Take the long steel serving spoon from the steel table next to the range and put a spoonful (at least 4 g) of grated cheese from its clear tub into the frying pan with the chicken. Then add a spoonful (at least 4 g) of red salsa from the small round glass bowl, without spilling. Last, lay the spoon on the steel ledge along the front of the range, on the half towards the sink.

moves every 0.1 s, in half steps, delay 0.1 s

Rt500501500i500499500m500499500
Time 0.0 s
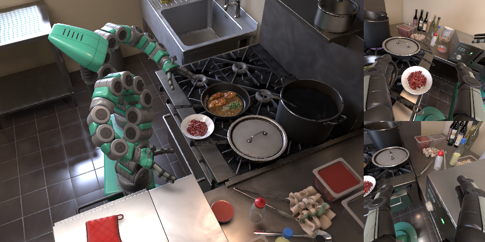C549 R480787444587550503507494400126t500425646i512574647m488574647e417728500 L492786570559529425426482435126t500575645i512426647m488426647e410725596

Rt500499498i500497499m500495500
Rt500513504i500496500m500493501
Rt500531508i500495500m500492501
Rt500531507i500493500m500491501
Rt500533504i500493500m500491500
Rt500533499i500493500m500492500
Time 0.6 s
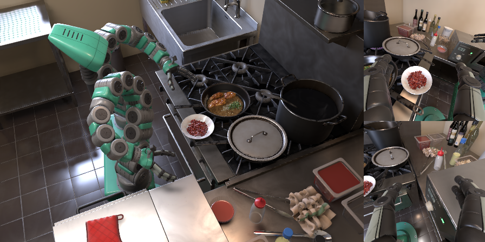C549 R480787444587550503507494400099t500449652i512567647m488564648e417728500 L492786570559529425426482435126t500575645i512426647m488426647e410725596

Rt500533497i500493500m500492500
Rt500531493i500495500m500492499
Rt500524491m500492499
Rt500517490m500495499
Rt500513489
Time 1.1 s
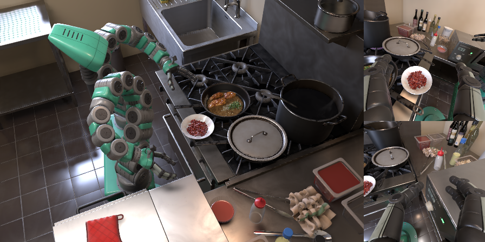C549 R480787444587550503507494400043t500495647i512558647m488551647e417728500 L492786570559529425426482435126t500575645i512426647m488426647e410725596

Rt500511489
Rt500507492
Re508498499
Rt500501498e520494497
Re528490494
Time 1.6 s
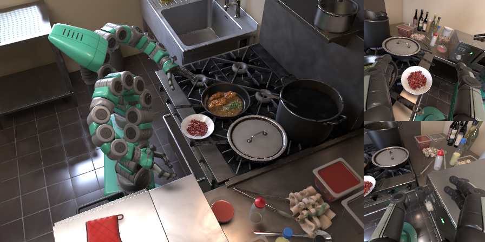C549 R480787444587550503507494400026t500510633i512558647m488549647e418727500 L492786570559529425426482435126t500575645i512426647m488426647e410725596

Re529490494
Re529492494
R506500499
R516498498500500502500
R526496499501502504500e503498508
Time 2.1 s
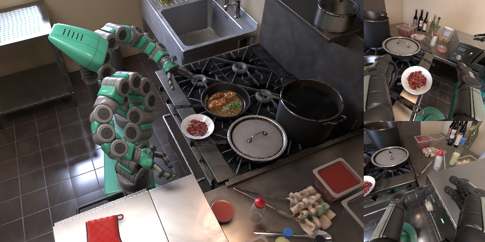C549 R481787443587550503507494400026t500510633i512558647m488549647e425725499 L492786570559529425426482435126t500575645i512426647m488426647e410725596

R536494499502504504500e513498510
R540494499502504504500e513498510
R538496497501504504500e507498509
R536494497501504504500e511498509
R538494499501504504500e517498510
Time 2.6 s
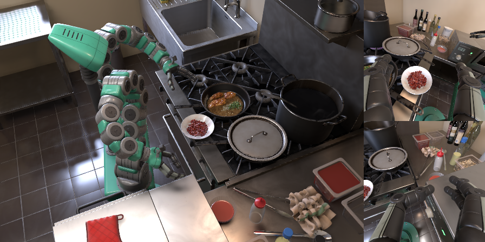C549 R490786443585553502505496400026t500510633i512558647m488549647e426725500 L492786570559529425426482435126t500575645i512426647m488426647e410725596

R538494497501504504500e519500510
R538494495501506504500e521502509
R538494497501506504500e523504509
R542494499501504506500e527506509
R546492496501504506500e534508510
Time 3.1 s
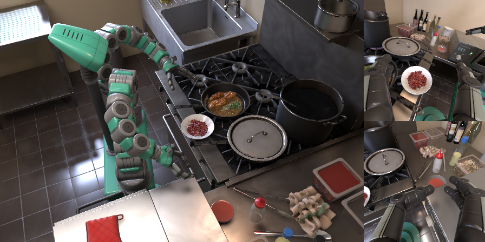C549 R500784442583557500502497400026t500510633i512558647m488549647e432724501 L492786570559529425426482435126t500575645i512426647m488426647e410725596

R548492496501506504500e538512511
R548492496501506504500e542516513
R558492497501506506500e541512507
R578490494501508508500e533500494
R586488495501508510500e535494489
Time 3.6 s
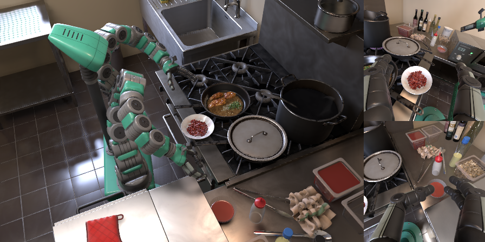C549 R514782441579561498498499400026t500510633i512558647m488549647e443727502 L492786570560529425427482435126t500575645i512426647m488426647e410725596

R578488496501506508500e541498493
R558490497501506504500
R538494497500506502500
R520498497
hold
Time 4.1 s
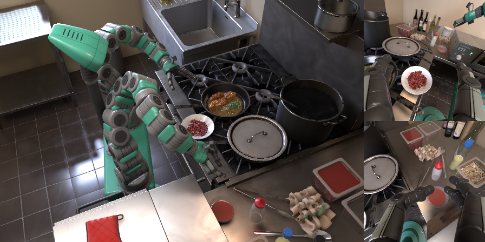C549 R532780440574568495493500400026t500510633i512558647m488549647e453726500 L492786570560529425427482435126t500575645i512426647m488426647e410725596

hold
hold
hold
R502500502
R504502503502498502500
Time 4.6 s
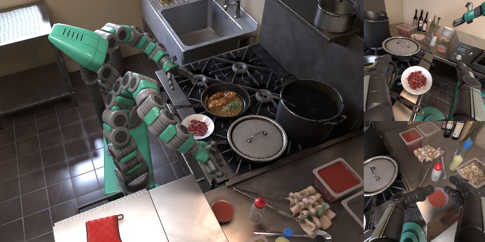C549 R532780440574567494492500400026t500510633i512558647m488549647e453726500 L492786570559529425426482435126t500575645i512426647m488426647e410725596

R507506505502496504500
R509508507502496504500e503494490
R511508511503496506500e500490488
R516508512503494506500e504490485
R518512512503492508500e508490481
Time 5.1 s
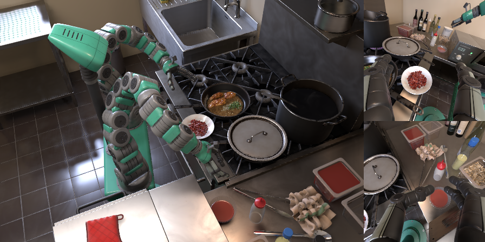C549 R534781441572570498495502400026t500510633i512558647m488549647e454725498 L492786570559529425426482435126t500575645i512426647m488426647e410725596

R520514514503492508500e509488479
R522512515503492508500e511488476
R522512517505492509500e511488474
R524514517505490509500e514486470
R528514515503490510500e516486466
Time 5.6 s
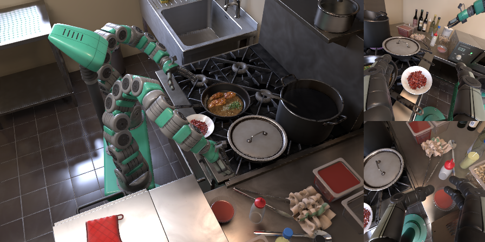C549 R540785446566575505502505400026t500510633i512558647m488549647e457722492 L492786570559529425426482435126t500575645i512426647m488426647e410725596

R530512512503490510500e517486463
R530510510503490508500e519488463
R533512508503492508500e521490461
R537508505501492508500e523490457
R538508501501492506500e527492456
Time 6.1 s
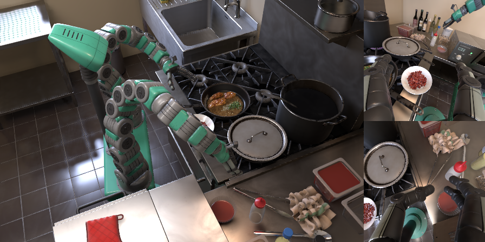C549 R548788449557581513511509401026t500510633i512558647m488549647e463719482 L492786570559529425426482435126t500575645i512426647m488426647e410725596

R540512497501492506500e528494452
R544510494501494504500e530496452
R547508492501496504500e534500451
R547512486501496504500e536502451
R548512482498498502500e538506451
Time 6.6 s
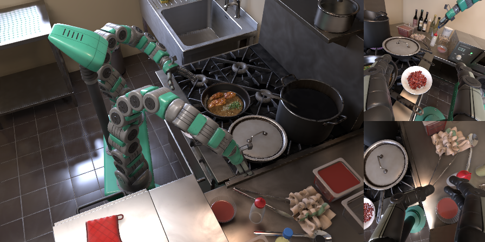C549 R560791448551585517517510402026t500510633i512558647m488549647e472718470 L492786570560529425426482435126t500575645i512426647m488426647e410725596

R552516477498500502500e540510450
R553518473e542512450
R554522469500502500500e544518450
R554520467498504500500e542518454
R556526463498506500500e545522456
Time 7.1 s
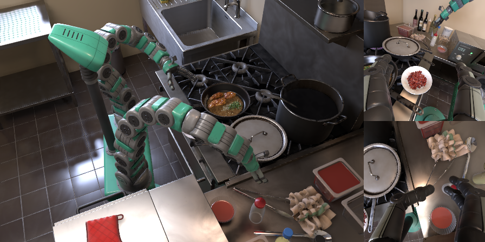C549 R574795441548586517517510402026t500510633i512558647m488549647e484721456 L492786570560529425426482435126t500575645i512426647m488426647e410725596

R555526459498506498500e543526460
R553528457496508499500e544528462
R551532455496510499500e542530464
R551532455496510499500e542532466
R546536454496510499500e540534469
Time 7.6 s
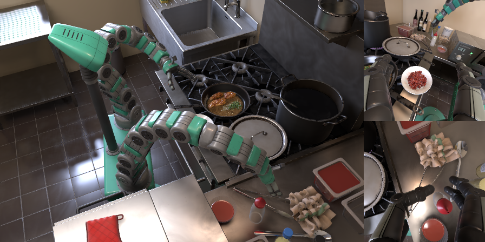C549 R588802430547587513511508401026t500510633i512558647m488549647e498728444 L492786570560529425427482435126t500575645i512426647m488426647e410725596

R541536454496510499500e537532473
R539536455496510499500e535532477
R535536457496510499500e534532480
R529534458496510499500e528530482
R525536460496510501500
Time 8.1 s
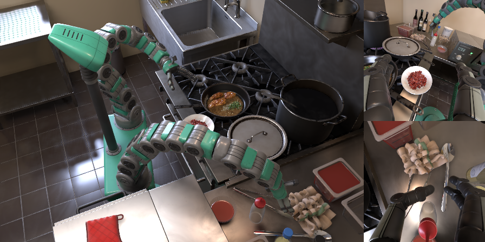C549 R600812417548588506502505400026t500510633i512558647m488549647e509738436 L492786570560529425427482435126t500575645i512426647m488426647e410725596

R524532465496510501500
R520526465494510499500
R516522470494508499500
R513522476496506501500
R512520480498504500500
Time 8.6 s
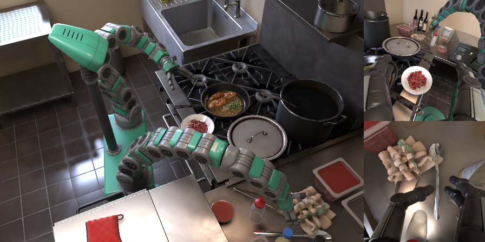C549 R606820407547588498494502400026t500510633i512558647m488549647e516745432 L492786570560529425426482435126t500575645i512426647m488426647e410725596

R508516483498504500500
R505510489
R501506496
R500502498
hold
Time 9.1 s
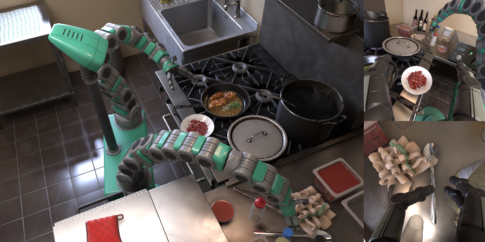C549 R608824403547588496491500400026t500510633i512558647m488549647e519748430 L492786570559529425426482435126t500575645i512426647m488426647e410725596

hold
hold
R502508500
R506518499500502502500
R512534498501502506500
R516548498499500508500
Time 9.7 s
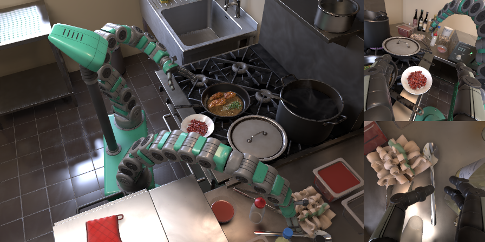C549 R608826403546589496491500400026t500510633i512558647m488549647e520749430 L492786570559529425426482435126t500575645i512426647m488426647e410725596

R520560497499500508500
R522564497501500508500
R518558498501500508500
R512554498501500506500
R506546499
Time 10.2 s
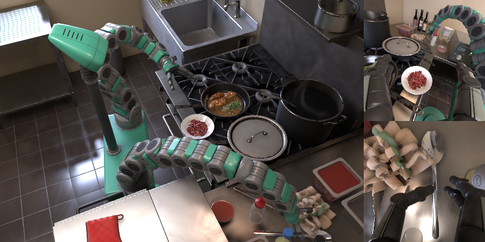C549 R613841402539592496491500400026t500510633i512558647m488549647e530760429 L492786570560529425427482435126t500575645i512426647m488426647e410725596

R504532499
R502524500
R500522500
R500516500
R500510500
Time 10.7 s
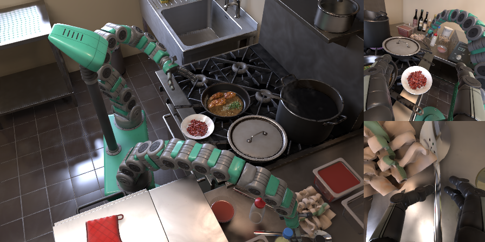C549 R614850402538593497491500400026t500510633i512558647m488549647e533766428 L492786570559529425426482435126t500575645i512426647m488426647e410725596

hold
hold
hold
Ri500483500m500480500
Ri500476501m500484502
Ri500476500m500478499
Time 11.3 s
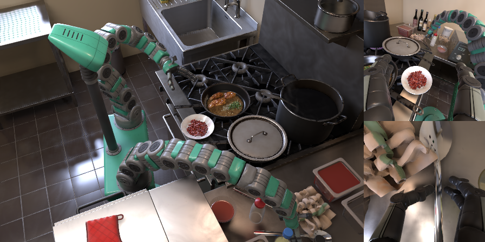C549 R614851402538593497491500400023t500510633i512555647m488546647e533766428 L492786570559529425426482435126t500575645i512426647m488426647e410725596

Ri500478498m500479497
Ri500479497m500477494
Ri500479496m500478494
Rt500505494i500478494m500478493
Rt500505495i500478493m500479492
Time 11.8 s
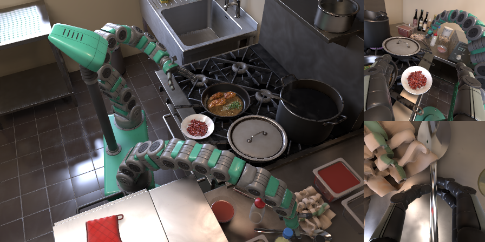C549 R614851402538593497491500400003t500505635i512528647m488523646e533766428 L492786570559529425426482435126t500575645i512426647m488426647e410725596

Rt500504495i500479492m500480491
Rt500505494i500479491m500480491
Rt500510490i500479491
hold
hold
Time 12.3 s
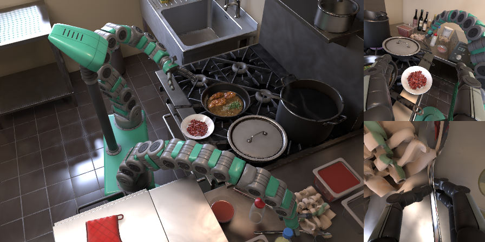C549 R614851402538593497491500400000t500506631i512516644m488511643e533766428 L492786570559529425426482435126t500575645i512426647m488426647e410725596

hold
R498496500
R498490498
R498482498
R498476496
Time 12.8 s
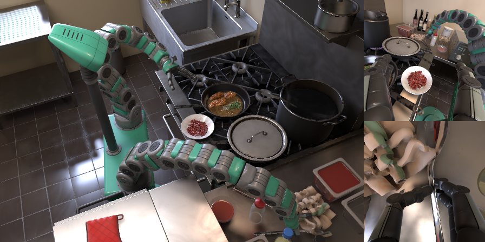C549 R614851402538593497491500400000t500507630i512516644m488511643e532766428 L492786570559529425426482435126t500575645i512426647m488426647e410725596

R498468496
R495460495
R492454497502500502500
R486450502504500501500
R479442507508500501500
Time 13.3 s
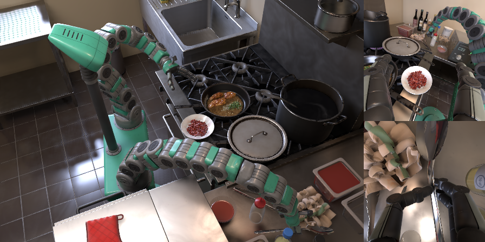C549 R612841401537593497491501400000t500507630i512515644m488511643e530761428 L492786570559529425426482435126t500575645i512426647m488426647e410725596

R473436512514500502500
R468430518519500504500
R462426521521502505500
R457422524523502505500
R459422525523500505500
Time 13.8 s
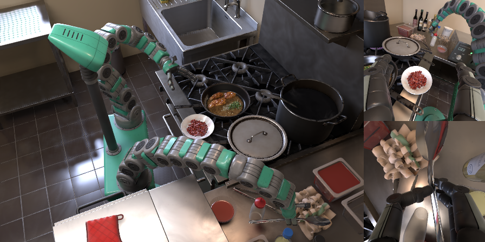C549 R604823405536593509489514402000t500507630i512515644m488511643e522751425 L492786570559529425426482435126t500575645i512426647m488426647e410725596

R461422523523500505500e478482487
R460426521523500505500e482490486
R466440518521500505500
R472452514517500504500
R481468510510500503500
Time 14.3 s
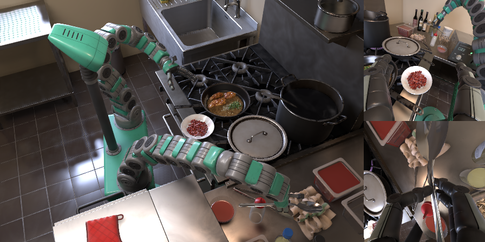C549 R593803411533590527488532406000t500507630i512515644m488511643e515745422 L492786570559529425426482435126t500575645i512426647m488426647e410725596

R491478505506500503500
R496490502
hold
hold
hold
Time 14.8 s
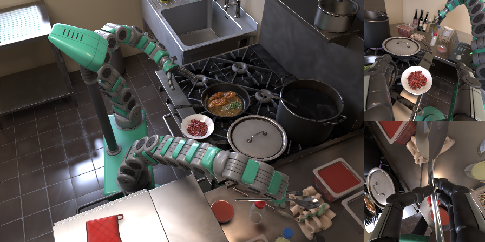C549 R591798413532589532487537408000t500507630i512515644m488511643e514745421 L492786570559529425426482435126t500575645i512426647m488426647e410725596

R498498502502502500500 L499502508500498500500
R496498502502504500500 L497504521500496502500
R493496505502508500500 L493506539502492504500
R487496510502512500500 L489508556504486503500
R483492512504518499500 L487510574504482503500
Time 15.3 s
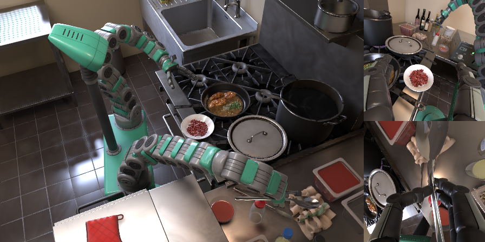C549 R590798413533589532484539409000t500507629i512515644m488511643e512743421 L491787575562530427429481432126t500575645i512426647m488426647e410725596

R481490512504522501500 L485512589505480505500e502496514
R478486515506526501500 L482514597505478505500e505494520
R478488515506528501500 L483516601505478507500
R476482515506532501500 L481516601505478507500
R476486515508534503500 L477516600507476507500
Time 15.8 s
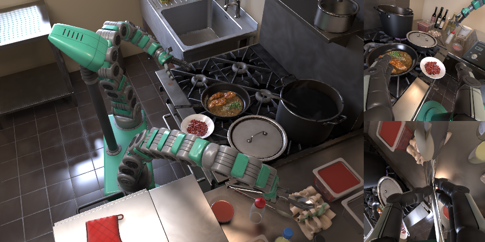C549 R585795417539588528465543417000t500507629i512515644m488511643e500734425 L487791599572537441444481419126t500575645i512426647m488426647e409724601

R475484513510534503500 L470516599507476507500e489498524
R475488511513534504500 L466516595505476505500e491498527
R475488507513534504500 L458518594505478505500
R474488505513532506500 L453518593505478507500
R474492501515532506500 L451518591505478507500
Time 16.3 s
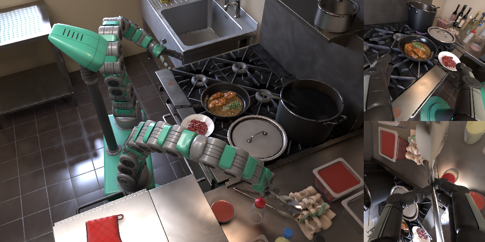C549 R578792420545586523439549437000t500507629i512515644m488511643e489727429 L478795626580543459463482409126t500575645i512426647m488426647e406724610

R473496497517532508500 L449518589505478507500
R471494496517530508500 L449518587505478507500e481502527
R472492489517530508500 L447518588505478507500
R474494485519530508500 L445518586505478509500
R478498483519530508500 L442518582505476509500
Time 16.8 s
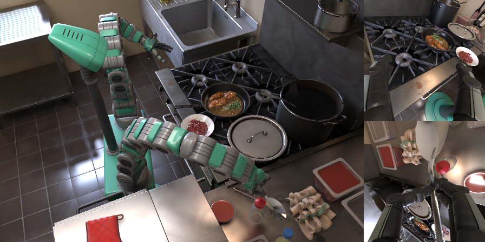C549 R571790420546586523421551466000t500507629i512515644m488511643e481724429 L464800651584550477483484403126t500575645i512426647m488426647e399724619

R481502476519528510500 L438518579505476509500e474504519
R484506468520526512500 L433520577503474510500e474504519
R487508459522524511500 L431522575503474510500e472504518
R492510455524522513500 L429520572505474509500e472506516
R498514450524518513500 L426520570505474509500e474504515
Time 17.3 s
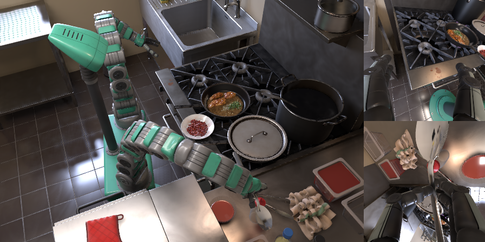C549 R566791412545585527412547497000t500507629i512515644m488511643e479725423 L446806673582557497506486401126t500575645i512426647m488426647e391726626

R500520452522516513500 L426520570503474510500
R504518451519514510500 L424522568504474512500
R504520455519510510500 L422522565504474512500
R505518461515506508500 L421522559502472512500
R504514469511504507500 L419522557502472512500
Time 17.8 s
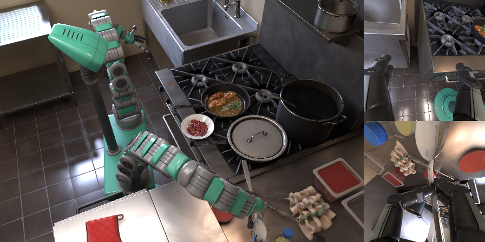C549 R566795399540583539409536519000t500508629i512515644m488511643e486735409 L425812691575564516529489405126t500575645i512426647m488426647e383728632

R501510480509504505500 L419522557504474512500
R502504488506504501500 L422520552504474512500e481508512
R501502494 L433518545501476510500e489506511
L446514537501480508500e491506509
L465510525503488506500e495504505
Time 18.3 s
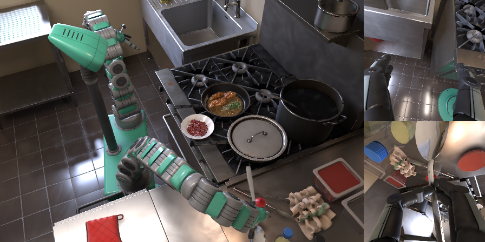C549 R566797394539581544408531524000t500508629i512515644m488511643e490741403 L404818706564570533551493414126t500575645i512426647m488426647e376730636

R500500500 L480506515502492504500e498502502
L491502507
L498500502500498502500
hold
hold
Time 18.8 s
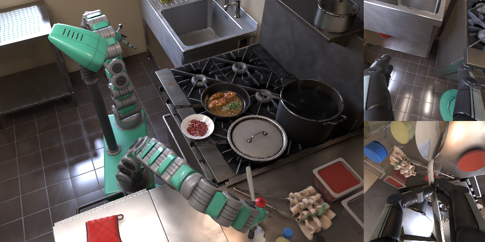C549 R566797394539581544408531524000t500508629i512515644m488511643e490741403 L398819710560571537557495418126t500575645i512426647m488426647e375731637

R500506498
R501512496
R501522492
R503534490502500500500
R502544486
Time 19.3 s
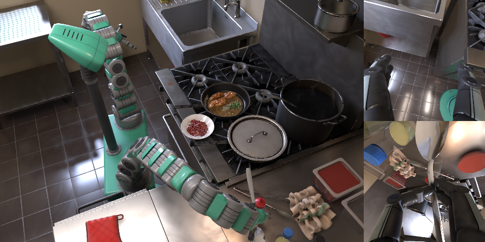C549 R566800393539581544408531524000t500508629i512515644m488511643e490742402 L398819710559571537557496418126t500575645i512426647m488426647e375731637

R502548484502500502500
R502550484
R502550484
R502546484
R502542484
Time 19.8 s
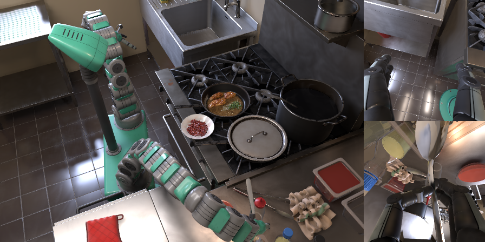C549 R567813389538581545408530525000t500508629i512515644m488511643e493749398 L398819710559571537557496418126t500575645i512426647m488426647e375731637

R502536482i500485493
R503530479496500499500i500486494
R503524479494500499500i500486495
R503518479494500499500i500487496
R503514477494502499500t500508495
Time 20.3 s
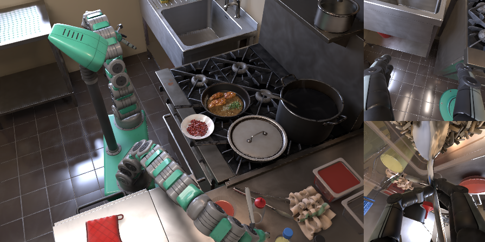C549 R568822384539581543408531524000t500508628i512512643m488512643e494754395 L398819710559571537557496418126t500575645i512426647m488426647e375731637

R503512477492502499500i500487496
R501512480490500499500
R502510484488500500500
R501506492484500498500
R500500500479500497500
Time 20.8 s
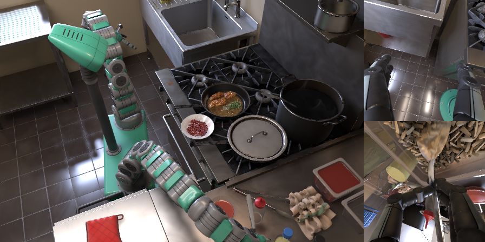C549 R569826378540584536408534521000t500508628i512513645m488512643e495755395 L398819710559571537557496418126t500575645i512426647m488426647e375731637

R497494510475500495500
R496490519473500495500
R497490521471500494500
R497490521469502492500
R495494521467502492500
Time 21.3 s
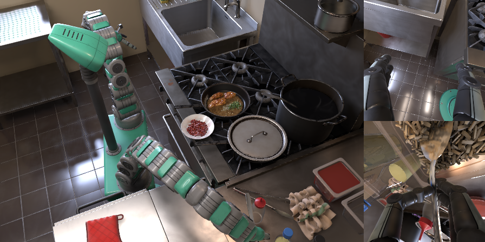C549 R568825381544588516410542513000t500508628i512514646m488511643e489744405 L398819710559571537557496418126t500575645i512426647m488426647e375731637

R494494519464502490500
R494494517466502490500
R496488515468500490500
R496484515470500488500
R494478517472502487500
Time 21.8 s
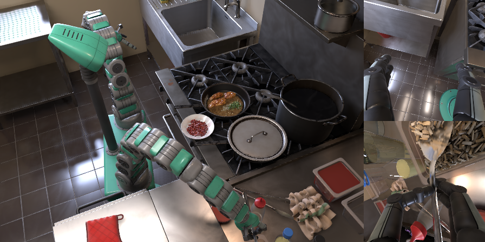C549 R567823385552585488415552499000t500508628i512514646m488511643e483736422 L398819710559571537557496418126t500575645i512426647m488426647e375731637

R494472517476502487500
R498476514482500488500
R497482510489500493500
R499488506494500497500
hold
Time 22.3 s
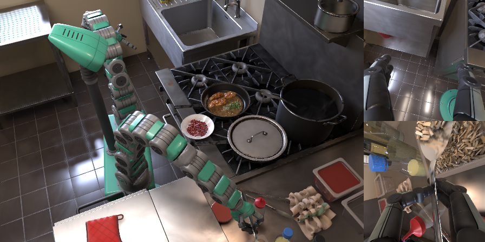C549 R566817389560575472421560489000t500508628i512514646m488511643e478732434 L398819710559571537557496418126t500575645i512426647m488426647e375731637

hold
R500500500
hold
hold
hold
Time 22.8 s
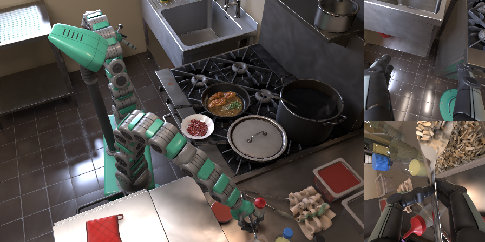C549 R566817389561574471421560488000t500509628i512514646m488511643e478731435 L398819710559571537557496418126t500575645i512426647m488426647e375731637

hold
hold
hold
R499498504498498500500
R497496510
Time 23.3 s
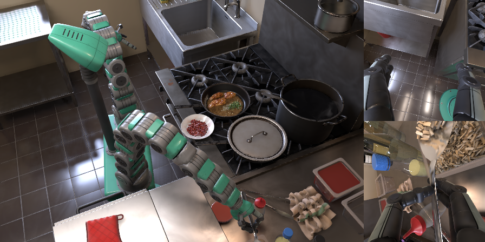C549 R566817389561574471421560488000t500509628i512514646m488511643e478731435 L398819710559571537557496418126t500575645i512426647m488426647e375731637

R496492519498498500500
R495490525498496500500
R492486533496494501500
R489482542496492501500
R489480552496492501500
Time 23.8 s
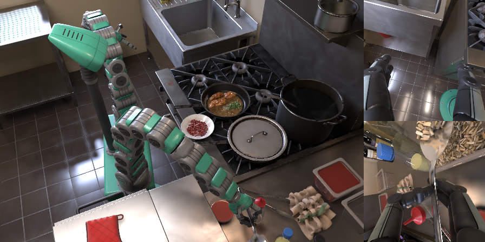C549 R565814396562573471422560483000t500509628i512514646m488511643e475730440 L398819710559571537557496418126t500575645i512426647m488426647e375731637

R488478560494490501500
R485478569494488501500
R482476577494486501500
R480480583496486501500
R479486587496486501500
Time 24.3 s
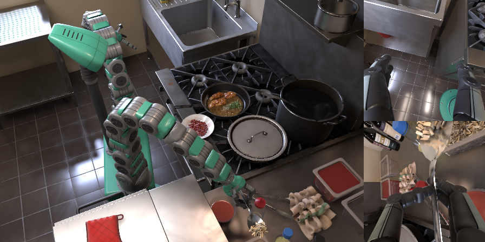C549 R561808414565571473424559471000t500509628i512514646m488511643e468725453 L398819710559571537557496418126t500575645i512426647m488426647e375731637

R480484591498484500500
R478486594498484502500
R478494594500484502500
R478494594500484502500
R478496598500484502500
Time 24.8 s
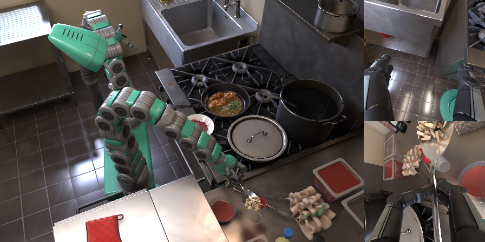C549 R555805439568570480429558460000t500509628i512513646m488511643e457722468 L398819710559571537557496418126t500575645i512426647m488426647e375731637

R478498598502484502500
R476498598502484502500e463498529
R476498598502484502500
R478500598500484502500
R478498596500484502500
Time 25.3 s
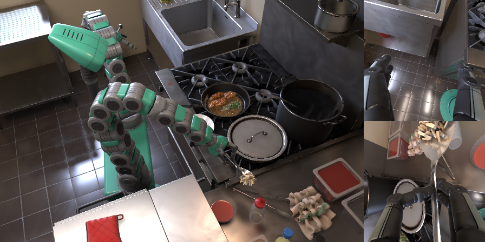C549 R549804465570570490435558450000t500509628i512513646m488511643e447722479 L398819710559571537557496418126t500575645i512426647m488426647e375731637

R478496596502484502500
R480496595502484502500
R480496595502482500500
R480496595500482500500
R480498593500484502500
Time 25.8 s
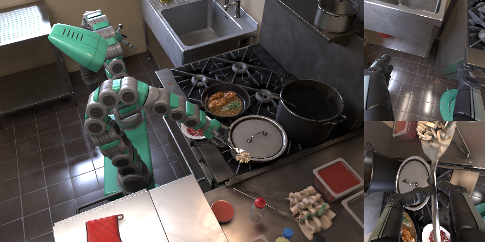C549 R543803491571570500443558442000t500509628i512513646m488511643e440722490 L398819710559571537557496418126t500575645i512426647m488426647e375731637

R480500593502484502500
R482500593502484500500e488502520
R482502591500484500500
R479504589500484500500
R479506589502484502500
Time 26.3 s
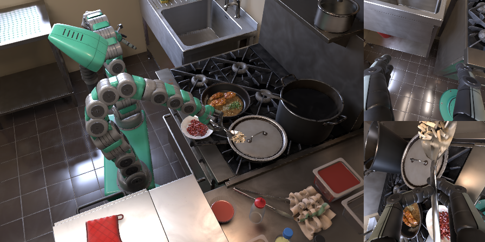C549 R538804516570571509451557434000t500509628i512513646m488511643e435724499 L398819710559571537557496418126t500575645i512426647m488426647e375731637

R479508589502484502500
R481510587502486500500
R481514585500486500500
R481518585500486502500e495514543
R481518585502486502500e497514543
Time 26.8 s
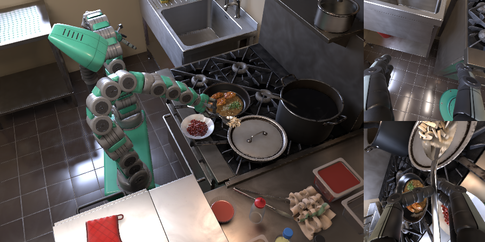C549 R533807540568571519460557428000t500509628i512513646m488511643e433726508 L398819710559571537557496418126t500575645i512426647m488426647e375731637

R480518583502486502500
R480518583500486502500
R480520583500486500500
R480520583502484500500
R480518583502484502500
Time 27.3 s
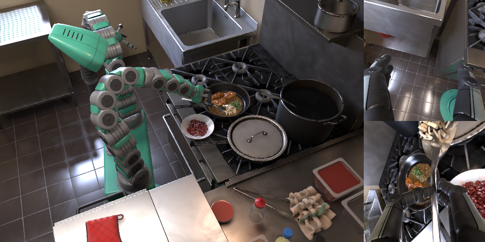C549 R527812563565571527469557424000t500509628i512513646m488511643e432730521 L398819710559571537557496418126t500575645i512426647m488426647e375731637

R482518583502486502500
R484518583502486500500
R484518583500486500500
R484518581500486502500
R484518581502486502500
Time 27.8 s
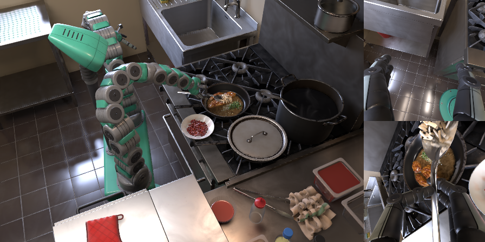C549 R522816586561572534478557421000t500509628i512513646m488511643e433734532 L398819710559571537557496418126t500575645i512426647m488426647e375731637

R486518578502486500500
R487516570502486500500
R488514562502488500500
R491512554502490500500
R494510547502492500500e519506520
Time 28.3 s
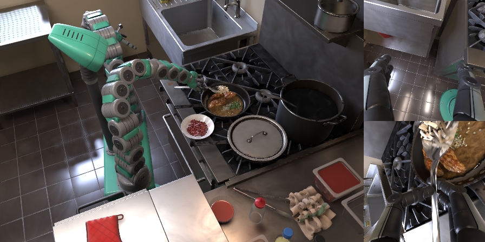C549 R518821606556572541486557419000t500509628i512513646m488511643e436739542 L398819710559571537557496418126t500575645i512426647m488426647e375731637

R495506539502492502500
R496506529500494500500
R498506518500496500500
R500504512
R499502506
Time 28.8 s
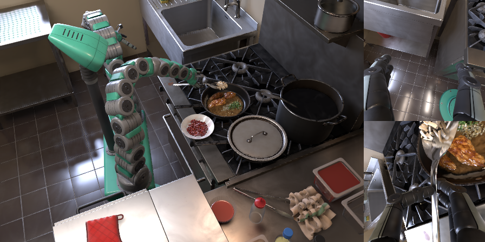C549 R517823614554572544490558419000t500509628i512513646m488511643e439740547 L398819710559571537557496418126t500575645i512426647m488426647e375731637

hold
R500500500
hold
hold
hold
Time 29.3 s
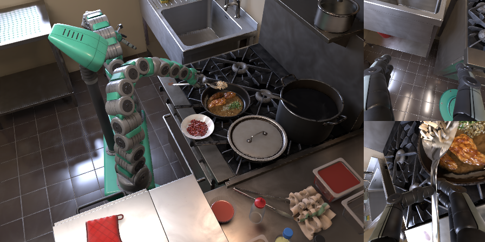C549 R517823615554572545490558419000t500509628i512513646m488511643e439740547 L398819710559571537557496418126t500575645i512426647m488426647e375731637

hold
hold
hold
hold
hold
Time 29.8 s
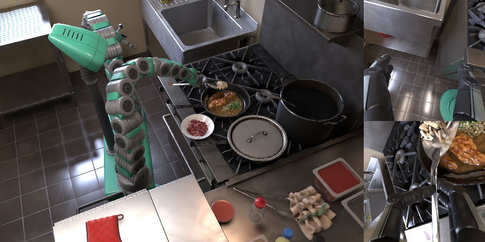C549 R517823615554572545490558419000t500509628i512513646m488511643e439740547 L398819710559571537557496418126t500575645i512426647m488426647e375731637

hold
hold
hold
hold
hold
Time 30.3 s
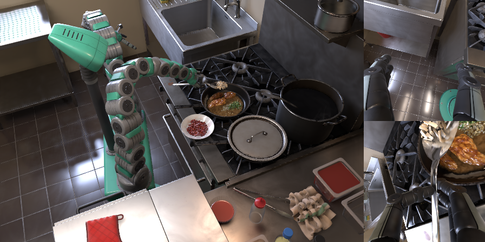C549 R517823615554572545490558419000t500509628i512513646m488511643e439740547 L398819710559571537557496418126t500575645i512426647m488426647e375731637

hold
hold
R500498502502500502500
R502496502505500505500
R502494502510498513500
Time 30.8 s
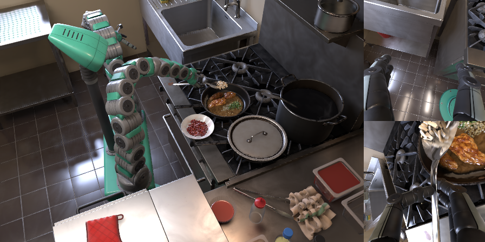C549 R517823615553572546490559420000t500509628i512513646m488511643e440740547 L398819710559571537557496418126t500575645i512426647m488426647e375731637

R504490503514498516500
R506488503519500520500
R510486503521500523500
R512484502523502525500
R512482502523504523500
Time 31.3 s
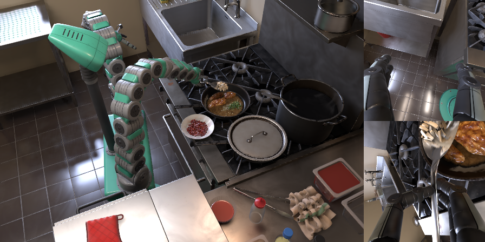C549 R519820616540572557478568430000t500509628i512513646m488511643e455734538 L398819710559571537557496418126t500575645i512426647m488426647e375731637

R512478500523506521500
R514476498525508521500
R514476498525510523500
R516478496523510523500
R517478494523510521500
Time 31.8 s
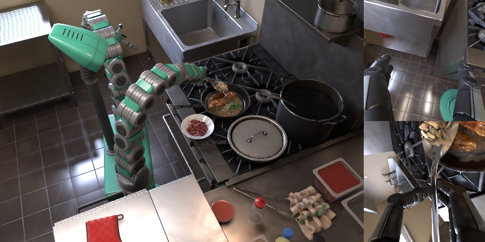C549 R522813616530564570458575449000t500509628i512513646m488511643e473733524 L398819710559571537557496418126t500575645i512426647m488426647e375731637

R517478492523510521500
R519480490525510521500
R521480489525510521500
R523480487525510521500
R524482485523510521500
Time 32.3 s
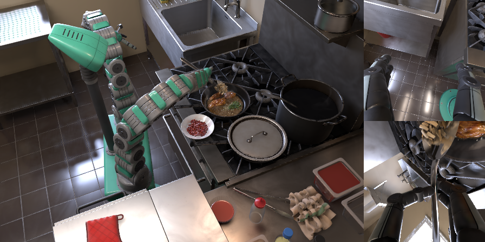C549 R527808614525553581439574471000t500509628i512513646m488511643e486739509 L398819710559571537557496418126t500575645i512426647m488426647e375731637

R524486483523510521500
R524486483525510521500
R520490483523508519500
R518492486518508516500
R513494490511506511500
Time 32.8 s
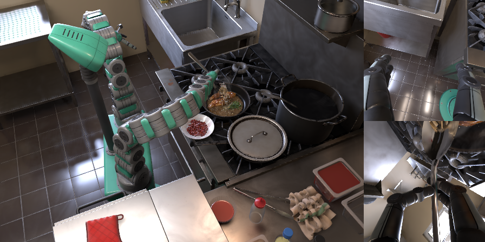C549 R533804610524540589424565492000t500509628i512513646m488511643e498750494 L398819710559571537557496418126t500575645i512426647m488426647e375731637

R509496493507502507500
R505498495504502503500
hold
hold
hold
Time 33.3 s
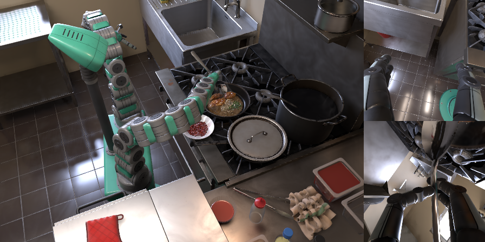C549 R535803609525536590421561497000t500509628i512513646m488511643e500755490 L398819710559571537557496418126t500575645i512426647m488426647e375731637

R500500500
hold
hold
hold
hold
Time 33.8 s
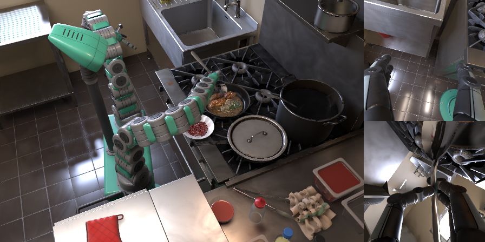C549 R535803609525536590421561497000t500509628i512513646m488511643e500755490 L398819710559571537557496418126t500575645i512426647m488426647e375731637

R500500500
hold
hold
hold
hold
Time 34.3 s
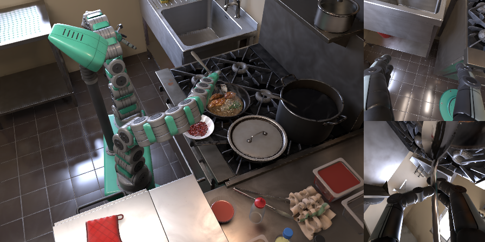C549 R535804609525536590421561497000t500509628i512513646m488511643e500755490 L398819710559571537557496418126t500575645i512426647m488426647e375731637

R501498494500502500500
R500496488498504498500
R499490480498510498500
R500488472496514499500
R499484462494518497500
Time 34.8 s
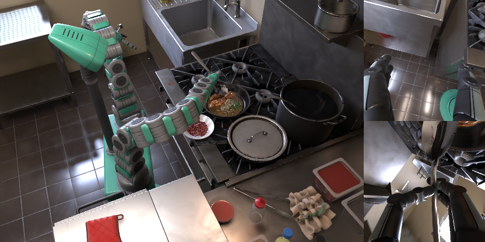C549 R535802605530537588422562501000t500509628i512513646m488511643e498754488 L398819710559571537557496418126t500575645i512426647m488426647e375731637

R504480451493524495500
R507474445491528495500e438444490
R508474438491530495500e427434499
R508476436491530495500e426440502
R512472434491532493500e430448501
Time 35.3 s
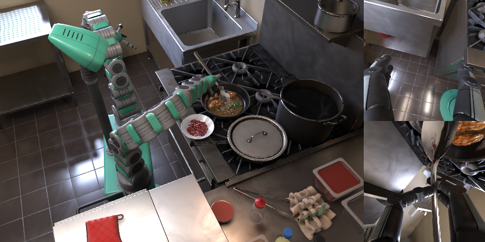C549 R537796590552540576427566515000t500509628i512513646m488511643e484742484 L398819710559571537557496418126t500575645i512426647m488426647e375731637

R512474434489532493500e428450507
R514478434489532495500e424450518
R516478433491532495500e421452526
R517478431491532495500e421458532
R517484429490530497500
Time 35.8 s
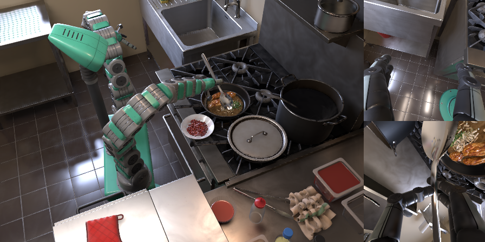C549 R541790571573542554437572529000t500509628i512513646m488511643e466730485 L398819710559571537557496418126t500575645i512426647m488426647e375731637

R517490427490530501500
R518500423493530505500
R516506419493528507500
R513514416493526509500
R513520412495526511500
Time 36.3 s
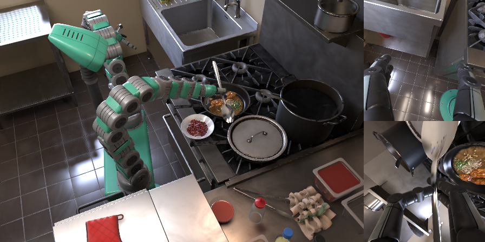C549 R546789550583548530444573539000t500509628i512513646m488511643e450723491 L398819710559571537557496418126t500575645i512426647m488426647e375731637

R515524409496526513500
R514526407494524513500e521504457
R514526405494524513500
R512526408496524513500
R514524403498524512500
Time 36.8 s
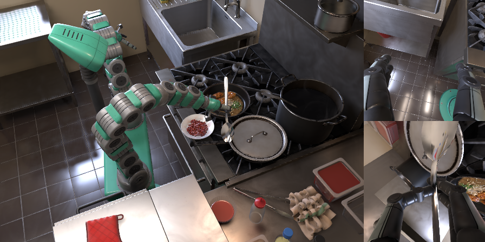C549 R549796524581558510446568549000t500509628i512513646m488511643e453724480 L398819710559571537557496418126t500575645i512426647m488426647e375731637

R514520403500524512500
R514518403499522510500
R512516402501522510500e506508455
R512512402503520510500
R512508402505518507500
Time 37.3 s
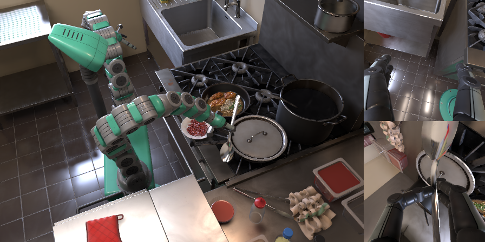C549 R552802496575565494450563560000t500509628i512513646m488511643e456727466 L398819710559571537557496418126t500575645i512426647m488426647e375731637

R509510400505518507500
R509510400505518509500
R507510400505518509500
R507512398505520507500e500514450
R507512398505520507500e500514454
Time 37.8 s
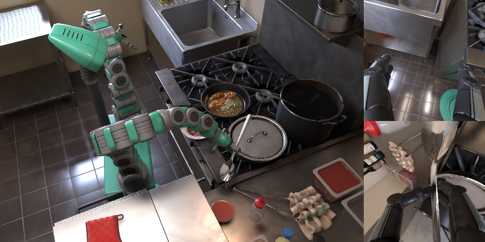C549 R554805469569571487456555571000t500509628i512513646m488511643e456732448 L398819710559571537557496418126t500575645i512426647m488426647e375731637

R507510398505518507500e502518451
R506508404505516507500e502518453
R505510411503516506500
R503508429502514504500
R503504445502510504500
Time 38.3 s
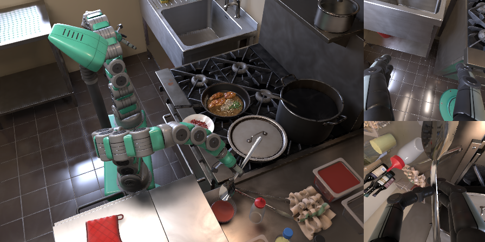C549 R556808443561577480464549580000t500509628i512513646m488511643e457737435 L398819710559571537557496418126t500575645i512426647m488426647e375731637

R503502461500506502500
R503502475500504502500
R501502490
R500500498500502500500
hold
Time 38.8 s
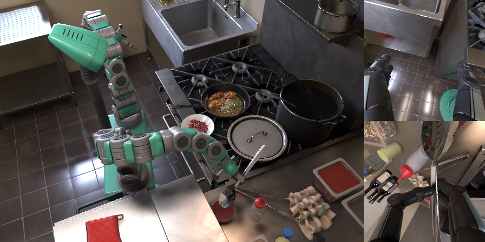C549 R556809435559578479467547582000t500509628i512513646m488511643e457739430 L398819710559571537557496418126t500575645i512426647m488426647e375731637

hold
R500510500498500500500
R500522500496502501500
R500538500496504499500
R502550502494504497500
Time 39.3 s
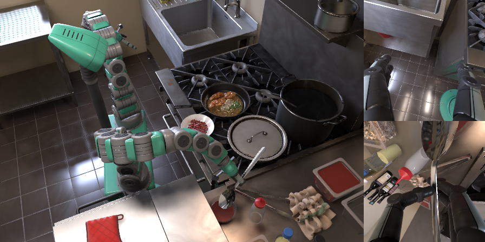C549 R556812435559578476468549581000t500509627i512513646m488511643e458739432 L398819710559571537557496418126t500575645i512426647m488426647e375731637

R500556502494502499500
R500554502494502501500e530498532
R500548498494502503500e532498532
R498546500495502505500e532502526
R498538502493500505500e529506520
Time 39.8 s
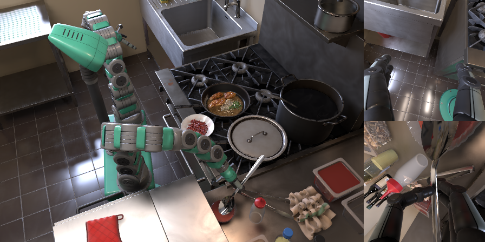C549 R557827435558576470470554579000t500509627i512513646m488511643e465738440 L398819710559571537557496418126t500575645i512426647m488426647e375731637

R500530500491500507500
R500520500493500507500
R500512500497500504500
R500504498498500502500
hold
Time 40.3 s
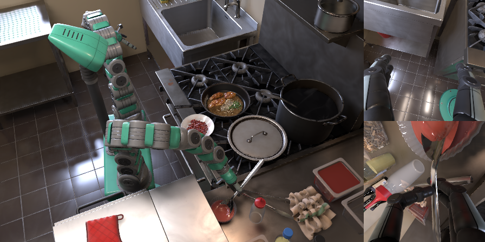C549 R556833435554577465468557576000t500509627i512513646m488511643e472740444 L398819710559571537557496418126t500575645i512426647m488426647e375731637

hold
hold
hold
R502522502480500521500
R504542503461500541500e599516564
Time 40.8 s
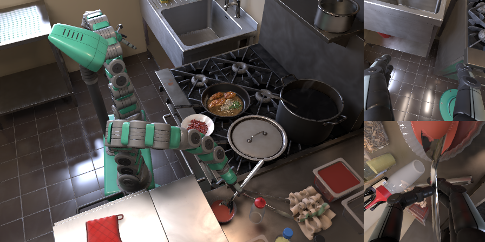C549 R556833434553577464467558575000t500509627i512513646m488511643e472740444 L398819710559571537557496418126t500575645i512426647m488426647e375731637

R503544506450502551500e623522597
R501534506445502556500e627532611
R499514506456500546500e597530592
R501480508475500523500e541506551
R503460506
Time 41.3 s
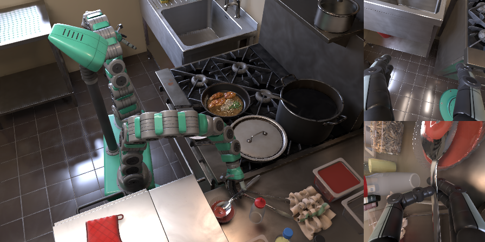C549 R556841435520572434440562550000t500509627i512512645m488511643e499746464 L398819710559571537557496418126t500575645i512426647m488426647e375731637

R502460504
R504468503
R504480501
R502488502
hold
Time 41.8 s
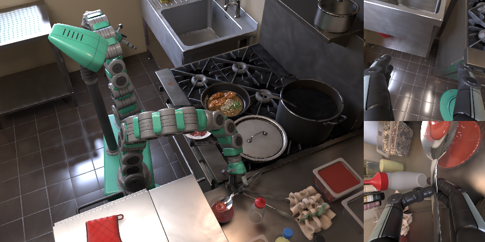C549 R557832436519571432439563549000t500509627i512512645m488511643e498742466 L398819710559571537557496418126t500575645i512426647m488426647e375731637

hold
hold
hold
hold
hold
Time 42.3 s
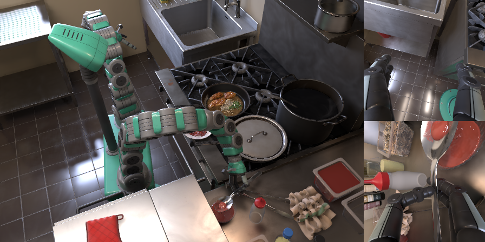C549 R557832436519571432439563548000t500509627i512512645m488511643e498742466 L398819710559571537557496418126t500575645i512426647m488426647e375731637

hold
hold
hold
hold
hold
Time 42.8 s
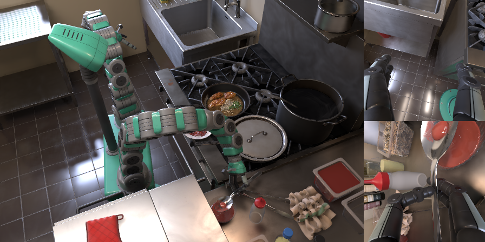C549 R557832436519571432439563548000t500509627i512512645m488511643e498742466 L398819710559571537557496418126t500575645i512426647m488426647e375731637

hold
hold
hold
hold
hold
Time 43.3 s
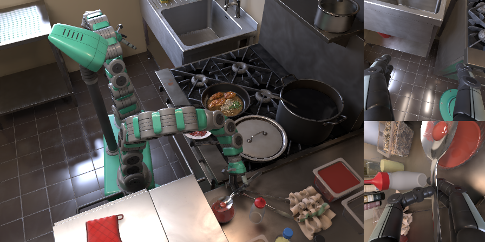C549 R557832436519571432439563548000t500509627i512512645m488511643e498742466 L398819710559571537557496418126t500575645i512426647m488426647e375731637

hold
hold
hold
hold
hold
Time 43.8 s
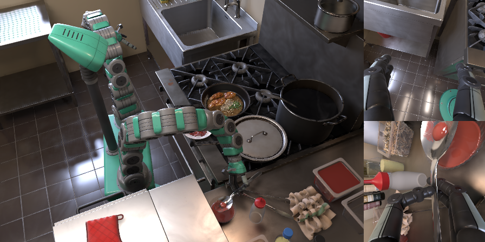C549 R557832436519571432439563548000t500509627i512512645m488511643e498742466 L398819710559571537557496418126t500575645i512426647m488426647e375731637

hold
hold
hold
hold
hold
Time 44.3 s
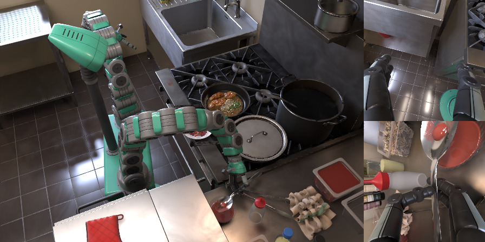C549 R557832436519571432439563548000t500509627i512512645m488511643e498742466 L398819710559571537557496418126t500575645i512426647m488426647e375731637

hold
hold
hold
hold
hold
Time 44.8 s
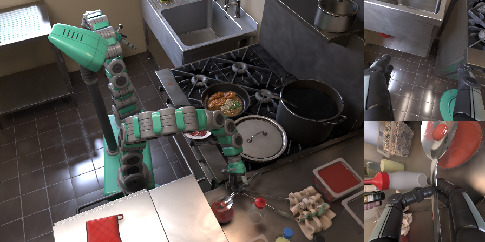C549 R557832436519571432439563548000t500509627i512512645m488511643e498742466 L398819710559571537557496418126t500575645i512426647m488426647e375731637

hold
hold
hold
hold
hold
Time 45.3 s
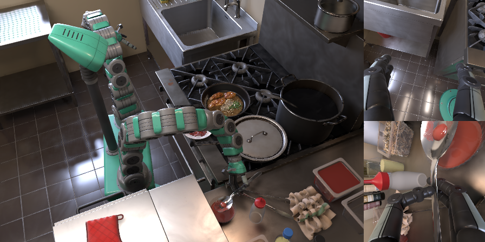C549 R557832436519571432439563548000t500509627i512512645m488511643e498742466 L398819710559571537557496418126t500575645i512426647m488426647e375731637

hold
R502498500503502496500
R502494502507502491500
R504488501512502484500
R506486501519502477500
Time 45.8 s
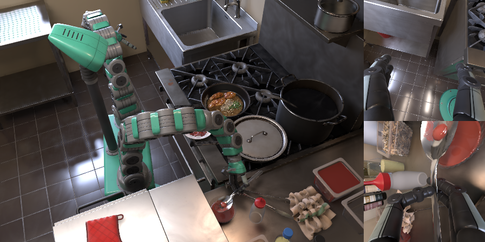C549 R557831436522572434443564551000t500509627i512512645m488511643e496742465 L398819710559571537557496418126t500575645i512426647m488426647e375731637

R506484499523504473500
R505482495523504473500
R503484494523504473500
R497488492524504471500e445486465
R495494493524500471500
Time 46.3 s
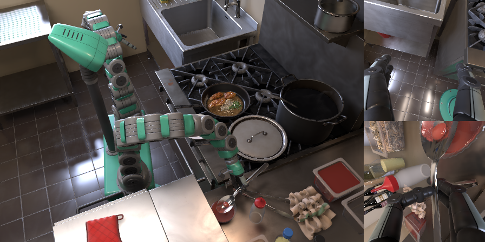C549 R559827436538576448461565566000t500509627i512512645m488511643e485738455 L398819710559571537557496418126t500575645i512426647m488426647e375731637

R493500491523500473500
R491510491521500477500
R491516493518500482500
R496522499
R502528504504498499500
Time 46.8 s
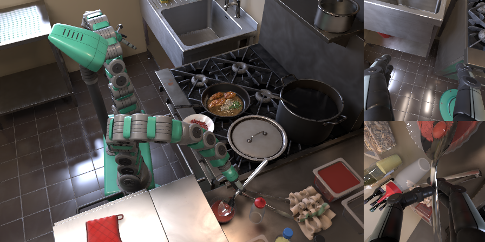C549 R558829434554574460476559577000t500509627i512512645m488511643e473736450 L398819710559571537557496418126t500575645i512426647m488426647e375731637

R507526505497498504500
R509524507493500509500
R511520509493500511500
R509516509493500511500
R507514509491500509500
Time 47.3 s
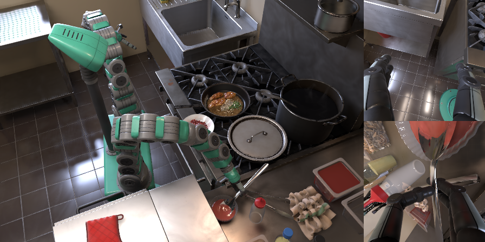C549 R560836436549576458471560574000t500509627i512512645m488511643e480739452 L398819710559571537557496418126t500575645i512426647m488426647e375731637

R505512505491500507500
R504510503493500507500
R504508503
hold
hold
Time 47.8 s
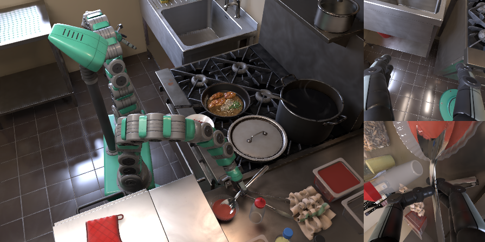C549 R561838437545576454467562571000t500509627i512511645m488512643e486741455 L398819710559571537557496418126t500575645i512426647m488426647e375731637

R500502498500500500500
hold
hold
R500500500
hold
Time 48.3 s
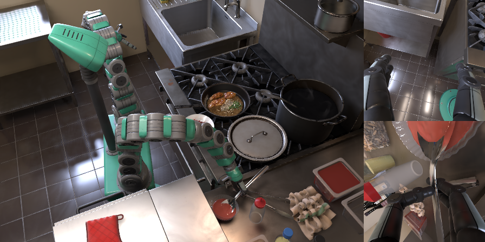C549 R561838437544576453467562571000t500509627i512511645m488512643e486741455 L398819710559571537557496418126t500575645i512426647m488426647e375731637

hold
hold
hold
hold
hold
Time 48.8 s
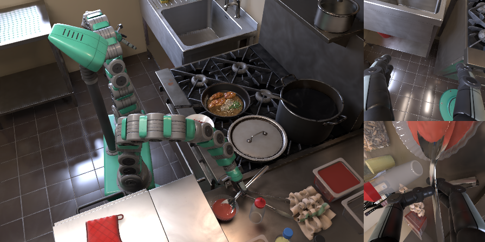C549 R561838437545576453467562571000t500509627i512511645m488512643e486741455 L398819710559571537557496418126t500575645i512426647m488426647e375731637

hold
R502510500491500509500
R502520502482500520500
R498524502477500527500
R496522501477500527500
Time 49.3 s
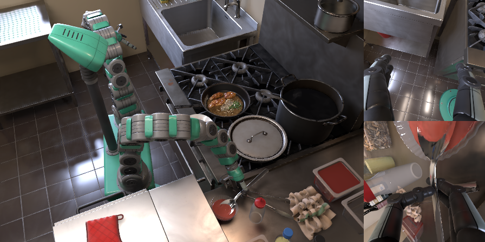C549 R561841437537577447461564566000t500509627i512511645m488512643e491743457 L398819710559571537557496418126t500575645i512426647m488426647e375731637

R498516498480500521500
R498508498486500514500
R496500499493500507500
R496494499496500502500
R496492497496500502500
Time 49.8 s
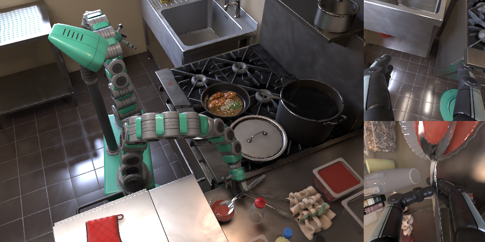C549 R560843436526574438451565558000t500509627i512511645m488512643e500747464 L398819710559571537557496418126t500575645i512426647m488426647e375731637

R496492497
R496492497498500502500
R496492497497500504500
R498496498495500507500
R498498500493500509500
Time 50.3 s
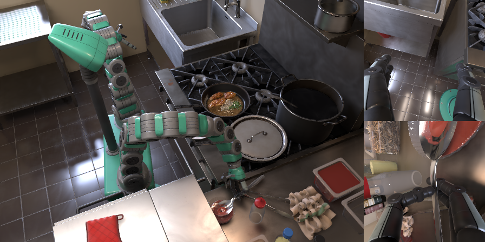C549 R559841435524573436449566556000t500509627i512512645m488512643e499746464 L398819710559571537557496418126t500575645i512426647m488426647e375731637

R498494498493500509500e510498519
R498486496495500507500e504494516
R498476496496500502500e497490504
R498468498496502502500
R498468498
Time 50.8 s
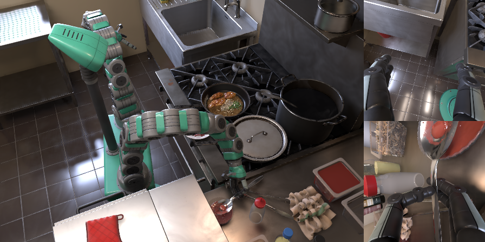C549 R558837434520571433445565553000t500509627i512512645m488511643e500745466 L398819710559571537557496418126t500575645i512426647m488426647e375731637

R500472500
R500484500
R500492500
hold
hold
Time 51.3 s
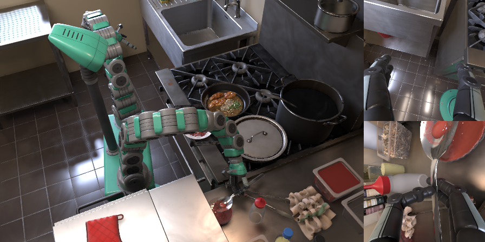C549 R558832434519571432445565552000t500509627i512512645m488511643e498743466 L398819710559571537557496418126t500575645i512426647m488426647e375731637

hold
hold
hold
hold
hold
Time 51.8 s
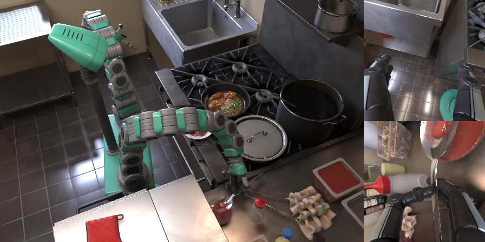C549 R558832434519571432445565552000t500509627i512512645m488511643e498743466 L398819710559571537557496418126t500575645i512426647m488426647e375731637

hold
hold
hold
R500496500
R500490500
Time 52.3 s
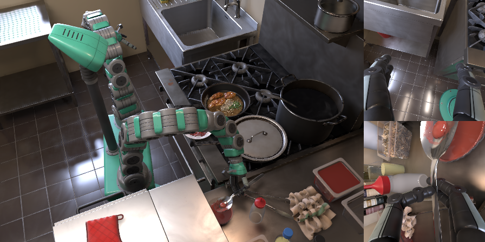C549 R558832434519571432445565552000t500509627i512512645m488511643e498743466 L398819710559571537557496418126t500575645i512426647m488426647e375731637

R500482502
R500474502
R501466504500498500500
R501460508
R502454518500498500500
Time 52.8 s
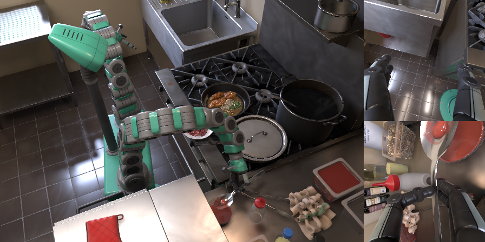C549 R558825435519571432444565552000t500509627i512512645m488511643e496740465 L398819710559571537557496418126t500575645i512426647m488426647e375731637

R502452532500496500500
R504456548500494500500
R504460560500492500500
R502468574500488500500
R501474587498486500500
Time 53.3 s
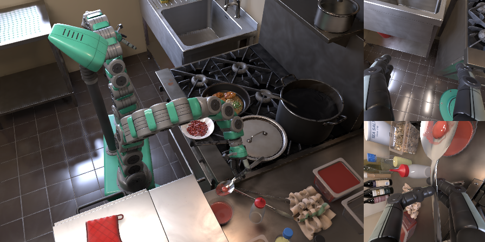C549 R559814447523571434442565549000t500509627i512512645m488511643e492734470 L398819710559571537557496418126t500575645i512426647m488426647e375731637

R502480596498486500500e490484564
R501484601500484500500e491486568
R501486603500484500500
R499490605500484500500
R499492605502484500500
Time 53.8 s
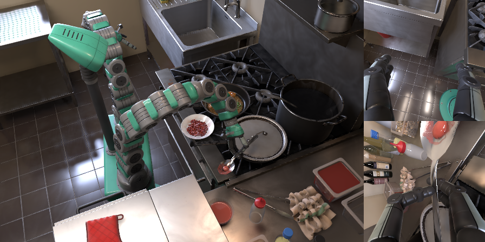C549 R559809474533570437435565539000t500509627i512512645m488511643e489730487 L398819710559571537557496418126t500575645i512426647m488426647e375731637

R497496603502484500500
R495500603500484500500
R495502603500484500500
R495502601500484500500
R493504604500482500500
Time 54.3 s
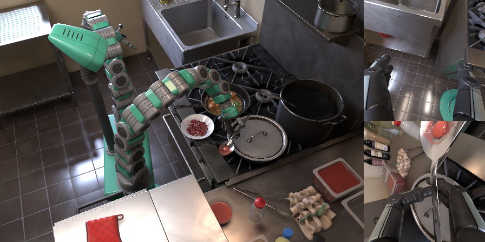C549 R558808503542571443430565529000t500509627i512512645m488511643e486730504 L398819710559571537557496418126t500575645i512426647m488426647e375731637

R493506604500482500500e485504569
R493504602502484500500e485506569
R493502602502484500500e484506565
R493502602502482500500
R493506600500482500500
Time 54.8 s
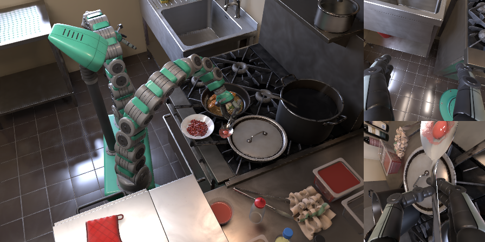C549 R557809531550571450426565518000t500509627i512512645m488511643e483732523 L398819710559571537557496418126t500575645i512426647m488426647e375731637

R492506598500482500500
R492504598502482500500
R492504598502482500500
R490506598500484500500
R492506598500484500500
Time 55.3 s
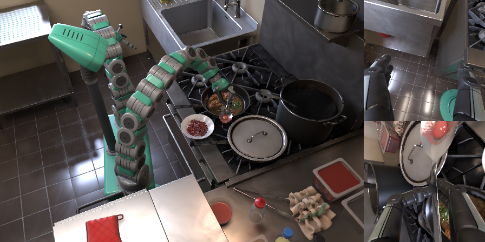C549 R555811559557571459424565507000t500509627i512512645m488511643e479736540 L398819710559571537557496418126t500575645i512426647m488426647e375731637

R492506598500484498500
R492512598500484498500
R494514598502484500500
R494516598502486500500
R495520599500486498500
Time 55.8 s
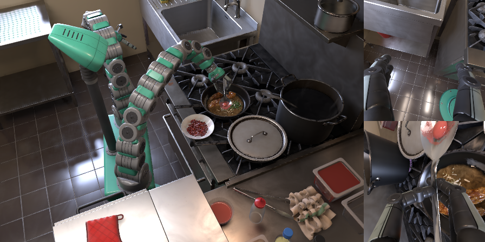C549 R553813586562571467423564496000t500509627i512512645m488511643e475743558 L398819710559571537557496418126t500575645i512426647m488426647e375731637

R494522598500486498500
R496522597502488498500
R496522593504488498500
R497520585506488499500
R497514573510490499500
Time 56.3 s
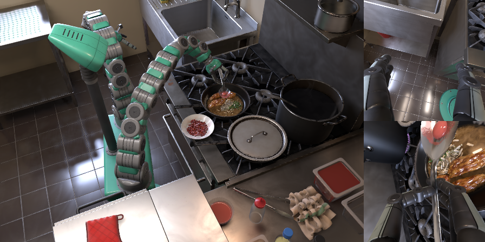C549 R551819612565572474424565489000t500509627i512512645m488511643e471756578 L398819710559571537557496418126t500575645i512426647m488426647e375731637

R499510559514492500500
R500506546520492499500
R502496528526494501500
R502490512531498502500
R504484499535498504500
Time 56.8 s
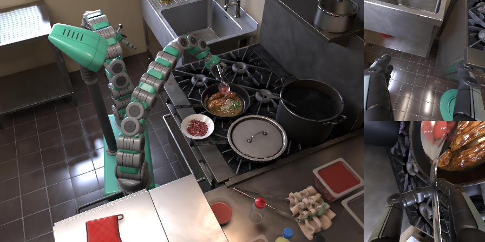C549 R551820626566575491425566496000t500509627i512512645m488511643e470759581 L398819710559571537557496418126t500575645i512426647m488426647e375731637

R502482488537498505500
R503472479539500505500
R503472477539500505500
R505470473537500505500e523450410
R505468473537500505500
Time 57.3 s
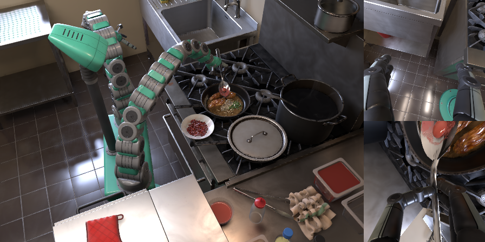C549 R551814624564575517423562517000t500510627i512512645m488511643e476747561 L398819710559571537557496418126t500575645i512426647m488426647e375731637

R506476471533500506500
R503478473529498506500
R503484477523498505500 L500500500
R502486482519500504500
R502490486512500502500
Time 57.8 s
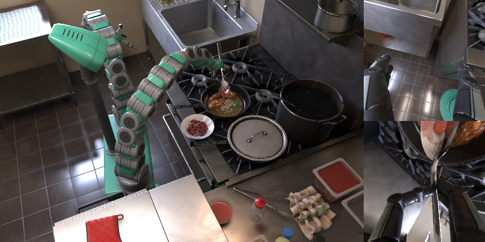C549 R552808619562570536422553532000t500510627i512512645m488511643e479738543 L398819710559571537557496418126t500575645i512426647m488426647e375731637

R501496490506498503500
hold
hold
hold
hold
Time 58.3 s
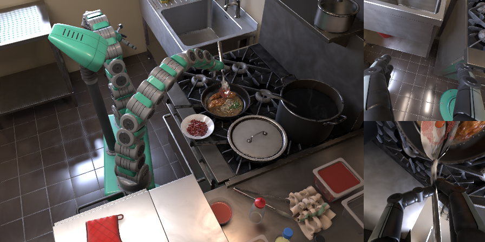C549 R552807617561569540421550534000t500510627i512512645m488511643e480737538 L398819710559571537557496418126t500575645i512426647m488426647e375731637

hold
hold
hold
hold
hold
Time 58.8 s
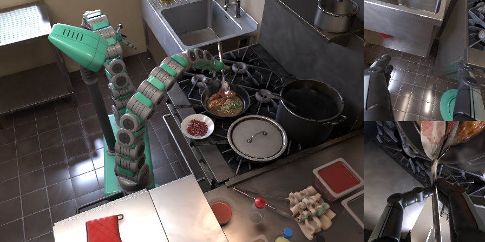C549 R552807617561569540421550534000t500510627i512512645m488511643e480737538 L398819710559571537557496418126t500575645i512426647m488426647e375731637

R500500500
hold
hold
hold
hold
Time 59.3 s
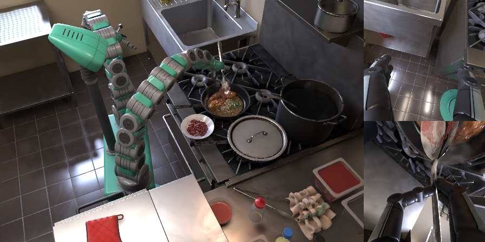C549 R552808617561569540421550534000t500510627i512512645m488511643e480737538 L398819710559571537557496418126t500575645i512426647m488426647e375731637

hold
hold
hold
hold
hold
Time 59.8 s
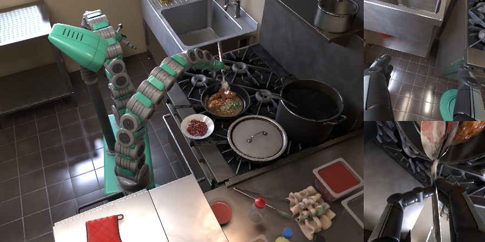C549 R552808617561569540421550534000t500510627i512512645m488511643e480737538 L398819710559571537557496418126t500575645i512426647m488426647e375731637

hold
hold
hold
hold
hold
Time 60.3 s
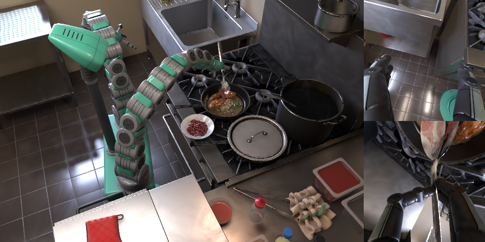C549 R552808617561569540421550534000t500510627i512512645m488511643e480737538 L398819710559571537557496418126t500575645i512426647m488426647e375731637

hold
hold
hold
hold
hold
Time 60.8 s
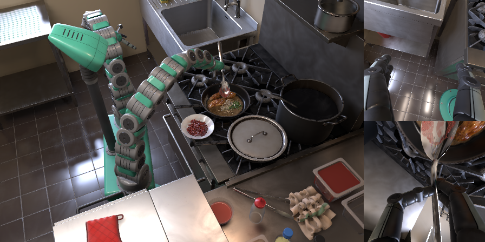C549 R552808617561569540421550534000t500510627i512512645m488511643e480737538 L398819710559571537557496418126t500575645i512426647m488426647e375731637

hold
hold
hold
hold
hold
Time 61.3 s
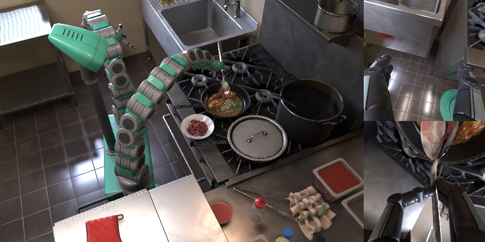C549 R552808617561569540421550534000t500510627i512512645m488511643e480737538 L398819710559571537557496418126t500575645i512426647m488426647e375731637

hold
hold
hold
hold
hold
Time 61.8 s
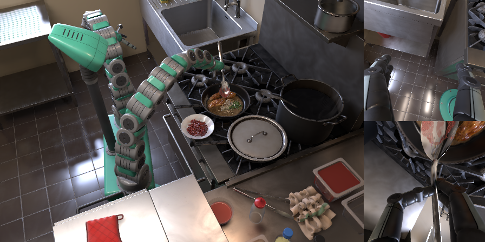C549 R552808617561569540421550534000t500510627i512512645m488511643e480737538 L398819710559571537557496418126t500575645i512426647m488426647e375731637

hold
hold
hold
hold
hold
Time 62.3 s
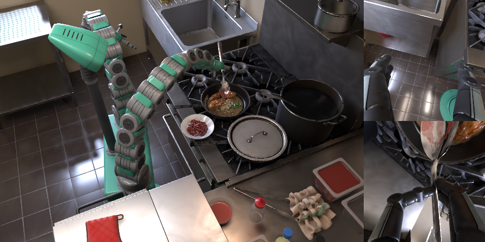C549 R552808617561569540421550534000t500510627i512512645m488511643e480737538 L398819710559571537557496418126t500575645i512426647m488426647e375731637

hold
hold
hold
hold
hold
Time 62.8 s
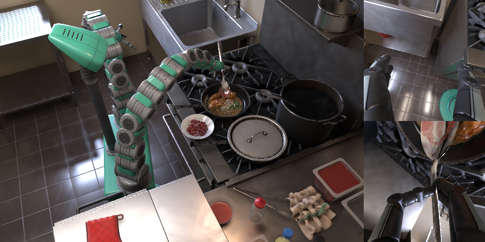C549 R552808617561569540421550534000t500510627i512512645m488511643e480737538 L398819710559571537557496418126t500575645i512426647m488426647e375731637

hold
hold
hold
hold
hold
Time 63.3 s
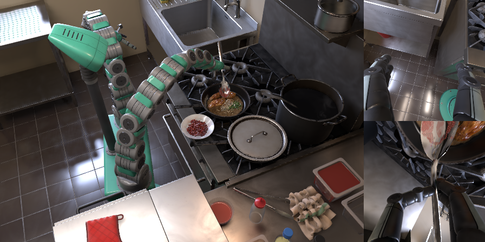C549 R552808617561569540421550534000t500510627i512512645m488511643e480737538 L398819710559571537557496418126t500575645i512426647m488426647e375731637

hold
hold
hold
hold
hold
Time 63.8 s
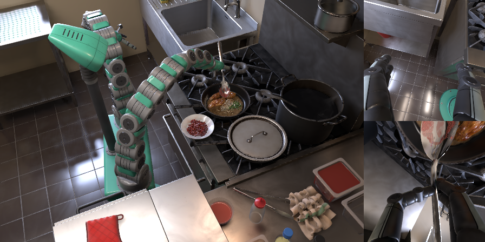C549 R552808617561569540421550534000t500510627i512512645m488511643e480737538 L398819710559571537557496418126t500575645i512426647m488426647e375731637

hold
hold
hold
hold
hold
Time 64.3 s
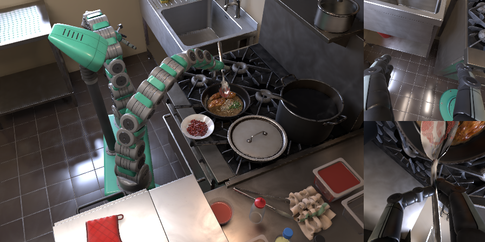C549 R552808617561569540421550534000t500510627i512512645m488511643e480737538 L398819710559571537557496418126t500575645i512426647m488426647e375731637

hold
hold
hold
hold
hold
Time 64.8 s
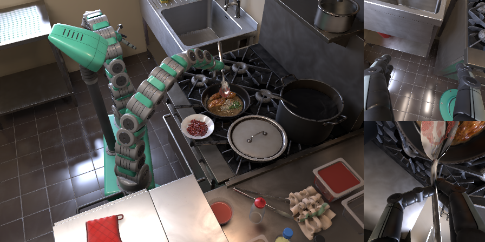C549 R552808617561569540421550534000t500510627i512512645m488511643e480737538 L398819710559571537557496418126t500575645i512426647m488426647e375731637

hold
hold
hold
hold
hold
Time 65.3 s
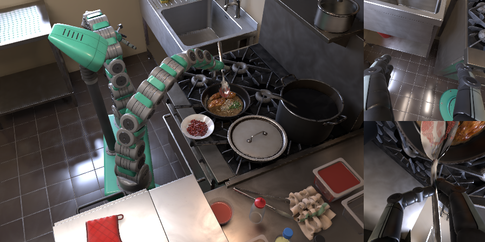C549 R552808617561569540421550534000t500510627i512512645m488511643e480737538 L398819710559571537557496418126t500575645i512426647m488426647e375731637

hold
hold
hold
hold
hold
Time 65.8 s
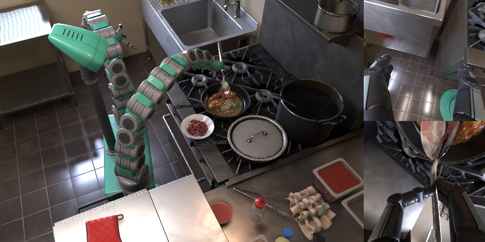C549 R552808617561569540421550534000t500510627i512512645m488511643e480737538 L398819710559571537557496418126t500575645i512426647m488426647e375731637

hold
hold
hold
hold
hold
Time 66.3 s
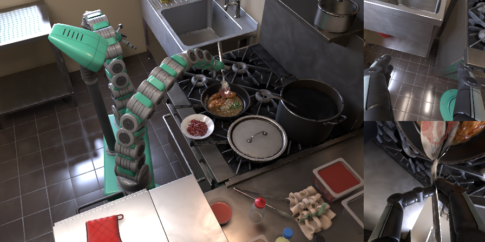C549 R552808617561569540421550534000t500510627i512512645m488511643e480737538 L398819710559571537557496418126t500575645i512426647m488426647e375731637

hold
hold
hold
hold
hold
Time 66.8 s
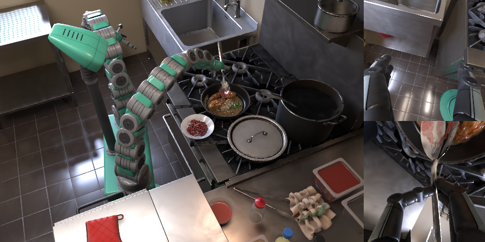C549 R552808617561569540421550534000t500510627i512512645m488511643e480737538 L398819710559571537557496418126t500575645i512426647m488426647e375731637

hold
hold
hold
hold
hold
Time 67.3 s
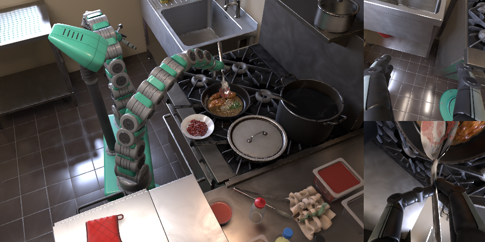C549 R552808617561569540421550534000t500510627i512512645m488511643e480737538 L398819710559571537557496418126t500575645i512426647m488426647e375731637

hold
hold
hold
hold
hold
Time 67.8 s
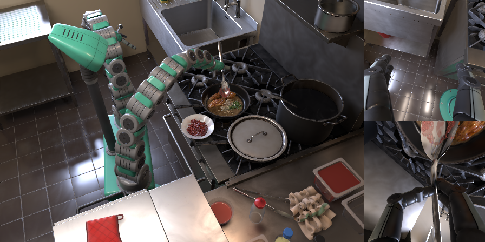C549 R552808617561569540421550534000t500510627i512512645m488511643e480737538 L398819710559571537557496418126t500575645i512426647m488426647e375731637

hold
hold
hold
hold
hold
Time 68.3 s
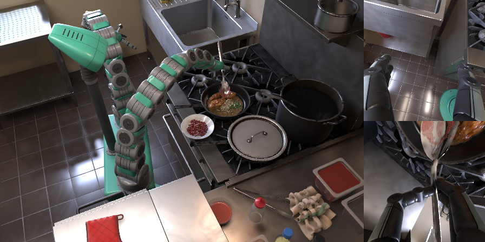C549 R552808617561569540421550534000t500510627i512512645m488511643e480737538 L398819710559571537557496418126t500575645i512426647m488426647e375731637

hold
hold
hold
hold
hold
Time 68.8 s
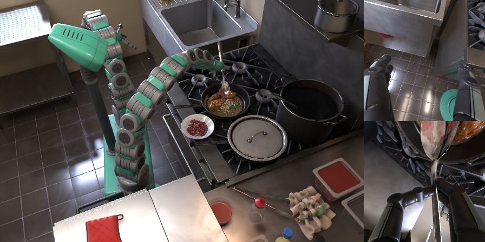C549 R552808617561569540421550534000t500510627i512512645m488511643e480737538 L398819710559571537557496418126t500575645i512426647m488426647e375731637

hold
hold
hold
hold
hold
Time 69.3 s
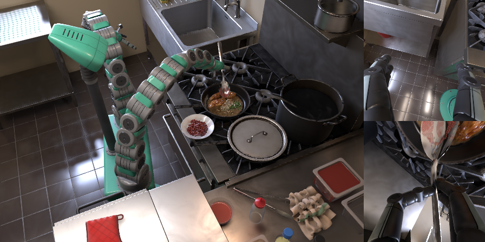C549 R552808617561569540421550534000t500510627i512512645m488511643e480737538 L398819710559571537557496418126t500575645i512426647m488426647e375731637

hold
hold
hold
hold
hold
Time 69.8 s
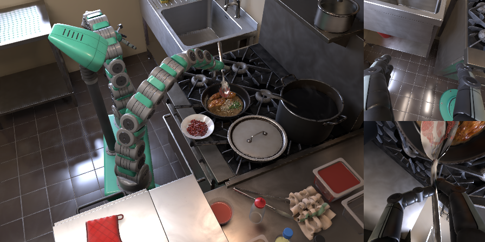C549 R552808617561569540421550534000t500510627i512512645m488511643e480737538 L398819710559571537557496418126t500575645i512426647m488426647e375731637

hold
hold
hold
hold
hold
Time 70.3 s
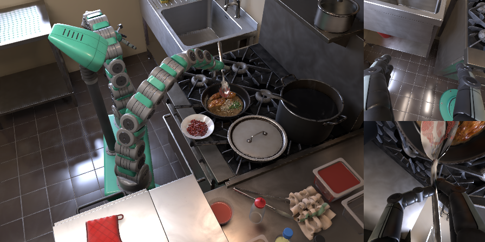C549 R552808617561569540421550534000t500510627i512512645m488511643e480737538 L398819710559571537557496418126t500575645i512426647m488426647e375731637

hold
hold
hold
hold
hold
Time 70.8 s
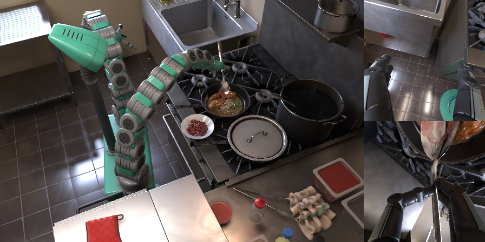C549 R552808617561569540421550534000t500510627i512512645m488511643e480737538 L398819710559571537557496418126t500575645i512426647m488426647e375731637

hold
hold
hold
hold
hold
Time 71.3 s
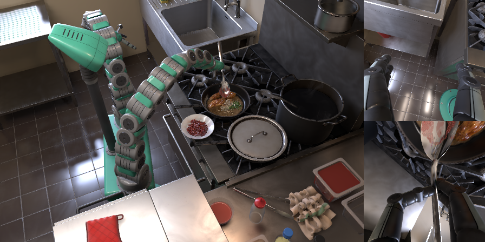C549 R552808617561569540421550534000t500510627i512512645m488511643e480737538 L398819710559571537557496418126t500575645i512426647m488426647e375731637

hold
hold
hold
hold
hold
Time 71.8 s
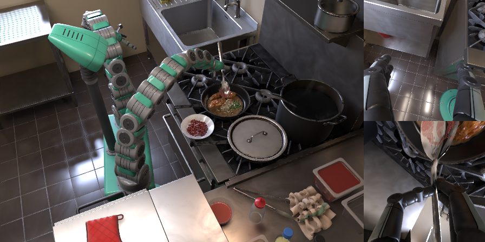C549 R552808617561569540421550534000t500510627i512512645m488511643e480737538 L398819710559571537557496418126t500575645i512426647m488426647e375731637

hold
hold
hold
hold
hold
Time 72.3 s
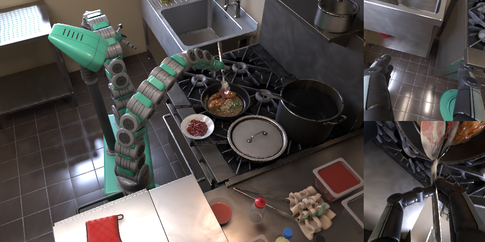C549 R552808617561569540421550534000t500510627i512512645m488511643e480737538 L398819710559571537557496418126t500575645i512426647m488426647e375731637

hold
hold
hold
hold
hold
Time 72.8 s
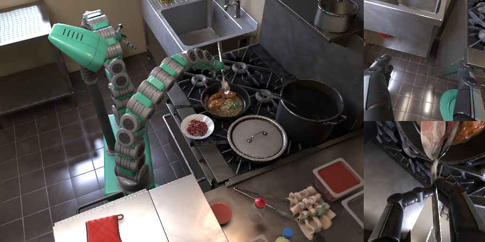C549 R552808617561569540421550534000t500510627i512512645m488511643e480737538 L398819710559571537557496418126t500575645i512426647m488426647e375731637

hold
hold
hold
hold
hold
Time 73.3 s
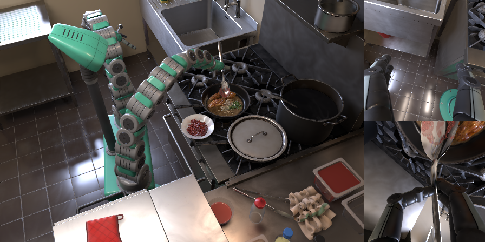C549 R552808617561569540421550534000t500510627i512512645m488511643e480737538 L398819710559571537557496418126t500575645i512426647m488426647e375731637

hold
hold
hold
hold
hold
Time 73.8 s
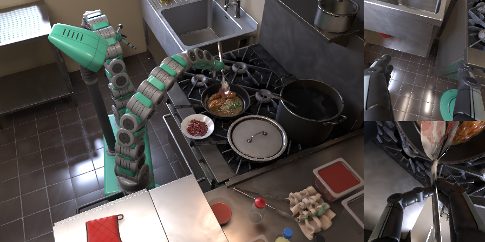C549 R552808617561569540421550534000t500510627i512512645m488511643e480737538 L398819710559571537557496418126t500575645i512426647m488426647e375731637

hold
hold
hold
hold
hold
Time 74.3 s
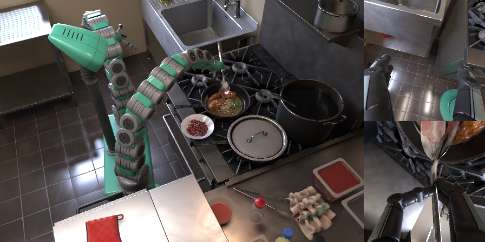C549 R552808617561569540421550534000t500510627i512512645m488511643e480737538 L398819710559571537557496418126t500575645i512426647m488426647e375731637

hold
hold
hold
hold
hold
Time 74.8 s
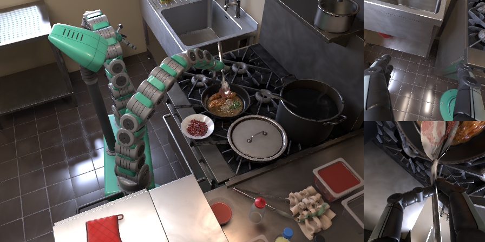C549 R552808617561569540421550534000t500510627i512512645m488511643e480737538 L398819710559571537557496418126t500575645i512426647m488426647e375731637

hold
hold
hold
hold
hold
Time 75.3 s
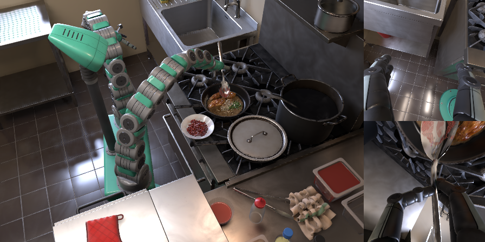C549 R552808617561569540421550534000t500510627i512512645m488511643e480737538 L398819710559571537557496418126t500575645i512426647m488426647e375731637

hold
hold
hold
hold
hold
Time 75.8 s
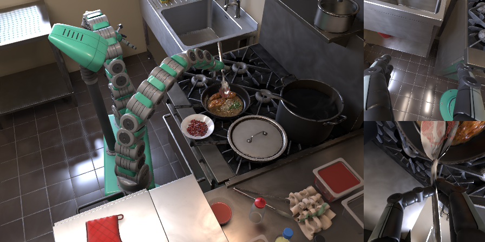C549 R552808617561569540421550534000t500510627i512512645m488511643e480737538 L398819710559571537557496418126t500575645i512426647m488426647e375731637

hold
hold
hold
hold
hold
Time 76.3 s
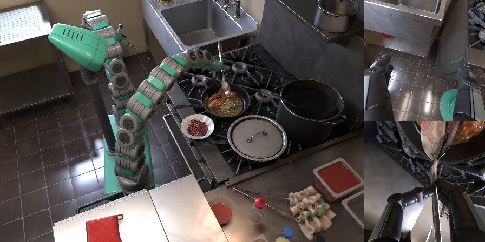C549 R552808617561569540421550534000t500510627i512512645m488511643e480737538 L398819710559571537557496418126t500575645i512426647m488426647e375731637

hold
hold
hold
hold
hold
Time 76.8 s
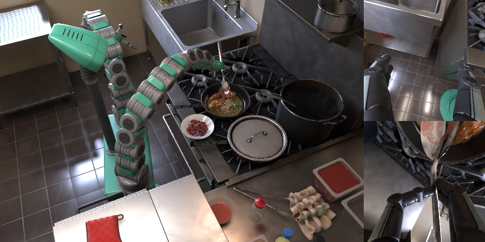C549 R552808617561569540421550534000t500510627i512512645m488511643e480737538 L398819710559571537557496418126t500575645i512426647m488426647e375731637

hold
hold
hold
hold
hold
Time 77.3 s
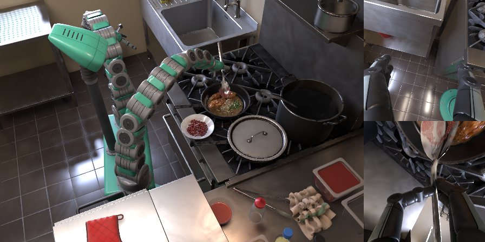C549 R552808617561569540421550534000t500510627i512512645m488511643e480737538 L398819710559571537557496418126t500575645i512426647m488426647e375731637

hold
hold
hold
hold
hold
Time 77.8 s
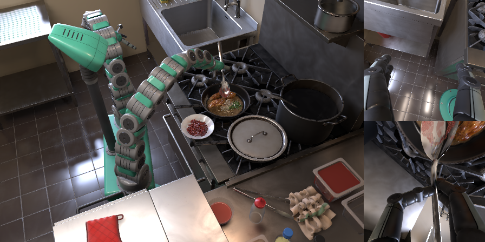C549 R552808617561569540421550534000t500510627i512512645m488511643e480737538 L398819710559571537557496418126t500575645i512426647m488426647e375731637

hold
hold
hold
hold
hold
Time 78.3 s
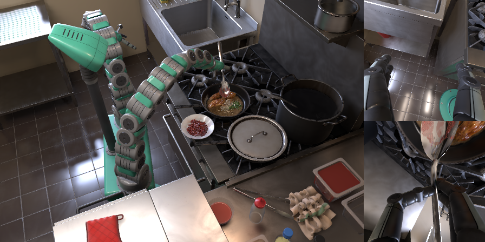C549 R552808617561569540421550534000t500510627i512512645m488511643e480737538 L398819710559571537557496418126t500575645i512426647m488426647e375731637

hold
hold
hold
hold
hold
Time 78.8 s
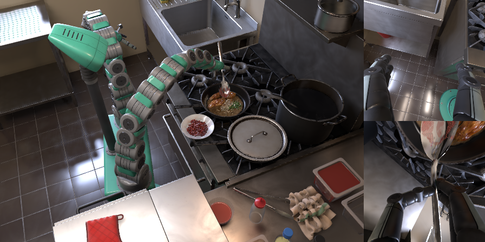C549 R552808617561569540421550534000t500510627i512512645m488511643e480737538 L398819710559571537557496418126t500575645i512426647m488426647e375731637

hold
hold
hold
hold
hold
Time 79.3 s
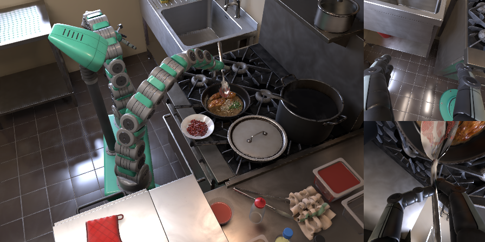C549 R552808617561569540421550534000t500510627i512512645m488511643e480737538 L398819710559571537557496418126t500575645i512426647m488426647e375731637

hold
hold
hold
hold
hold
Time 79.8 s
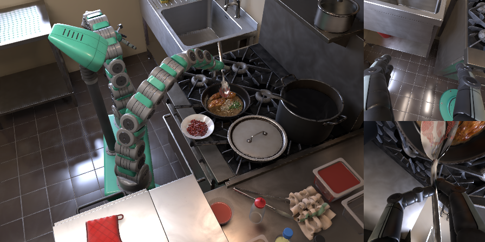C549 R552808617561569540421550534000t500510627i512512645m488511643e480737538 L398819710559571537557496418126t500575645i512426647m488426647e375731637

hold
hold
hold
hold
hold
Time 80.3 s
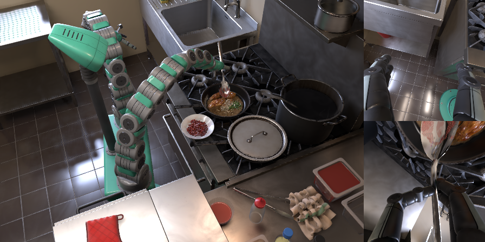C549 R552808617561569540421550534000t500510627i512512645m488511643e480737538 L398819710559571537557496418126t500575645i512426647m488426647e375731637

hold
hold
hold
hold
hold
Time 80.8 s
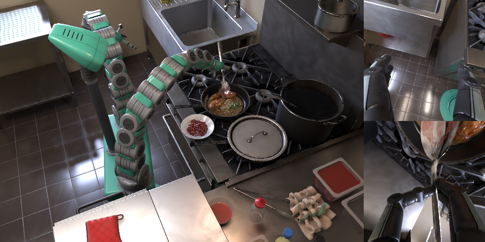C549 R552808617561569540421550534000t500510627i512512645m488511643e480737538 L398819710559571537557496418126t500575645i512426647m488426647e375731637

hold
hold
hold
hold
hold
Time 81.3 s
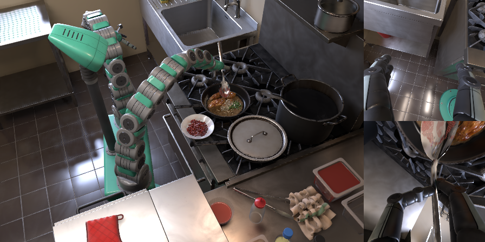C549 R552808617561569540421550534000t500510627i512512645m488511643e480737538 L398819710559571537557496418126t500575645i512426647m488426647e375731637

hold
hold
hold
hold
hold
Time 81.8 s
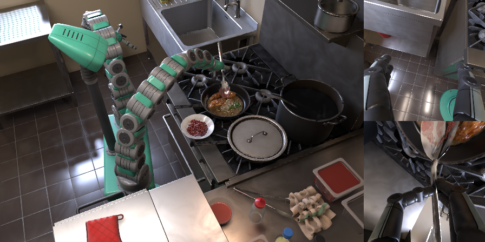C549 R552808617561569540421550534000t500510627i512512645m488511643e480737538 L398819710559571537557496418126t500575645i512426647m488426647e375731637

R499496496500502500500
R501492492498504500500
R500486484494504499500
R499480478492506499500
R502478466490510499500
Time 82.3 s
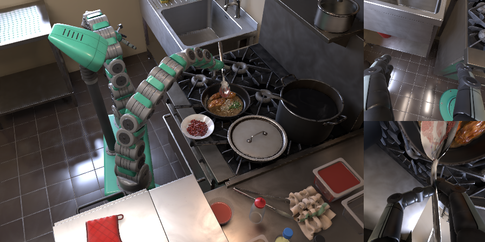C549 R552805614562570536422552535000t500510627i512512645m488511643e479736537 L398819710559571537557496418126t500575645i512426647m488426647e375731637

R502476453488512502500
R502474441488514502500
R505476427488516500500
R508480418490518499500
R509486412490520501500
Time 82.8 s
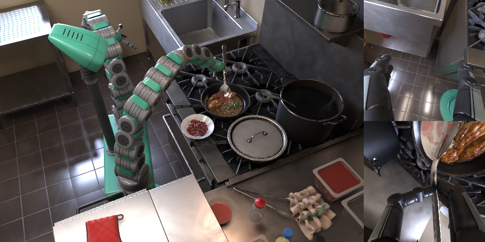C549 R553799598566572522426555539000t500510627i512512645m488511643e476731532 L398819710559571537557496418126t500575645i512426647m488426647e375731637

R508492408492520503500
R510492406494518503500e490482457
R511494400494520503500
R509498398494520503500
R509498400494520503500
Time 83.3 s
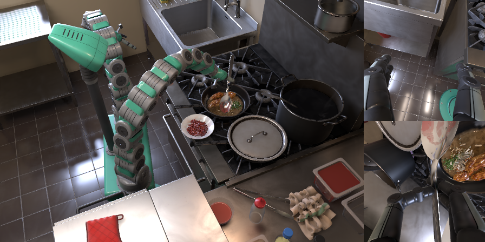C549 R555797572567574506433557548000t500510627i512512645m488511643e474726520 L398819710559571537557496418126t500575645i512426647m488426647e375731637

R511496400496520502500
R511494398496520501500
R511496398496520501500
R509498398494518503500
R509496396494518503500
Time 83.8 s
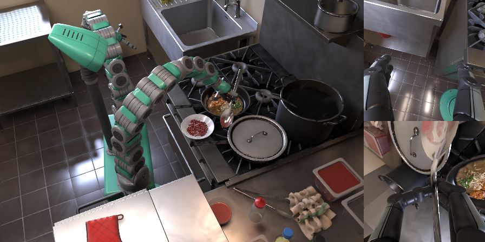C549 R558797545566574493442558557000t500510627i512512645m488511643e473723506 L398819710559571537557496418126t500575645i512426647m488426647e375731637

R509496396496520502500
R509496394496520502500e496494452
R507498394498518500500
R505498395498518500500
R503498395500518500500
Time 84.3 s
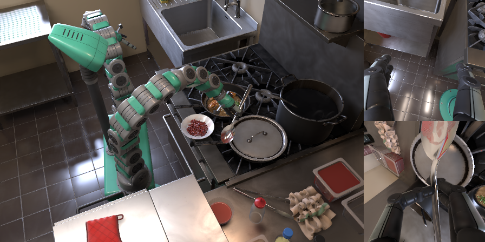C549 R560796516564575480451559564000t500510627i512512645m488511643e472722491 L398819710559571537557496418126t500575645i512426647m488426647e375731637

R501498395502516498500
R499500397502516498500
R499500397502516498500
R497502396502514498500e480502442
R497502396504514498500e478504442
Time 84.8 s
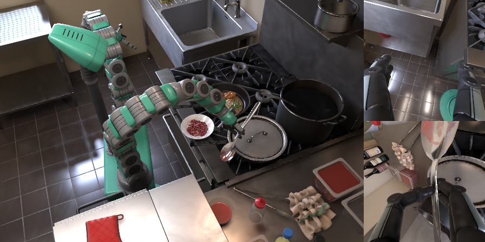C549 R560796487562574472462559572000t500510627i512512645m488511643e469722474 L398819710559571537557496418126t500575645i512426647m488426647e375731637

R496500394504514498500e478506440
R495500396504514498500e478508440
R495504398504512498500e479510444
R494510404503512496500
R493518412503510496500
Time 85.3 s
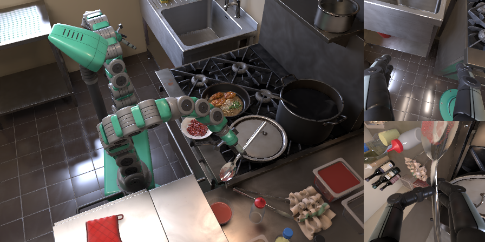C549 R559797459560573468473557578000t500510627i512512645m488511643e463724458 L398819710559571537557496418126t500575645i512426647m488426647e375731637

R490524421504508498500
R491530427505506495500
R492532437505504495500
R491534449503502496500
R491534461503500496500
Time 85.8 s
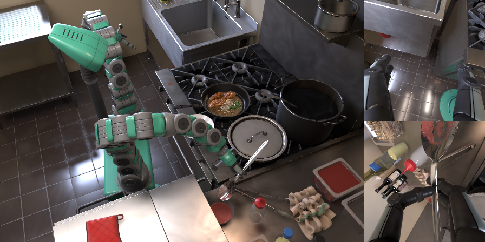C549 R556805439561572467480555581000t500510627i512512645m488511643e458728447 L398819710559571537557496418126t500575645i512426647m488426647e375731637

R490532469504500498500
R495524478
R496516484502500500500
R497508490
R498504496
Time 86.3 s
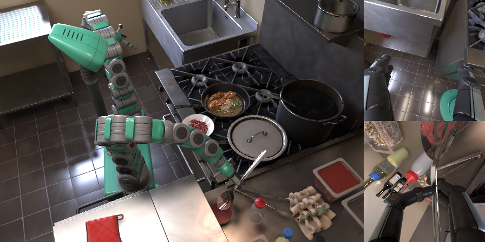C549 R555812432563571468482553582000t500510627i512512645m488511643e457731445 L398819710559571537557496418126t500575645i512426647m488426647e375731637

R500502500
hold
hold
hold
hold
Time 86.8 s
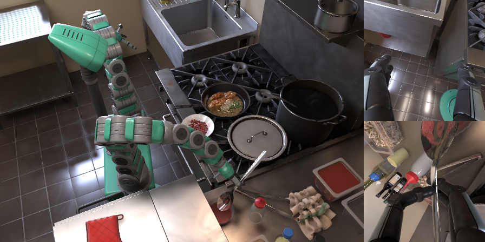C549 R555812432563571468481553583000t500510627i512512645m488511643e456731444 L398819710559571537557496418126t500575645i512426647m488426647e375731637

hold
hold
hold
hold
hold
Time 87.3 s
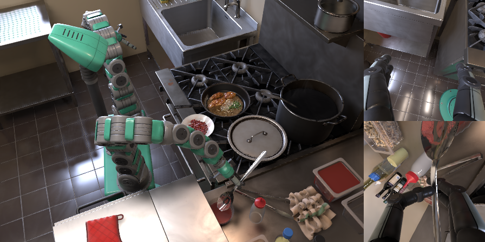C549 R555812432563571468481553583000t500510627i512512645m488511643e456731444 L398819710559571537557496418126t500575645i512426647m488426647e375731637

hold
hold
hold
hold
hold
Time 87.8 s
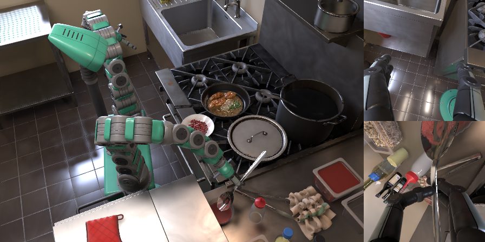C549 R555812432563571468481553583000t500510627i512512645m488511643e457731444 L398819710559571537557496418126t500575645i512426647m488426647e375731637

hold
hold
hold
hold
hold
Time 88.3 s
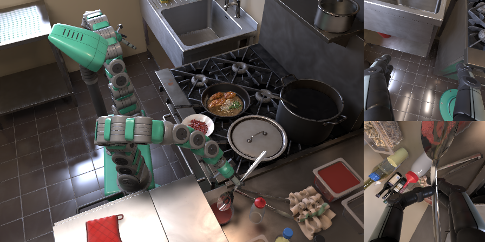C549 R555812432563571468481553583000t500510627i512512645m488511643e456731444 L398819710559571537557496418126t500575645i512426647m488426647e375731637

hold
hold
hold
hold
hold
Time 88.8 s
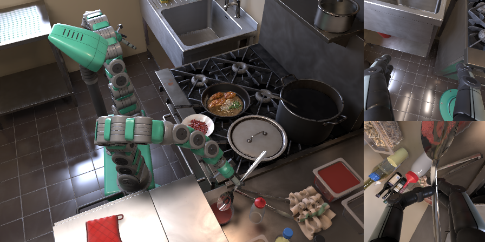C549 R555812432563571468481553583000t500510627i512512645m488511643e456731444 L398819710559571537557496418126t500575645i512426647m488426647e375731637

hold
hold
hold
hold
hold
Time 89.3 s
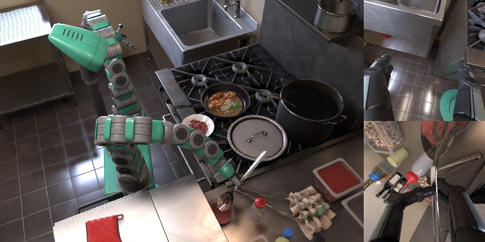C549 R555812432563571468481553583000t500510627i512512645m488511643e456731444 L398819710559571537557496418126t500575645i512426647m488426647e375731637

hold
hold
hold
hold
hold
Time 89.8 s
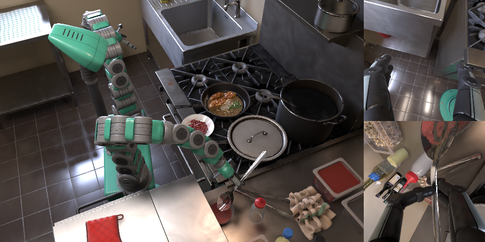C549 R555812432563571468481553583000t500510627i512512645m488511643e457731444 L398819710559571537557496418126t500575645i512426647m488426647e375731637

hold
hold
hold
hold
hold
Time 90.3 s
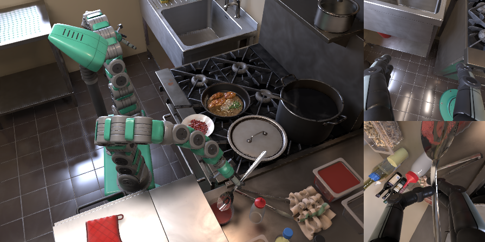C549 R555812432563571468481553583000t500510627i512512645m488511643e456731444 L398819710559571537557496418126t500575645i512426647m488426647e375731637

hold
hold
hold
hold
hold
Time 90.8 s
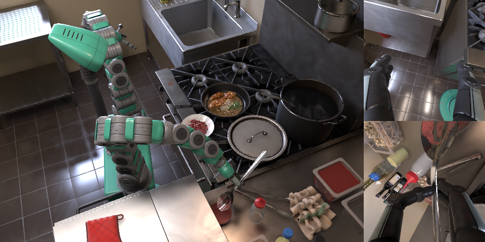C549 R555812432563571468481553583000t500510627i512512645m488511643e456731444 L398819710559571537557496418126t500575645i512426647m488426647e375731637

hold
hold
hold
hold
hold
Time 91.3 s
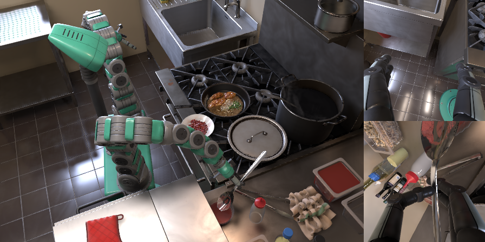C549 R555812432563571468481553583000t500510627i512512645m488511643e457731444 L398819710559571537557496418126t500575645i512426647m488426647e375731637

hold
hold
hold
hold
hold
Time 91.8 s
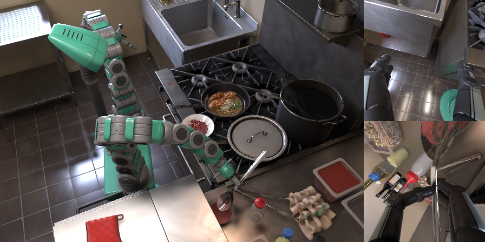C549 R555812432563571468481553583000t500510627i512512645m488511643e457731444 L398819710559571537557496418126t500575645i512426647m488426647e375731637

hold
hold
hold
hold
hold
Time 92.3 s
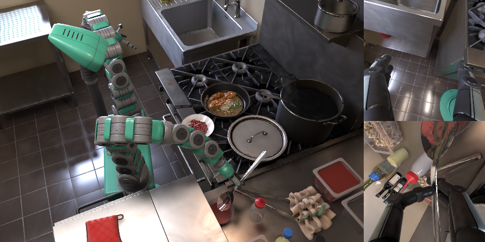C549 R555812432563571468481553583000t500510627i512512645m488511643e456731444 L398819710559571537557496418126t500575645i512426647m488426647e375731637

hold
hold
hold
hold
hold
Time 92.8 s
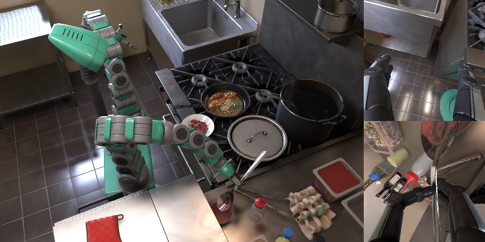C549 R555812432563571468481553583000t500510627i512512645m488511643e456731444 L398819710559571537557496418126t500575645i512426647m488426647e375731637

hold
hold
hold
hold
hold
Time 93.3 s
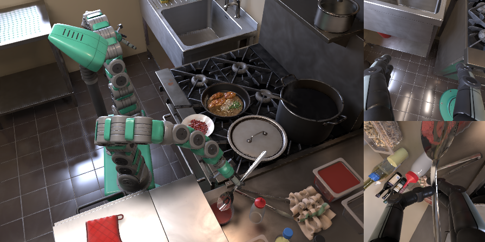C549 R555812432563571468481553583000t500510627i512512645m488511643e456731444 L398819710559571537557496418126t500575645i512426647m488426647e375731637

hold
hold
hold
hold
hold
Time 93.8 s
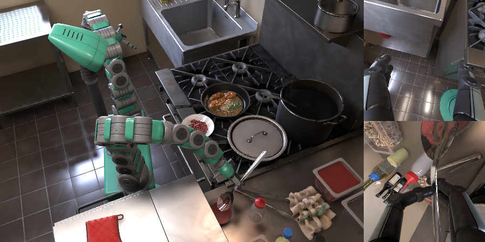C549 R555812432563571468481553583000t500510627i512512645m488511643e457731444 L398819710559571537557496418126t500575645i512426647m488426647e375731637

hold
hold
hold
hold
hold
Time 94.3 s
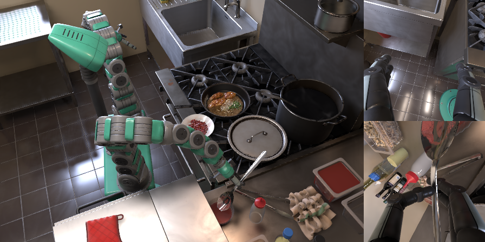C549 R555812432563571468481553583000t500510627i512512645m488511643e456731444 L398819710559571537557496418126t500575645i512426647m488426647e375731637

hold
hold
hold
hold
hold
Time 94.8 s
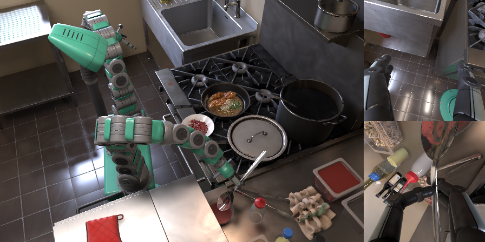C549 R555812432563571468481553583000t500510627i512512645m488511643e456731444 L398819710559571537557496418126t500575645i512426647m488426647e375731637

hold
hold
hold
hold
hold
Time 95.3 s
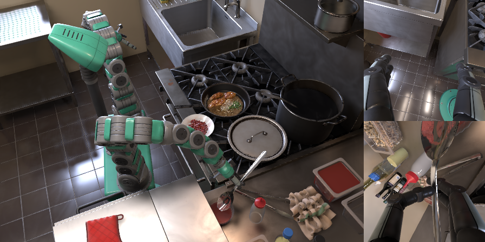C549 R555812432563571468481553583000t500510627i512512645m488511643e457731444 L398819710559571537557496418126t500575645i512426647m488426647e375731637

hold
hold
hold
hold
hold
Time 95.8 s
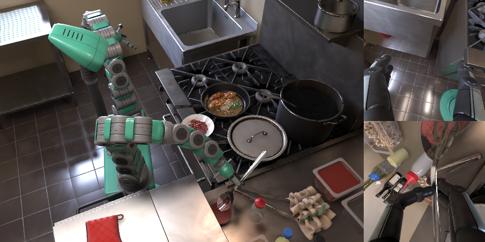C549 R555812432563571468481553583000t500510627i512512645m488511643e457731444 L398819710559571537557496418126t500575645i512426647m488426647e375731637

hold
hold
hold
hold
hold
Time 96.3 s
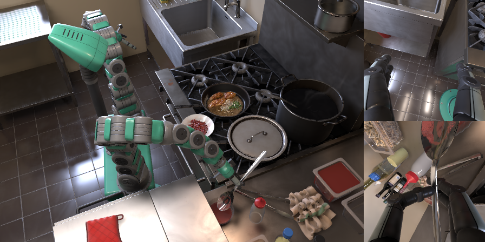C549 R555812432563571468481553583000t500510627i512512645m488511643e456731444 L398819710559571537557496418126t500575645i512426647m488426647e375731637

hold
hold
hold
hold
hold
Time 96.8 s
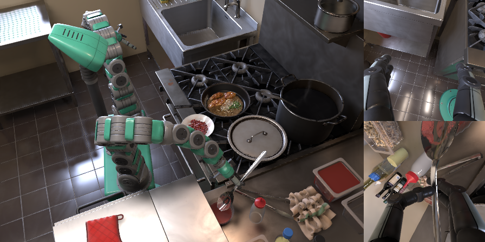C549 R555812432563571468481553583000t500510627i512512645m488511643e456731444 L398819710559571537557496418126t500575645i512426647m488426647e375731637

hold
hold
hold
hold
hold
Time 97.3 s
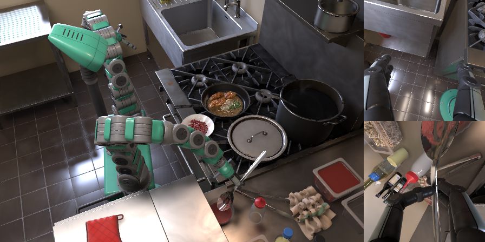C549 R555812432563571468481553583000t500510627i512512645m488511643e457731444 L398819710559571537557496418126t500575645i512426647m488426647e375731637

hold
hold
hold
hold
hold
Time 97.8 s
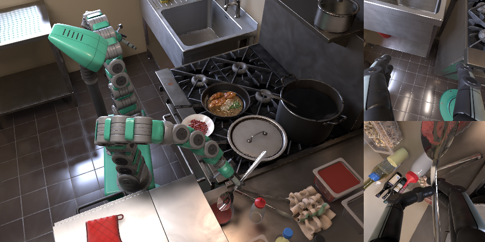C549 R555812432563571468481553583000t500510627i512512645m488511643e457731444 L398819710559571537557496418126t500575645i512426647m488426647e375731637

hold
hold
hold
hold
hold
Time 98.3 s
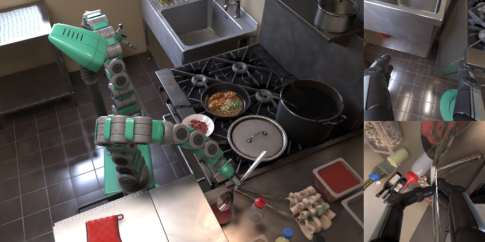C549 R555812432563571468481553583000t500510627i512512645m488511643e456731444 L398819710559571537557496418126t500575645i512426647m488426647e375731637

hold
hold
hold
hold
hold
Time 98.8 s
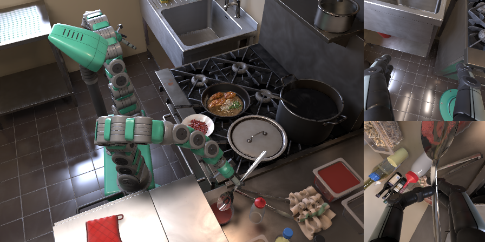C549 R555812432563571468481553583000t500510627i512512645m488511643e456731444 L398819710559571537557496418126t500575645i512426647m488426647e375731637

hold
hold
hold
hold
hold
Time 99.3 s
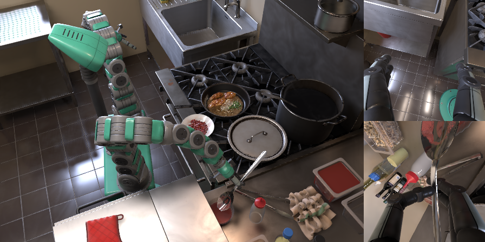C549 R555812432563571468481553583000t500510627i512512645m488511643e456731444 L398819710559571537557496418126t500575645i512426647m488426647e375731637

hold
hold
hold
hold
hold
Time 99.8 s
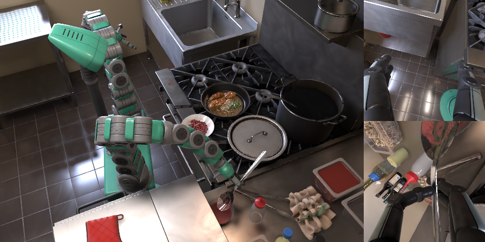C549 R555812432563571468481553583000t500510627i512512645m488511643e457731444 L398819710559571537557496418126t500575645i512426647m488426647e375731637

hold
hold
hold
hold
hold
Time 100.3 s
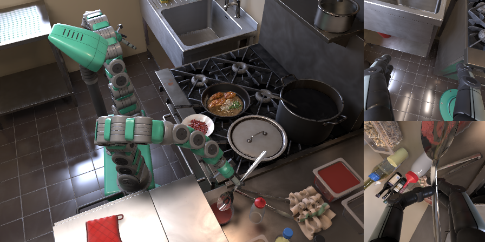C549 R555812432563571468481553583000t500510627i512512645m488511643e457731444 L398819710559571537557496418126t500575645i512426647m488426647e375731637

hold
hold
hold
hold
hold
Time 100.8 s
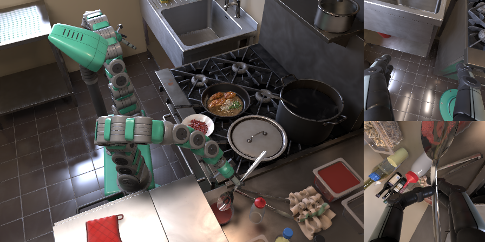C549 R555812432563571468481553583000t500510627i512512645m488511643e456731444 L398819710559571537557496418126t500575645i512426647m488426647e375731637

hold
hold
hold
hold
hold
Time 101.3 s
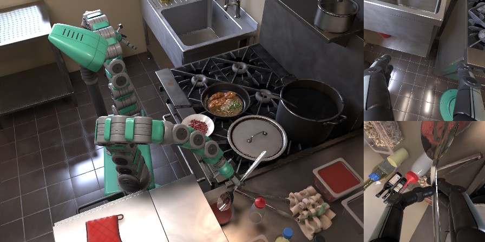C549 R555812432563571468481553583000t500510627i512512645m488511643e456731444 L398819710559571537557496418126t500575645i512426647m488426647e375731637

hold
hold
hold
hold
hold
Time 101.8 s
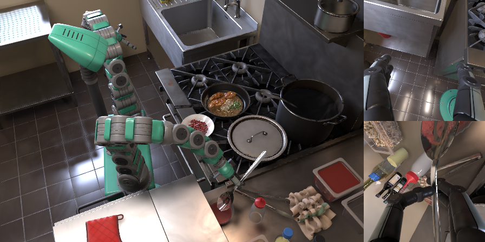C549 R555812432563571468481553583000t500510627i512512645m488511643e456731444 L398819710559571537557496418126t500575645i512426647m488426647e375731637

hold
hold
hold
hold
hold
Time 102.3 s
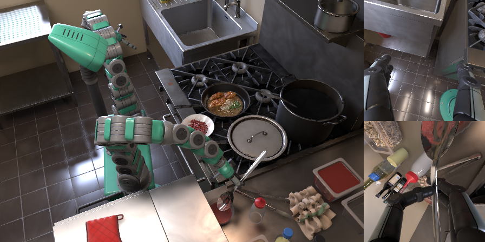C549 R555812432563571468481553583000t500510627i512512645m488511643e457731444 L398819710559571537557496418126t500575645i512426647m488426647e375731637

hold
hold
hold
hold
hold
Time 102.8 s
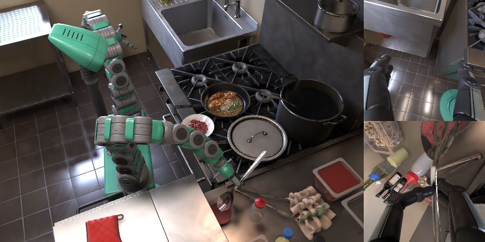C549 R555812432563571468481553583000t500510627i512512645m488511643e457731444 L398819710559571537557496418126t500575645i512426647m488426647e375731637

hold
hold
hold
hold
hold
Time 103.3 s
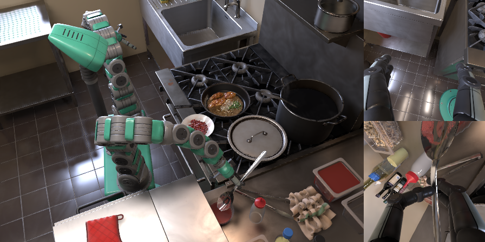C549 R555812432563571468481553583000t500510627i512512645m488511643e456731444 L398819710559571537557496418126t500575645i512426647m488426647e375731637

hold
hold
hold
hold
hold
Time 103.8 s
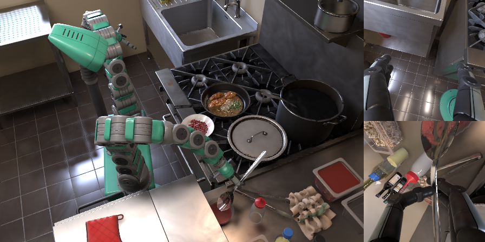C549 R555812432563571468481553583000t500510627i512512645m488511643e456731444 L398819710559571537557496418126t500575645i512426647m488426647e375731637

hold
hold
hold
hold
hold
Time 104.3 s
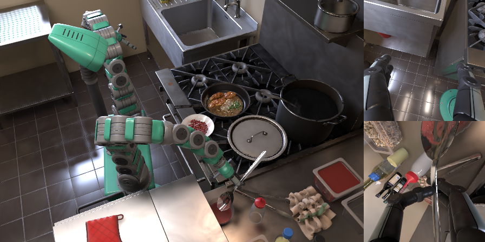C549 R555812432563571468481553583000t500510627i512512645m488511643e457731444 L398819710559571537557496418126t500575645i512426647m488426647e375731637

hold
hold
hold
hold
hold
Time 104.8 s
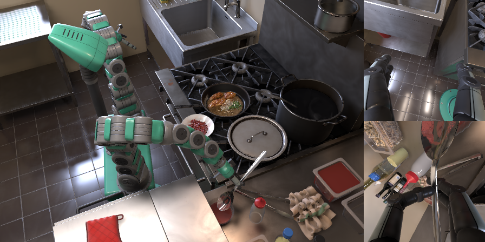C549 R555812432563571468481553583000t500510627i512512645m488511643e457731444 L398819710559571537557496418126t500575645i512426647m488426647e375731637

hold
hold
hold
hold
hold
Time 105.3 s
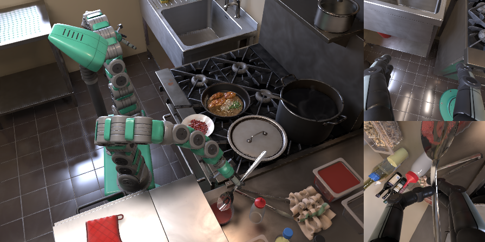C549 R555812432563571468481553583000t500510627i512512645m488511643e456731444 L398819710559571537557496418126t500575645i512426647m488426647e375731637

hold
hold
hold
hold
hold
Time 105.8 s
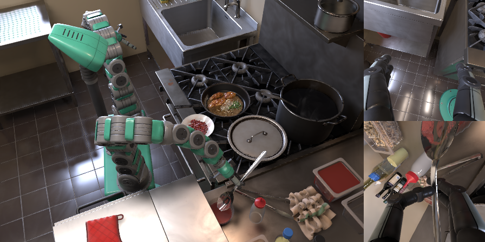C549 R555812432563571468481553583000t500510627i512512645m488511643e456731444 L398819710559571537557496418126t500575645i512426647m488426647e375731637

hold
hold
hold
hold
hold
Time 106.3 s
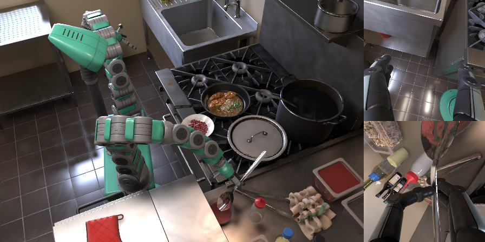C549 R555812432563571468481553583000t500510627i512512645m488511643e457731444 L398819710559571537557496418126t500575645i512426647m488426647e375731637

hold
hold
R500528500e517498524
R500556500498500502500e536500544
R498568496497500504500e547506550
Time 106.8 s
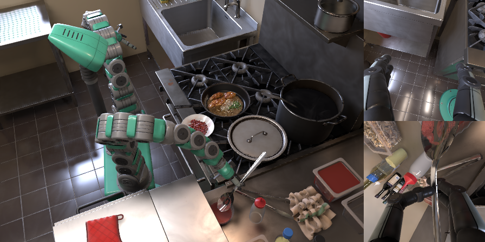C549 R555816432563571468481554582000t500510627i512512645m488511643e458731446 L398819710559571537557496418126t500575645i512426647m488426647e375731637

R498566498497500504500e547510548
R498556498497500506500
R498544500495500509500
R500530502491500509500
R500522502491500511500
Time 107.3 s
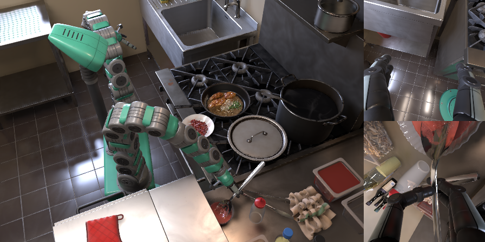C549 R554831432559573465478556580000t500510627i512512645m488511643e470733457 L398819710559571537557496418126t500575645i512426647m488426647e375731637

R498514500493500509500
R498506498495500507500
hold
hold
hold
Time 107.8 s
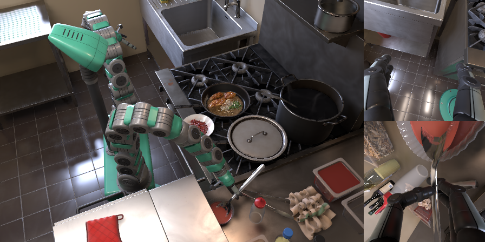C549 R554833431554575461475559577000t500510627i512512645m488511643e474735457 L398819710559571537557496418126t500575645i512426647m488426647e375731637

R502502502498500502500
R504514501484500518500
R504524501470500534500
R505526505461500545500
R503520508460502548500
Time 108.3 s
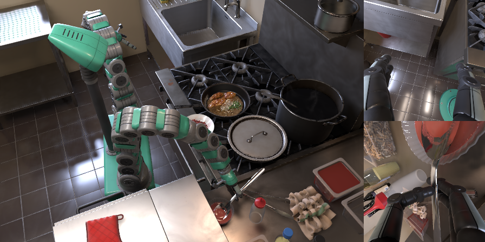C549 R555837431541577451464563568000t500510627i512512645m488511643e480737458 L398819710559571537557496418126t500575645i512426647m488426647e375731637

R505504507463502541500
R503486508470502532500
R502470504480502519500
R500464502e500488518
R500476500498500502500e493488509
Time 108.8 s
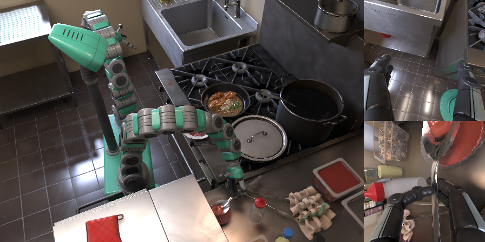C549 R555834432519571432445565553000t500509628i512512645m488511643e497742467 L398819710559571537557496418126t500575645i512426647m488426647e375731637

Re499496504
hold
hold
hold
hold
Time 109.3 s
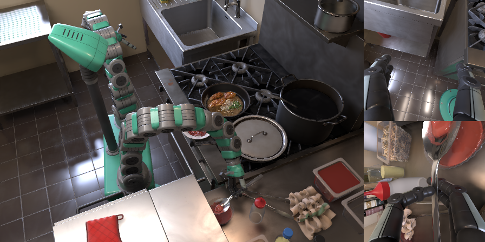C549 R555832432519571432445565552000t500509627i512512645m488511643e496740468 L398819710559571537557496418126t500575645i512426647m488426647e375731637

hold
hold
hold
hold
hold
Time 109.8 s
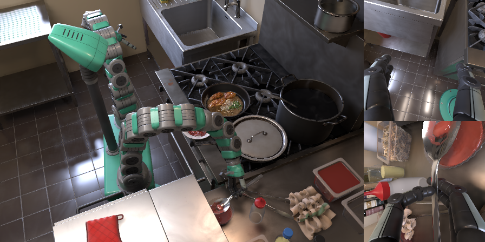C549 R555832432519571432445565552000t500510627i512512645m488511643e496740468 L398819710559571537557496418126t500575645i512426647m488426647e375731637

hold
hold
hold
hold
hold
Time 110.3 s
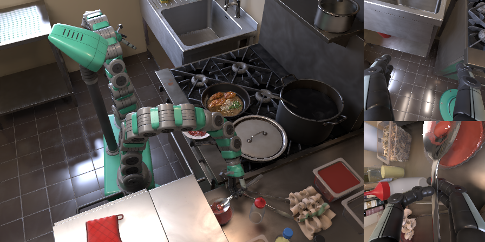C549 R555832432519571432445565552000t500509627i512512645m488511643e496740468 L398819710559571537557496418126t500575645i512426647m488426647e375731637

hold
hold
hold
hold
hold
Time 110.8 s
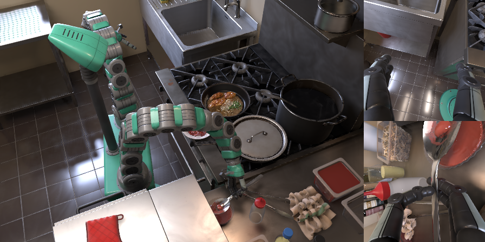C549 R555832432519571432445565552000t500509628i512512645m488511643e496740468 L398819710559571537557496418126t500575645i512426647m488426647e375731637

hold
hold
hold
hold
hold
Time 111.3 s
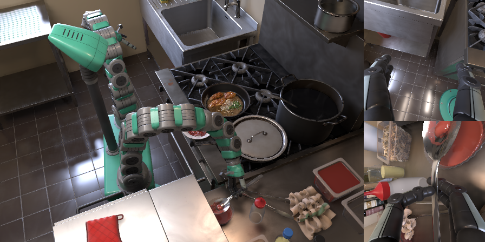C549 R555832432519571432445565552000t500510627i512512645m488511643e496740468 L398819710559571537557496418126t500575645i512426647m488426647e375731637

hold
hold
hold
hold
hold
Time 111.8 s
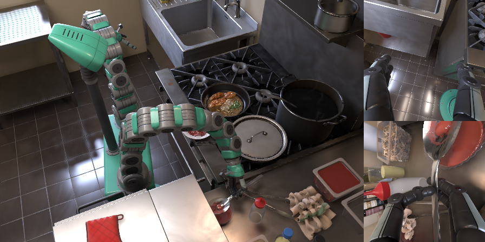C549 R555832432519571432445565552000t500510627i512512645m488511643e496740468 L398819710559571537557496418126t500575645i512426647m488426647e375731637

hold
hold
hold
hold
hold
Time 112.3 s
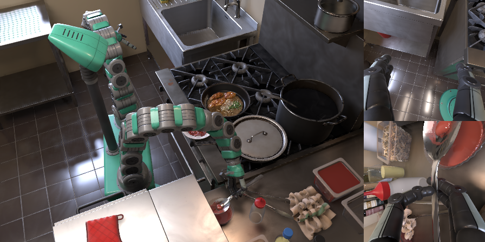C549 R555832432519571432445565552000t500509628i512512645m488511643e496740468 L398819710559571537557496418126t500575645i512426647m488426647e375731637

hold
hold
hold
hold
hold
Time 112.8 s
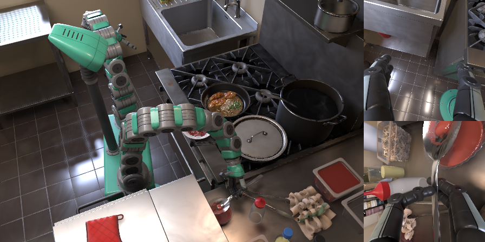C549 R555832432519571432445565552000t500510627i512513645m488511643e496740468 L398819710559571537557496418126t500575645i512426647m488426647e375731637

hold
hold
hold
hold
hold
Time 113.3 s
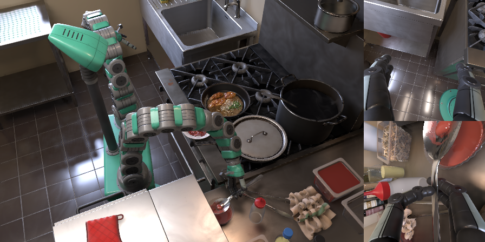C549 R555832432519571432445565552000t500509627i512512645m488511643e496740468 L398819710559571537557496418126t500575645i512426647m488426647e375731637

hold
hold
hold
hold
hold
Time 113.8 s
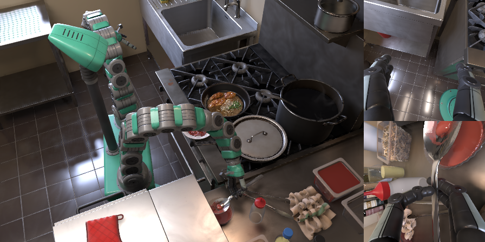C549 R555832432519571432445565552000t500509627i512512645m488511643e496740468 L398819710559571537557496418126t500575645i512426647m488426647e375731637

hold
hold
hold
hold
hold
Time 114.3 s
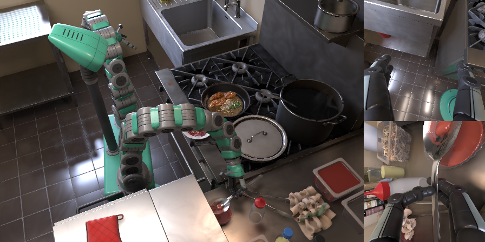C549 R555832432519571432445565552000t500510627i512513645m488511643e496740468 L398819710559571537557496418126t500575645i512426647m488426647e375731637

hold
hold
hold
hold
hold
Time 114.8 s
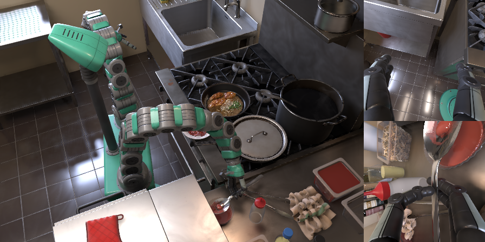C549 R555832432519571432445565552000t500509627i512512645m488511643e496740468 L398819710559571537557496418126t500575645i512426647m488426647e375731637

hold
hold
hold
hold
hold
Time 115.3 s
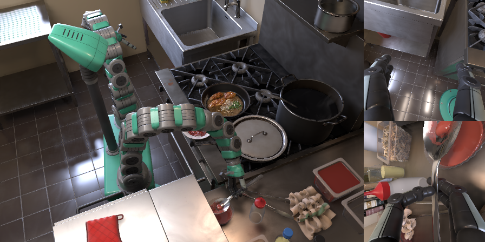C549 R555832432519571432445565552000t500509627i512512645m488511643e496740468 L398819710559571537557496418126t500575645i512426647m488426647e375731637

hold
hold
hold
hold
hold
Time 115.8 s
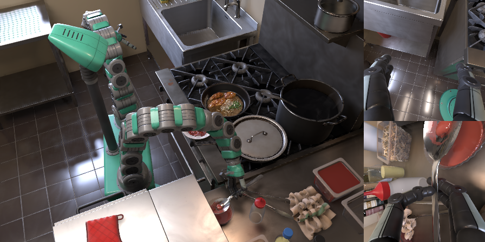C549 R555832432519571432445565552000t500510627i512513645m488511643e496740468 L398819710559571537557496418126t500575645i512426647m488426647e375731637

hold
hold
hold
hold
hold
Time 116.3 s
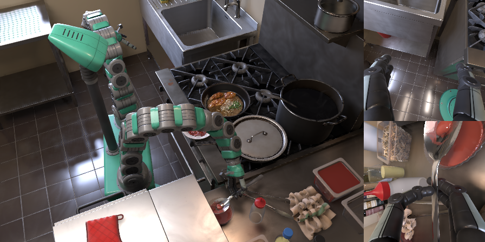C549 R555832432519571432445565552000t500509628i512512645m488511643e496740468 L398819710559571537557496418126t500575645i512426647m488426647e375731637

hold
hold
hold
hold
hold
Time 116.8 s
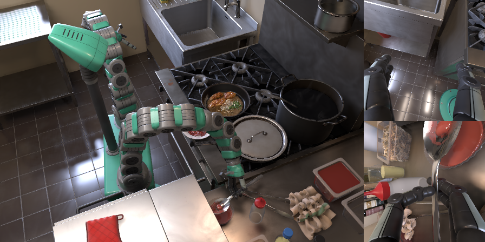C549 R555832432519571432445565552000t500510627i512513645m488511643e496740468 L398819710559571537557496418126t500575645i512426647m488426647e375731637

hold
hold
hold
hold
hold
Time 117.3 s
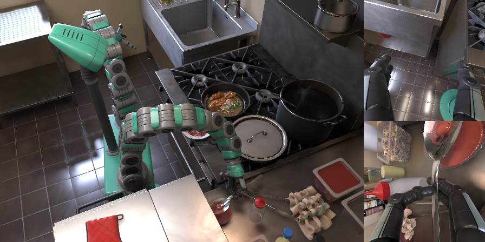C549 R555832432519571432445565552000t500510627i512513645m488511643e496740468 L398819710559571537557496418126t500575645i512426647m488426647e375731637

hold
hold
hold
hold
hold
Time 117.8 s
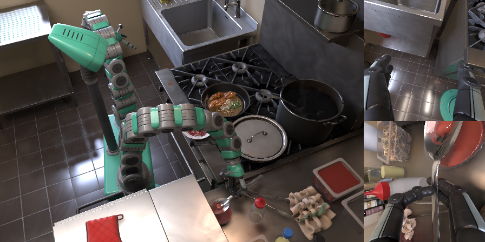C549 R555832432519571432445565552000t500509627i512512645m488511643e496740468 L398819710559571537557496418126t500575645i512426647m488426647e375731637

hold
hold
hold
hold
hold
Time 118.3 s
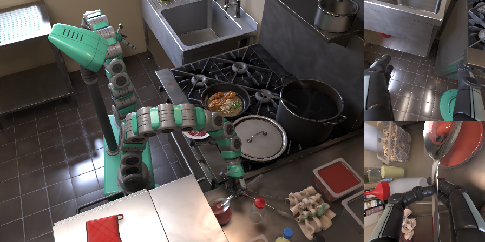C549 R555832432519571432445565552000t500510627i512513645m488511643e496740468 L398819710559571537557496418126t500575645i512426647m488426647e375731637

hold
hold
hold
hold
hold
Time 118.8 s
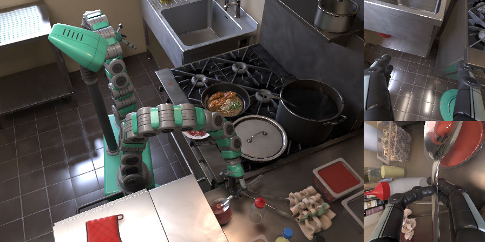C549 R555832432519571432445565552000t500509627i512513645m488511643e496740468 L398819710559571537557496418126t500575645i512426647m488426647e375731637

hold
hold
hold
hold
hold
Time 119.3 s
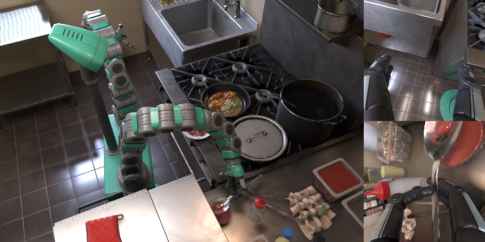C549 R555832432519571432445565552000t500509627i512513645m488511643e496740468 L398819710559571537557496418126t500575645i512426647m488426647e375731637

hold
hold
hold
hold
hold
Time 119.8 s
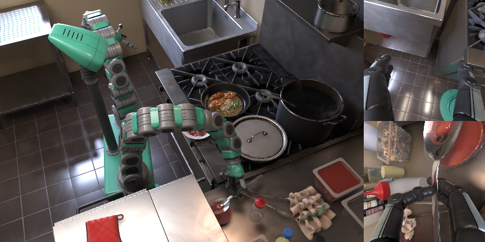C549 R555832432519571432445565552000t500510627i512513645m488511643e496740468 L398819710559571537557496418126t500575645i512426647m488426647e375731637

hold
hold
hold
hold
hold
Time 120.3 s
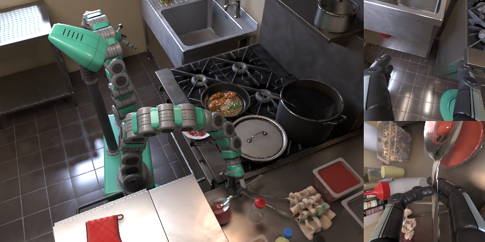C549 R555832432519571432445565552000t500510627i512513645m488511643e496740468 L398819710559571537557496418126t500575645i512426647m488426647e375731637

hold
hold
hold
hold
hold
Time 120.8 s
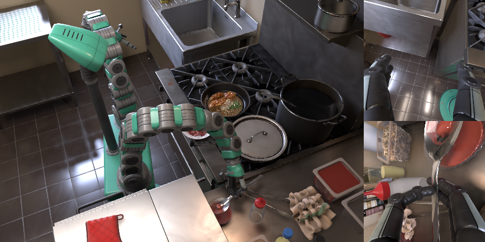C549 R555832432519571432445565552000t500509627i512513645m488511643e496740468 L398819710559571537557496418126t500575645i512426647m488426647e375731637

hold
hold
hold
hold
hold
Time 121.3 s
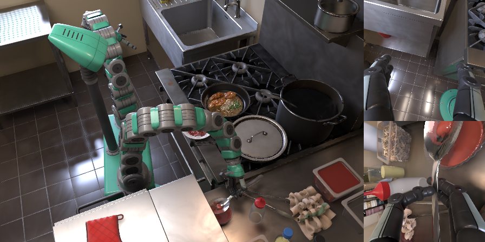C549 R555832432519571432445565552000t500510627i512513645m488511643e496740468 L398819710559571537557496418126t500575645i512426647m488426647e375731637

hold
hold
hold
hold
hold
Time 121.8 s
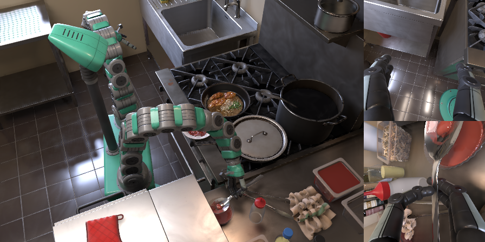C549 R555832432519571432445565552000t500509627i512513645m488511643e496740468 L398819710559571537557496418126t500575645i512426647m488426647e375731637

hold
hold
hold
hold
hold
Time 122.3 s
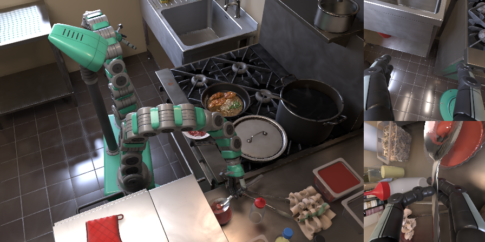C549 R555832432519571432445565552000t500509627i512513645m488511643e496740468 L398819710559571537557496418126t500575645i512426647m488426647e375731637

hold
hold
hold
hold
hold
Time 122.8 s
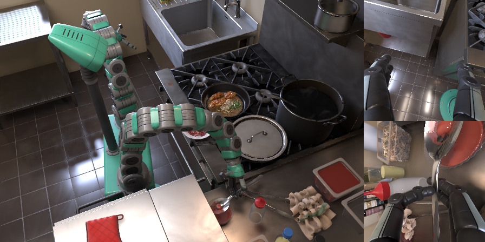C549 R555832432519571432445565552000t500510627i512513645m488511643e496740468 L398819710559571537557496418126t500575645i512426647m488426647e375731637

hold
hold
hold
hold
hold
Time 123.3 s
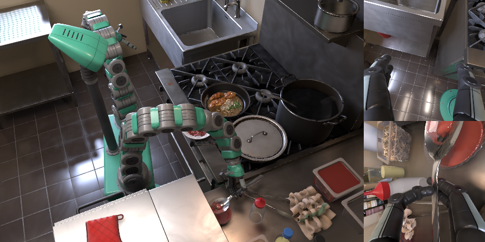C549 R555832432519571432445565552000t500509627i512513645m488511643e496740468 L398819710559571537557496418126t500575645i512426647m488426647e375731637

hold
hold
hold
hold
hold
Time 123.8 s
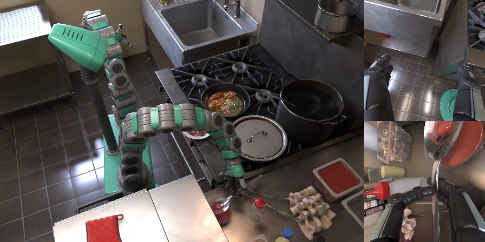C549 R555832432519571432445565552000t500510627i512513645m488511643e496740468 L398819710559571537557496418126t500575645i512426647m488426647e375731637

hold
hold
hold
hold
hold
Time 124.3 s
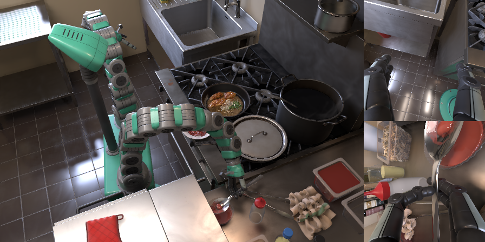C549 R555832432519571432445565552000t500510627i512513645m488511643e496740468 L398819710559571537557496418126t500575645i512426647m488426647e375731637

hold
hold
hold
hold
hold
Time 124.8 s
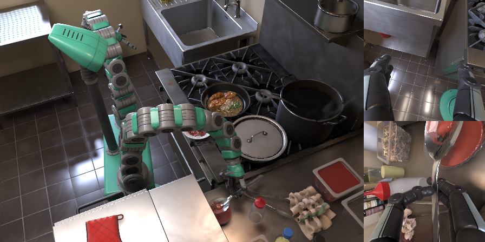C549 R555832432519571432445565552000t500509627i512513645m488511643e496740468 L398819710559571537557496418126t500575645i512426647m488426647e375731637

hold
hold
hold
hold
hold
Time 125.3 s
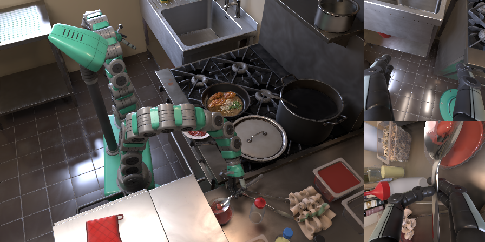C549 R555832432519571432445565552000t500509627i512513645m488511643e496740468 L398819710559571537557496418126t500575645i512426647m488426647e375731637

hold
hold
hold
R500494502
R500488502498498498500
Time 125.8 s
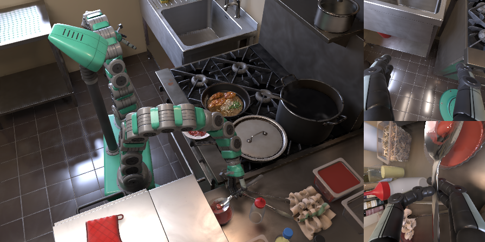C549 R555832432519571432445565552000t500510627i512513645m488511643e496740468 L398819710559571537557496418126t500575645i512426647m488426647e375731637

R500480500
R500474500498498498500
R503466506498496498500
R503458510496494499500
R503454520496494497500
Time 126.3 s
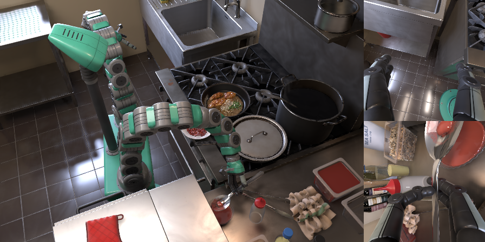C549 R555825433522569431444567549000t500509627i512513645m488511643e493737468 L398819710559571537557496418126t500575645i512426647m488426647e375731637

R504452532496492497500
R506456548496490499500
R506462562498490498500
R508468576498488498500
R507474588498486500500
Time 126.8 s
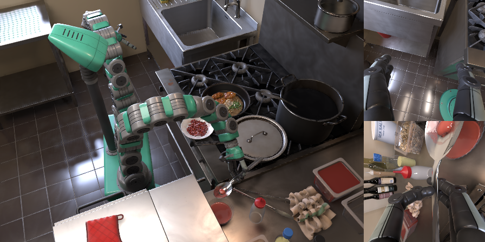C549 R557813445530566432442570542000t500509627i512513645m488511643e487732474 L398819710559571537557496418126t500575645i512426647m488426647e375731637

R506480596500486500500
R507484602500484500500e490490562
R505488604500484500500e490492566
R503490604500484500500e492494562
R501492605500484500500e492498560
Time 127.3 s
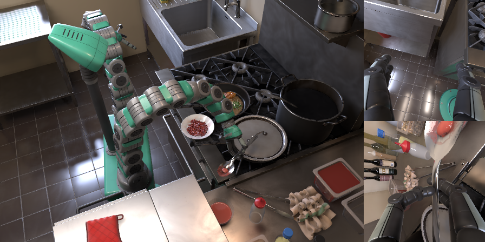C549 R559808473540566436437570533000t500510627i512513645m488511643e484729490 L398819710559571537557496418126t500575645i512426647m488426647e375731637

R499496603500484500500e492498560
R499498603502484500500e490500560
R497500605502484500500
R493502606500484500500
R493504606500482500500
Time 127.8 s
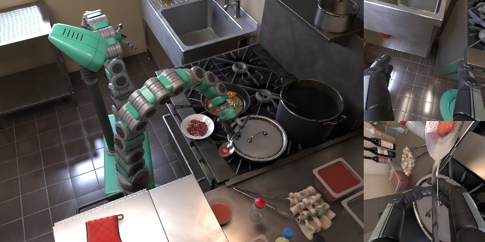C549 R559808501549566443433570524000t500509627i512513645m488511643e482729507 L398819710559571537557496418126t500575645i512426647m488426647e375731637

R493504604500482500500
R493506604500482500500
R493504604502482500500
R493502602502482500500
R493502600500484500500
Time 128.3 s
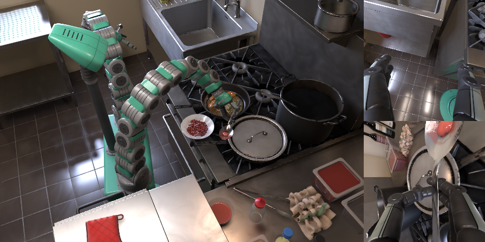C549 R557809530557566451430570513000t500509627i512513645m488511643e479731524 L398819710559571537557496418126t500575645i512426647m488426647e375731637

R493504600500484500500
R493504602502482500500
R491504600502482500500
R490506598500482500500e479516559
R492506598500482500500e480518561
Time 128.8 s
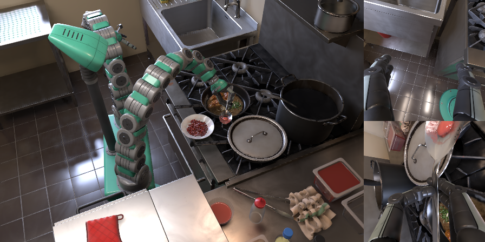C549 R555810558563566460428570502000t500510627i512513645m488511643e475735540 L398819710559571537557496418126t500575645i512426647m488426647e375731637

R492508598500484498500
R492510598502484498500
R492514598502484500500
R494516598500486500500
R494518596500486500500
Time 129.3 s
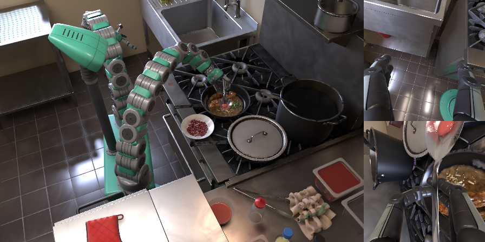C549 R553813585568567470428569491000t500509627i512513645m488511643e471742557 L398819710559571537557496418126t500575645i512426647m488426647e375731637

R495520599502486498500
R494522598502488498500
R496520595502488498500
R497520587506488499500
R500514575510490499500
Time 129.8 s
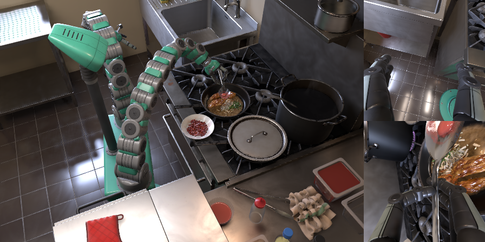C549 R551818612571567478430570484000t500510627i512513645m488511643e469753575 L398819710559571537557496418126t500575645i512426647m488426647e375731637

R500510561514492500500
R498504547520492499500
R500500528526494501500
R500492516531496502500
R502482502535498504500
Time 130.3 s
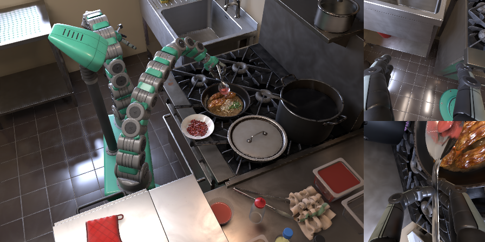C549 R551820626572569494430571492000t500510627i512513645m488511643e469757579 L398819710559571537557496418126t500575645i512426647m488426647e375731637

R503478490537498503500
R503476479537500505500
R505470475539500505500
R505470475539500505500
R504468471537500505500e510458422
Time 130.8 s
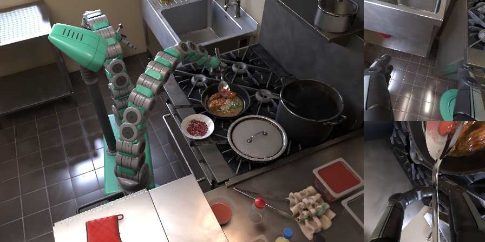C549 R551814624570569518429568516000t500509627i512513645m488511643e472745562 L398819710559571537557496418126t500575645i512426647m488426647e375731637

R505472473533498506500e507466432
R505478473529498506500
R505484477523500505500
R503486479519500504500
R504490483512500502500
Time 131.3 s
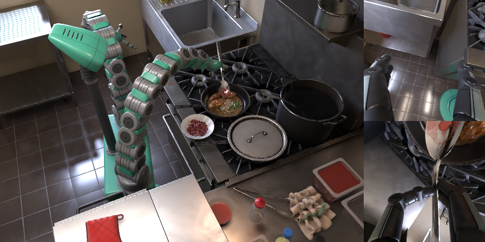C549 R552808619568564536427560533000t500510627i512513645m488511643e473738546 L398819710559571537557496418126t500575645i512426647m488426647e375731637

R501496490506500503500
hold
hold
hold
hold
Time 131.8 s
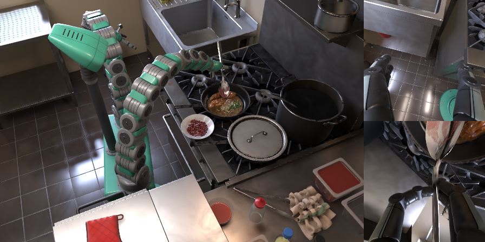C549 R552807617567563539426557536000t500510627i512513645m488511643e473736542 L398819710559571537557496418126t500575645i512426647m488426647e375731637

hold
hold
hold
hold
hold
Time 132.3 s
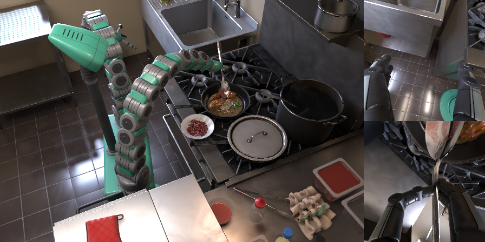C549 R552807617567563539426557536000t500510627i512513645m488511643e473736542 L398819710559571537557496418126t500575645i512426647m488426647e375731637

hold
hold
hold
hold
hold
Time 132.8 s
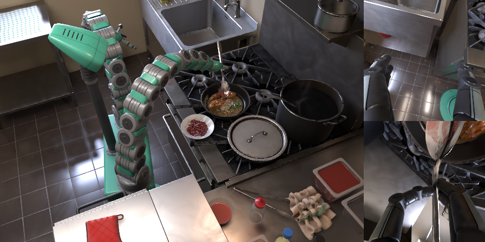C549 R552807617567563539426557536000t500510627i512513645m488511643e473736542 L398819710559571537557496418126t500575645i512426647m488426647e375731637

hold
hold
hold
hold
hold
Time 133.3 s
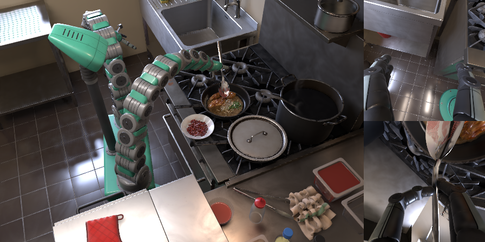C549 R552807617567563539426557536000t500509627i512512645m488511643e473736542 L398819710559571537557496418126t500575645i512426647m488426647e375731637

hold
hold
hold
hold
hold
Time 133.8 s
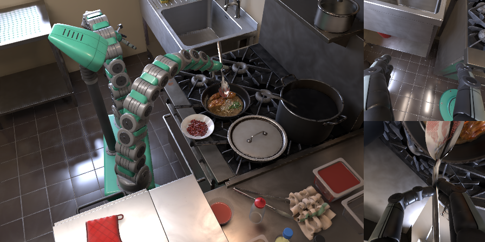C549 R552807617567563539426557536000t500510627i512512645m488511643e473736542 L398819710559571537557496418126t500575645i512426647m488426647e375731637

hold
hold
hold
hold
hold
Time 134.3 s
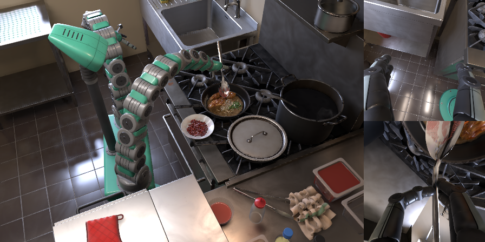C549 R552807617567563539426557536000t500510627i512513645m488511643e473736542 L398819710559571537557496418126t500575645i512426647m488426647e375731637

hold
hold
hold
hold
hold
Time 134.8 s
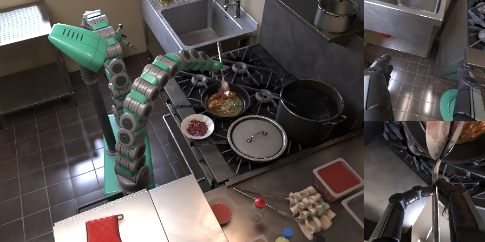C549 R552807617567563539426557536000t500509627i512512645m488511643e473736542 L398819710559571537557496418126t500575645i512426647m488426647e375731637

hold
hold
hold
hold
hold
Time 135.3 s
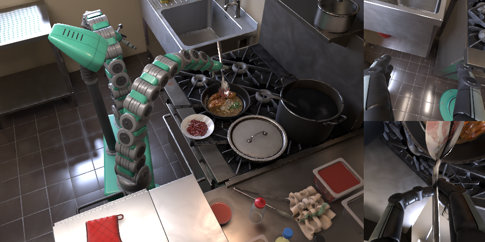C549 R552807617567563539426557536000t500510627i512513645m488511643e473736542 L398819710559571537557496418126t500575645i512426647m488426647e375731637

hold
hold
hold
hold
hold
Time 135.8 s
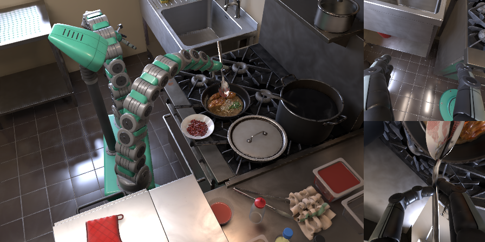C549 R552807617567563539426557536000t500509627i512513645m488511643e473736542 L398819710559571537557496418126t500575645i512426647m488426647e375731637

hold
hold
hold
hold
hold
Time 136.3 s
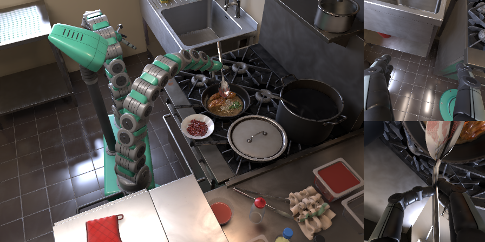C549 R552807617567563539426557536000t500510627i512512645m488511643e473736542 L398819710559571537557496418126t500575645i512426647m488426647e375731637

hold
hold
hold
hold
hold
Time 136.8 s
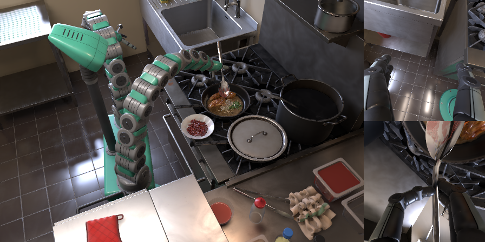C549 R552807617567563539426557536000t500510627i512513645m488511643e473736542 L398819710559571537557496418126t500575645i512426647m488426647e375731637

hold
hold
hold
hold
hold
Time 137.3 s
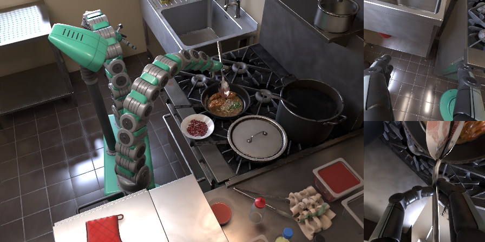C549 R552807617567563539426557536000t500509627i512512645m488511643e473736542 L398819710559571537557496418126t500575645i512426647m488426647e375731637

hold
hold
hold
hold
hold
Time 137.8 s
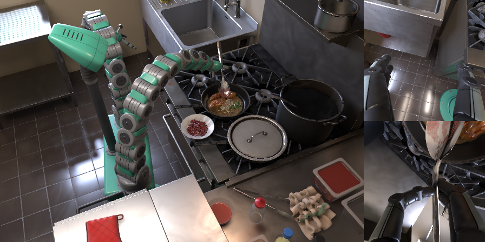C549 R552807617567563539426557536000t500510627i512513645m488511643e473736542 L398819710559571537557496418126t500575645i512426647m488426647e375731637

hold
hold
hold
hold
hold
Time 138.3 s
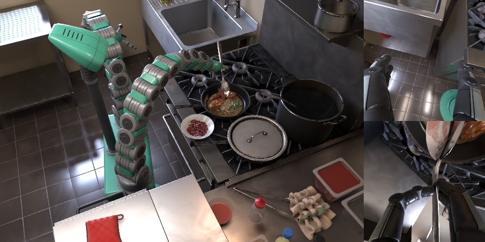C549 R552807617567563539426557536000t500509627i512513645m488511643e473736542 L398819710559571537557496418126t500575645i512426647m488426647e375731637

hold
hold
hold
hold
hold
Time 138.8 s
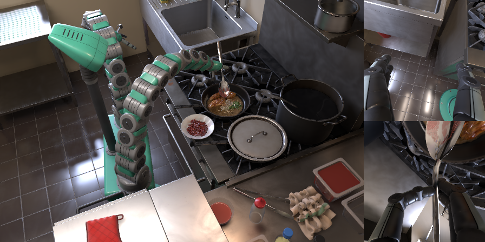C549 R552807617567563539426557536000t500510626i512513645m488511643e473736542 L398819710559571537557496418126t500575645i512426647m488426647e375731637

hold
hold
hold
hold
hold
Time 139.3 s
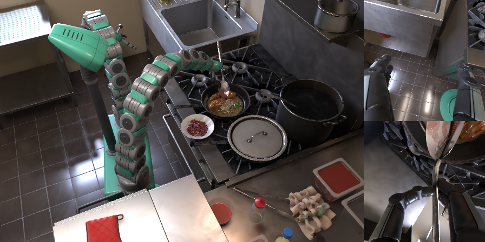C549 R552807617567563539426557536000t500510627i512513645m488511643e473736542 L398819710559571537557496418126t500575645i512426647m488426647e375731637

hold
hold
hold
hold
hold
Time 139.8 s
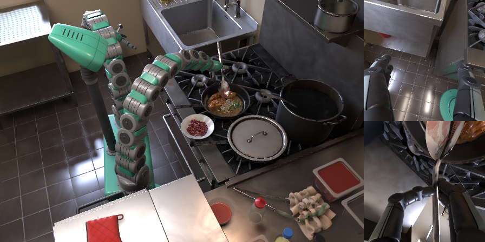C549 R552807617567563539426557536000t500510627i512512645m488511643e473736542 L398819710559571537557496418126t500575645i512426647m488426647e375731637

hold
hold
hold
hold
hold
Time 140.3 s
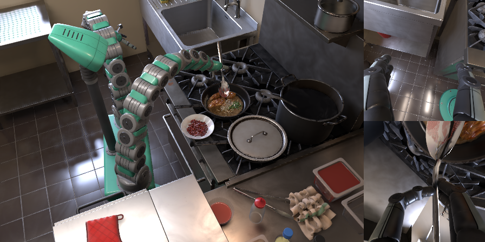C549 R552807617567563539426557536000t500510627i512513645m488511643e473736542 L398819710559571537557496418126t500575645i512426647m488426647e375731637

hold
hold
hold
hold
hold
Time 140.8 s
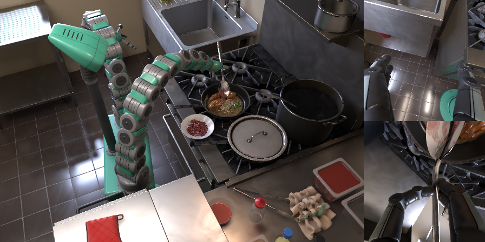C549 R552807617567563539426557536000t500509627i512512645m488511643e473736542 L398819710559571537557496418126t500575645i512426647m488426647e375731637

hold
hold
hold
hold
hold
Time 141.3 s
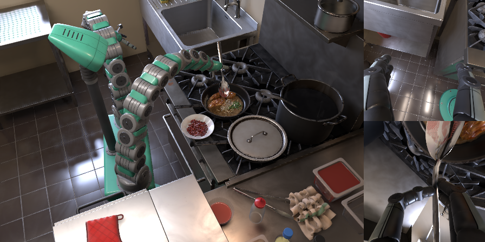C549 R552807617567563539426557536000t500510626i512513645m488511643e473736542 L398819710559571537557496418126t500575645i512426647m488426647e375731637

hold
hold
hold
hold
hold
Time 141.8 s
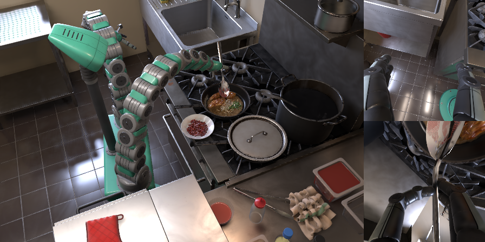C549 R552807617567563539426557536000t500510627i512513645m488511643e473736542 L398819710559571537557496418126t500575645i512426647m488426647e375731637

hold
hold
hold
hold
hold
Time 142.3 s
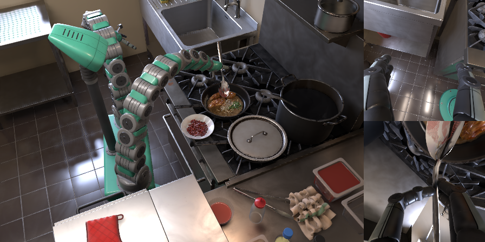C549 R552807617567563539426557536000t500510627i512513645m488511643e473736542 L398819710559571537557496418126t500575645i512426647m488426647e375731637

hold
hold
hold
hold
hold
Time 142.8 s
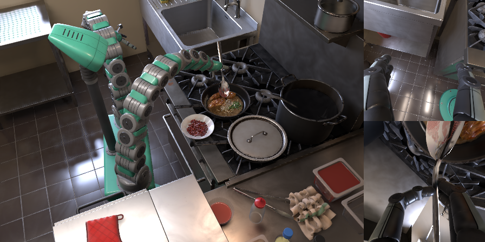C549 R552807617567563539426557536000t500510627i512513645m488511643e473736542 L398819710559571537557496418126t500575645i512426647m488426647e375731637

hold
hold
hold
hold
hold
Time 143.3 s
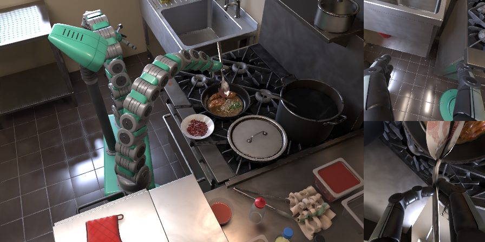C549 R552807617567563539426557536000t500509627i512512645m488511643e473736542 L398819710559571537557496418126t500575645i512426647m488426647e375731637

hold
hold
hold
hold
hold
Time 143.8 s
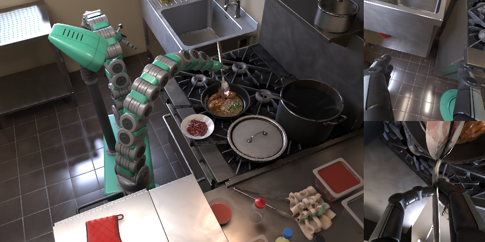C549 R552807617567563539426557536000t500510627i512513645m488511643e473736542 L398819710559571537557496418126t500575645i512426647m488426647e375731637

hold
hold
hold
hold
hold
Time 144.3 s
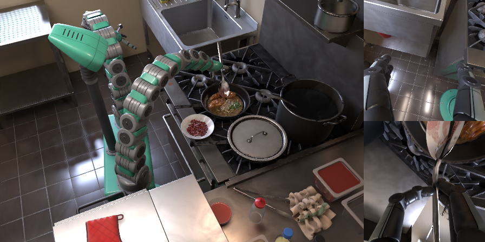C549 R552807617567563539426557536000t500509627i512512645m488511643e473736542 L398819710559571537557496418126t500575645i512426647m488426647e375731637

hold
hold
hold
hold
hold
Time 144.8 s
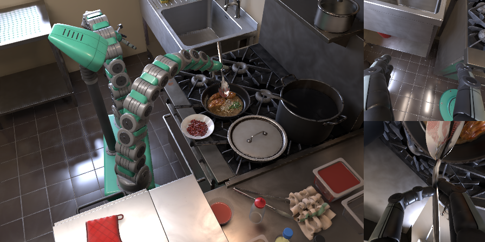C549 R552807617567563539426557536000t500510626i512513645m488511643e473736542 L398819710559571537557496418126t500575645i512426647m488426647e375731637

hold
hold
hold
hold
hold
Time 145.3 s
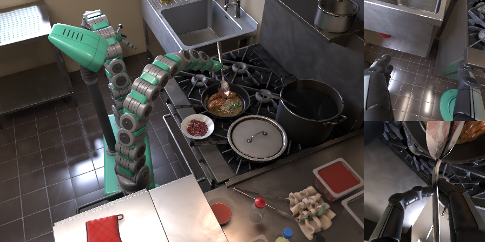C549 R552807617567563539426557536000t500510627i512513645m488511643e473736542 L398819710559571537557496418126t500575645i512426647m488426647e375731637

hold
hold
hold
hold
hold
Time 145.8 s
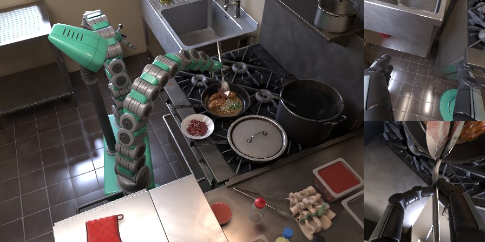C549 R552807617567563539426557536000t500509627i512512645m488511643e473736542 L398819710559571537557496418126t500575645i512426647m488426647e375731637

hold
hold
hold
hold
hold
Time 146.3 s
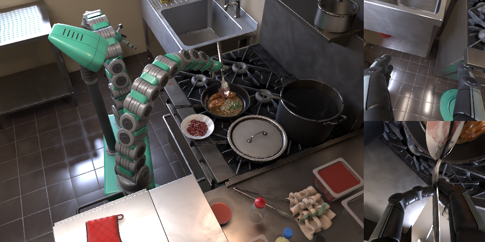C549 R552807617567563539426557536000t500510627i512513645m488511643e473736542 L398819710559571537557496418126t500575645i512426647m488426647e375731637

hold
hold
hold
hold
hold
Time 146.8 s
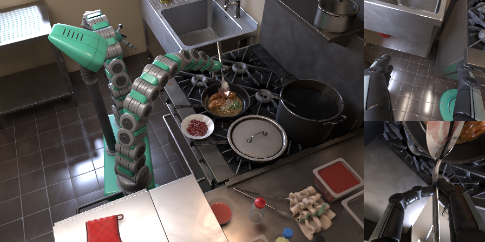C549 R552807617567563539426557536000t500509627i512513645m488511643e473736542 L398819710559571537557496418126t500575645i512426647m488426647e375731637

hold
hold
hold
hold
hold
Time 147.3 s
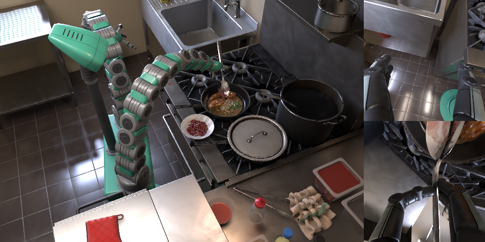C549 R552807617567563539426557536000t500510626i512513645m488511643e473736542 L398819710559571537557496418126t500575645i512426647m488426647e375731637

hold
hold
hold
hold
hold
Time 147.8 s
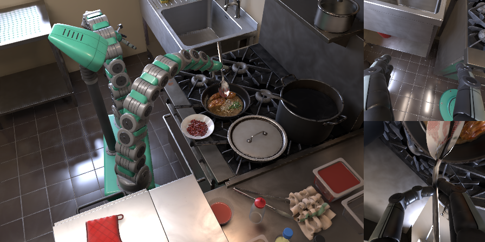C549 R552807617567563539426557536000t500509627i512513645m488511643e473736542 L398819710559571537557496418126t500575645i512426647m488426647e375731637

hold
hold
hold
hold
hold
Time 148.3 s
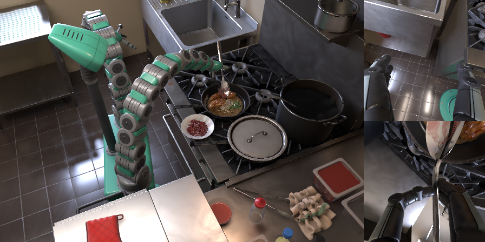C549 R552807617567563539426557536000t500510626i512513645m488511643e473736542 L398819710559571537557496418126t500575645i512426647m488426647e375731637

hold
hold
hold
hold
hold
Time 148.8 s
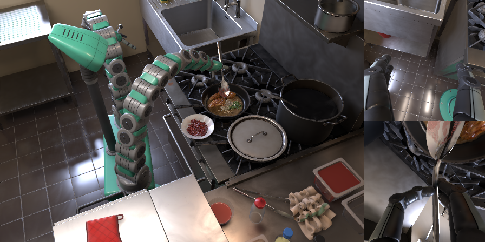C549 R552807617567563539426557536000t500510627i512513645m488511643e473736542 L398819710559571537557496418126t500575645i512426647m488426647e375731637

hold
hold
hold
hold
hold
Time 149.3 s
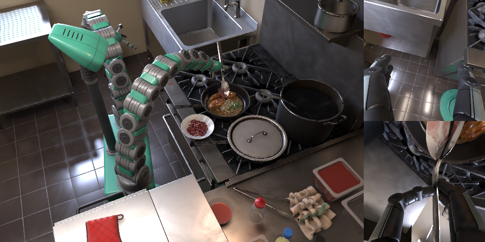C549 R552807617567563539426557536000t500510627i512513645m488511643e473736542 L398819710559571537557496418126t500575645i512426647m488426647e375731637

hold
hold
hold
hold
hold
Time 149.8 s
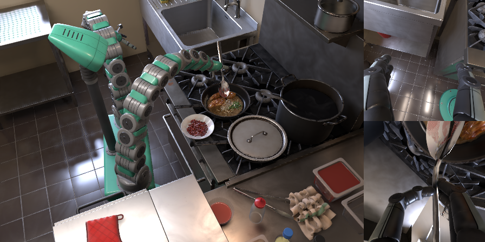C549 R552807617567563539426557536000t500510627i512513645m488511643e473736542 L398819710559571537557496418126t500575645i512426647m488426647e375731637

hold
hold
hold
hold
hold
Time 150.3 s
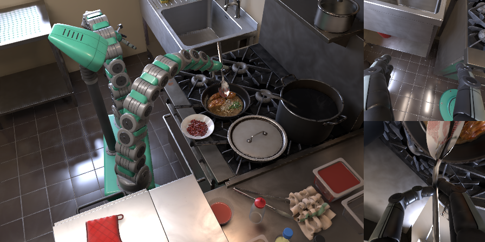C549 R552807617567563539426557536000t500509627i512513645m488511643e473736542 L398819710559571537557496418126t500575645i512426647m488426647e375731637

hold
hold
hold
hold
hold
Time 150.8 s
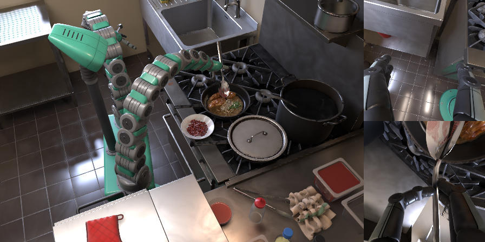C549 R552807617567563539426557536000t500510627i512513645m488511643e473736542 L398819710559571537557496418126t500575645i512426647m488426647e375731637

hold
hold
hold
hold
hold
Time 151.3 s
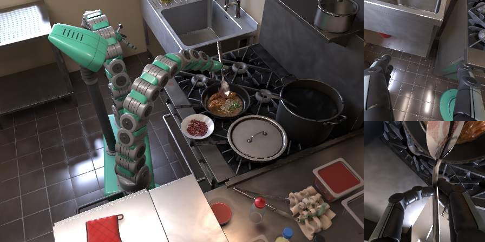C549 R552807617567563539426557536000t500510627i512513645m488511643e473736542 L398819710559571537557496418126t500575645i512426647m488426647e375731637

hold
hold
hold
hold
hold
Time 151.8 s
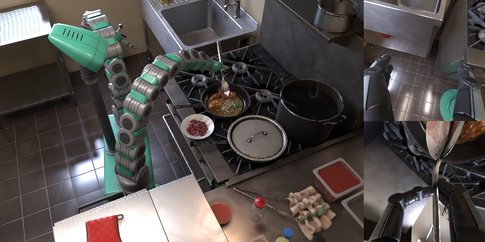C549 R552807617567563539426557536000t500510627i512513645m488511643e473736542 L398819710559571537557496418126t500575645i512426647m488426647e375731637

hold
hold
hold
hold
hold
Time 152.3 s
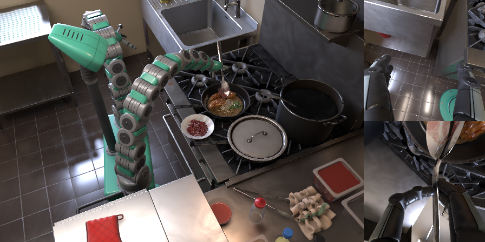C549 R552807617567563539426557536000t500510627i512513645m488511643e473736542 L398819710559571537557496418126t500575645i512426647m488426647e375731637

hold
hold
hold
hold
hold
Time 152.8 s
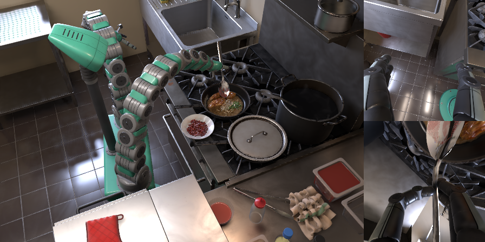C549 R552807617567563539426557536000t500509627i512513645m488511643e473736542 L398819710559571537557496418126t500575645i512426647m488426647e375731637

hold
hold
hold
hold
hold
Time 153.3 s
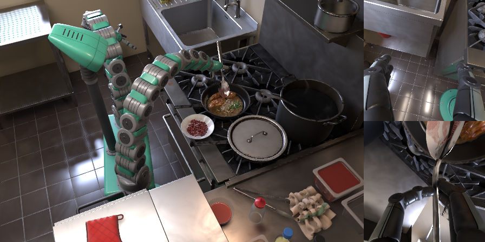C549 R552807617567563539426557536000t500510627i512513645m488511643e473736542 L398819710559571537557496418126t500575645i512426647m488426647e375731637

hold
hold
hold
hold
hold
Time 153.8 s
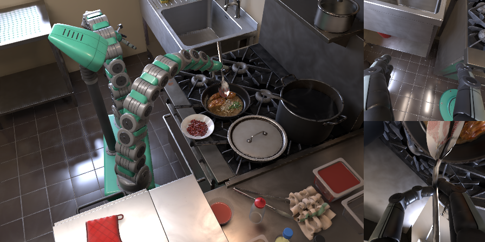C549 R552807617567563539426557536000t500509627i512513645m488511643e473736542 L398819710559571537557496418126t500575645i512426647m488426647e375731637

hold
hold
hold
hold
hold
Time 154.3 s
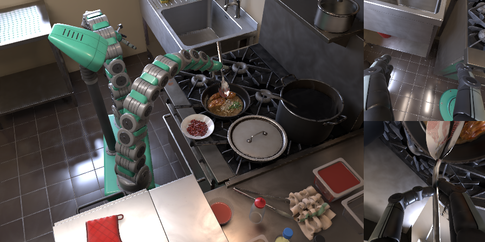C549 R552807617567563539426557536000t500510626i512513645m488511643e473736542 L398819710559571537557496418126t500575645i512426647m488426647e375731637

hold
hold
hold
hold
hold
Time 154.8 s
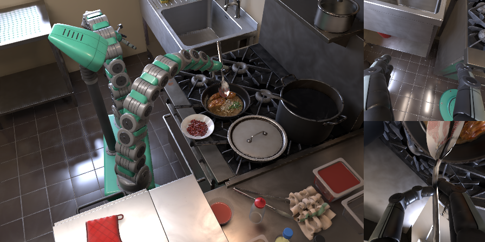C549 R552807617567563539426557536000t500509627i512513645m488511643e473736542 L398819710559571537557496418126t500575645i512426647m488426647e375731637

hold
hold
hold
hold
hold
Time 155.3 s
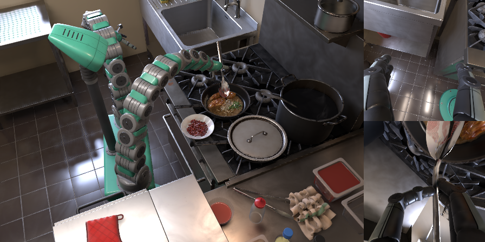C549 R552807617567563539426557536000t500510626i512513645m488511643e473736542 L398819710559571537557496418126t500575645i512426647m488426647e375731637

hold
hold
hold
hold
hold
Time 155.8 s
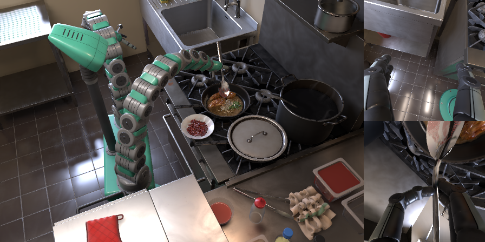C549 R552807617567563539426557536000t500510627i512513645m488511643e473736542 L398819710559571537557496418126t500575645i512426647m488426647e375731637

hold
hold
hold
hold
hold
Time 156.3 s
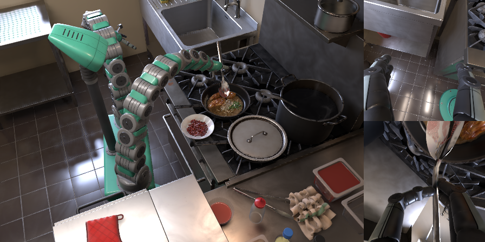C549 R552807617567563539426557536000t500510627i512513645m488510643e473736542 L398819710559571537557496418126t500575645i512426647m488426647e375731637

hold
hold
hold
hold
hold
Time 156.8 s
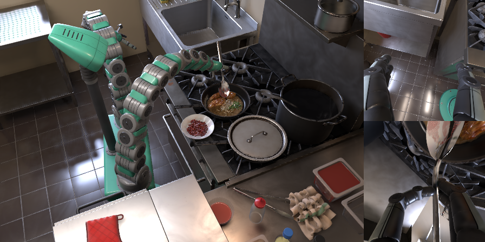C549 R552807617567563539426557536000t500510627i512513645m488511643e473736542 L398819710559571537557496418126t500575645i512426647m488426647e375731637

hold
hold
hold
hold
hold
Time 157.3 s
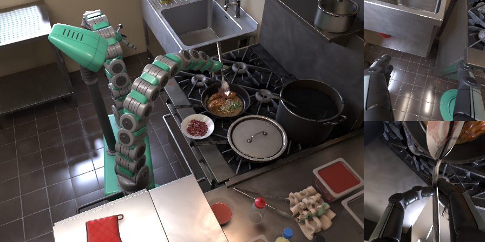C549 R552807617567563539426557536000t500509627i512513645m488510643e473736542 L398819710559571537557496418126t500575645i512426647m488426647e375731637

hold
hold
hold
hold
hold
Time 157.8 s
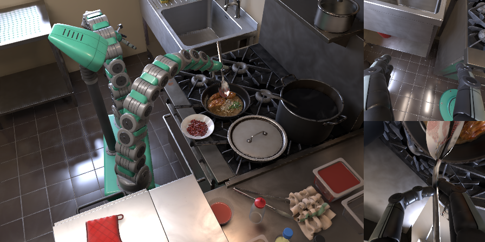C549 R552807617567563539426557536000t500510627i512513645m488511643e473736542 L398819710559571537557496418126t500575645i512426647m488426647e375731637

hold
hold
hold
hold
hold
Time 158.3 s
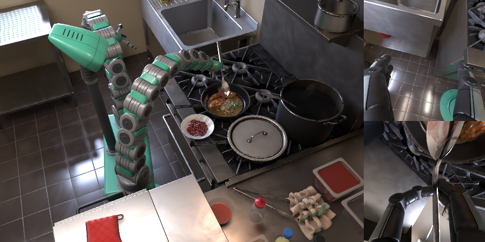C549 R552807617567563539426557536000t500509627i512513645m488510643e473736542 L398819710559571537557496418126t500575645i512426647m488426647e375731637

hold
hold
hold
hold
hold
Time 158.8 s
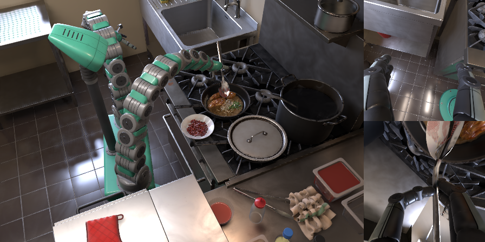C549 R552807617567563539426557536000t500510626i512513645m488511643e473736542 L398819710559571537557496418126t500575645i512426647m488426647e375731637

hold
hold
hold
hold
hold
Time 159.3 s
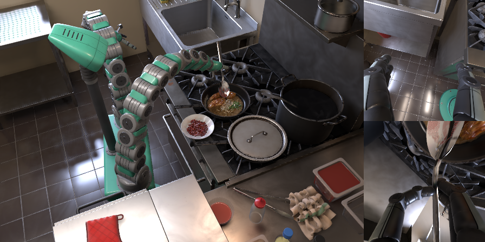C549 R552807617567563539426557536000t500509627i512513645m488510643e473736542 L398819710559571537557496418126t500575645i512426647m488426647e375731637

hold
hold
hold
hold
hold
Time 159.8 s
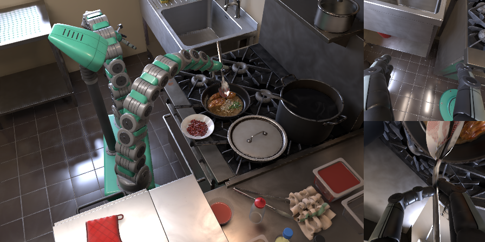C549 R552807617567563539426557536000t500510626i512513645m488511643e473736542 L398819710559571537557496418126t500575645i512426647m488426647e375731637

hold
hold
hold
hold
hold
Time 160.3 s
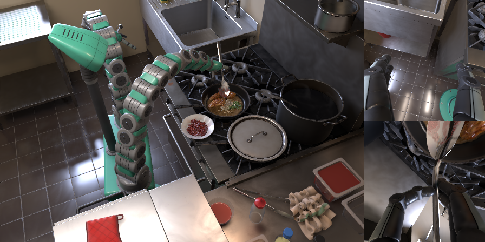C549 R552807617567563539426557536000t500510627i512513645m488511643e473736542 L398819710559571537557496418126t500575645i512426647m488426647e375731637

hold
hold
hold
hold
hold
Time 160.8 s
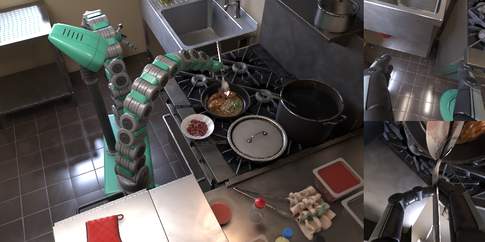C549 R552807617567563539426557536000t500510627i512513645m488510643e473736542 L398819710559571537557496418126t500575645i512426647m488426647e375731637

hold
hold
hold
hold
hold
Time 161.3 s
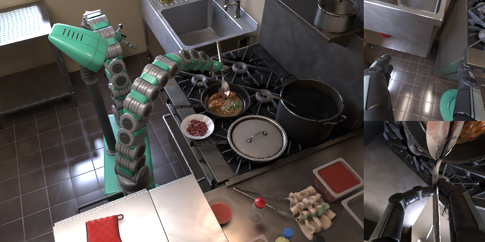C549 R552807617567563539426557536000t500510627i512513645m488511643e473736542 L398819710559571537557496418126t500575645i512426647m488426647e375731637

hold
hold
hold
hold
hold
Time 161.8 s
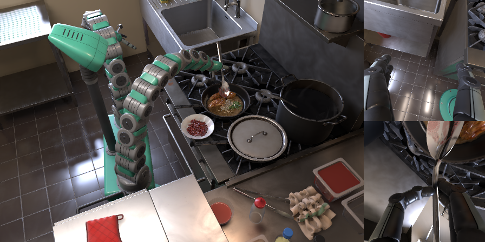C549 R552807617567563539426557536000t500509627i512513645m488510643e473736542 L398819710559571537557496418126t500575645i512426647m488426647e375731637

hold
hold
hold
hold
hold
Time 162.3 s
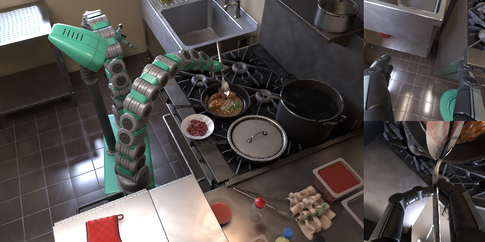C549 R552807617567563539426557536000t500510627i512513645m488511643e473736542 L398819710559571537557496418126t500575645i512426647m488426647e375731637

hold
hold
hold
hold
hold
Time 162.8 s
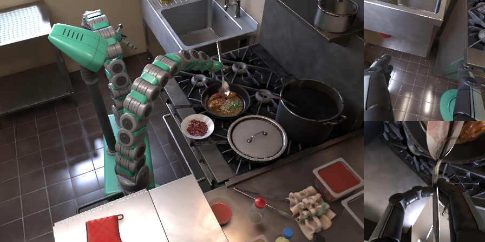C549 R552807617567563539426557536000t500509627i512513645m488510643e473736542 L398819710559571537557496418126t500575645i512426647m488426647e375731637

hold
hold
hold
hold
hold
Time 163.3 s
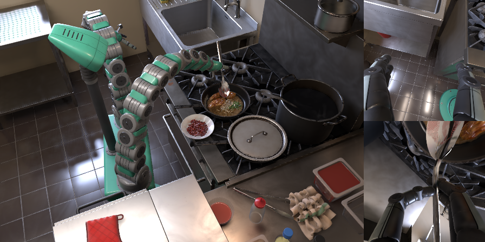C549 R552807617567563539426557536000t500510626i512513645m488511643e473736542 L398819710559571537557496418126t500575645i512426647m488426647e375731637

hold
hold
hold
hold
hold
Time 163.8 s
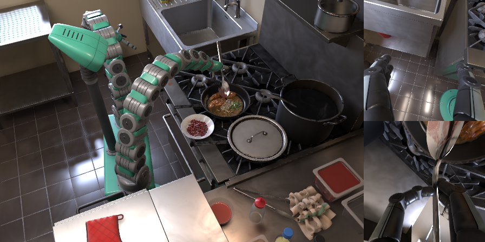C549 R552807617567563539426557536000t500510627i512513645m488510643e473736542 L398819710559571537557496418126t500575645i512426647m488426647e375731637

hold
hold
hold
hold
hold
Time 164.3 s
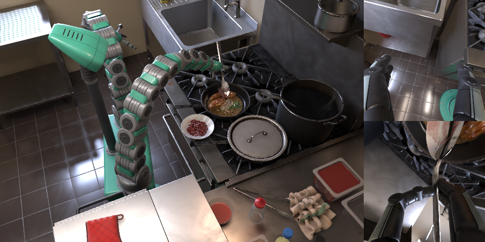C549 R552807617567563539426557536000t500510626i512513645m488511643e473736542 L398819710559571537557496418126t500575645i512426647m488426647e375731637

hold
hold
hold
hold
hold
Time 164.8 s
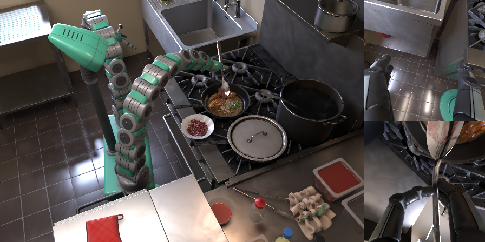C549 R552807617567563539426557536000t500510627i512513645m488510643e473736542 L398819710559571537557496418126t500575645i512426647m488426647e375731637

hold
hold
hold
hold
hold
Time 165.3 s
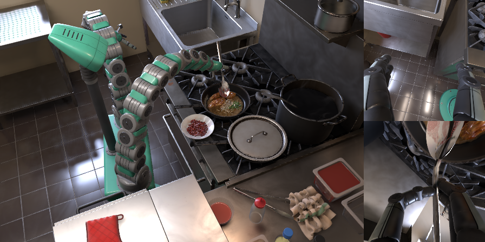C549 R552807617567563539426557536000t500510627i512513645m488510643e473736542 L398819710559571537557496418126t500575645i512426647m488426647e375731637

R499496496
R499492492498502498500
R498486484494508497500
R495482478491512495500
R494478469489514495500
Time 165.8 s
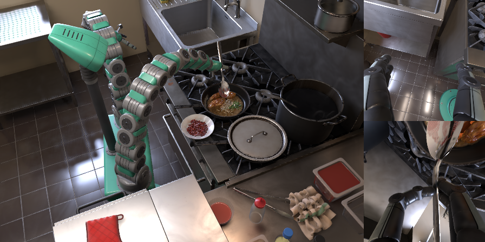C549 R552805614570563534428559537000t500510627i512513645m488510643e472735542 L398819710559571537557496418126t500575645i512426647m488426647e375731637

R496476454487516496500
R499474442487518496500
R499474430487522496500
R500478419489522495500
R503484413492522497500
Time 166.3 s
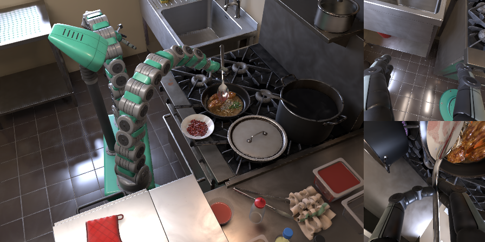C549 R551799599576562516437566541000t500509627i512513645m488510643e465731540 L398819710559571537557496418126t500575645i512426647m488426647e375731637

R506490406492522501500
R506492404494522501500
R505492401496522501500e487486463
R505494399496520502500e489486461
R507496398496520502500e497486458
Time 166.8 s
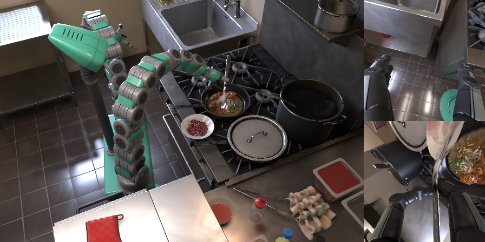C549 R552797572578562499446569548000t500510626i512513645m488510643e461727530 L398819710559571537557496418126t500575645i512426647m488426647e375731637

R507494398496522501500
R505494397494522503500
R505496397494520503500
R505496397496520502500
R505494395496522501500
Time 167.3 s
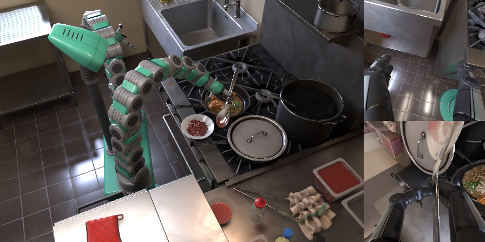C549 R553796544576563483454570555000t500509627i512513645m488510643e460724518 L398819710559571537557496418126t500575645i512426647m488426647e375731637

R504494393496520501500
R504496393496520502500
R505498395498520502500e501494460
R507498396498520500500e499496462
R509496394500520498500e503498459
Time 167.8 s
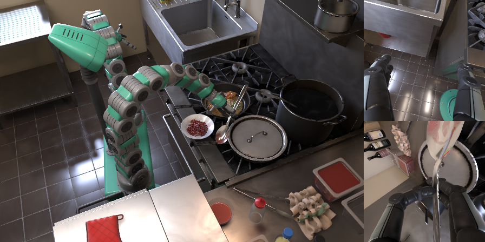C549 R554795515571563468464571561000t500510626i512513645m488510643e459722505 L398819710559571537557496418126t500575645i512426647m488426647e375731637

R509498394500520500500
R509502394500518500500
R509504394500518498500
R509506394502518498500
R511504394502518498500
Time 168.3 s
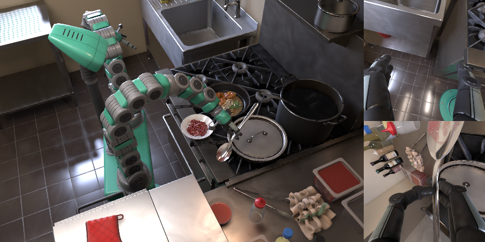C549 R556796485565562457476571566000t500510627i512513645m488510643e461721493 L398819710559571537557496418126t500575645i512426647m488426647e375731637

R511502394502518498500
R509504394502518498500e510502464
R507506398502516498500e510504468
R506510402502514498500
R503518411501512496500
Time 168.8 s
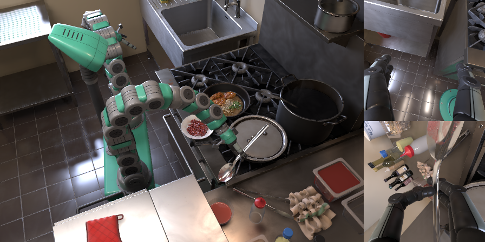C549 R559797457559562449488570571000t500510626i512513645m488510643e464722481 L398819710559571537557496418126t500575645i512426647m488426647e375731637

R499524417501510496500
R497532428504508498500
R494536436504506498500
R491538449501504496500
R493536461501502496500
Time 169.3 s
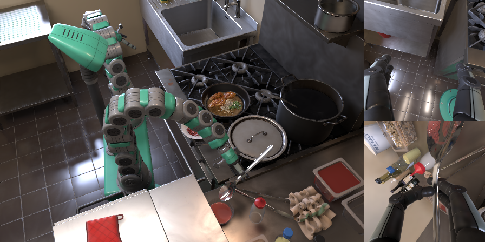C549 R558805436557562445496568573000t500510627i512513645m488510643e467725475 L398819710559571537557496418126t500575645i512426647m488426647e375731637

R494530471
R493524477e508512515
R494518487502498500500
R497510490
R499504496502500500500
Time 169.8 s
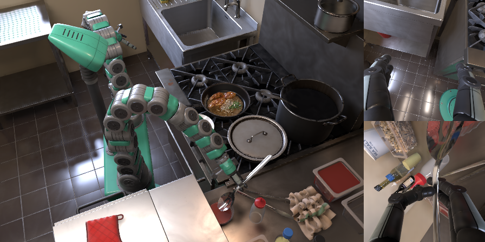C549 R556812430558561446497568573000t500510626i512513645m488510642e470729480 L398819710559571537557496418126t500575645i512426647m488426647e375731637

hold
hold
hold
hold
hold
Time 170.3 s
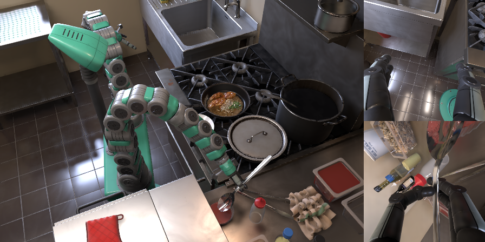C549 R556813429558561446497567574000t500510627i512513645m488510642e470729479 L398819710559571537557496418126t500575645i512426647m488426647e375731637

hold
hold
hold
hold
hold
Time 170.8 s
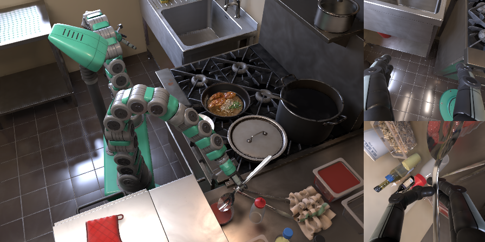C549 R556813429558561446497567574000t500509627i512513645m488510642e470729479 L398819710559571537557496418126t500575645i512426647m488426647e375731637

hold
hold
hold
hold
hold
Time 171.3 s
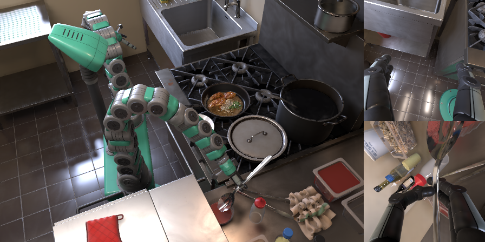C549 R556813429558561446497567574000t500510626i512513645m488510642e470729479 L398819710559571537557496418126t500575645i512426647m488426647e375731637

hold
hold
hold
hold
hold
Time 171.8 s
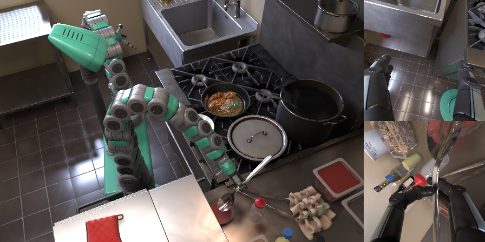C549 R556813429558561446497567574000t500509627i512513645m488510642e470729479 L398819710559571537557496418126t500575645i512426647m488426647e375731637

hold
hold
hold
hold
hold
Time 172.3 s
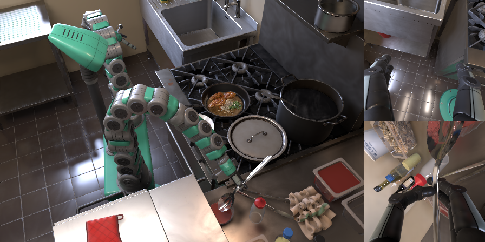C549 R556813429558561446497567574000t500510626i512513645m488510642e470729479 L398819710559571537557496418126t500575645i512426647m488426647e375731637

hold
hold
hold
hold
hold
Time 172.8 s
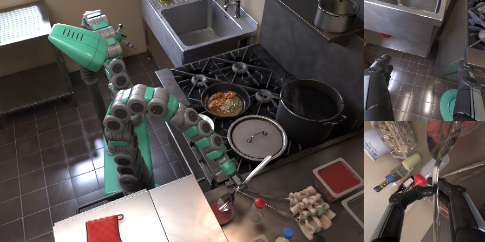C549 R556813429558561446497567574000t500510627i512513645m488510642e470729479 L398819710559571537557496418126t500575645i512426647m488426647e375731637

hold
hold
hold
hold
hold
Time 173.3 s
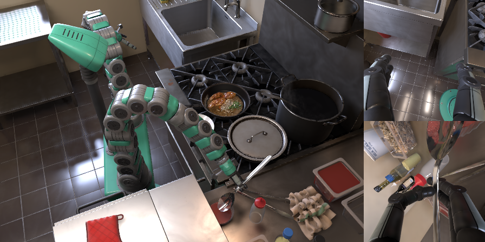C549 R556813429558561446497567574000t500510626i512513645m488510642e470729479 L398819710559571537557496418126t500575645i512426647m488426647e375731637

hold
hold
hold
hold
hold
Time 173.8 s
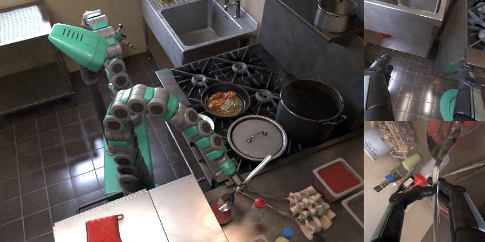C549 R556813429558561446497567574000t500510627i512513645m488510642e470729479 L398819710559571537557496418126t500575645i512426647m488426647e375731637

hold
hold
hold
hold
hold
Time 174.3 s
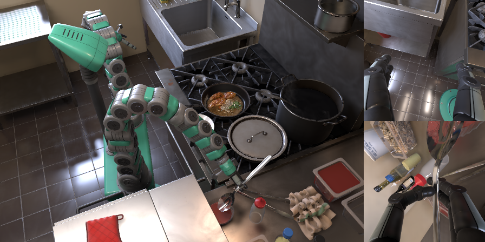C549 R556813429558561446497567574000t500510626i512513645m488510642e470729479 L398819710559571537557496418126t500575645i512426647m488426647e375731637

hold
hold
hold
hold
hold
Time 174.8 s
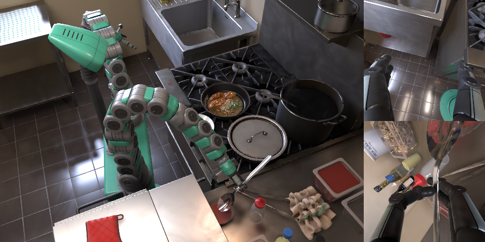C549 R556813429558561446497567574000t500510627i512513645m488510642e470729479 L398819710559571537557496418126t500575645i512426647m488426647e375731637

hold
hold
hold
hold
hold
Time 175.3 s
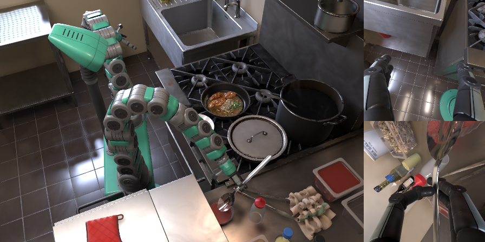C549 R556813429558561446497567574000t500509627i512512645m488510642e470729479 L398819710559571537557496418126t500575645i512426647m488426647e375731637

hold
hold
hold
hold
hold
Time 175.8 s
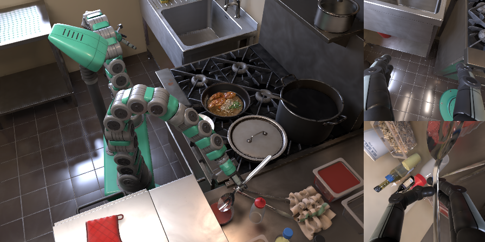C549 R556813429558561446497567574000t500510626i512513645m488510642e470729479 L398819710559571537557496418126t500575645i512426647m488426647e375731637

hold
hold
hold
hold
hold
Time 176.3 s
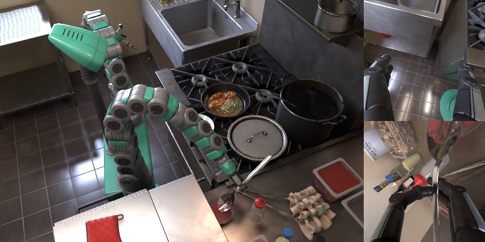C549 R556813429558561446497567574000t500510627i512513645m488510642e470729479 L398819710559571537557496418126t500575645i512426647m488426647e375731637

hold
hold
hold
hold
hold
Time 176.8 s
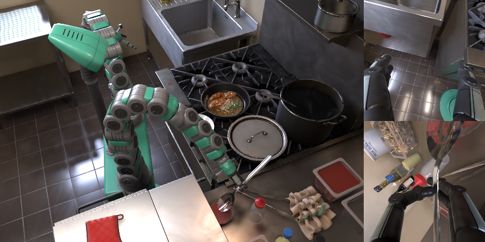C549 R556813429558561446497567574000t500510626i512513645m488510642e470729479 L398819710559571537557496418126t500575645i512426647m488426647e375731637

hold
hold
hold
hold
hold
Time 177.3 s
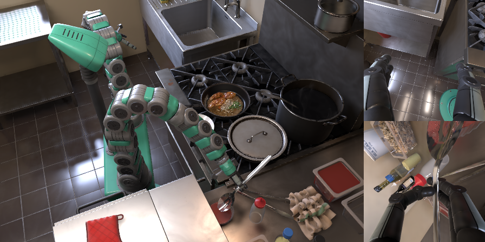C549 R556813429558561446497567574000t500510627i512513645m488510642e470729479 L398819710559571537557496418126t500575645i512426647m488426647e375731637

hold
R500524500498500498500
R502550498496500499500e539546580
R500552498e540554577
R498544498500500502500
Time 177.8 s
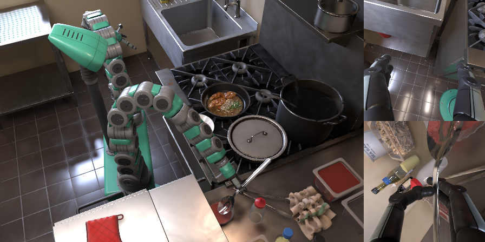C549 R557820429558560445498569572000t500509627i512512645m488510642e474734488 L398819710559571537557496418126t500575645i512426647m488426647e375731637

R496542497499500504500
R496542497497500506500
R498542500497500508500
R498536500493500511500e525516503
R500526502492498515500e521490475
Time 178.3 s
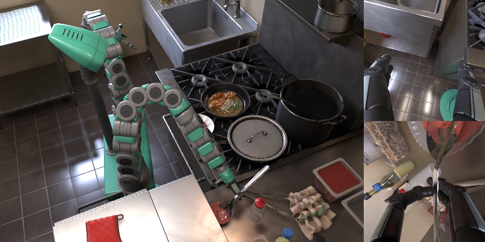C549 R556831429555561442495571570000t500510626i512513645m488510642e482748503 L398819710559571537557496418126t500575645i512426647m488426647e375731637

R502518502490500517500e520472451
R500516502490500517500e521472447
R502514502486500520500e524482453
R504514501483500522500e533492459
R504514503481500525500
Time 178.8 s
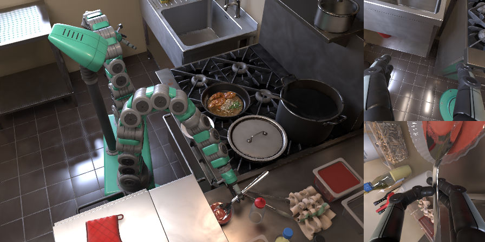C549 R556836429544563436481576562000t500509627i512512645m488510642e488743493 L398819710559571537557496418126t500575645i512426647m488426647e375731637

R504512503481500527500
R504510503480500529500
R504504503479500527500
R507494505481500525500
R507488505483500522500
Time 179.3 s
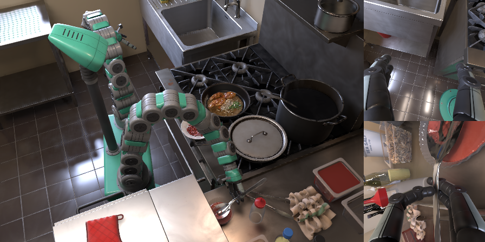C549 R556838429528560426461578549000t500510626i512512645m488510642e498745486 L398819710559571537557496418126t500575645i512426647m488426647e375731637

R502482502488500516500
R500476500493502509500
R502476502497500504500
R502484500
R500492500498500500500
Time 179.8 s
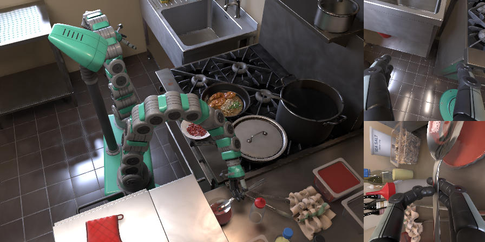C549 R557832429522558421452577543000t500510627i512512645m488510642e501744485 L398819710559571537557496418126t500575645i512426647m488426647e375731637

hold
hold
hold
hold
hold
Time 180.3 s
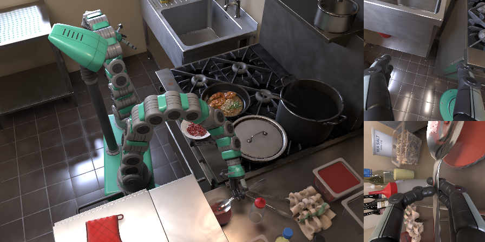C549 R557832429522557421452577542000t500510626i512513645m488510642e501743485 L398819710559571537557496418126t500575645i512426647m488426647e375731637

hold
hold
hold
hold
hold
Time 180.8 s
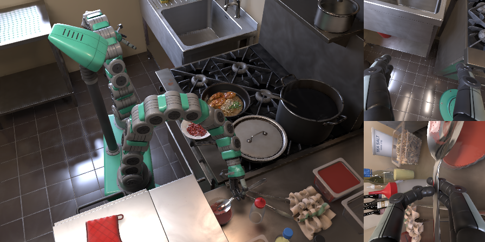C549 R557832429522557421452577542000t500510626i512512645m488510642e501743485 L398819710559571537557496418126t500575645i512426647m488426647e375731637

hold
hold
hold
hold
hold
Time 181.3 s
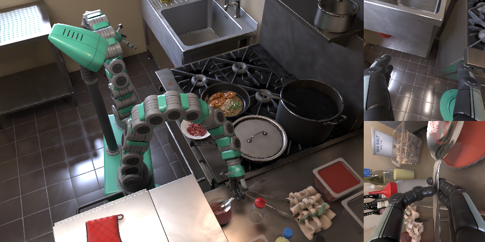C549 R557832429522557421452577542000t500510626i512512645m488510642e501743485 L398819710559571537557496418126t500575645i512426647m488426647e375731637

hold
hold
hold
hold
hold
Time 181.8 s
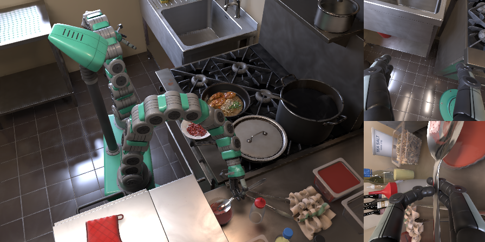C549 R557832429522557421452577542000t500510626i512512645m488510642e501743485 L398819710559571537557496418126t500575645i512426647m488426647e375731637

hold
hold
hold
hold
hold
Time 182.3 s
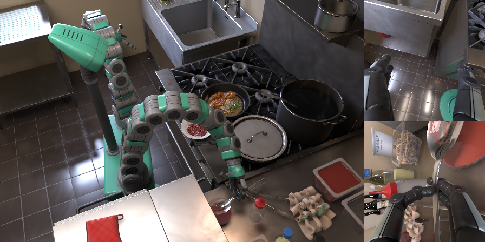C549 R557832429522557421452577542000t500510626i512512645m488510642e501743485 L398819710559571537557496418126t500575645i512426647m488426647e375731637

hold
hold
hold
hold
hold
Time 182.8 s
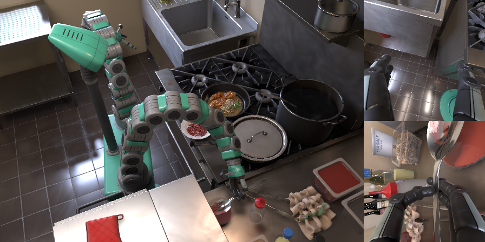C549 R557832429522557421452577542000t500510626i512512645m488510642e501743485 L398819710559571537557496418126t500575645i512426647m488426647e375731637

hold
hold
hold
hold
hold
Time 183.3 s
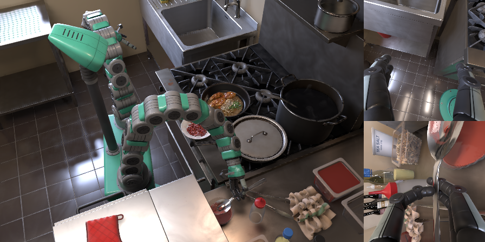C549 R557832429522557421452577542000t500510627i512512645m488510642e501743485 L398819710559571537557496418126t500575645i512426647m488426647e375731637

hold
hold
hold
hold
hold
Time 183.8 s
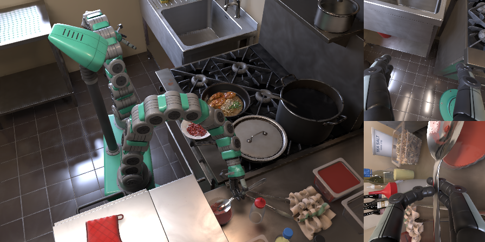C549 R557832429522557421452577542000t500510626i512513645m488510642e501743485 L398819710559571537557496418126t500575645i512426647m488426647e375731637

hold
hold
hold
hold
hold
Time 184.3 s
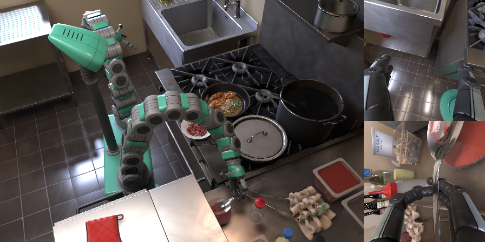C549 R557832429522557421452577542000t500510626i512512645m488510642e501743485 L398819710559571537557496418126t500575645i512426647m488426647e375731637

hold
hold
hold
hold
hold
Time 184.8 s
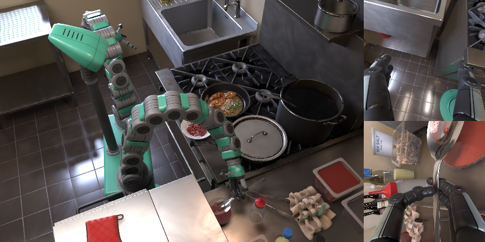C549 R557832429522557421452577542000t500510626i512513645m488510642e501743485 L398819710559571537557496418126t500575645i512426647m488426647e375731637

hold
hold
hold
hold
hold
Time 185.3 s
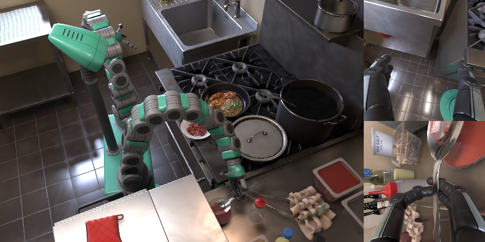C549 R557832429522557421452577542000t500510626i512512645m488510642e501743485 L398819710559571537557496418126t500575645i512426647m488426647e375731637

hold
hold
hold
hold
hold
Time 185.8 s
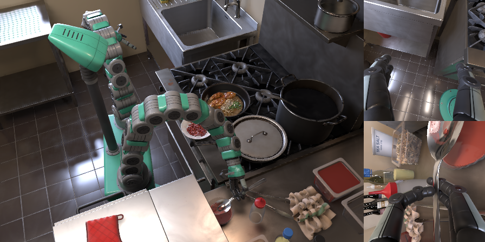C549 R557832429522557421452577542000t500510626i512512645m488510642e501744485 L398819710559571537557496418126t500575645i512426647m488426647e375731637

hold
hold
hold
hold
hold
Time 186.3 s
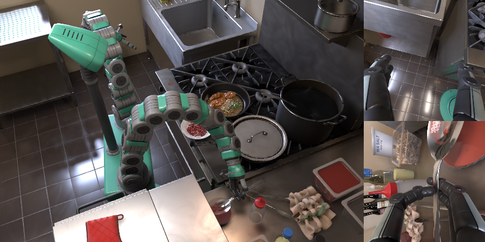C549 R557832429522557421452577542000t500510626i512512645m488510642e501743485 L398819710559571537557496418126t500575645i512426647m488426647e375731637

hold
hold
hold
hold
hold
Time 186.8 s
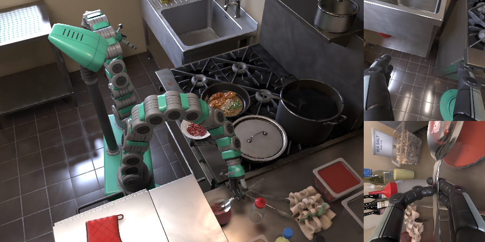C549 R557832429522557421452577542000t500510626i512512645m488510642e501743485 L398819710559571537557496418126t500575645i512426647m488426647e375731637

hold
hold
hold
hold
hold
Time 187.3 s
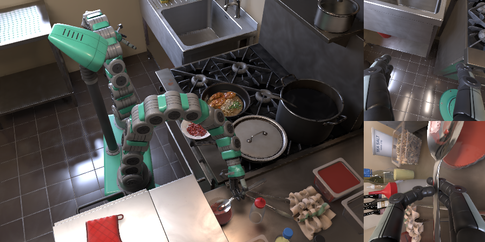C549 R557832429522557421452577542000t500510626i512512645m488510642e501743485 L398819710559571537557496418126t500575645i512426647m488426647e375731637

hold
hold
hold
hold
hold
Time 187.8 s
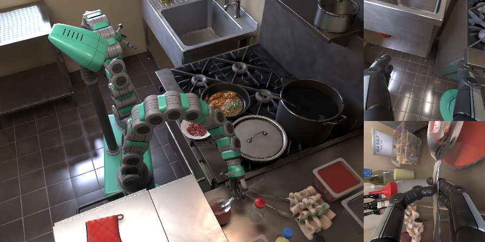C549 R557832429522557421452577542000t500510627i512512645m488510642e501743485 L398819710559571537557496418126t500575645i512426647m488426647e375731637

hold
hold
hold
hold
hold
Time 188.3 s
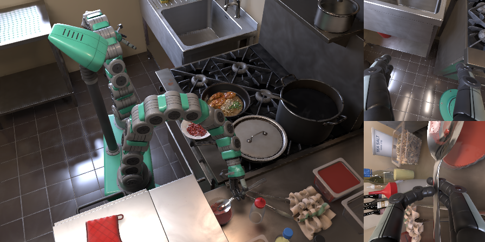C549 R557832429522557421452577542000t500510626i512513645m488510642e501743485 L398819710559571537557496418126t500575645i512426647m488426647e375731637

R500496500502500498500
R502492502505500493500
R504486501508500487500
R504480501514500480500
R504476503517500476500
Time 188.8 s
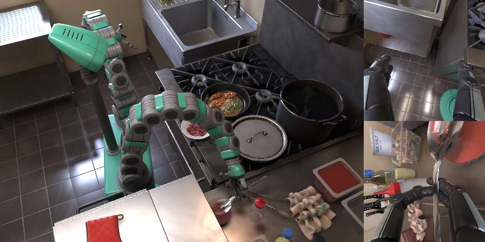C549 R557830430526559423458578546000t500510626i512512645m488510642e499742484 L398819710559571537557496418126t500575645i512426647m488426647e375731637

R504472503519500473500
R500470500518500471500
R500474498520500471500e449478496
R496478497520500471500e450482502
R494482497518498471500
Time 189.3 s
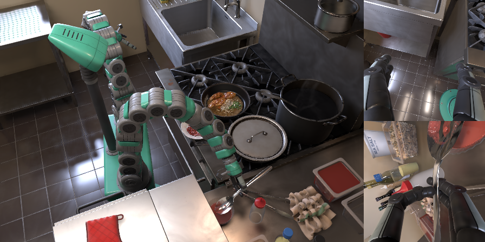C549 R558823430542562434479577560000t500510626i512513645m488510642e486735482 L398819710559571537557496418126t500575645i512426647m488426647e375731637

R494492497519498473500
R493500495519500475500
R491514495514500482500
R493524495511498489500
R493532495
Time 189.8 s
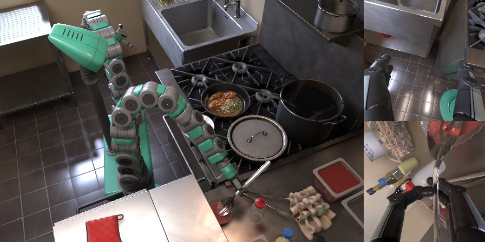C549 R557823429555560442495571570000t500510626i512512645m488510642e478737491 L398819710559571537557496418126t500575645i512426647m488426647e375731637

R494536497504500499500
R496530499
R500518498
R500510498500500502500
R500506500498500502500
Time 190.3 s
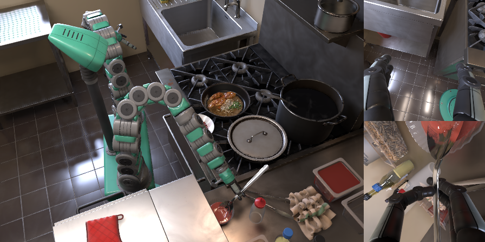C549 R556830429556561444496570572000t500510626i512512645m488510642e482751506 L398819710559571537557496418126t500575645i512426647m488426647e375731637

hold
R500502500
R500502500498500502500
R500502500
hold
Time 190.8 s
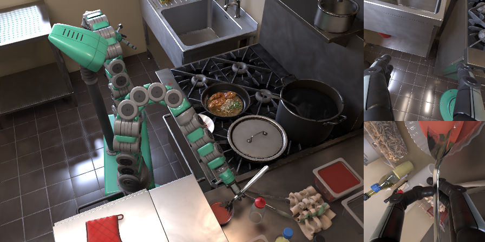C549 R556831429555561443495571570000t500510626i512512645m488510642e483751506 L398819710559571537557496418126t500575645i512426647m488426647e375731637

R498502500500500502500
R498502500498500502500
R500504500498500502500
hold
R500502500498500502500
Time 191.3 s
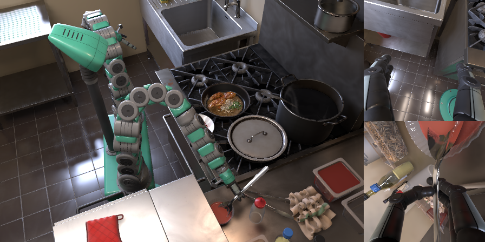C549 R556832429554561442494571570000t500510626i512512645m488510642e483750504 L398819710559571537557496418126t500575645i512426647m488426647e375731637

hold
R500502500e502504502
R498504498498500502500e502504504
Re502500498
R500502500
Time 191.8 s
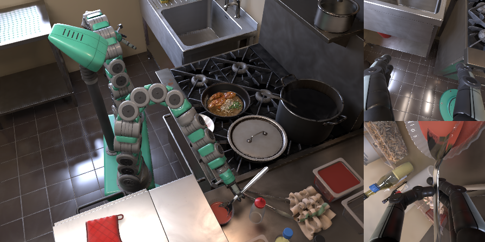C549 R556832429553561441493572569000t500510626i512512645m488510642e484750504 L398819710559571537557496418126t500575645i512426647m488426647e375731637

R500502500500500502500
hold
R500502500498500502500
hold
hold
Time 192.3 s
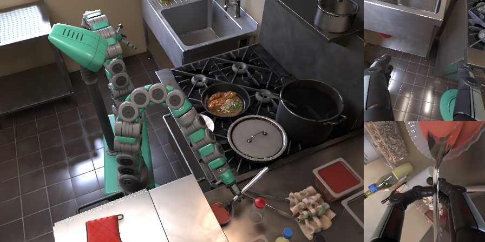C549 R556833428552561441492573568000t500510626i512512645m488510642e485748502 L398819710559571537557496418126t500575645i512426647m488426647e375731637

R500508502493500509500e510490485
R502516502485500522500e528480464
R502520502480500531500e539482457
R507522505475500538500e553492459
R509520505469500544500e569506469
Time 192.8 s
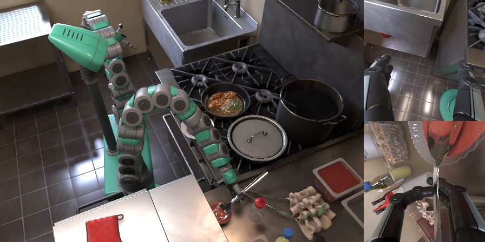C549 R556836429541563434478577560000t500510626i512512645m488510642e489745496 L398819710559571537557496418126t500575645i512426647m488426647e375731637

R507510505468500547500e565514475
R507490505473500538500e551510485
R502474502481502523500
R502464502491502509500
R502470500
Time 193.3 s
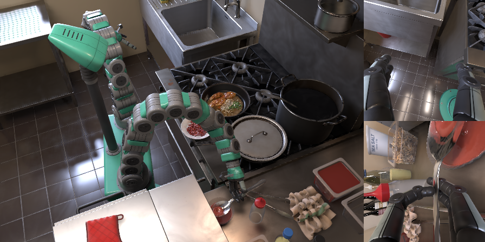C549 R557835429522558421453577543000t500510626i512512645m488509642e502746489 L398819710559571537557496418126t500575645i512426647m488426647e375731637

R502486500
hold
hold
hold
hold
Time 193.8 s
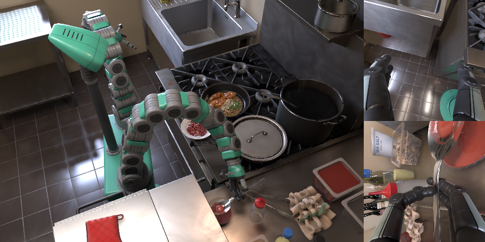C549 R557832429521557421453577543000t500511626i512512645m488509642e501744488 L398819710559571537557496418126t500575645i512426647m488426647e375731637

hold
hold
hold
hold
hold
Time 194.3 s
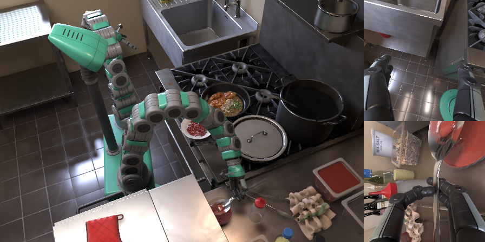C549 R557832429521557421453577543000t500510626i512512645m488509642e501744488 L398819710559571537557496418126t500575645i512426647m488426647e375731637

hold
hold
hold
hold
hold
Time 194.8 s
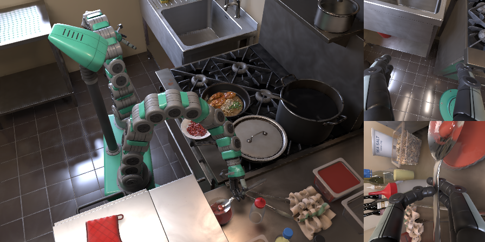C549 R557832429521557421453577543000t500510626i512512645m488509642e501744488 L398819710559571537557496418126t500575645i512426647m488426647e375731637

hold
hold
hold
hold
hold
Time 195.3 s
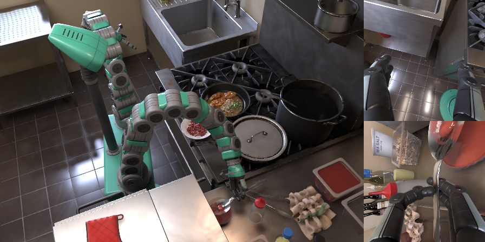C549 R557832429521557421453577543000t500510626i512512645m488509642e501744488 L398819710559571537557496418126t500575645i512426647m488426647e375731637

hold
hold
hold
hold
hold
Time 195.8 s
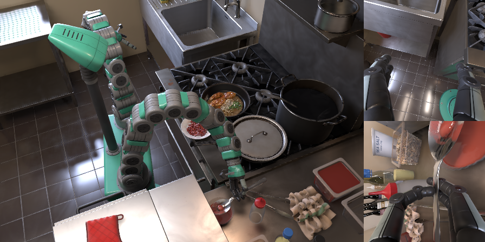C549 R557832429521557421453577543000t500510626i512512645m488509642e501744488 L398819710559571537557496418126t500575645i512426647m488426647e375731637

hold
hold
hold
hold
hold
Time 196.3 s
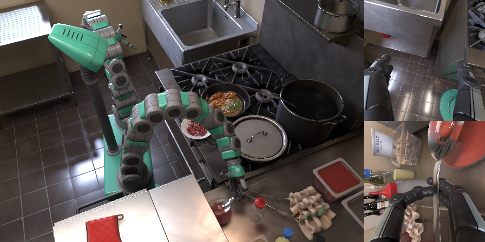C549 R557832429521557421453577543000t500510626i512512645m488509642e501744488 L398819710559571537557496418126t500575645i512426647m488426647e375731637

hold
hold
hold
hold
hold
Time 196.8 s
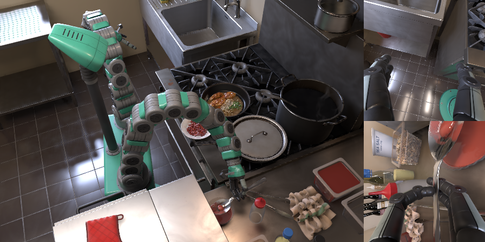C549 R557832429521557421453577543000t500510626i512512645m488509642e501744488 L398819710559571537557496418126t500575645i512426647m488426647e375731637

hold
hold
hold
hold
hold
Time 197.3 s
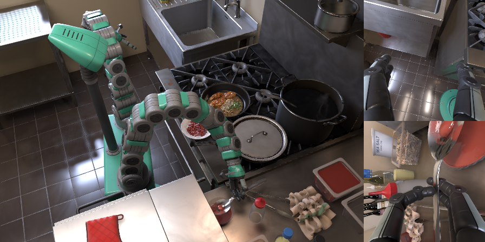C549 R557832429521557421453577543000t500511626i512512645m488509642e501744488 L398819710559571537557496418126t500575645i512426647m488426647e375731637

hold
hold
hold
hold
hold
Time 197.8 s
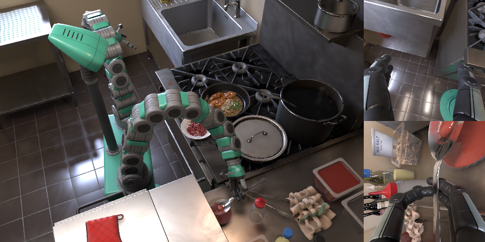C549 R557832429521557421453577543000t500510626i512512645m488509642e501744488 L398819710559571537557496418126t500575645i512426647m488426647e375731637

hold
hold
hold
hold
hold
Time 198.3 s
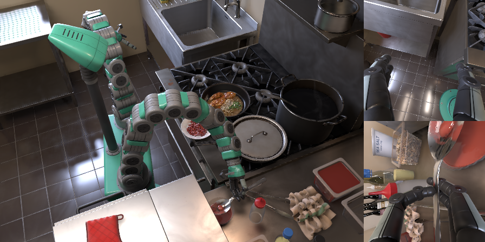C549 R557832429521557421453577543000t500511626i512512645m488509642e501744488 L398819710559571537557496418126t500575645i512426647m488426647e375731637

hold
hold
hold
hold
hold
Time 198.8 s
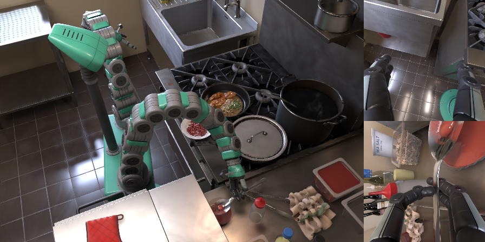C549 R557832429521557421453577543000t500510626i512512645m488509642e501744488 L398819710559571537557496418126t500575645i512426647m488426647e375731637

hold
hold
hold
hold
hold
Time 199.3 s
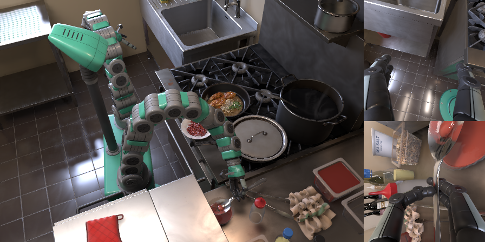C549 R557832429521557421453577543000t500510626i512512645m488509642e501744488 L398819710559571537557496418126t500575645i512426647m488426647e375731637

hold
hold
hold
hold
hold
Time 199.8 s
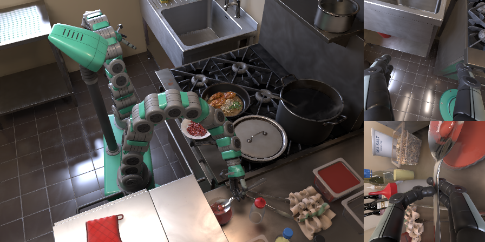C549 R557832429521557421453577543000t500510626i512512645m488509642e501744488 L398819710559571537557496418126t500575645i512426647m488426647e375731637

hold
hold
hold
hold
hold
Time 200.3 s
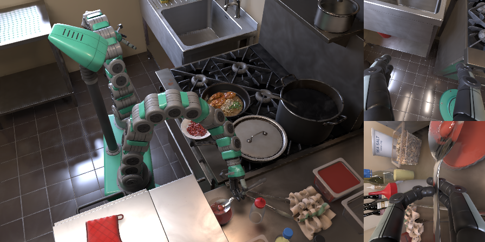C549 R557832429521557421453577543000t500510626i512512645m488509642e501744488 L398819710559571537557496418126t500575645i512426647m488426647e375731637

hold
hold
hold
hold
hold
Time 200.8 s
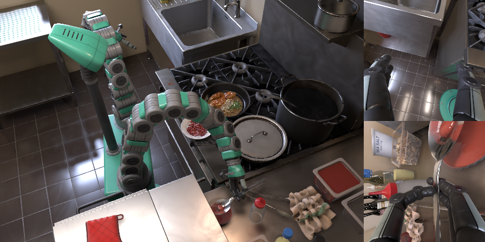C549 R557832429521557421453577543000t500510626i512512645m488509642e501744488 L398819710559571537557496418126t500575645i512426647m488426647e375731637

hold
hold
hold
hold
hold
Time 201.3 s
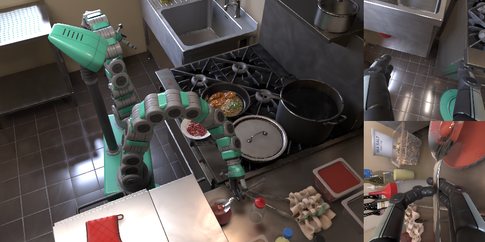C549 R557832429521557421453577543000t500510626i512512645m488509642e501744488 L398819710559571537557496418126t500575645i512426647m488426647e375731637

hold
hold
hold
hold
hold
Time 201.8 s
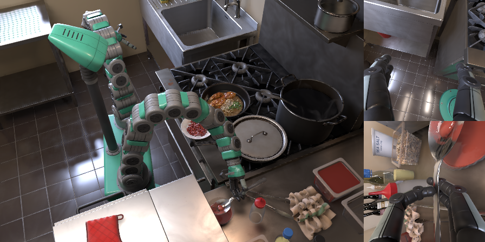C549 R557832429521557421453577543000t500511626i512512645m488509642e501744488 L398819710559571537557496418126t500575645i512426647m488426647e375731637

hold
hold
hold
hold
hold
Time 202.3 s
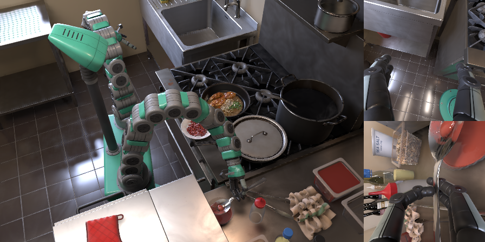C549 R557832429521557421453577543000t500510626i512512645m488509642e501744488 L398819710559571537557496418126t500575645i512426647m488426647e375731637

hold
hold
hold
hold
hold
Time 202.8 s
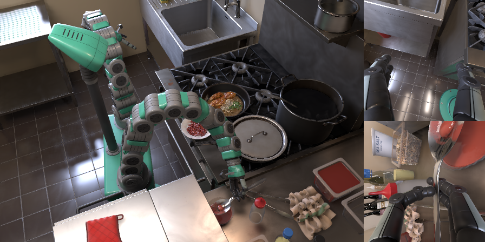C549 R557832429521557421453577543000t500511626i512512645m488509642e501744488 L398819710559571537557496418126t500575645i512426647m488426647e375731637

hold
hold
hold
R500496500
R500490500500498498500
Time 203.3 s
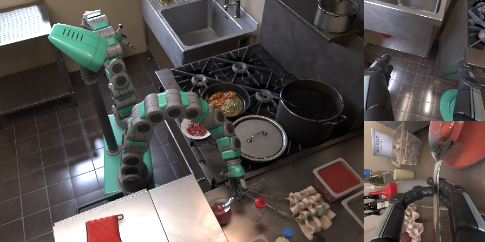C549 R557832429521557421453577543000t500510626i512512645m488509642e501744488 L398819710559571537557496418126t500575645i512426647m488426647e375731637

R500480502498498498500
R500472502498498498500
R503464506498498496500
R503456510496496497500
R503452522496494497500
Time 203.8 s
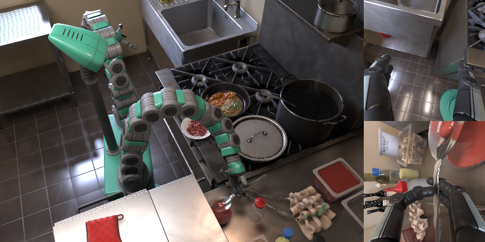C549 R557825430524555420454579540000t500510626i512512645m488509642e497741488 L398819710559571537557496418126t500575645i512426647m488426647e375731637

R505452536496494497500
R507456554498492496500
R509462567498488496500
R510470579498486498500e472488548
R510476590498486500500e476490551
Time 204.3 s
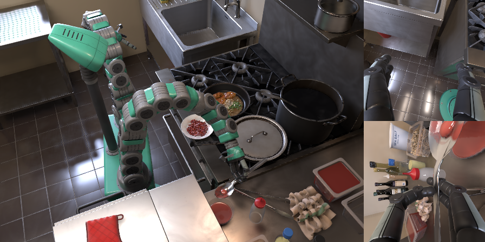C549 R559813444533552421453582534000t500510626i512512645m488509642e489735494 L398819710559571537557496418126t500575645i512426647m488426647e375731637

R511480599500484500500e476492551
R509484604500484500500
R507486604500484500500
R505488604500482500500
R502494607500482500500
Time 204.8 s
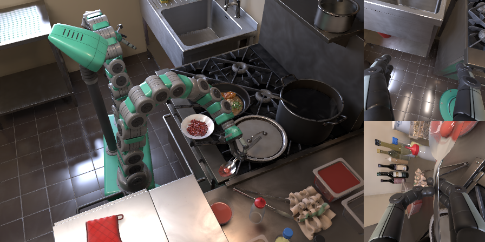C549 R562808471545551427449582526000t500510626i512512645m488509642e483733508 L398819710559571537557496418126t500575645i512426647m488426647e375731637

R499498605502482500500
R497500605502482500500
R495502605500482500500e475506556
R493504604500482500500e475508558
R493504604500482500500e476508551
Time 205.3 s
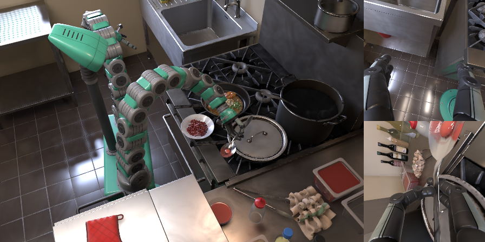C549 R561808500556551435445582517000t500511626i512512645m488509642e477734522 L398819710559571537557496418126t500575645i512426647m488426647e375731637

R493502604500482500500e478508549
R493502602502482500500e478508547
R493504602502480502500
R491506602500480502500
R491506600500482500500
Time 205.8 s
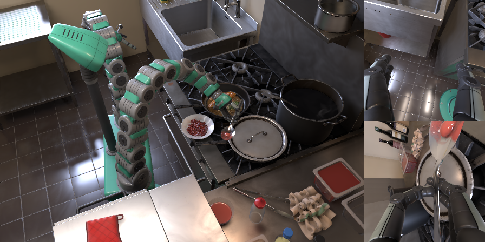C549 R560808529566552446443582508000t500510626i512512645m488509642e471736536 L398819710559571537557496418126t500575645i512426647m488426647e375731637

R491504600500482500500
R491502602500480500500
R490502598500480500500
R490506596500482500500
R490508598502482500500
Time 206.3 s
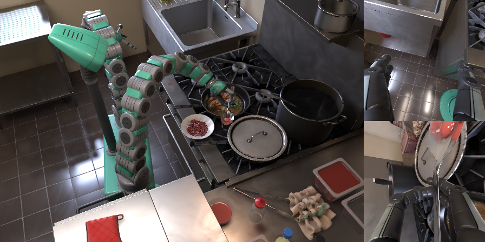C549 R557810557574552457442581498000t500511626i512512645m488509642e466740548 L398819710559571537557496418126t500575645i512426647m488426647e375731637

R490506598502482500500
R490508598500482498500
R492514598500484498500
R493516600502484500500
R493516600502484500500
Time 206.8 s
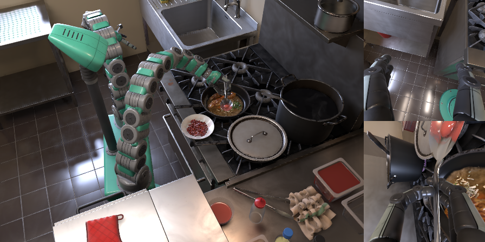C549 R555813584580552469443582489000t500510626i512512645m488509642e464746562 L398819710559571537557496418126t500575645i512426647m488426647e375731637

R493522600500484500500
R495522599500486500500
R494520596502486498500
R495520589506486497500
R496516577508488499500
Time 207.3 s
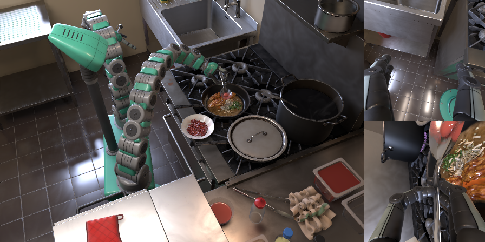C549 R553818612583552480445582483000t500511626i512512645m488509642e463756576 L398819710559571537557496418126t500575645i512426647m488426647e375731637

R498510561514490500500
R498506549520492501500
R498500533524494501500
R500492516529496502500
R502484500535498504500
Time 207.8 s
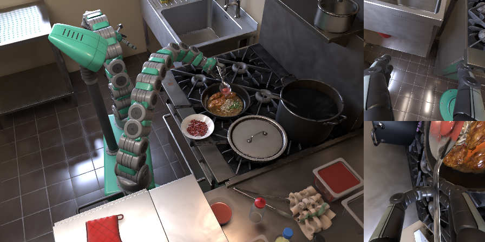C549 R552820626584554494445583493000t500510626i512512645m488509642e463759580 L398819710559571537557496418126t500575645i512426647m488426647e375731637

R503480492537498503500e496462452
R504474481537500505500e493460446
R503472477539500505500e495458444
R503470477539498505500e497460442
R503470475537498505500
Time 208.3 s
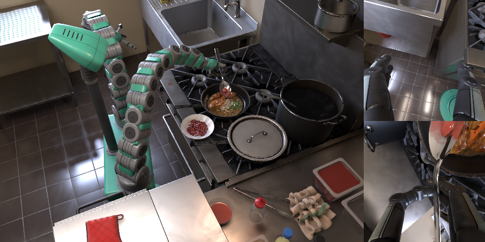C549 R552814624582555514443579521000t500510626i512512645m488509642e462750568 L398819710559571537557496418126t500575645i512426647m488426647e375731637

R505474475533500506500
R503476475527500505500
R503482479521500503500
R502488484517500504500
R502492488512500502500
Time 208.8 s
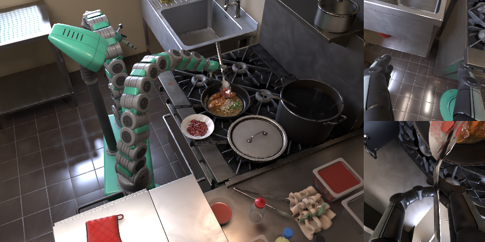C549 R553808618581552528441569541000t500511626i512512645m488509642e459743557 L398819710559571537557496418126t500575645i512426647m488426647e375731637

R501494494508500501500
hold
R500498498
hold
R500500500
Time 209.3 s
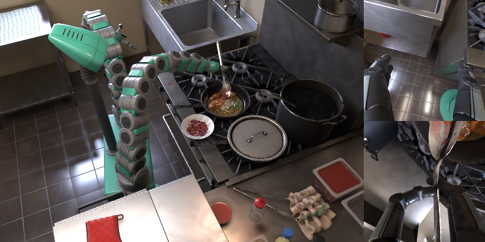C549 R553807617580551531440567544000t500510626i512512645m488509642e458742555 L398819710559571537557496418126t500575645i512426647m488426647e375731637

hold
hold
hold
hold
hold
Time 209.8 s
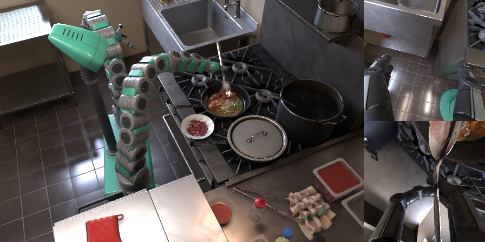C549 R553807617580551531440567544000t500511626i512512645m488509642e458742555 L398819710559571537557496418126t500575645i512426647m488426647e375731637

hold
hold
hold
hold
hold
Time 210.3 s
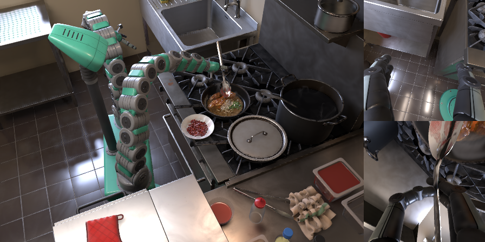C549 R553807617580551531440567544000t500510626i512512645m488509642e458742555 L398819710559571537557496418126t500575645i512426647m488426647e375731637

hold
hold
hold
hold
hold
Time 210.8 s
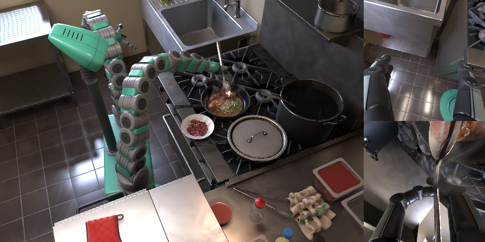C549 R553807617580551531440567544000t500511626i512512645m488509642e458742555 L398819710559571537557496418126t500575645i512426647m488426647e375731637

hold
hold
hold
hold
hold
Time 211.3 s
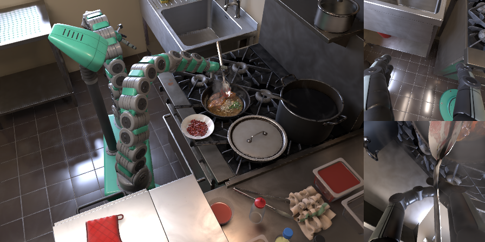C549 R553807617580551531440567544000t500510626i512512645m488509642e458742555 L398819710559571537557496418126t500575645i512426647m488426647e375731637

hold
hold
hold
hold
hold
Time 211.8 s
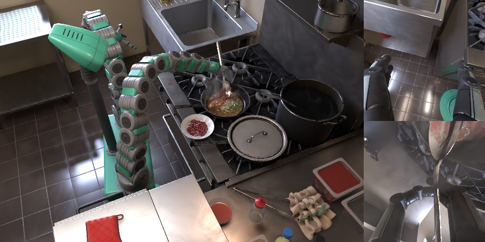C549 R553807617580551531440567544000t500511626i512512645m488509642e458742555 L398819710559571537557496418126t500575645i512426647m488426647e375731637

hold
hold
hold
hold
hold
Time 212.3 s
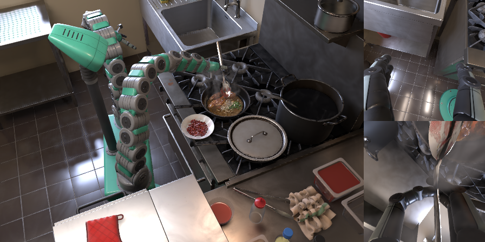C549 R553807617580551531440567544000t500510626i512512645m488508642e458742555 L398819710559571537557496418126t500575645i512426647m488426647e375731637

hold
hold
hold
hold
hold
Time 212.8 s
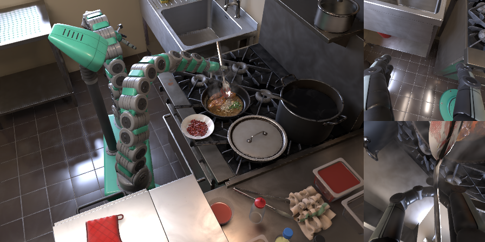C549 R553807617580551531440567544000t500511626i512512645m488509642e458742555 L398819710559571537557496418126t500575645i512426647m488426647e375731637

hold
hold
hold
hold
hold
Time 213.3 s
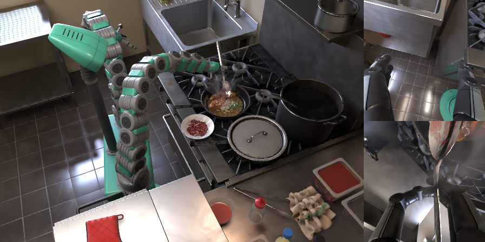C549 R553807617580551531440567544000t500511626i512512645m488508642e458742555 L398819710559571537557496418126t500575645i512426647m488426647e375731637

hold
hold
hold
hold
hold
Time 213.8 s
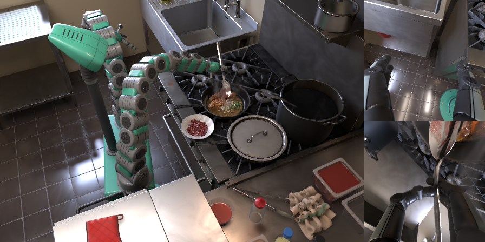C549 R553807617580551531440567544000t500511626i512512645m488508642e458742555 L398819710559571537557496418126t500575645i512426647m488426647e375731637

hold
hold
hold
hold
hold
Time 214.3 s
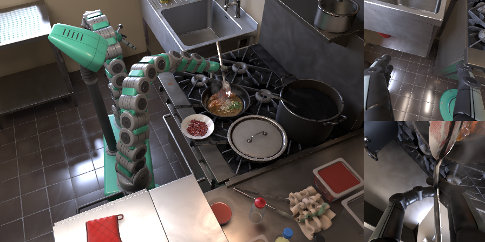C549 R553807617580551531440567544000t500511626i512511645m488508642e458742555 L398819710559571537557496418126t500575645i512426647m488426647e375731637

hold
hold
hold
hold
hold
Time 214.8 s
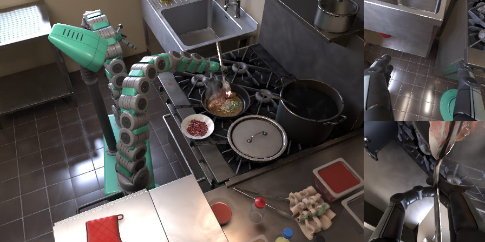C549 R553807617580551531440567544000t500511626i512511645m488508642e458742555 L398819710559571537557496418126t500575645i512426647m488426647e375731637

hold
hold
hold
hold
hold
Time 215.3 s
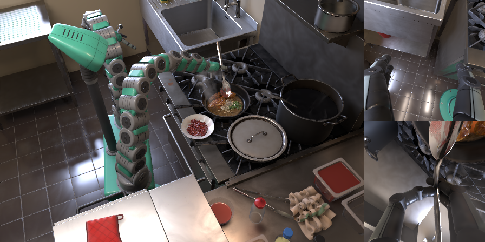C549 R553807617580551531440567544000t500511626i512511645m488508642e458742555 L398819710559571537557496418126t500575645i512426647m488426647e375731637

hold
hold
hold
hold
hold
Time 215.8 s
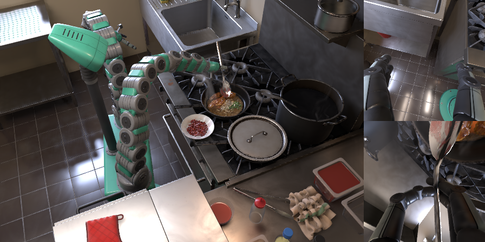C549 R553807617580551531440567544000t500511626i512511645m488508642e458742555 L398819710559571537557496418126t500575645i512426647m488426647e375731637

hold
hold
hold
hold
hold
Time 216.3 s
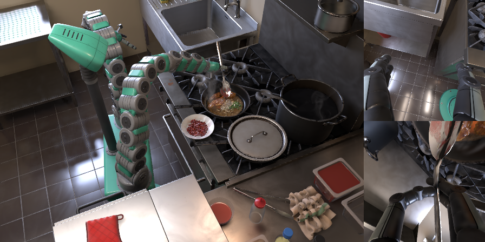C549 R553807617580551531440567544000t500511626i512511645m488508642e458742555 L398819710559571537557496418126t500575645i512426647m488426647e375731637

hold
hold
hold
hold
hold
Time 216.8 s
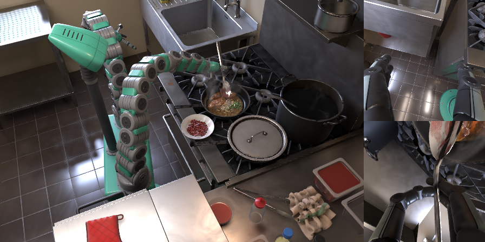C549 R553807617580551531440567544000t500511626i512511645m488508642e458742555 L398819710559571537557496418126t500575645i512426647m488426647e375731637

hold
hold
hold
hold
hold
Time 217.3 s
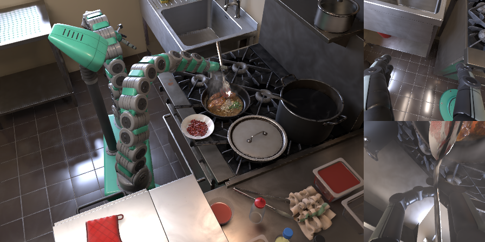C549 R553807617580551531440567544000t500511626i512511645m488508641e458742555 L398819710559571537557496418126t500575645i512426647m488426647e375731637

hold
hold
hold
hold
hold
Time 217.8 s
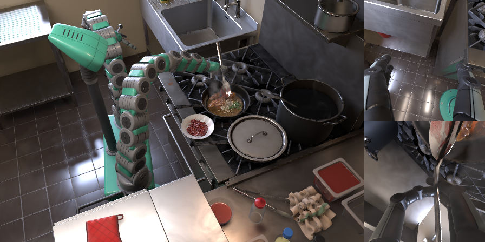C549 R553807617580551531440567544000t500511626i512511645m488508641e458742555 L398819710559571537557496418126t500575645i512426647m488426647e375731637

hold
hold
hold
hold
hold
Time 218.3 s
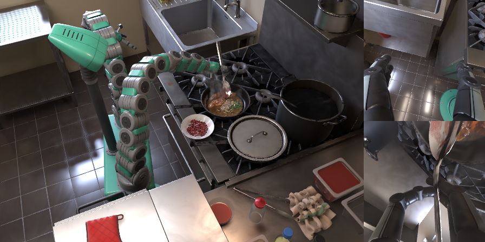C549 R553807617580551531440567544000t500511626i512511645m488508641e458742555 L398819710559571537557496418126t500575645i512426647m488426647e375731637

hold
hold
hold
hold
hold
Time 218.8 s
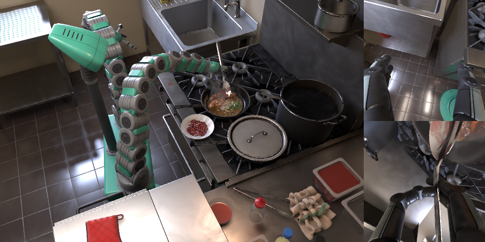C549 R553807617580551531440567544000t500511626i512511645m488508641e458742555 L398819710559571537557496418126t500575645i512426647m488426647e375731637

hold
hold
hold
hold
hold
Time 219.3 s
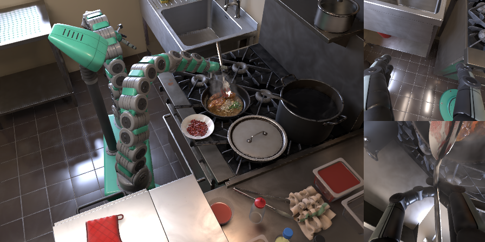C549 R553807617580551531440567544000t500511626i512511645m488508641e458742555 L398819710559571537557496418126t500575645i512426647m488426647e375731637

hold
hold
hold
hold
hold
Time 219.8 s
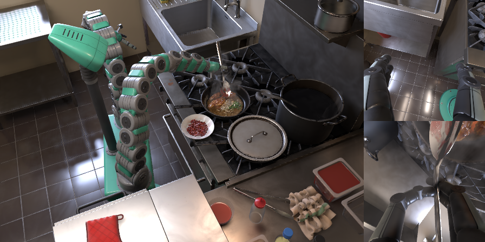C549 R553807617580551531440567544000t500511626i512511645m488508641e458742555 L398819710559571537557496418126t500575645i512426647m488426647e375731637

hold
hold
hold
hold
hold
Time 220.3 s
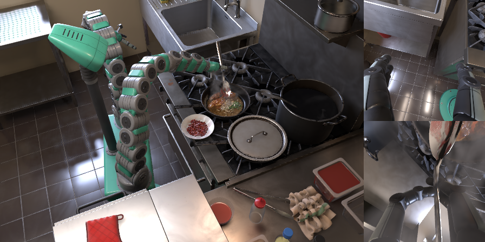C549 R553807617580551531440567544000t500511625i512511645m488508641e458742555 L398819710559571537557496418126t500575645i512426647m488426647e375731637

hold
hold
hold
hold
hold
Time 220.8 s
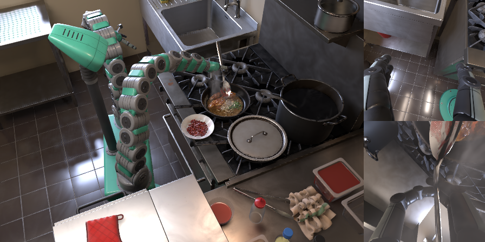C549 R553807617580551531440567544000t500511626i512511645m488508641e458742555 L398819710559571537557496418126t500575645i512426647m488426647e375731637

hold
hold
R497500504498498500500
R493500509496498501500
R486498518492496503500
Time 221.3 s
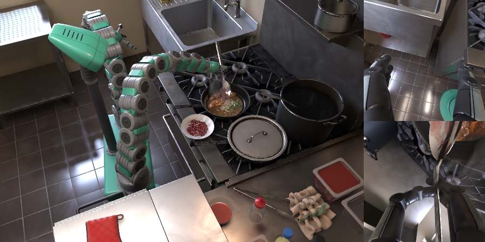C549 R553807617580551531440567543000t500511625i512511645m488508641e458742555 L398819710559571537557496418126t500575645i512426647m488426647e375731637

R481496527488494504500
R474496536482492504500
R467500539478492505500
R457504542477490507500
R447510543473486510500
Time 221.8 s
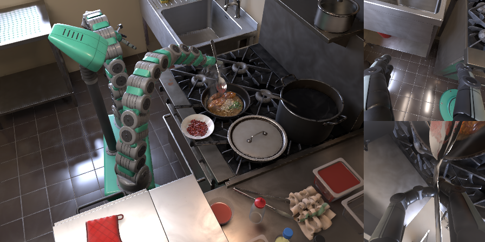C549 R546806626576559528435570529000t500511626i512511645m488508641e461740557 L398819710559571537557496418126t500575645i512426647m488426647e375731637

R440518538471486510500
R436518534471486512500
R429524527474484515500
R426528522474484515500
R423532516474484515500
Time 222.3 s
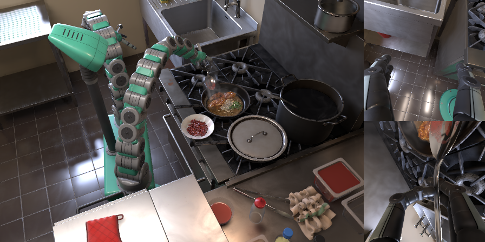C549 R528812635564574521424565501000t500511625i512511645m488508641e460741564 L398819710559571537557496418126t500575645i512426647m488426647e375731637

R421536512474486517500
R420536508474486519500
R422536506476486519500
R423538500476486517500
R427540497476488515500
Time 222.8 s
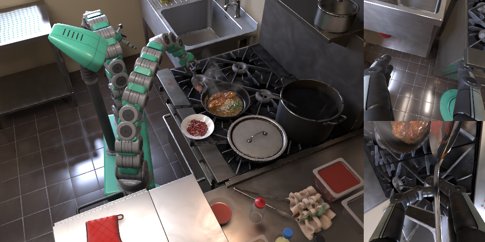C549 R506822637548587510416549476000t500511626i512511645m488508641e454744571 L398819710559571537557496418126t500575645i512426647m488426647e375731637

R432544493476490515500
R438544492477492513500
R446542487481494510500
R454538488485494510500
R466530486487496510500
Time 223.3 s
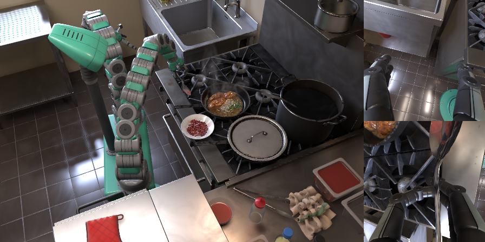C549 R489834634538593496414533460000t500511625i512511645m488508641e447750578 L398819710559571537557496418126t500575645i512426647m488426647e375731637

R472524489489498507500e493522511
R481518492493498505500
R489512495
R498502498498500500500
hold
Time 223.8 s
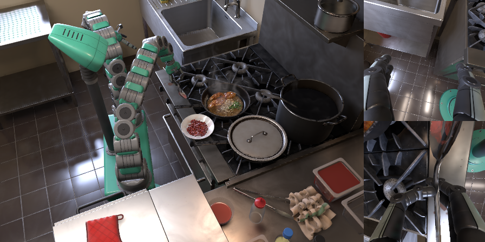C549 R483839632533594490414526456000t500511626i512511645m488508641e446753580 L398819710559571537557496418126t500575645i512426647m488426647e375731637

hold
hold
R500500500
hold
hold
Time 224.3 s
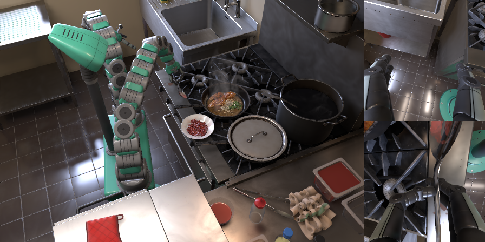C549 R483839632533594490414526456000t500511625i512511645m488508641e446754581 L398819710559571537557496418126t500575645i512426647m488426647e375731637

hold
hold
hold
hold
hold
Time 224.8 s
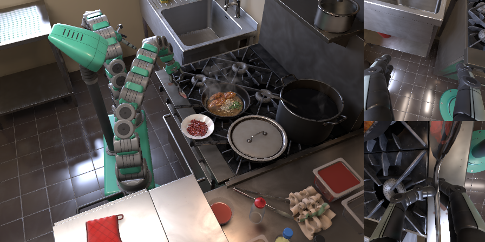C549 R483839632533594490414526456000t500511626i512511645m488508641e446754581 L398819710559571537557496418126t500575645i512426647m488426647e375731637

hold
hold
hold
hold
hold
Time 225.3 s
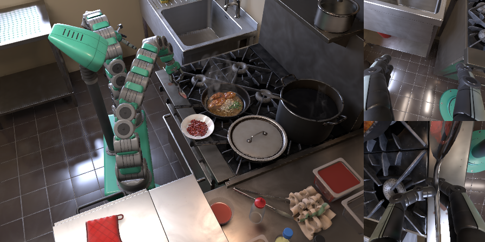C549 R483839632533594490414526456000t500511625i512511645m488508641e446754581 L398819710559571537557496418126t500575645i512426647m488426647e375731637

hold
hold
hold
hold
hold
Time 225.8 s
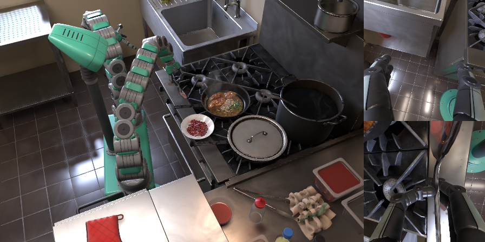C549 R483839632533594490414526456000t500511626i512511645m488508641e446754581 L398819710559571537557496418126t500575645i512426647m488426647e375731637

hold
hold
hold
R498504500
R498508500498500502500
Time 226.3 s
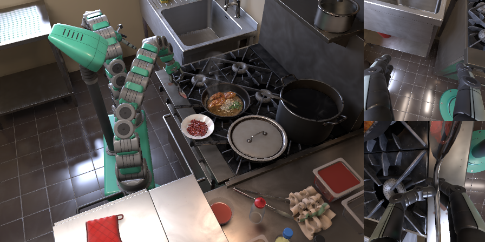C549 R483839632533594490414526456000t500511625i512511645m488507641e446754581 L398819710559571537557496418126t500575645i512426647m488426647e375731637

R498516500
R498522500499500504500
R498524498499500504500
R500522498
R500518500
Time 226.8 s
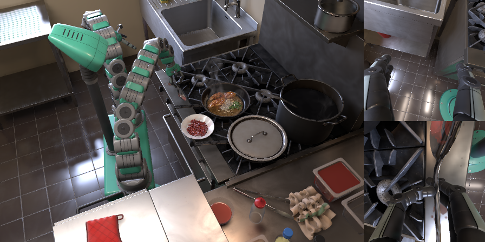C549 R483844632531594488413523456000t500511626i512511645m488508641e447756582 L398819710559571537557496418126t500575645i512426647m488426647e375731637

R500512500
R500508500
R500506498
hold
hold
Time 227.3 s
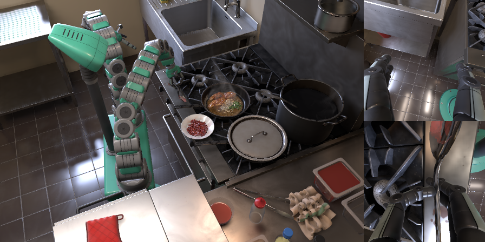C549 R483847632531594489413523456000t500511625i512511645m488507641e447758583 L398819710559571537557496418126t500575645i512426647m488426647e375731637

hold
hold
hold
hold
Rt500491509i500507500m500507501
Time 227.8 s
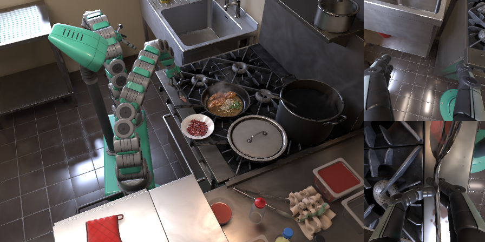C549 R483847631531594488413523456000t500511625i512511645m488507641e447758582 L398819710559571537557496418126t500575645i512426647m488426647e375731637

Rt500477514i500513500m500513500
Rt500474517i500516502m500517504
Rt500476511i500521503m500523505
Rt500480506i500523503m500523504
Rt500488503i500521501m500522502
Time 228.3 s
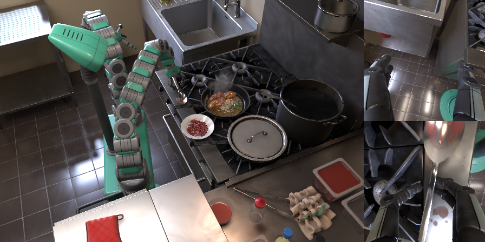C549 R483847631531594488413523456027t500485643i512530647m488527646e447758582 L398819710559571537557496418126t500575645i512426647m488426647e375731637

Ri500518498m500522500
Ri500510498m500524500
Ri500504498m500524499
Rm500524498
Rm500524497
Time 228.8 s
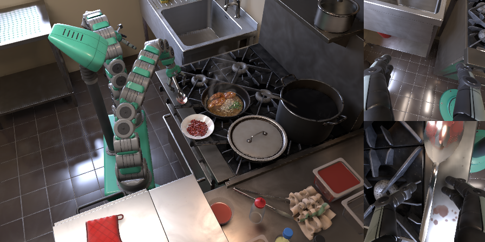C549 R483846631530595488413522456055t500475645i512550646m488545645e447757582 L398819710559571537557496418126t500575645i512426647m488426647e375731637

Rm500523496
Rm500519497
R500508500500500498500m500511500
Rm500501503
Rm500497504
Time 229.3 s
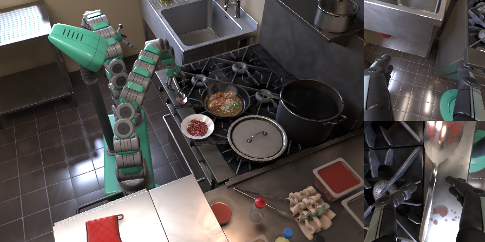C549 R483846631529595488413521456061t500475645i512549646m488558643e448758583 L398819710559571537557496418126t500575645i512426647m488426647e375731637

R498506500500500498500
R498506500500500500500m500498503
R496504501500500500500
R494502499498500500500
R492502497498500500500m500500501
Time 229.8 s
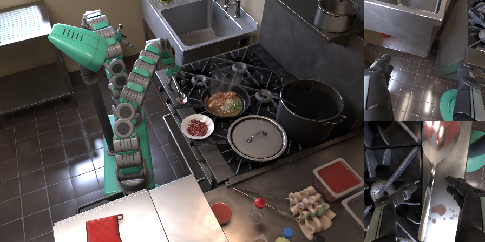C549 R482846631526596487412518456059t500475645i512549646m488554647e448758583 L398819710559571537557496418126t500575645i512426647m488426647e375731637

R492500497498500500500m500500501
R492500497498498502500m500500502
R492500497m500499502
R494500497500500502500m500499502
R496500497
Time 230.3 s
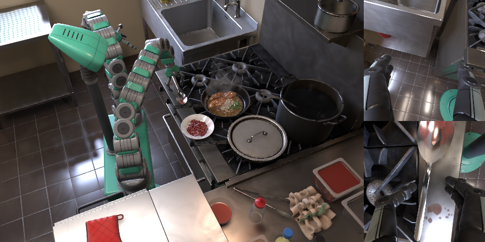C549 R479846630524596486412516455058t500475645i512549646m488551649e448758583 L398819710559571537557496418126t500575645i512426647m488426647e375731637

R498500498m500500501
Rm500499501
Rm500499502
hold
Rm500498502
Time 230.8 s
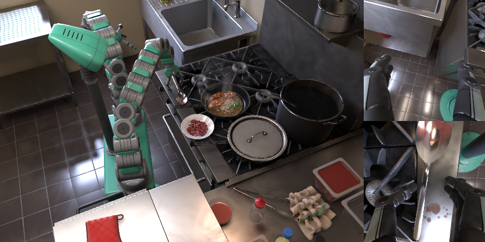C549 R479846630524596486412515455057t500475645i512549646m488550651e448757582 L398819710559571537557496418126t500575645i512426647m488426647e375731637

hold
hold
Rm500498501
hold
Rm500498501
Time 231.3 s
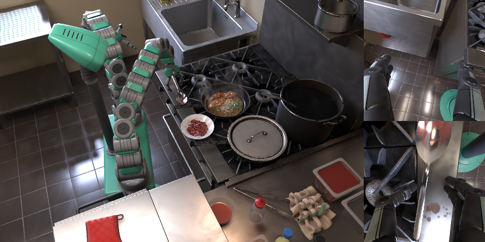C549 R479845630523596486412515455057t500475645i512549646m488550653e448757582 L398819710559571537557496418126t500575645i512426647m488426647e375731637

Rm500498501
Rm500498501
Rm500498501
Rm500498501
Rm500497501
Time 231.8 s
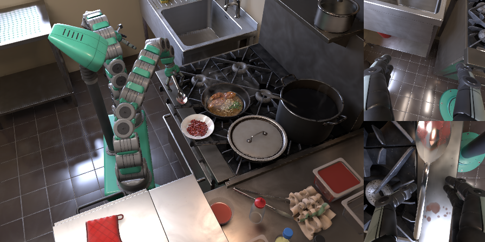C549 R479845630523596486412514455057t500475645i512549646m488549654e448757582 L398819710559571537557496418126t500575645i512426647m488426647e375731637

Rm500497501
Rm500497501
hold
Rm500497501
hold
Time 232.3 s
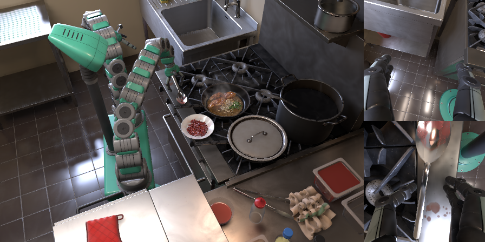C549 R479845630523596486412514455057t500475645i512549646m488549654e448757582 L398819710559571537557496418126t500575645i512426647m488426647e375731637

Rm500497501
hold
Rm500497501
hold
hold
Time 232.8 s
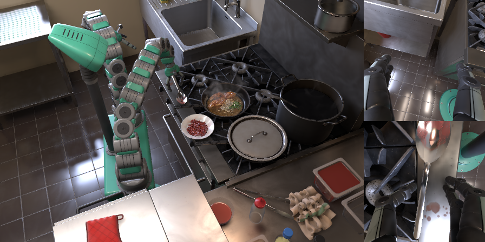C549 R479845630523596486412514455057t500475645i512549646m488549655e448757582 L398819710559571537557496418126t500575645i512426647m488426647e375731637

Rm500497501
R500506502
R501506504502500502500
R501504510507500511500
R502502516512500519500e528512486
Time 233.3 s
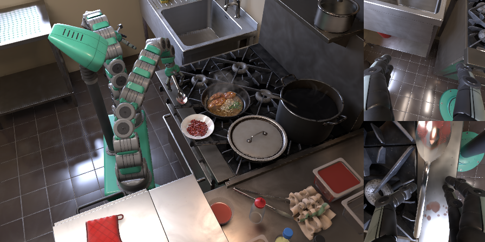C549 R479845631520597487412512455056t500475645i512549646m488548656e448757582 L398819710559571537557496418126t500575645i512426647m488426647e375731637

R503500522515500524500
R501502526517502526500i500500501
R497504527515500524500t500499501
R495506525512500519500
R493506523510500513500
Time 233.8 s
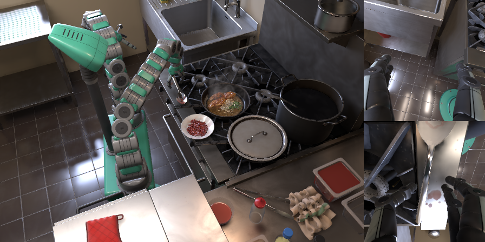C549 R478846637498600499410498456056t500475645i512550647m488546656e457761580 L398819710559571537557496418126t500575645i512426647m488426647e375731637

R488508516507500509500
R487506510505500505500
R486502502
R483500496500500502500
R483500492
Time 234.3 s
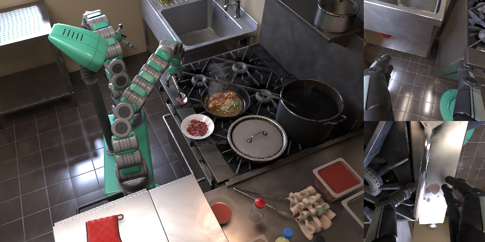C549 R475847640492600504410495456056t500474646i512550647m488546656e458764580 L398819710559571537557496418126t500575645i512426647m488426647e375731637

R483500492e491498489
R485500492e487502490
R487500494e489502493
R489502495
R494502497
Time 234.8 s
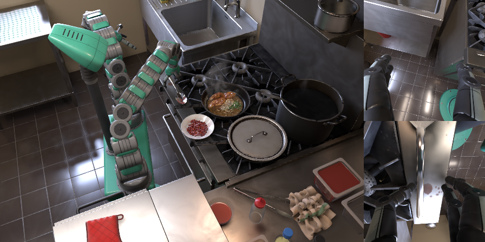C549 R471847638492600504410494456056t500474646i512550647m488546656e456763578 L398819710559571537557496418126t500575645i512426647m488426647e375731637

hold
hold
hold
hold
hold
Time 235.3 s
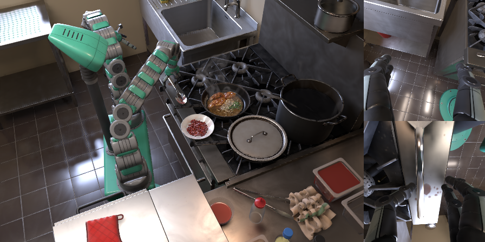C549 R470847638492600503410494456056t500474646i512550647m488546656e456763578 L398819710559571537557496418126t500575645i512426647m488426647e375731637

hold
hold
hold
hold
hold
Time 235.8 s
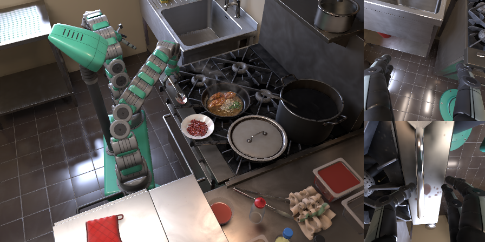C549 R470847638492600503410494456056t500474646i512550647m488546656e456763578 L398819710559571537557496418126t500575645i512426647m488426647e375731637

hold
hold
hold
hold
hold
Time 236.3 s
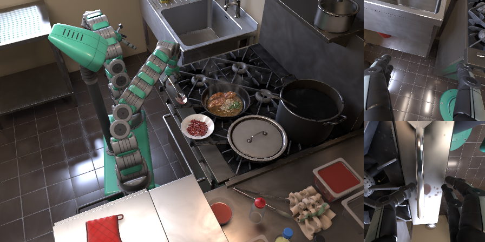C549 R470847638492600503410494456056t500474646i512550647m488546656e456763578 L398819710559571537557496418126t500575645i512426647m488426647e375731637

hold
hold
hold
hold
hold
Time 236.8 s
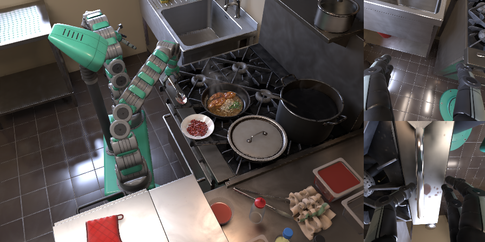C549 R470847638492600503410494456056t500474646i512550647m488546656e456763578 L398819710559571537557496418126t500575645i512426647m488426647e375731637

hold
hold
hold
hold
hold
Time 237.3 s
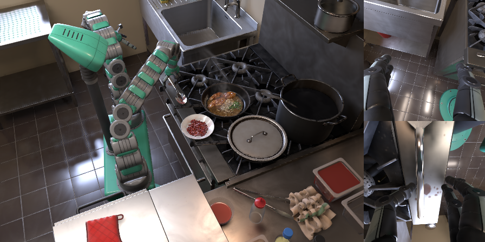C549 R470847638492600503410494456056t500474646i512550647m488546656e456763578 L398819710559571537557496418126t500575645i512426647m488426647e375731637

R500494500t500478500i500497500m500500497
R500488500t500473500i500502500m500507492
R500478500t500470499i500508500m500514491
R502466498t500477499i500514500m500518493
R507452495504500498500i500512500m500514496
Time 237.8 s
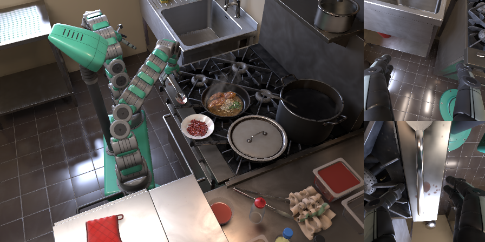C549 R470844638492600503410494456089t500447646i512553647m488552649e456761577 L398819710559571537557496418126t500575645i512426647m488426647e375731637

R513442490507500495500t500492500
R522432481511500494500
R531430474515500494500t500499500
R536428467519500491500
R539432461519500491500
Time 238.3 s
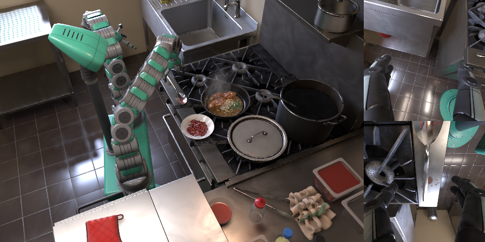C549 R476827633497599514410504456110t500436646i512563647m488563647e460749566 L398819710559571537557496418126t500575645i512426647m488426647e375731637

R542430454521500491500
R546430450523500491500
R543434446523500491500
R543440444523500491500
R540446448519500491500
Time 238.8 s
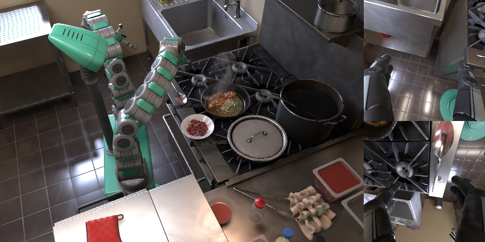C549 R488808621508593535412522459110t500436646i512563647m488563647e472736537 L398819710559571537557496418126t500575645i512426647m488426647e375731637

R531456460515500494500
R520472471512498496500
R514480480508498497500
R509490491
R504498498
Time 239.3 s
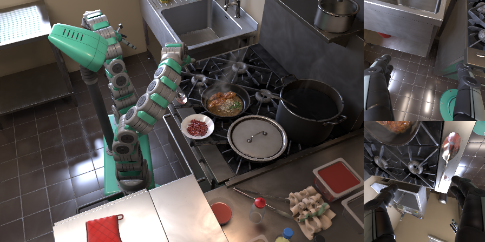C549 R494799612512588546413532462110t500436646i512563647m488563647e477731518 L398819710559571537557496418126t500575645i512426647m488426647e375731637

hold
hold
hold
hold
hold
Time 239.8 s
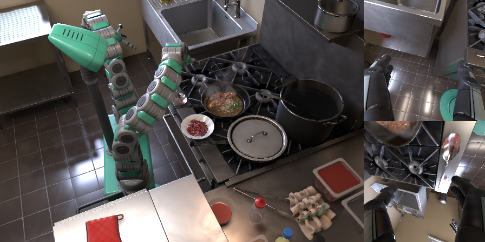C549 R494799612512588546413532462110t500436646i512563647m488563647e477732518 L398819710559571537557496418126t500575645i512426647m488426647e375731637

hold
hold
hold
hold
hold
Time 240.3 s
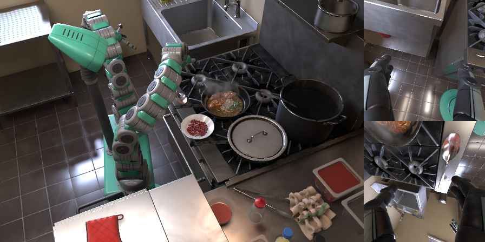C549 R494799612512588546413532462110t500436646i512563647m488563647e477732518 L398819710559571537557496418126t500575645i512426647m488426647e375731637

hold
hold
hold
hold
hold
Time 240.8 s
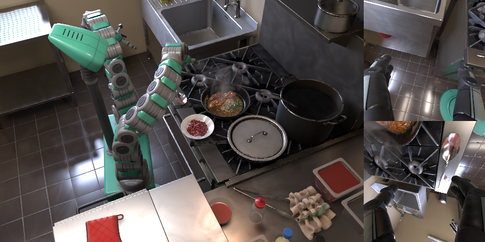C549 R494799612512588546413532462110t500436646i512563647m488563647e477732518 L398819710559571537557496418126t500575645i512426647m488426647e375731637

hold
hold
hold
hold
hold
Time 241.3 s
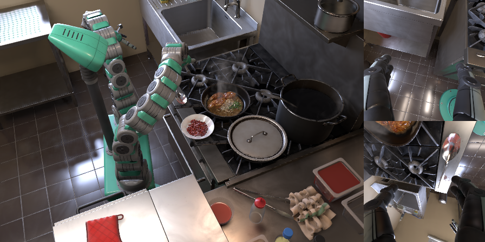C549 R494799612512588546413532462110t500436646i512563647m488563647e477732518 L398819710559571537557496418126t500575645i512426647m488426647e375731637

hold
hold
hold
hold
hold
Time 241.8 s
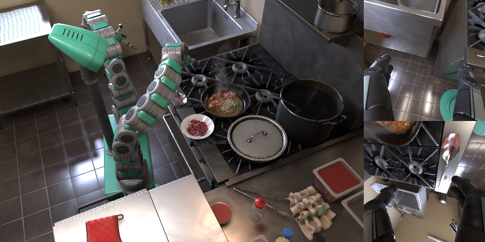C549 R494799612512588546413532462110t500436646i512563647m488563647e477732518 L398819710559571537557496418126t500575645i512426647m488426647e375731637

hold
hold
hold
hold
hold
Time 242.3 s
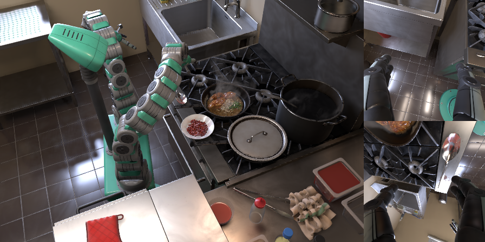C549 R494799612512588546413532462110t500436646i512563647m488563647e477732518 L398819710559571537557496418126t500575645i512426647m488426647e375731637

hold
hold
hold
hold
hold
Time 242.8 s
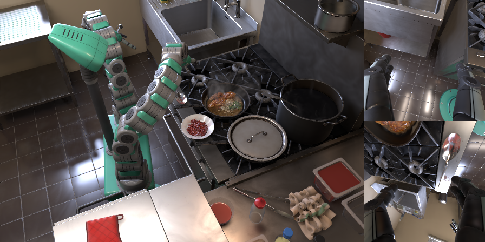C549 R494799612512588546413532462110t500436646i512563647m488563647e477732518 L398819710559571537557496418126t500575645i512426647m488426647e375731637

hold
hold
hold
hold
hold
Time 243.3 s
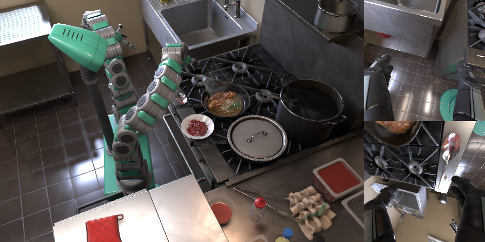C549 R494799612512588546413532462110t500436646i512563647m488563647e477732518 L398819710559571537557496418126t500575645i512426647m488426647e375731637

hold
hold
hold
hold
hold
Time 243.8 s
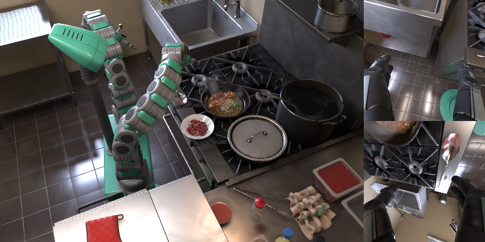C549 R494799612512588546413532462110t500436646i512563647m488563647e477732518 L398819710559571537557496418126t500575645i512426647m488426647e375731637

hold
hold
hold
hold
hold
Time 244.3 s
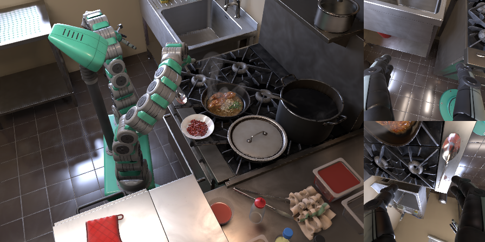C549 R494799612512588546413532462110t500436646i512563647m488563647e477732518 L398819710559571537557496418126t500575645i512426647m488426647e375731637

done
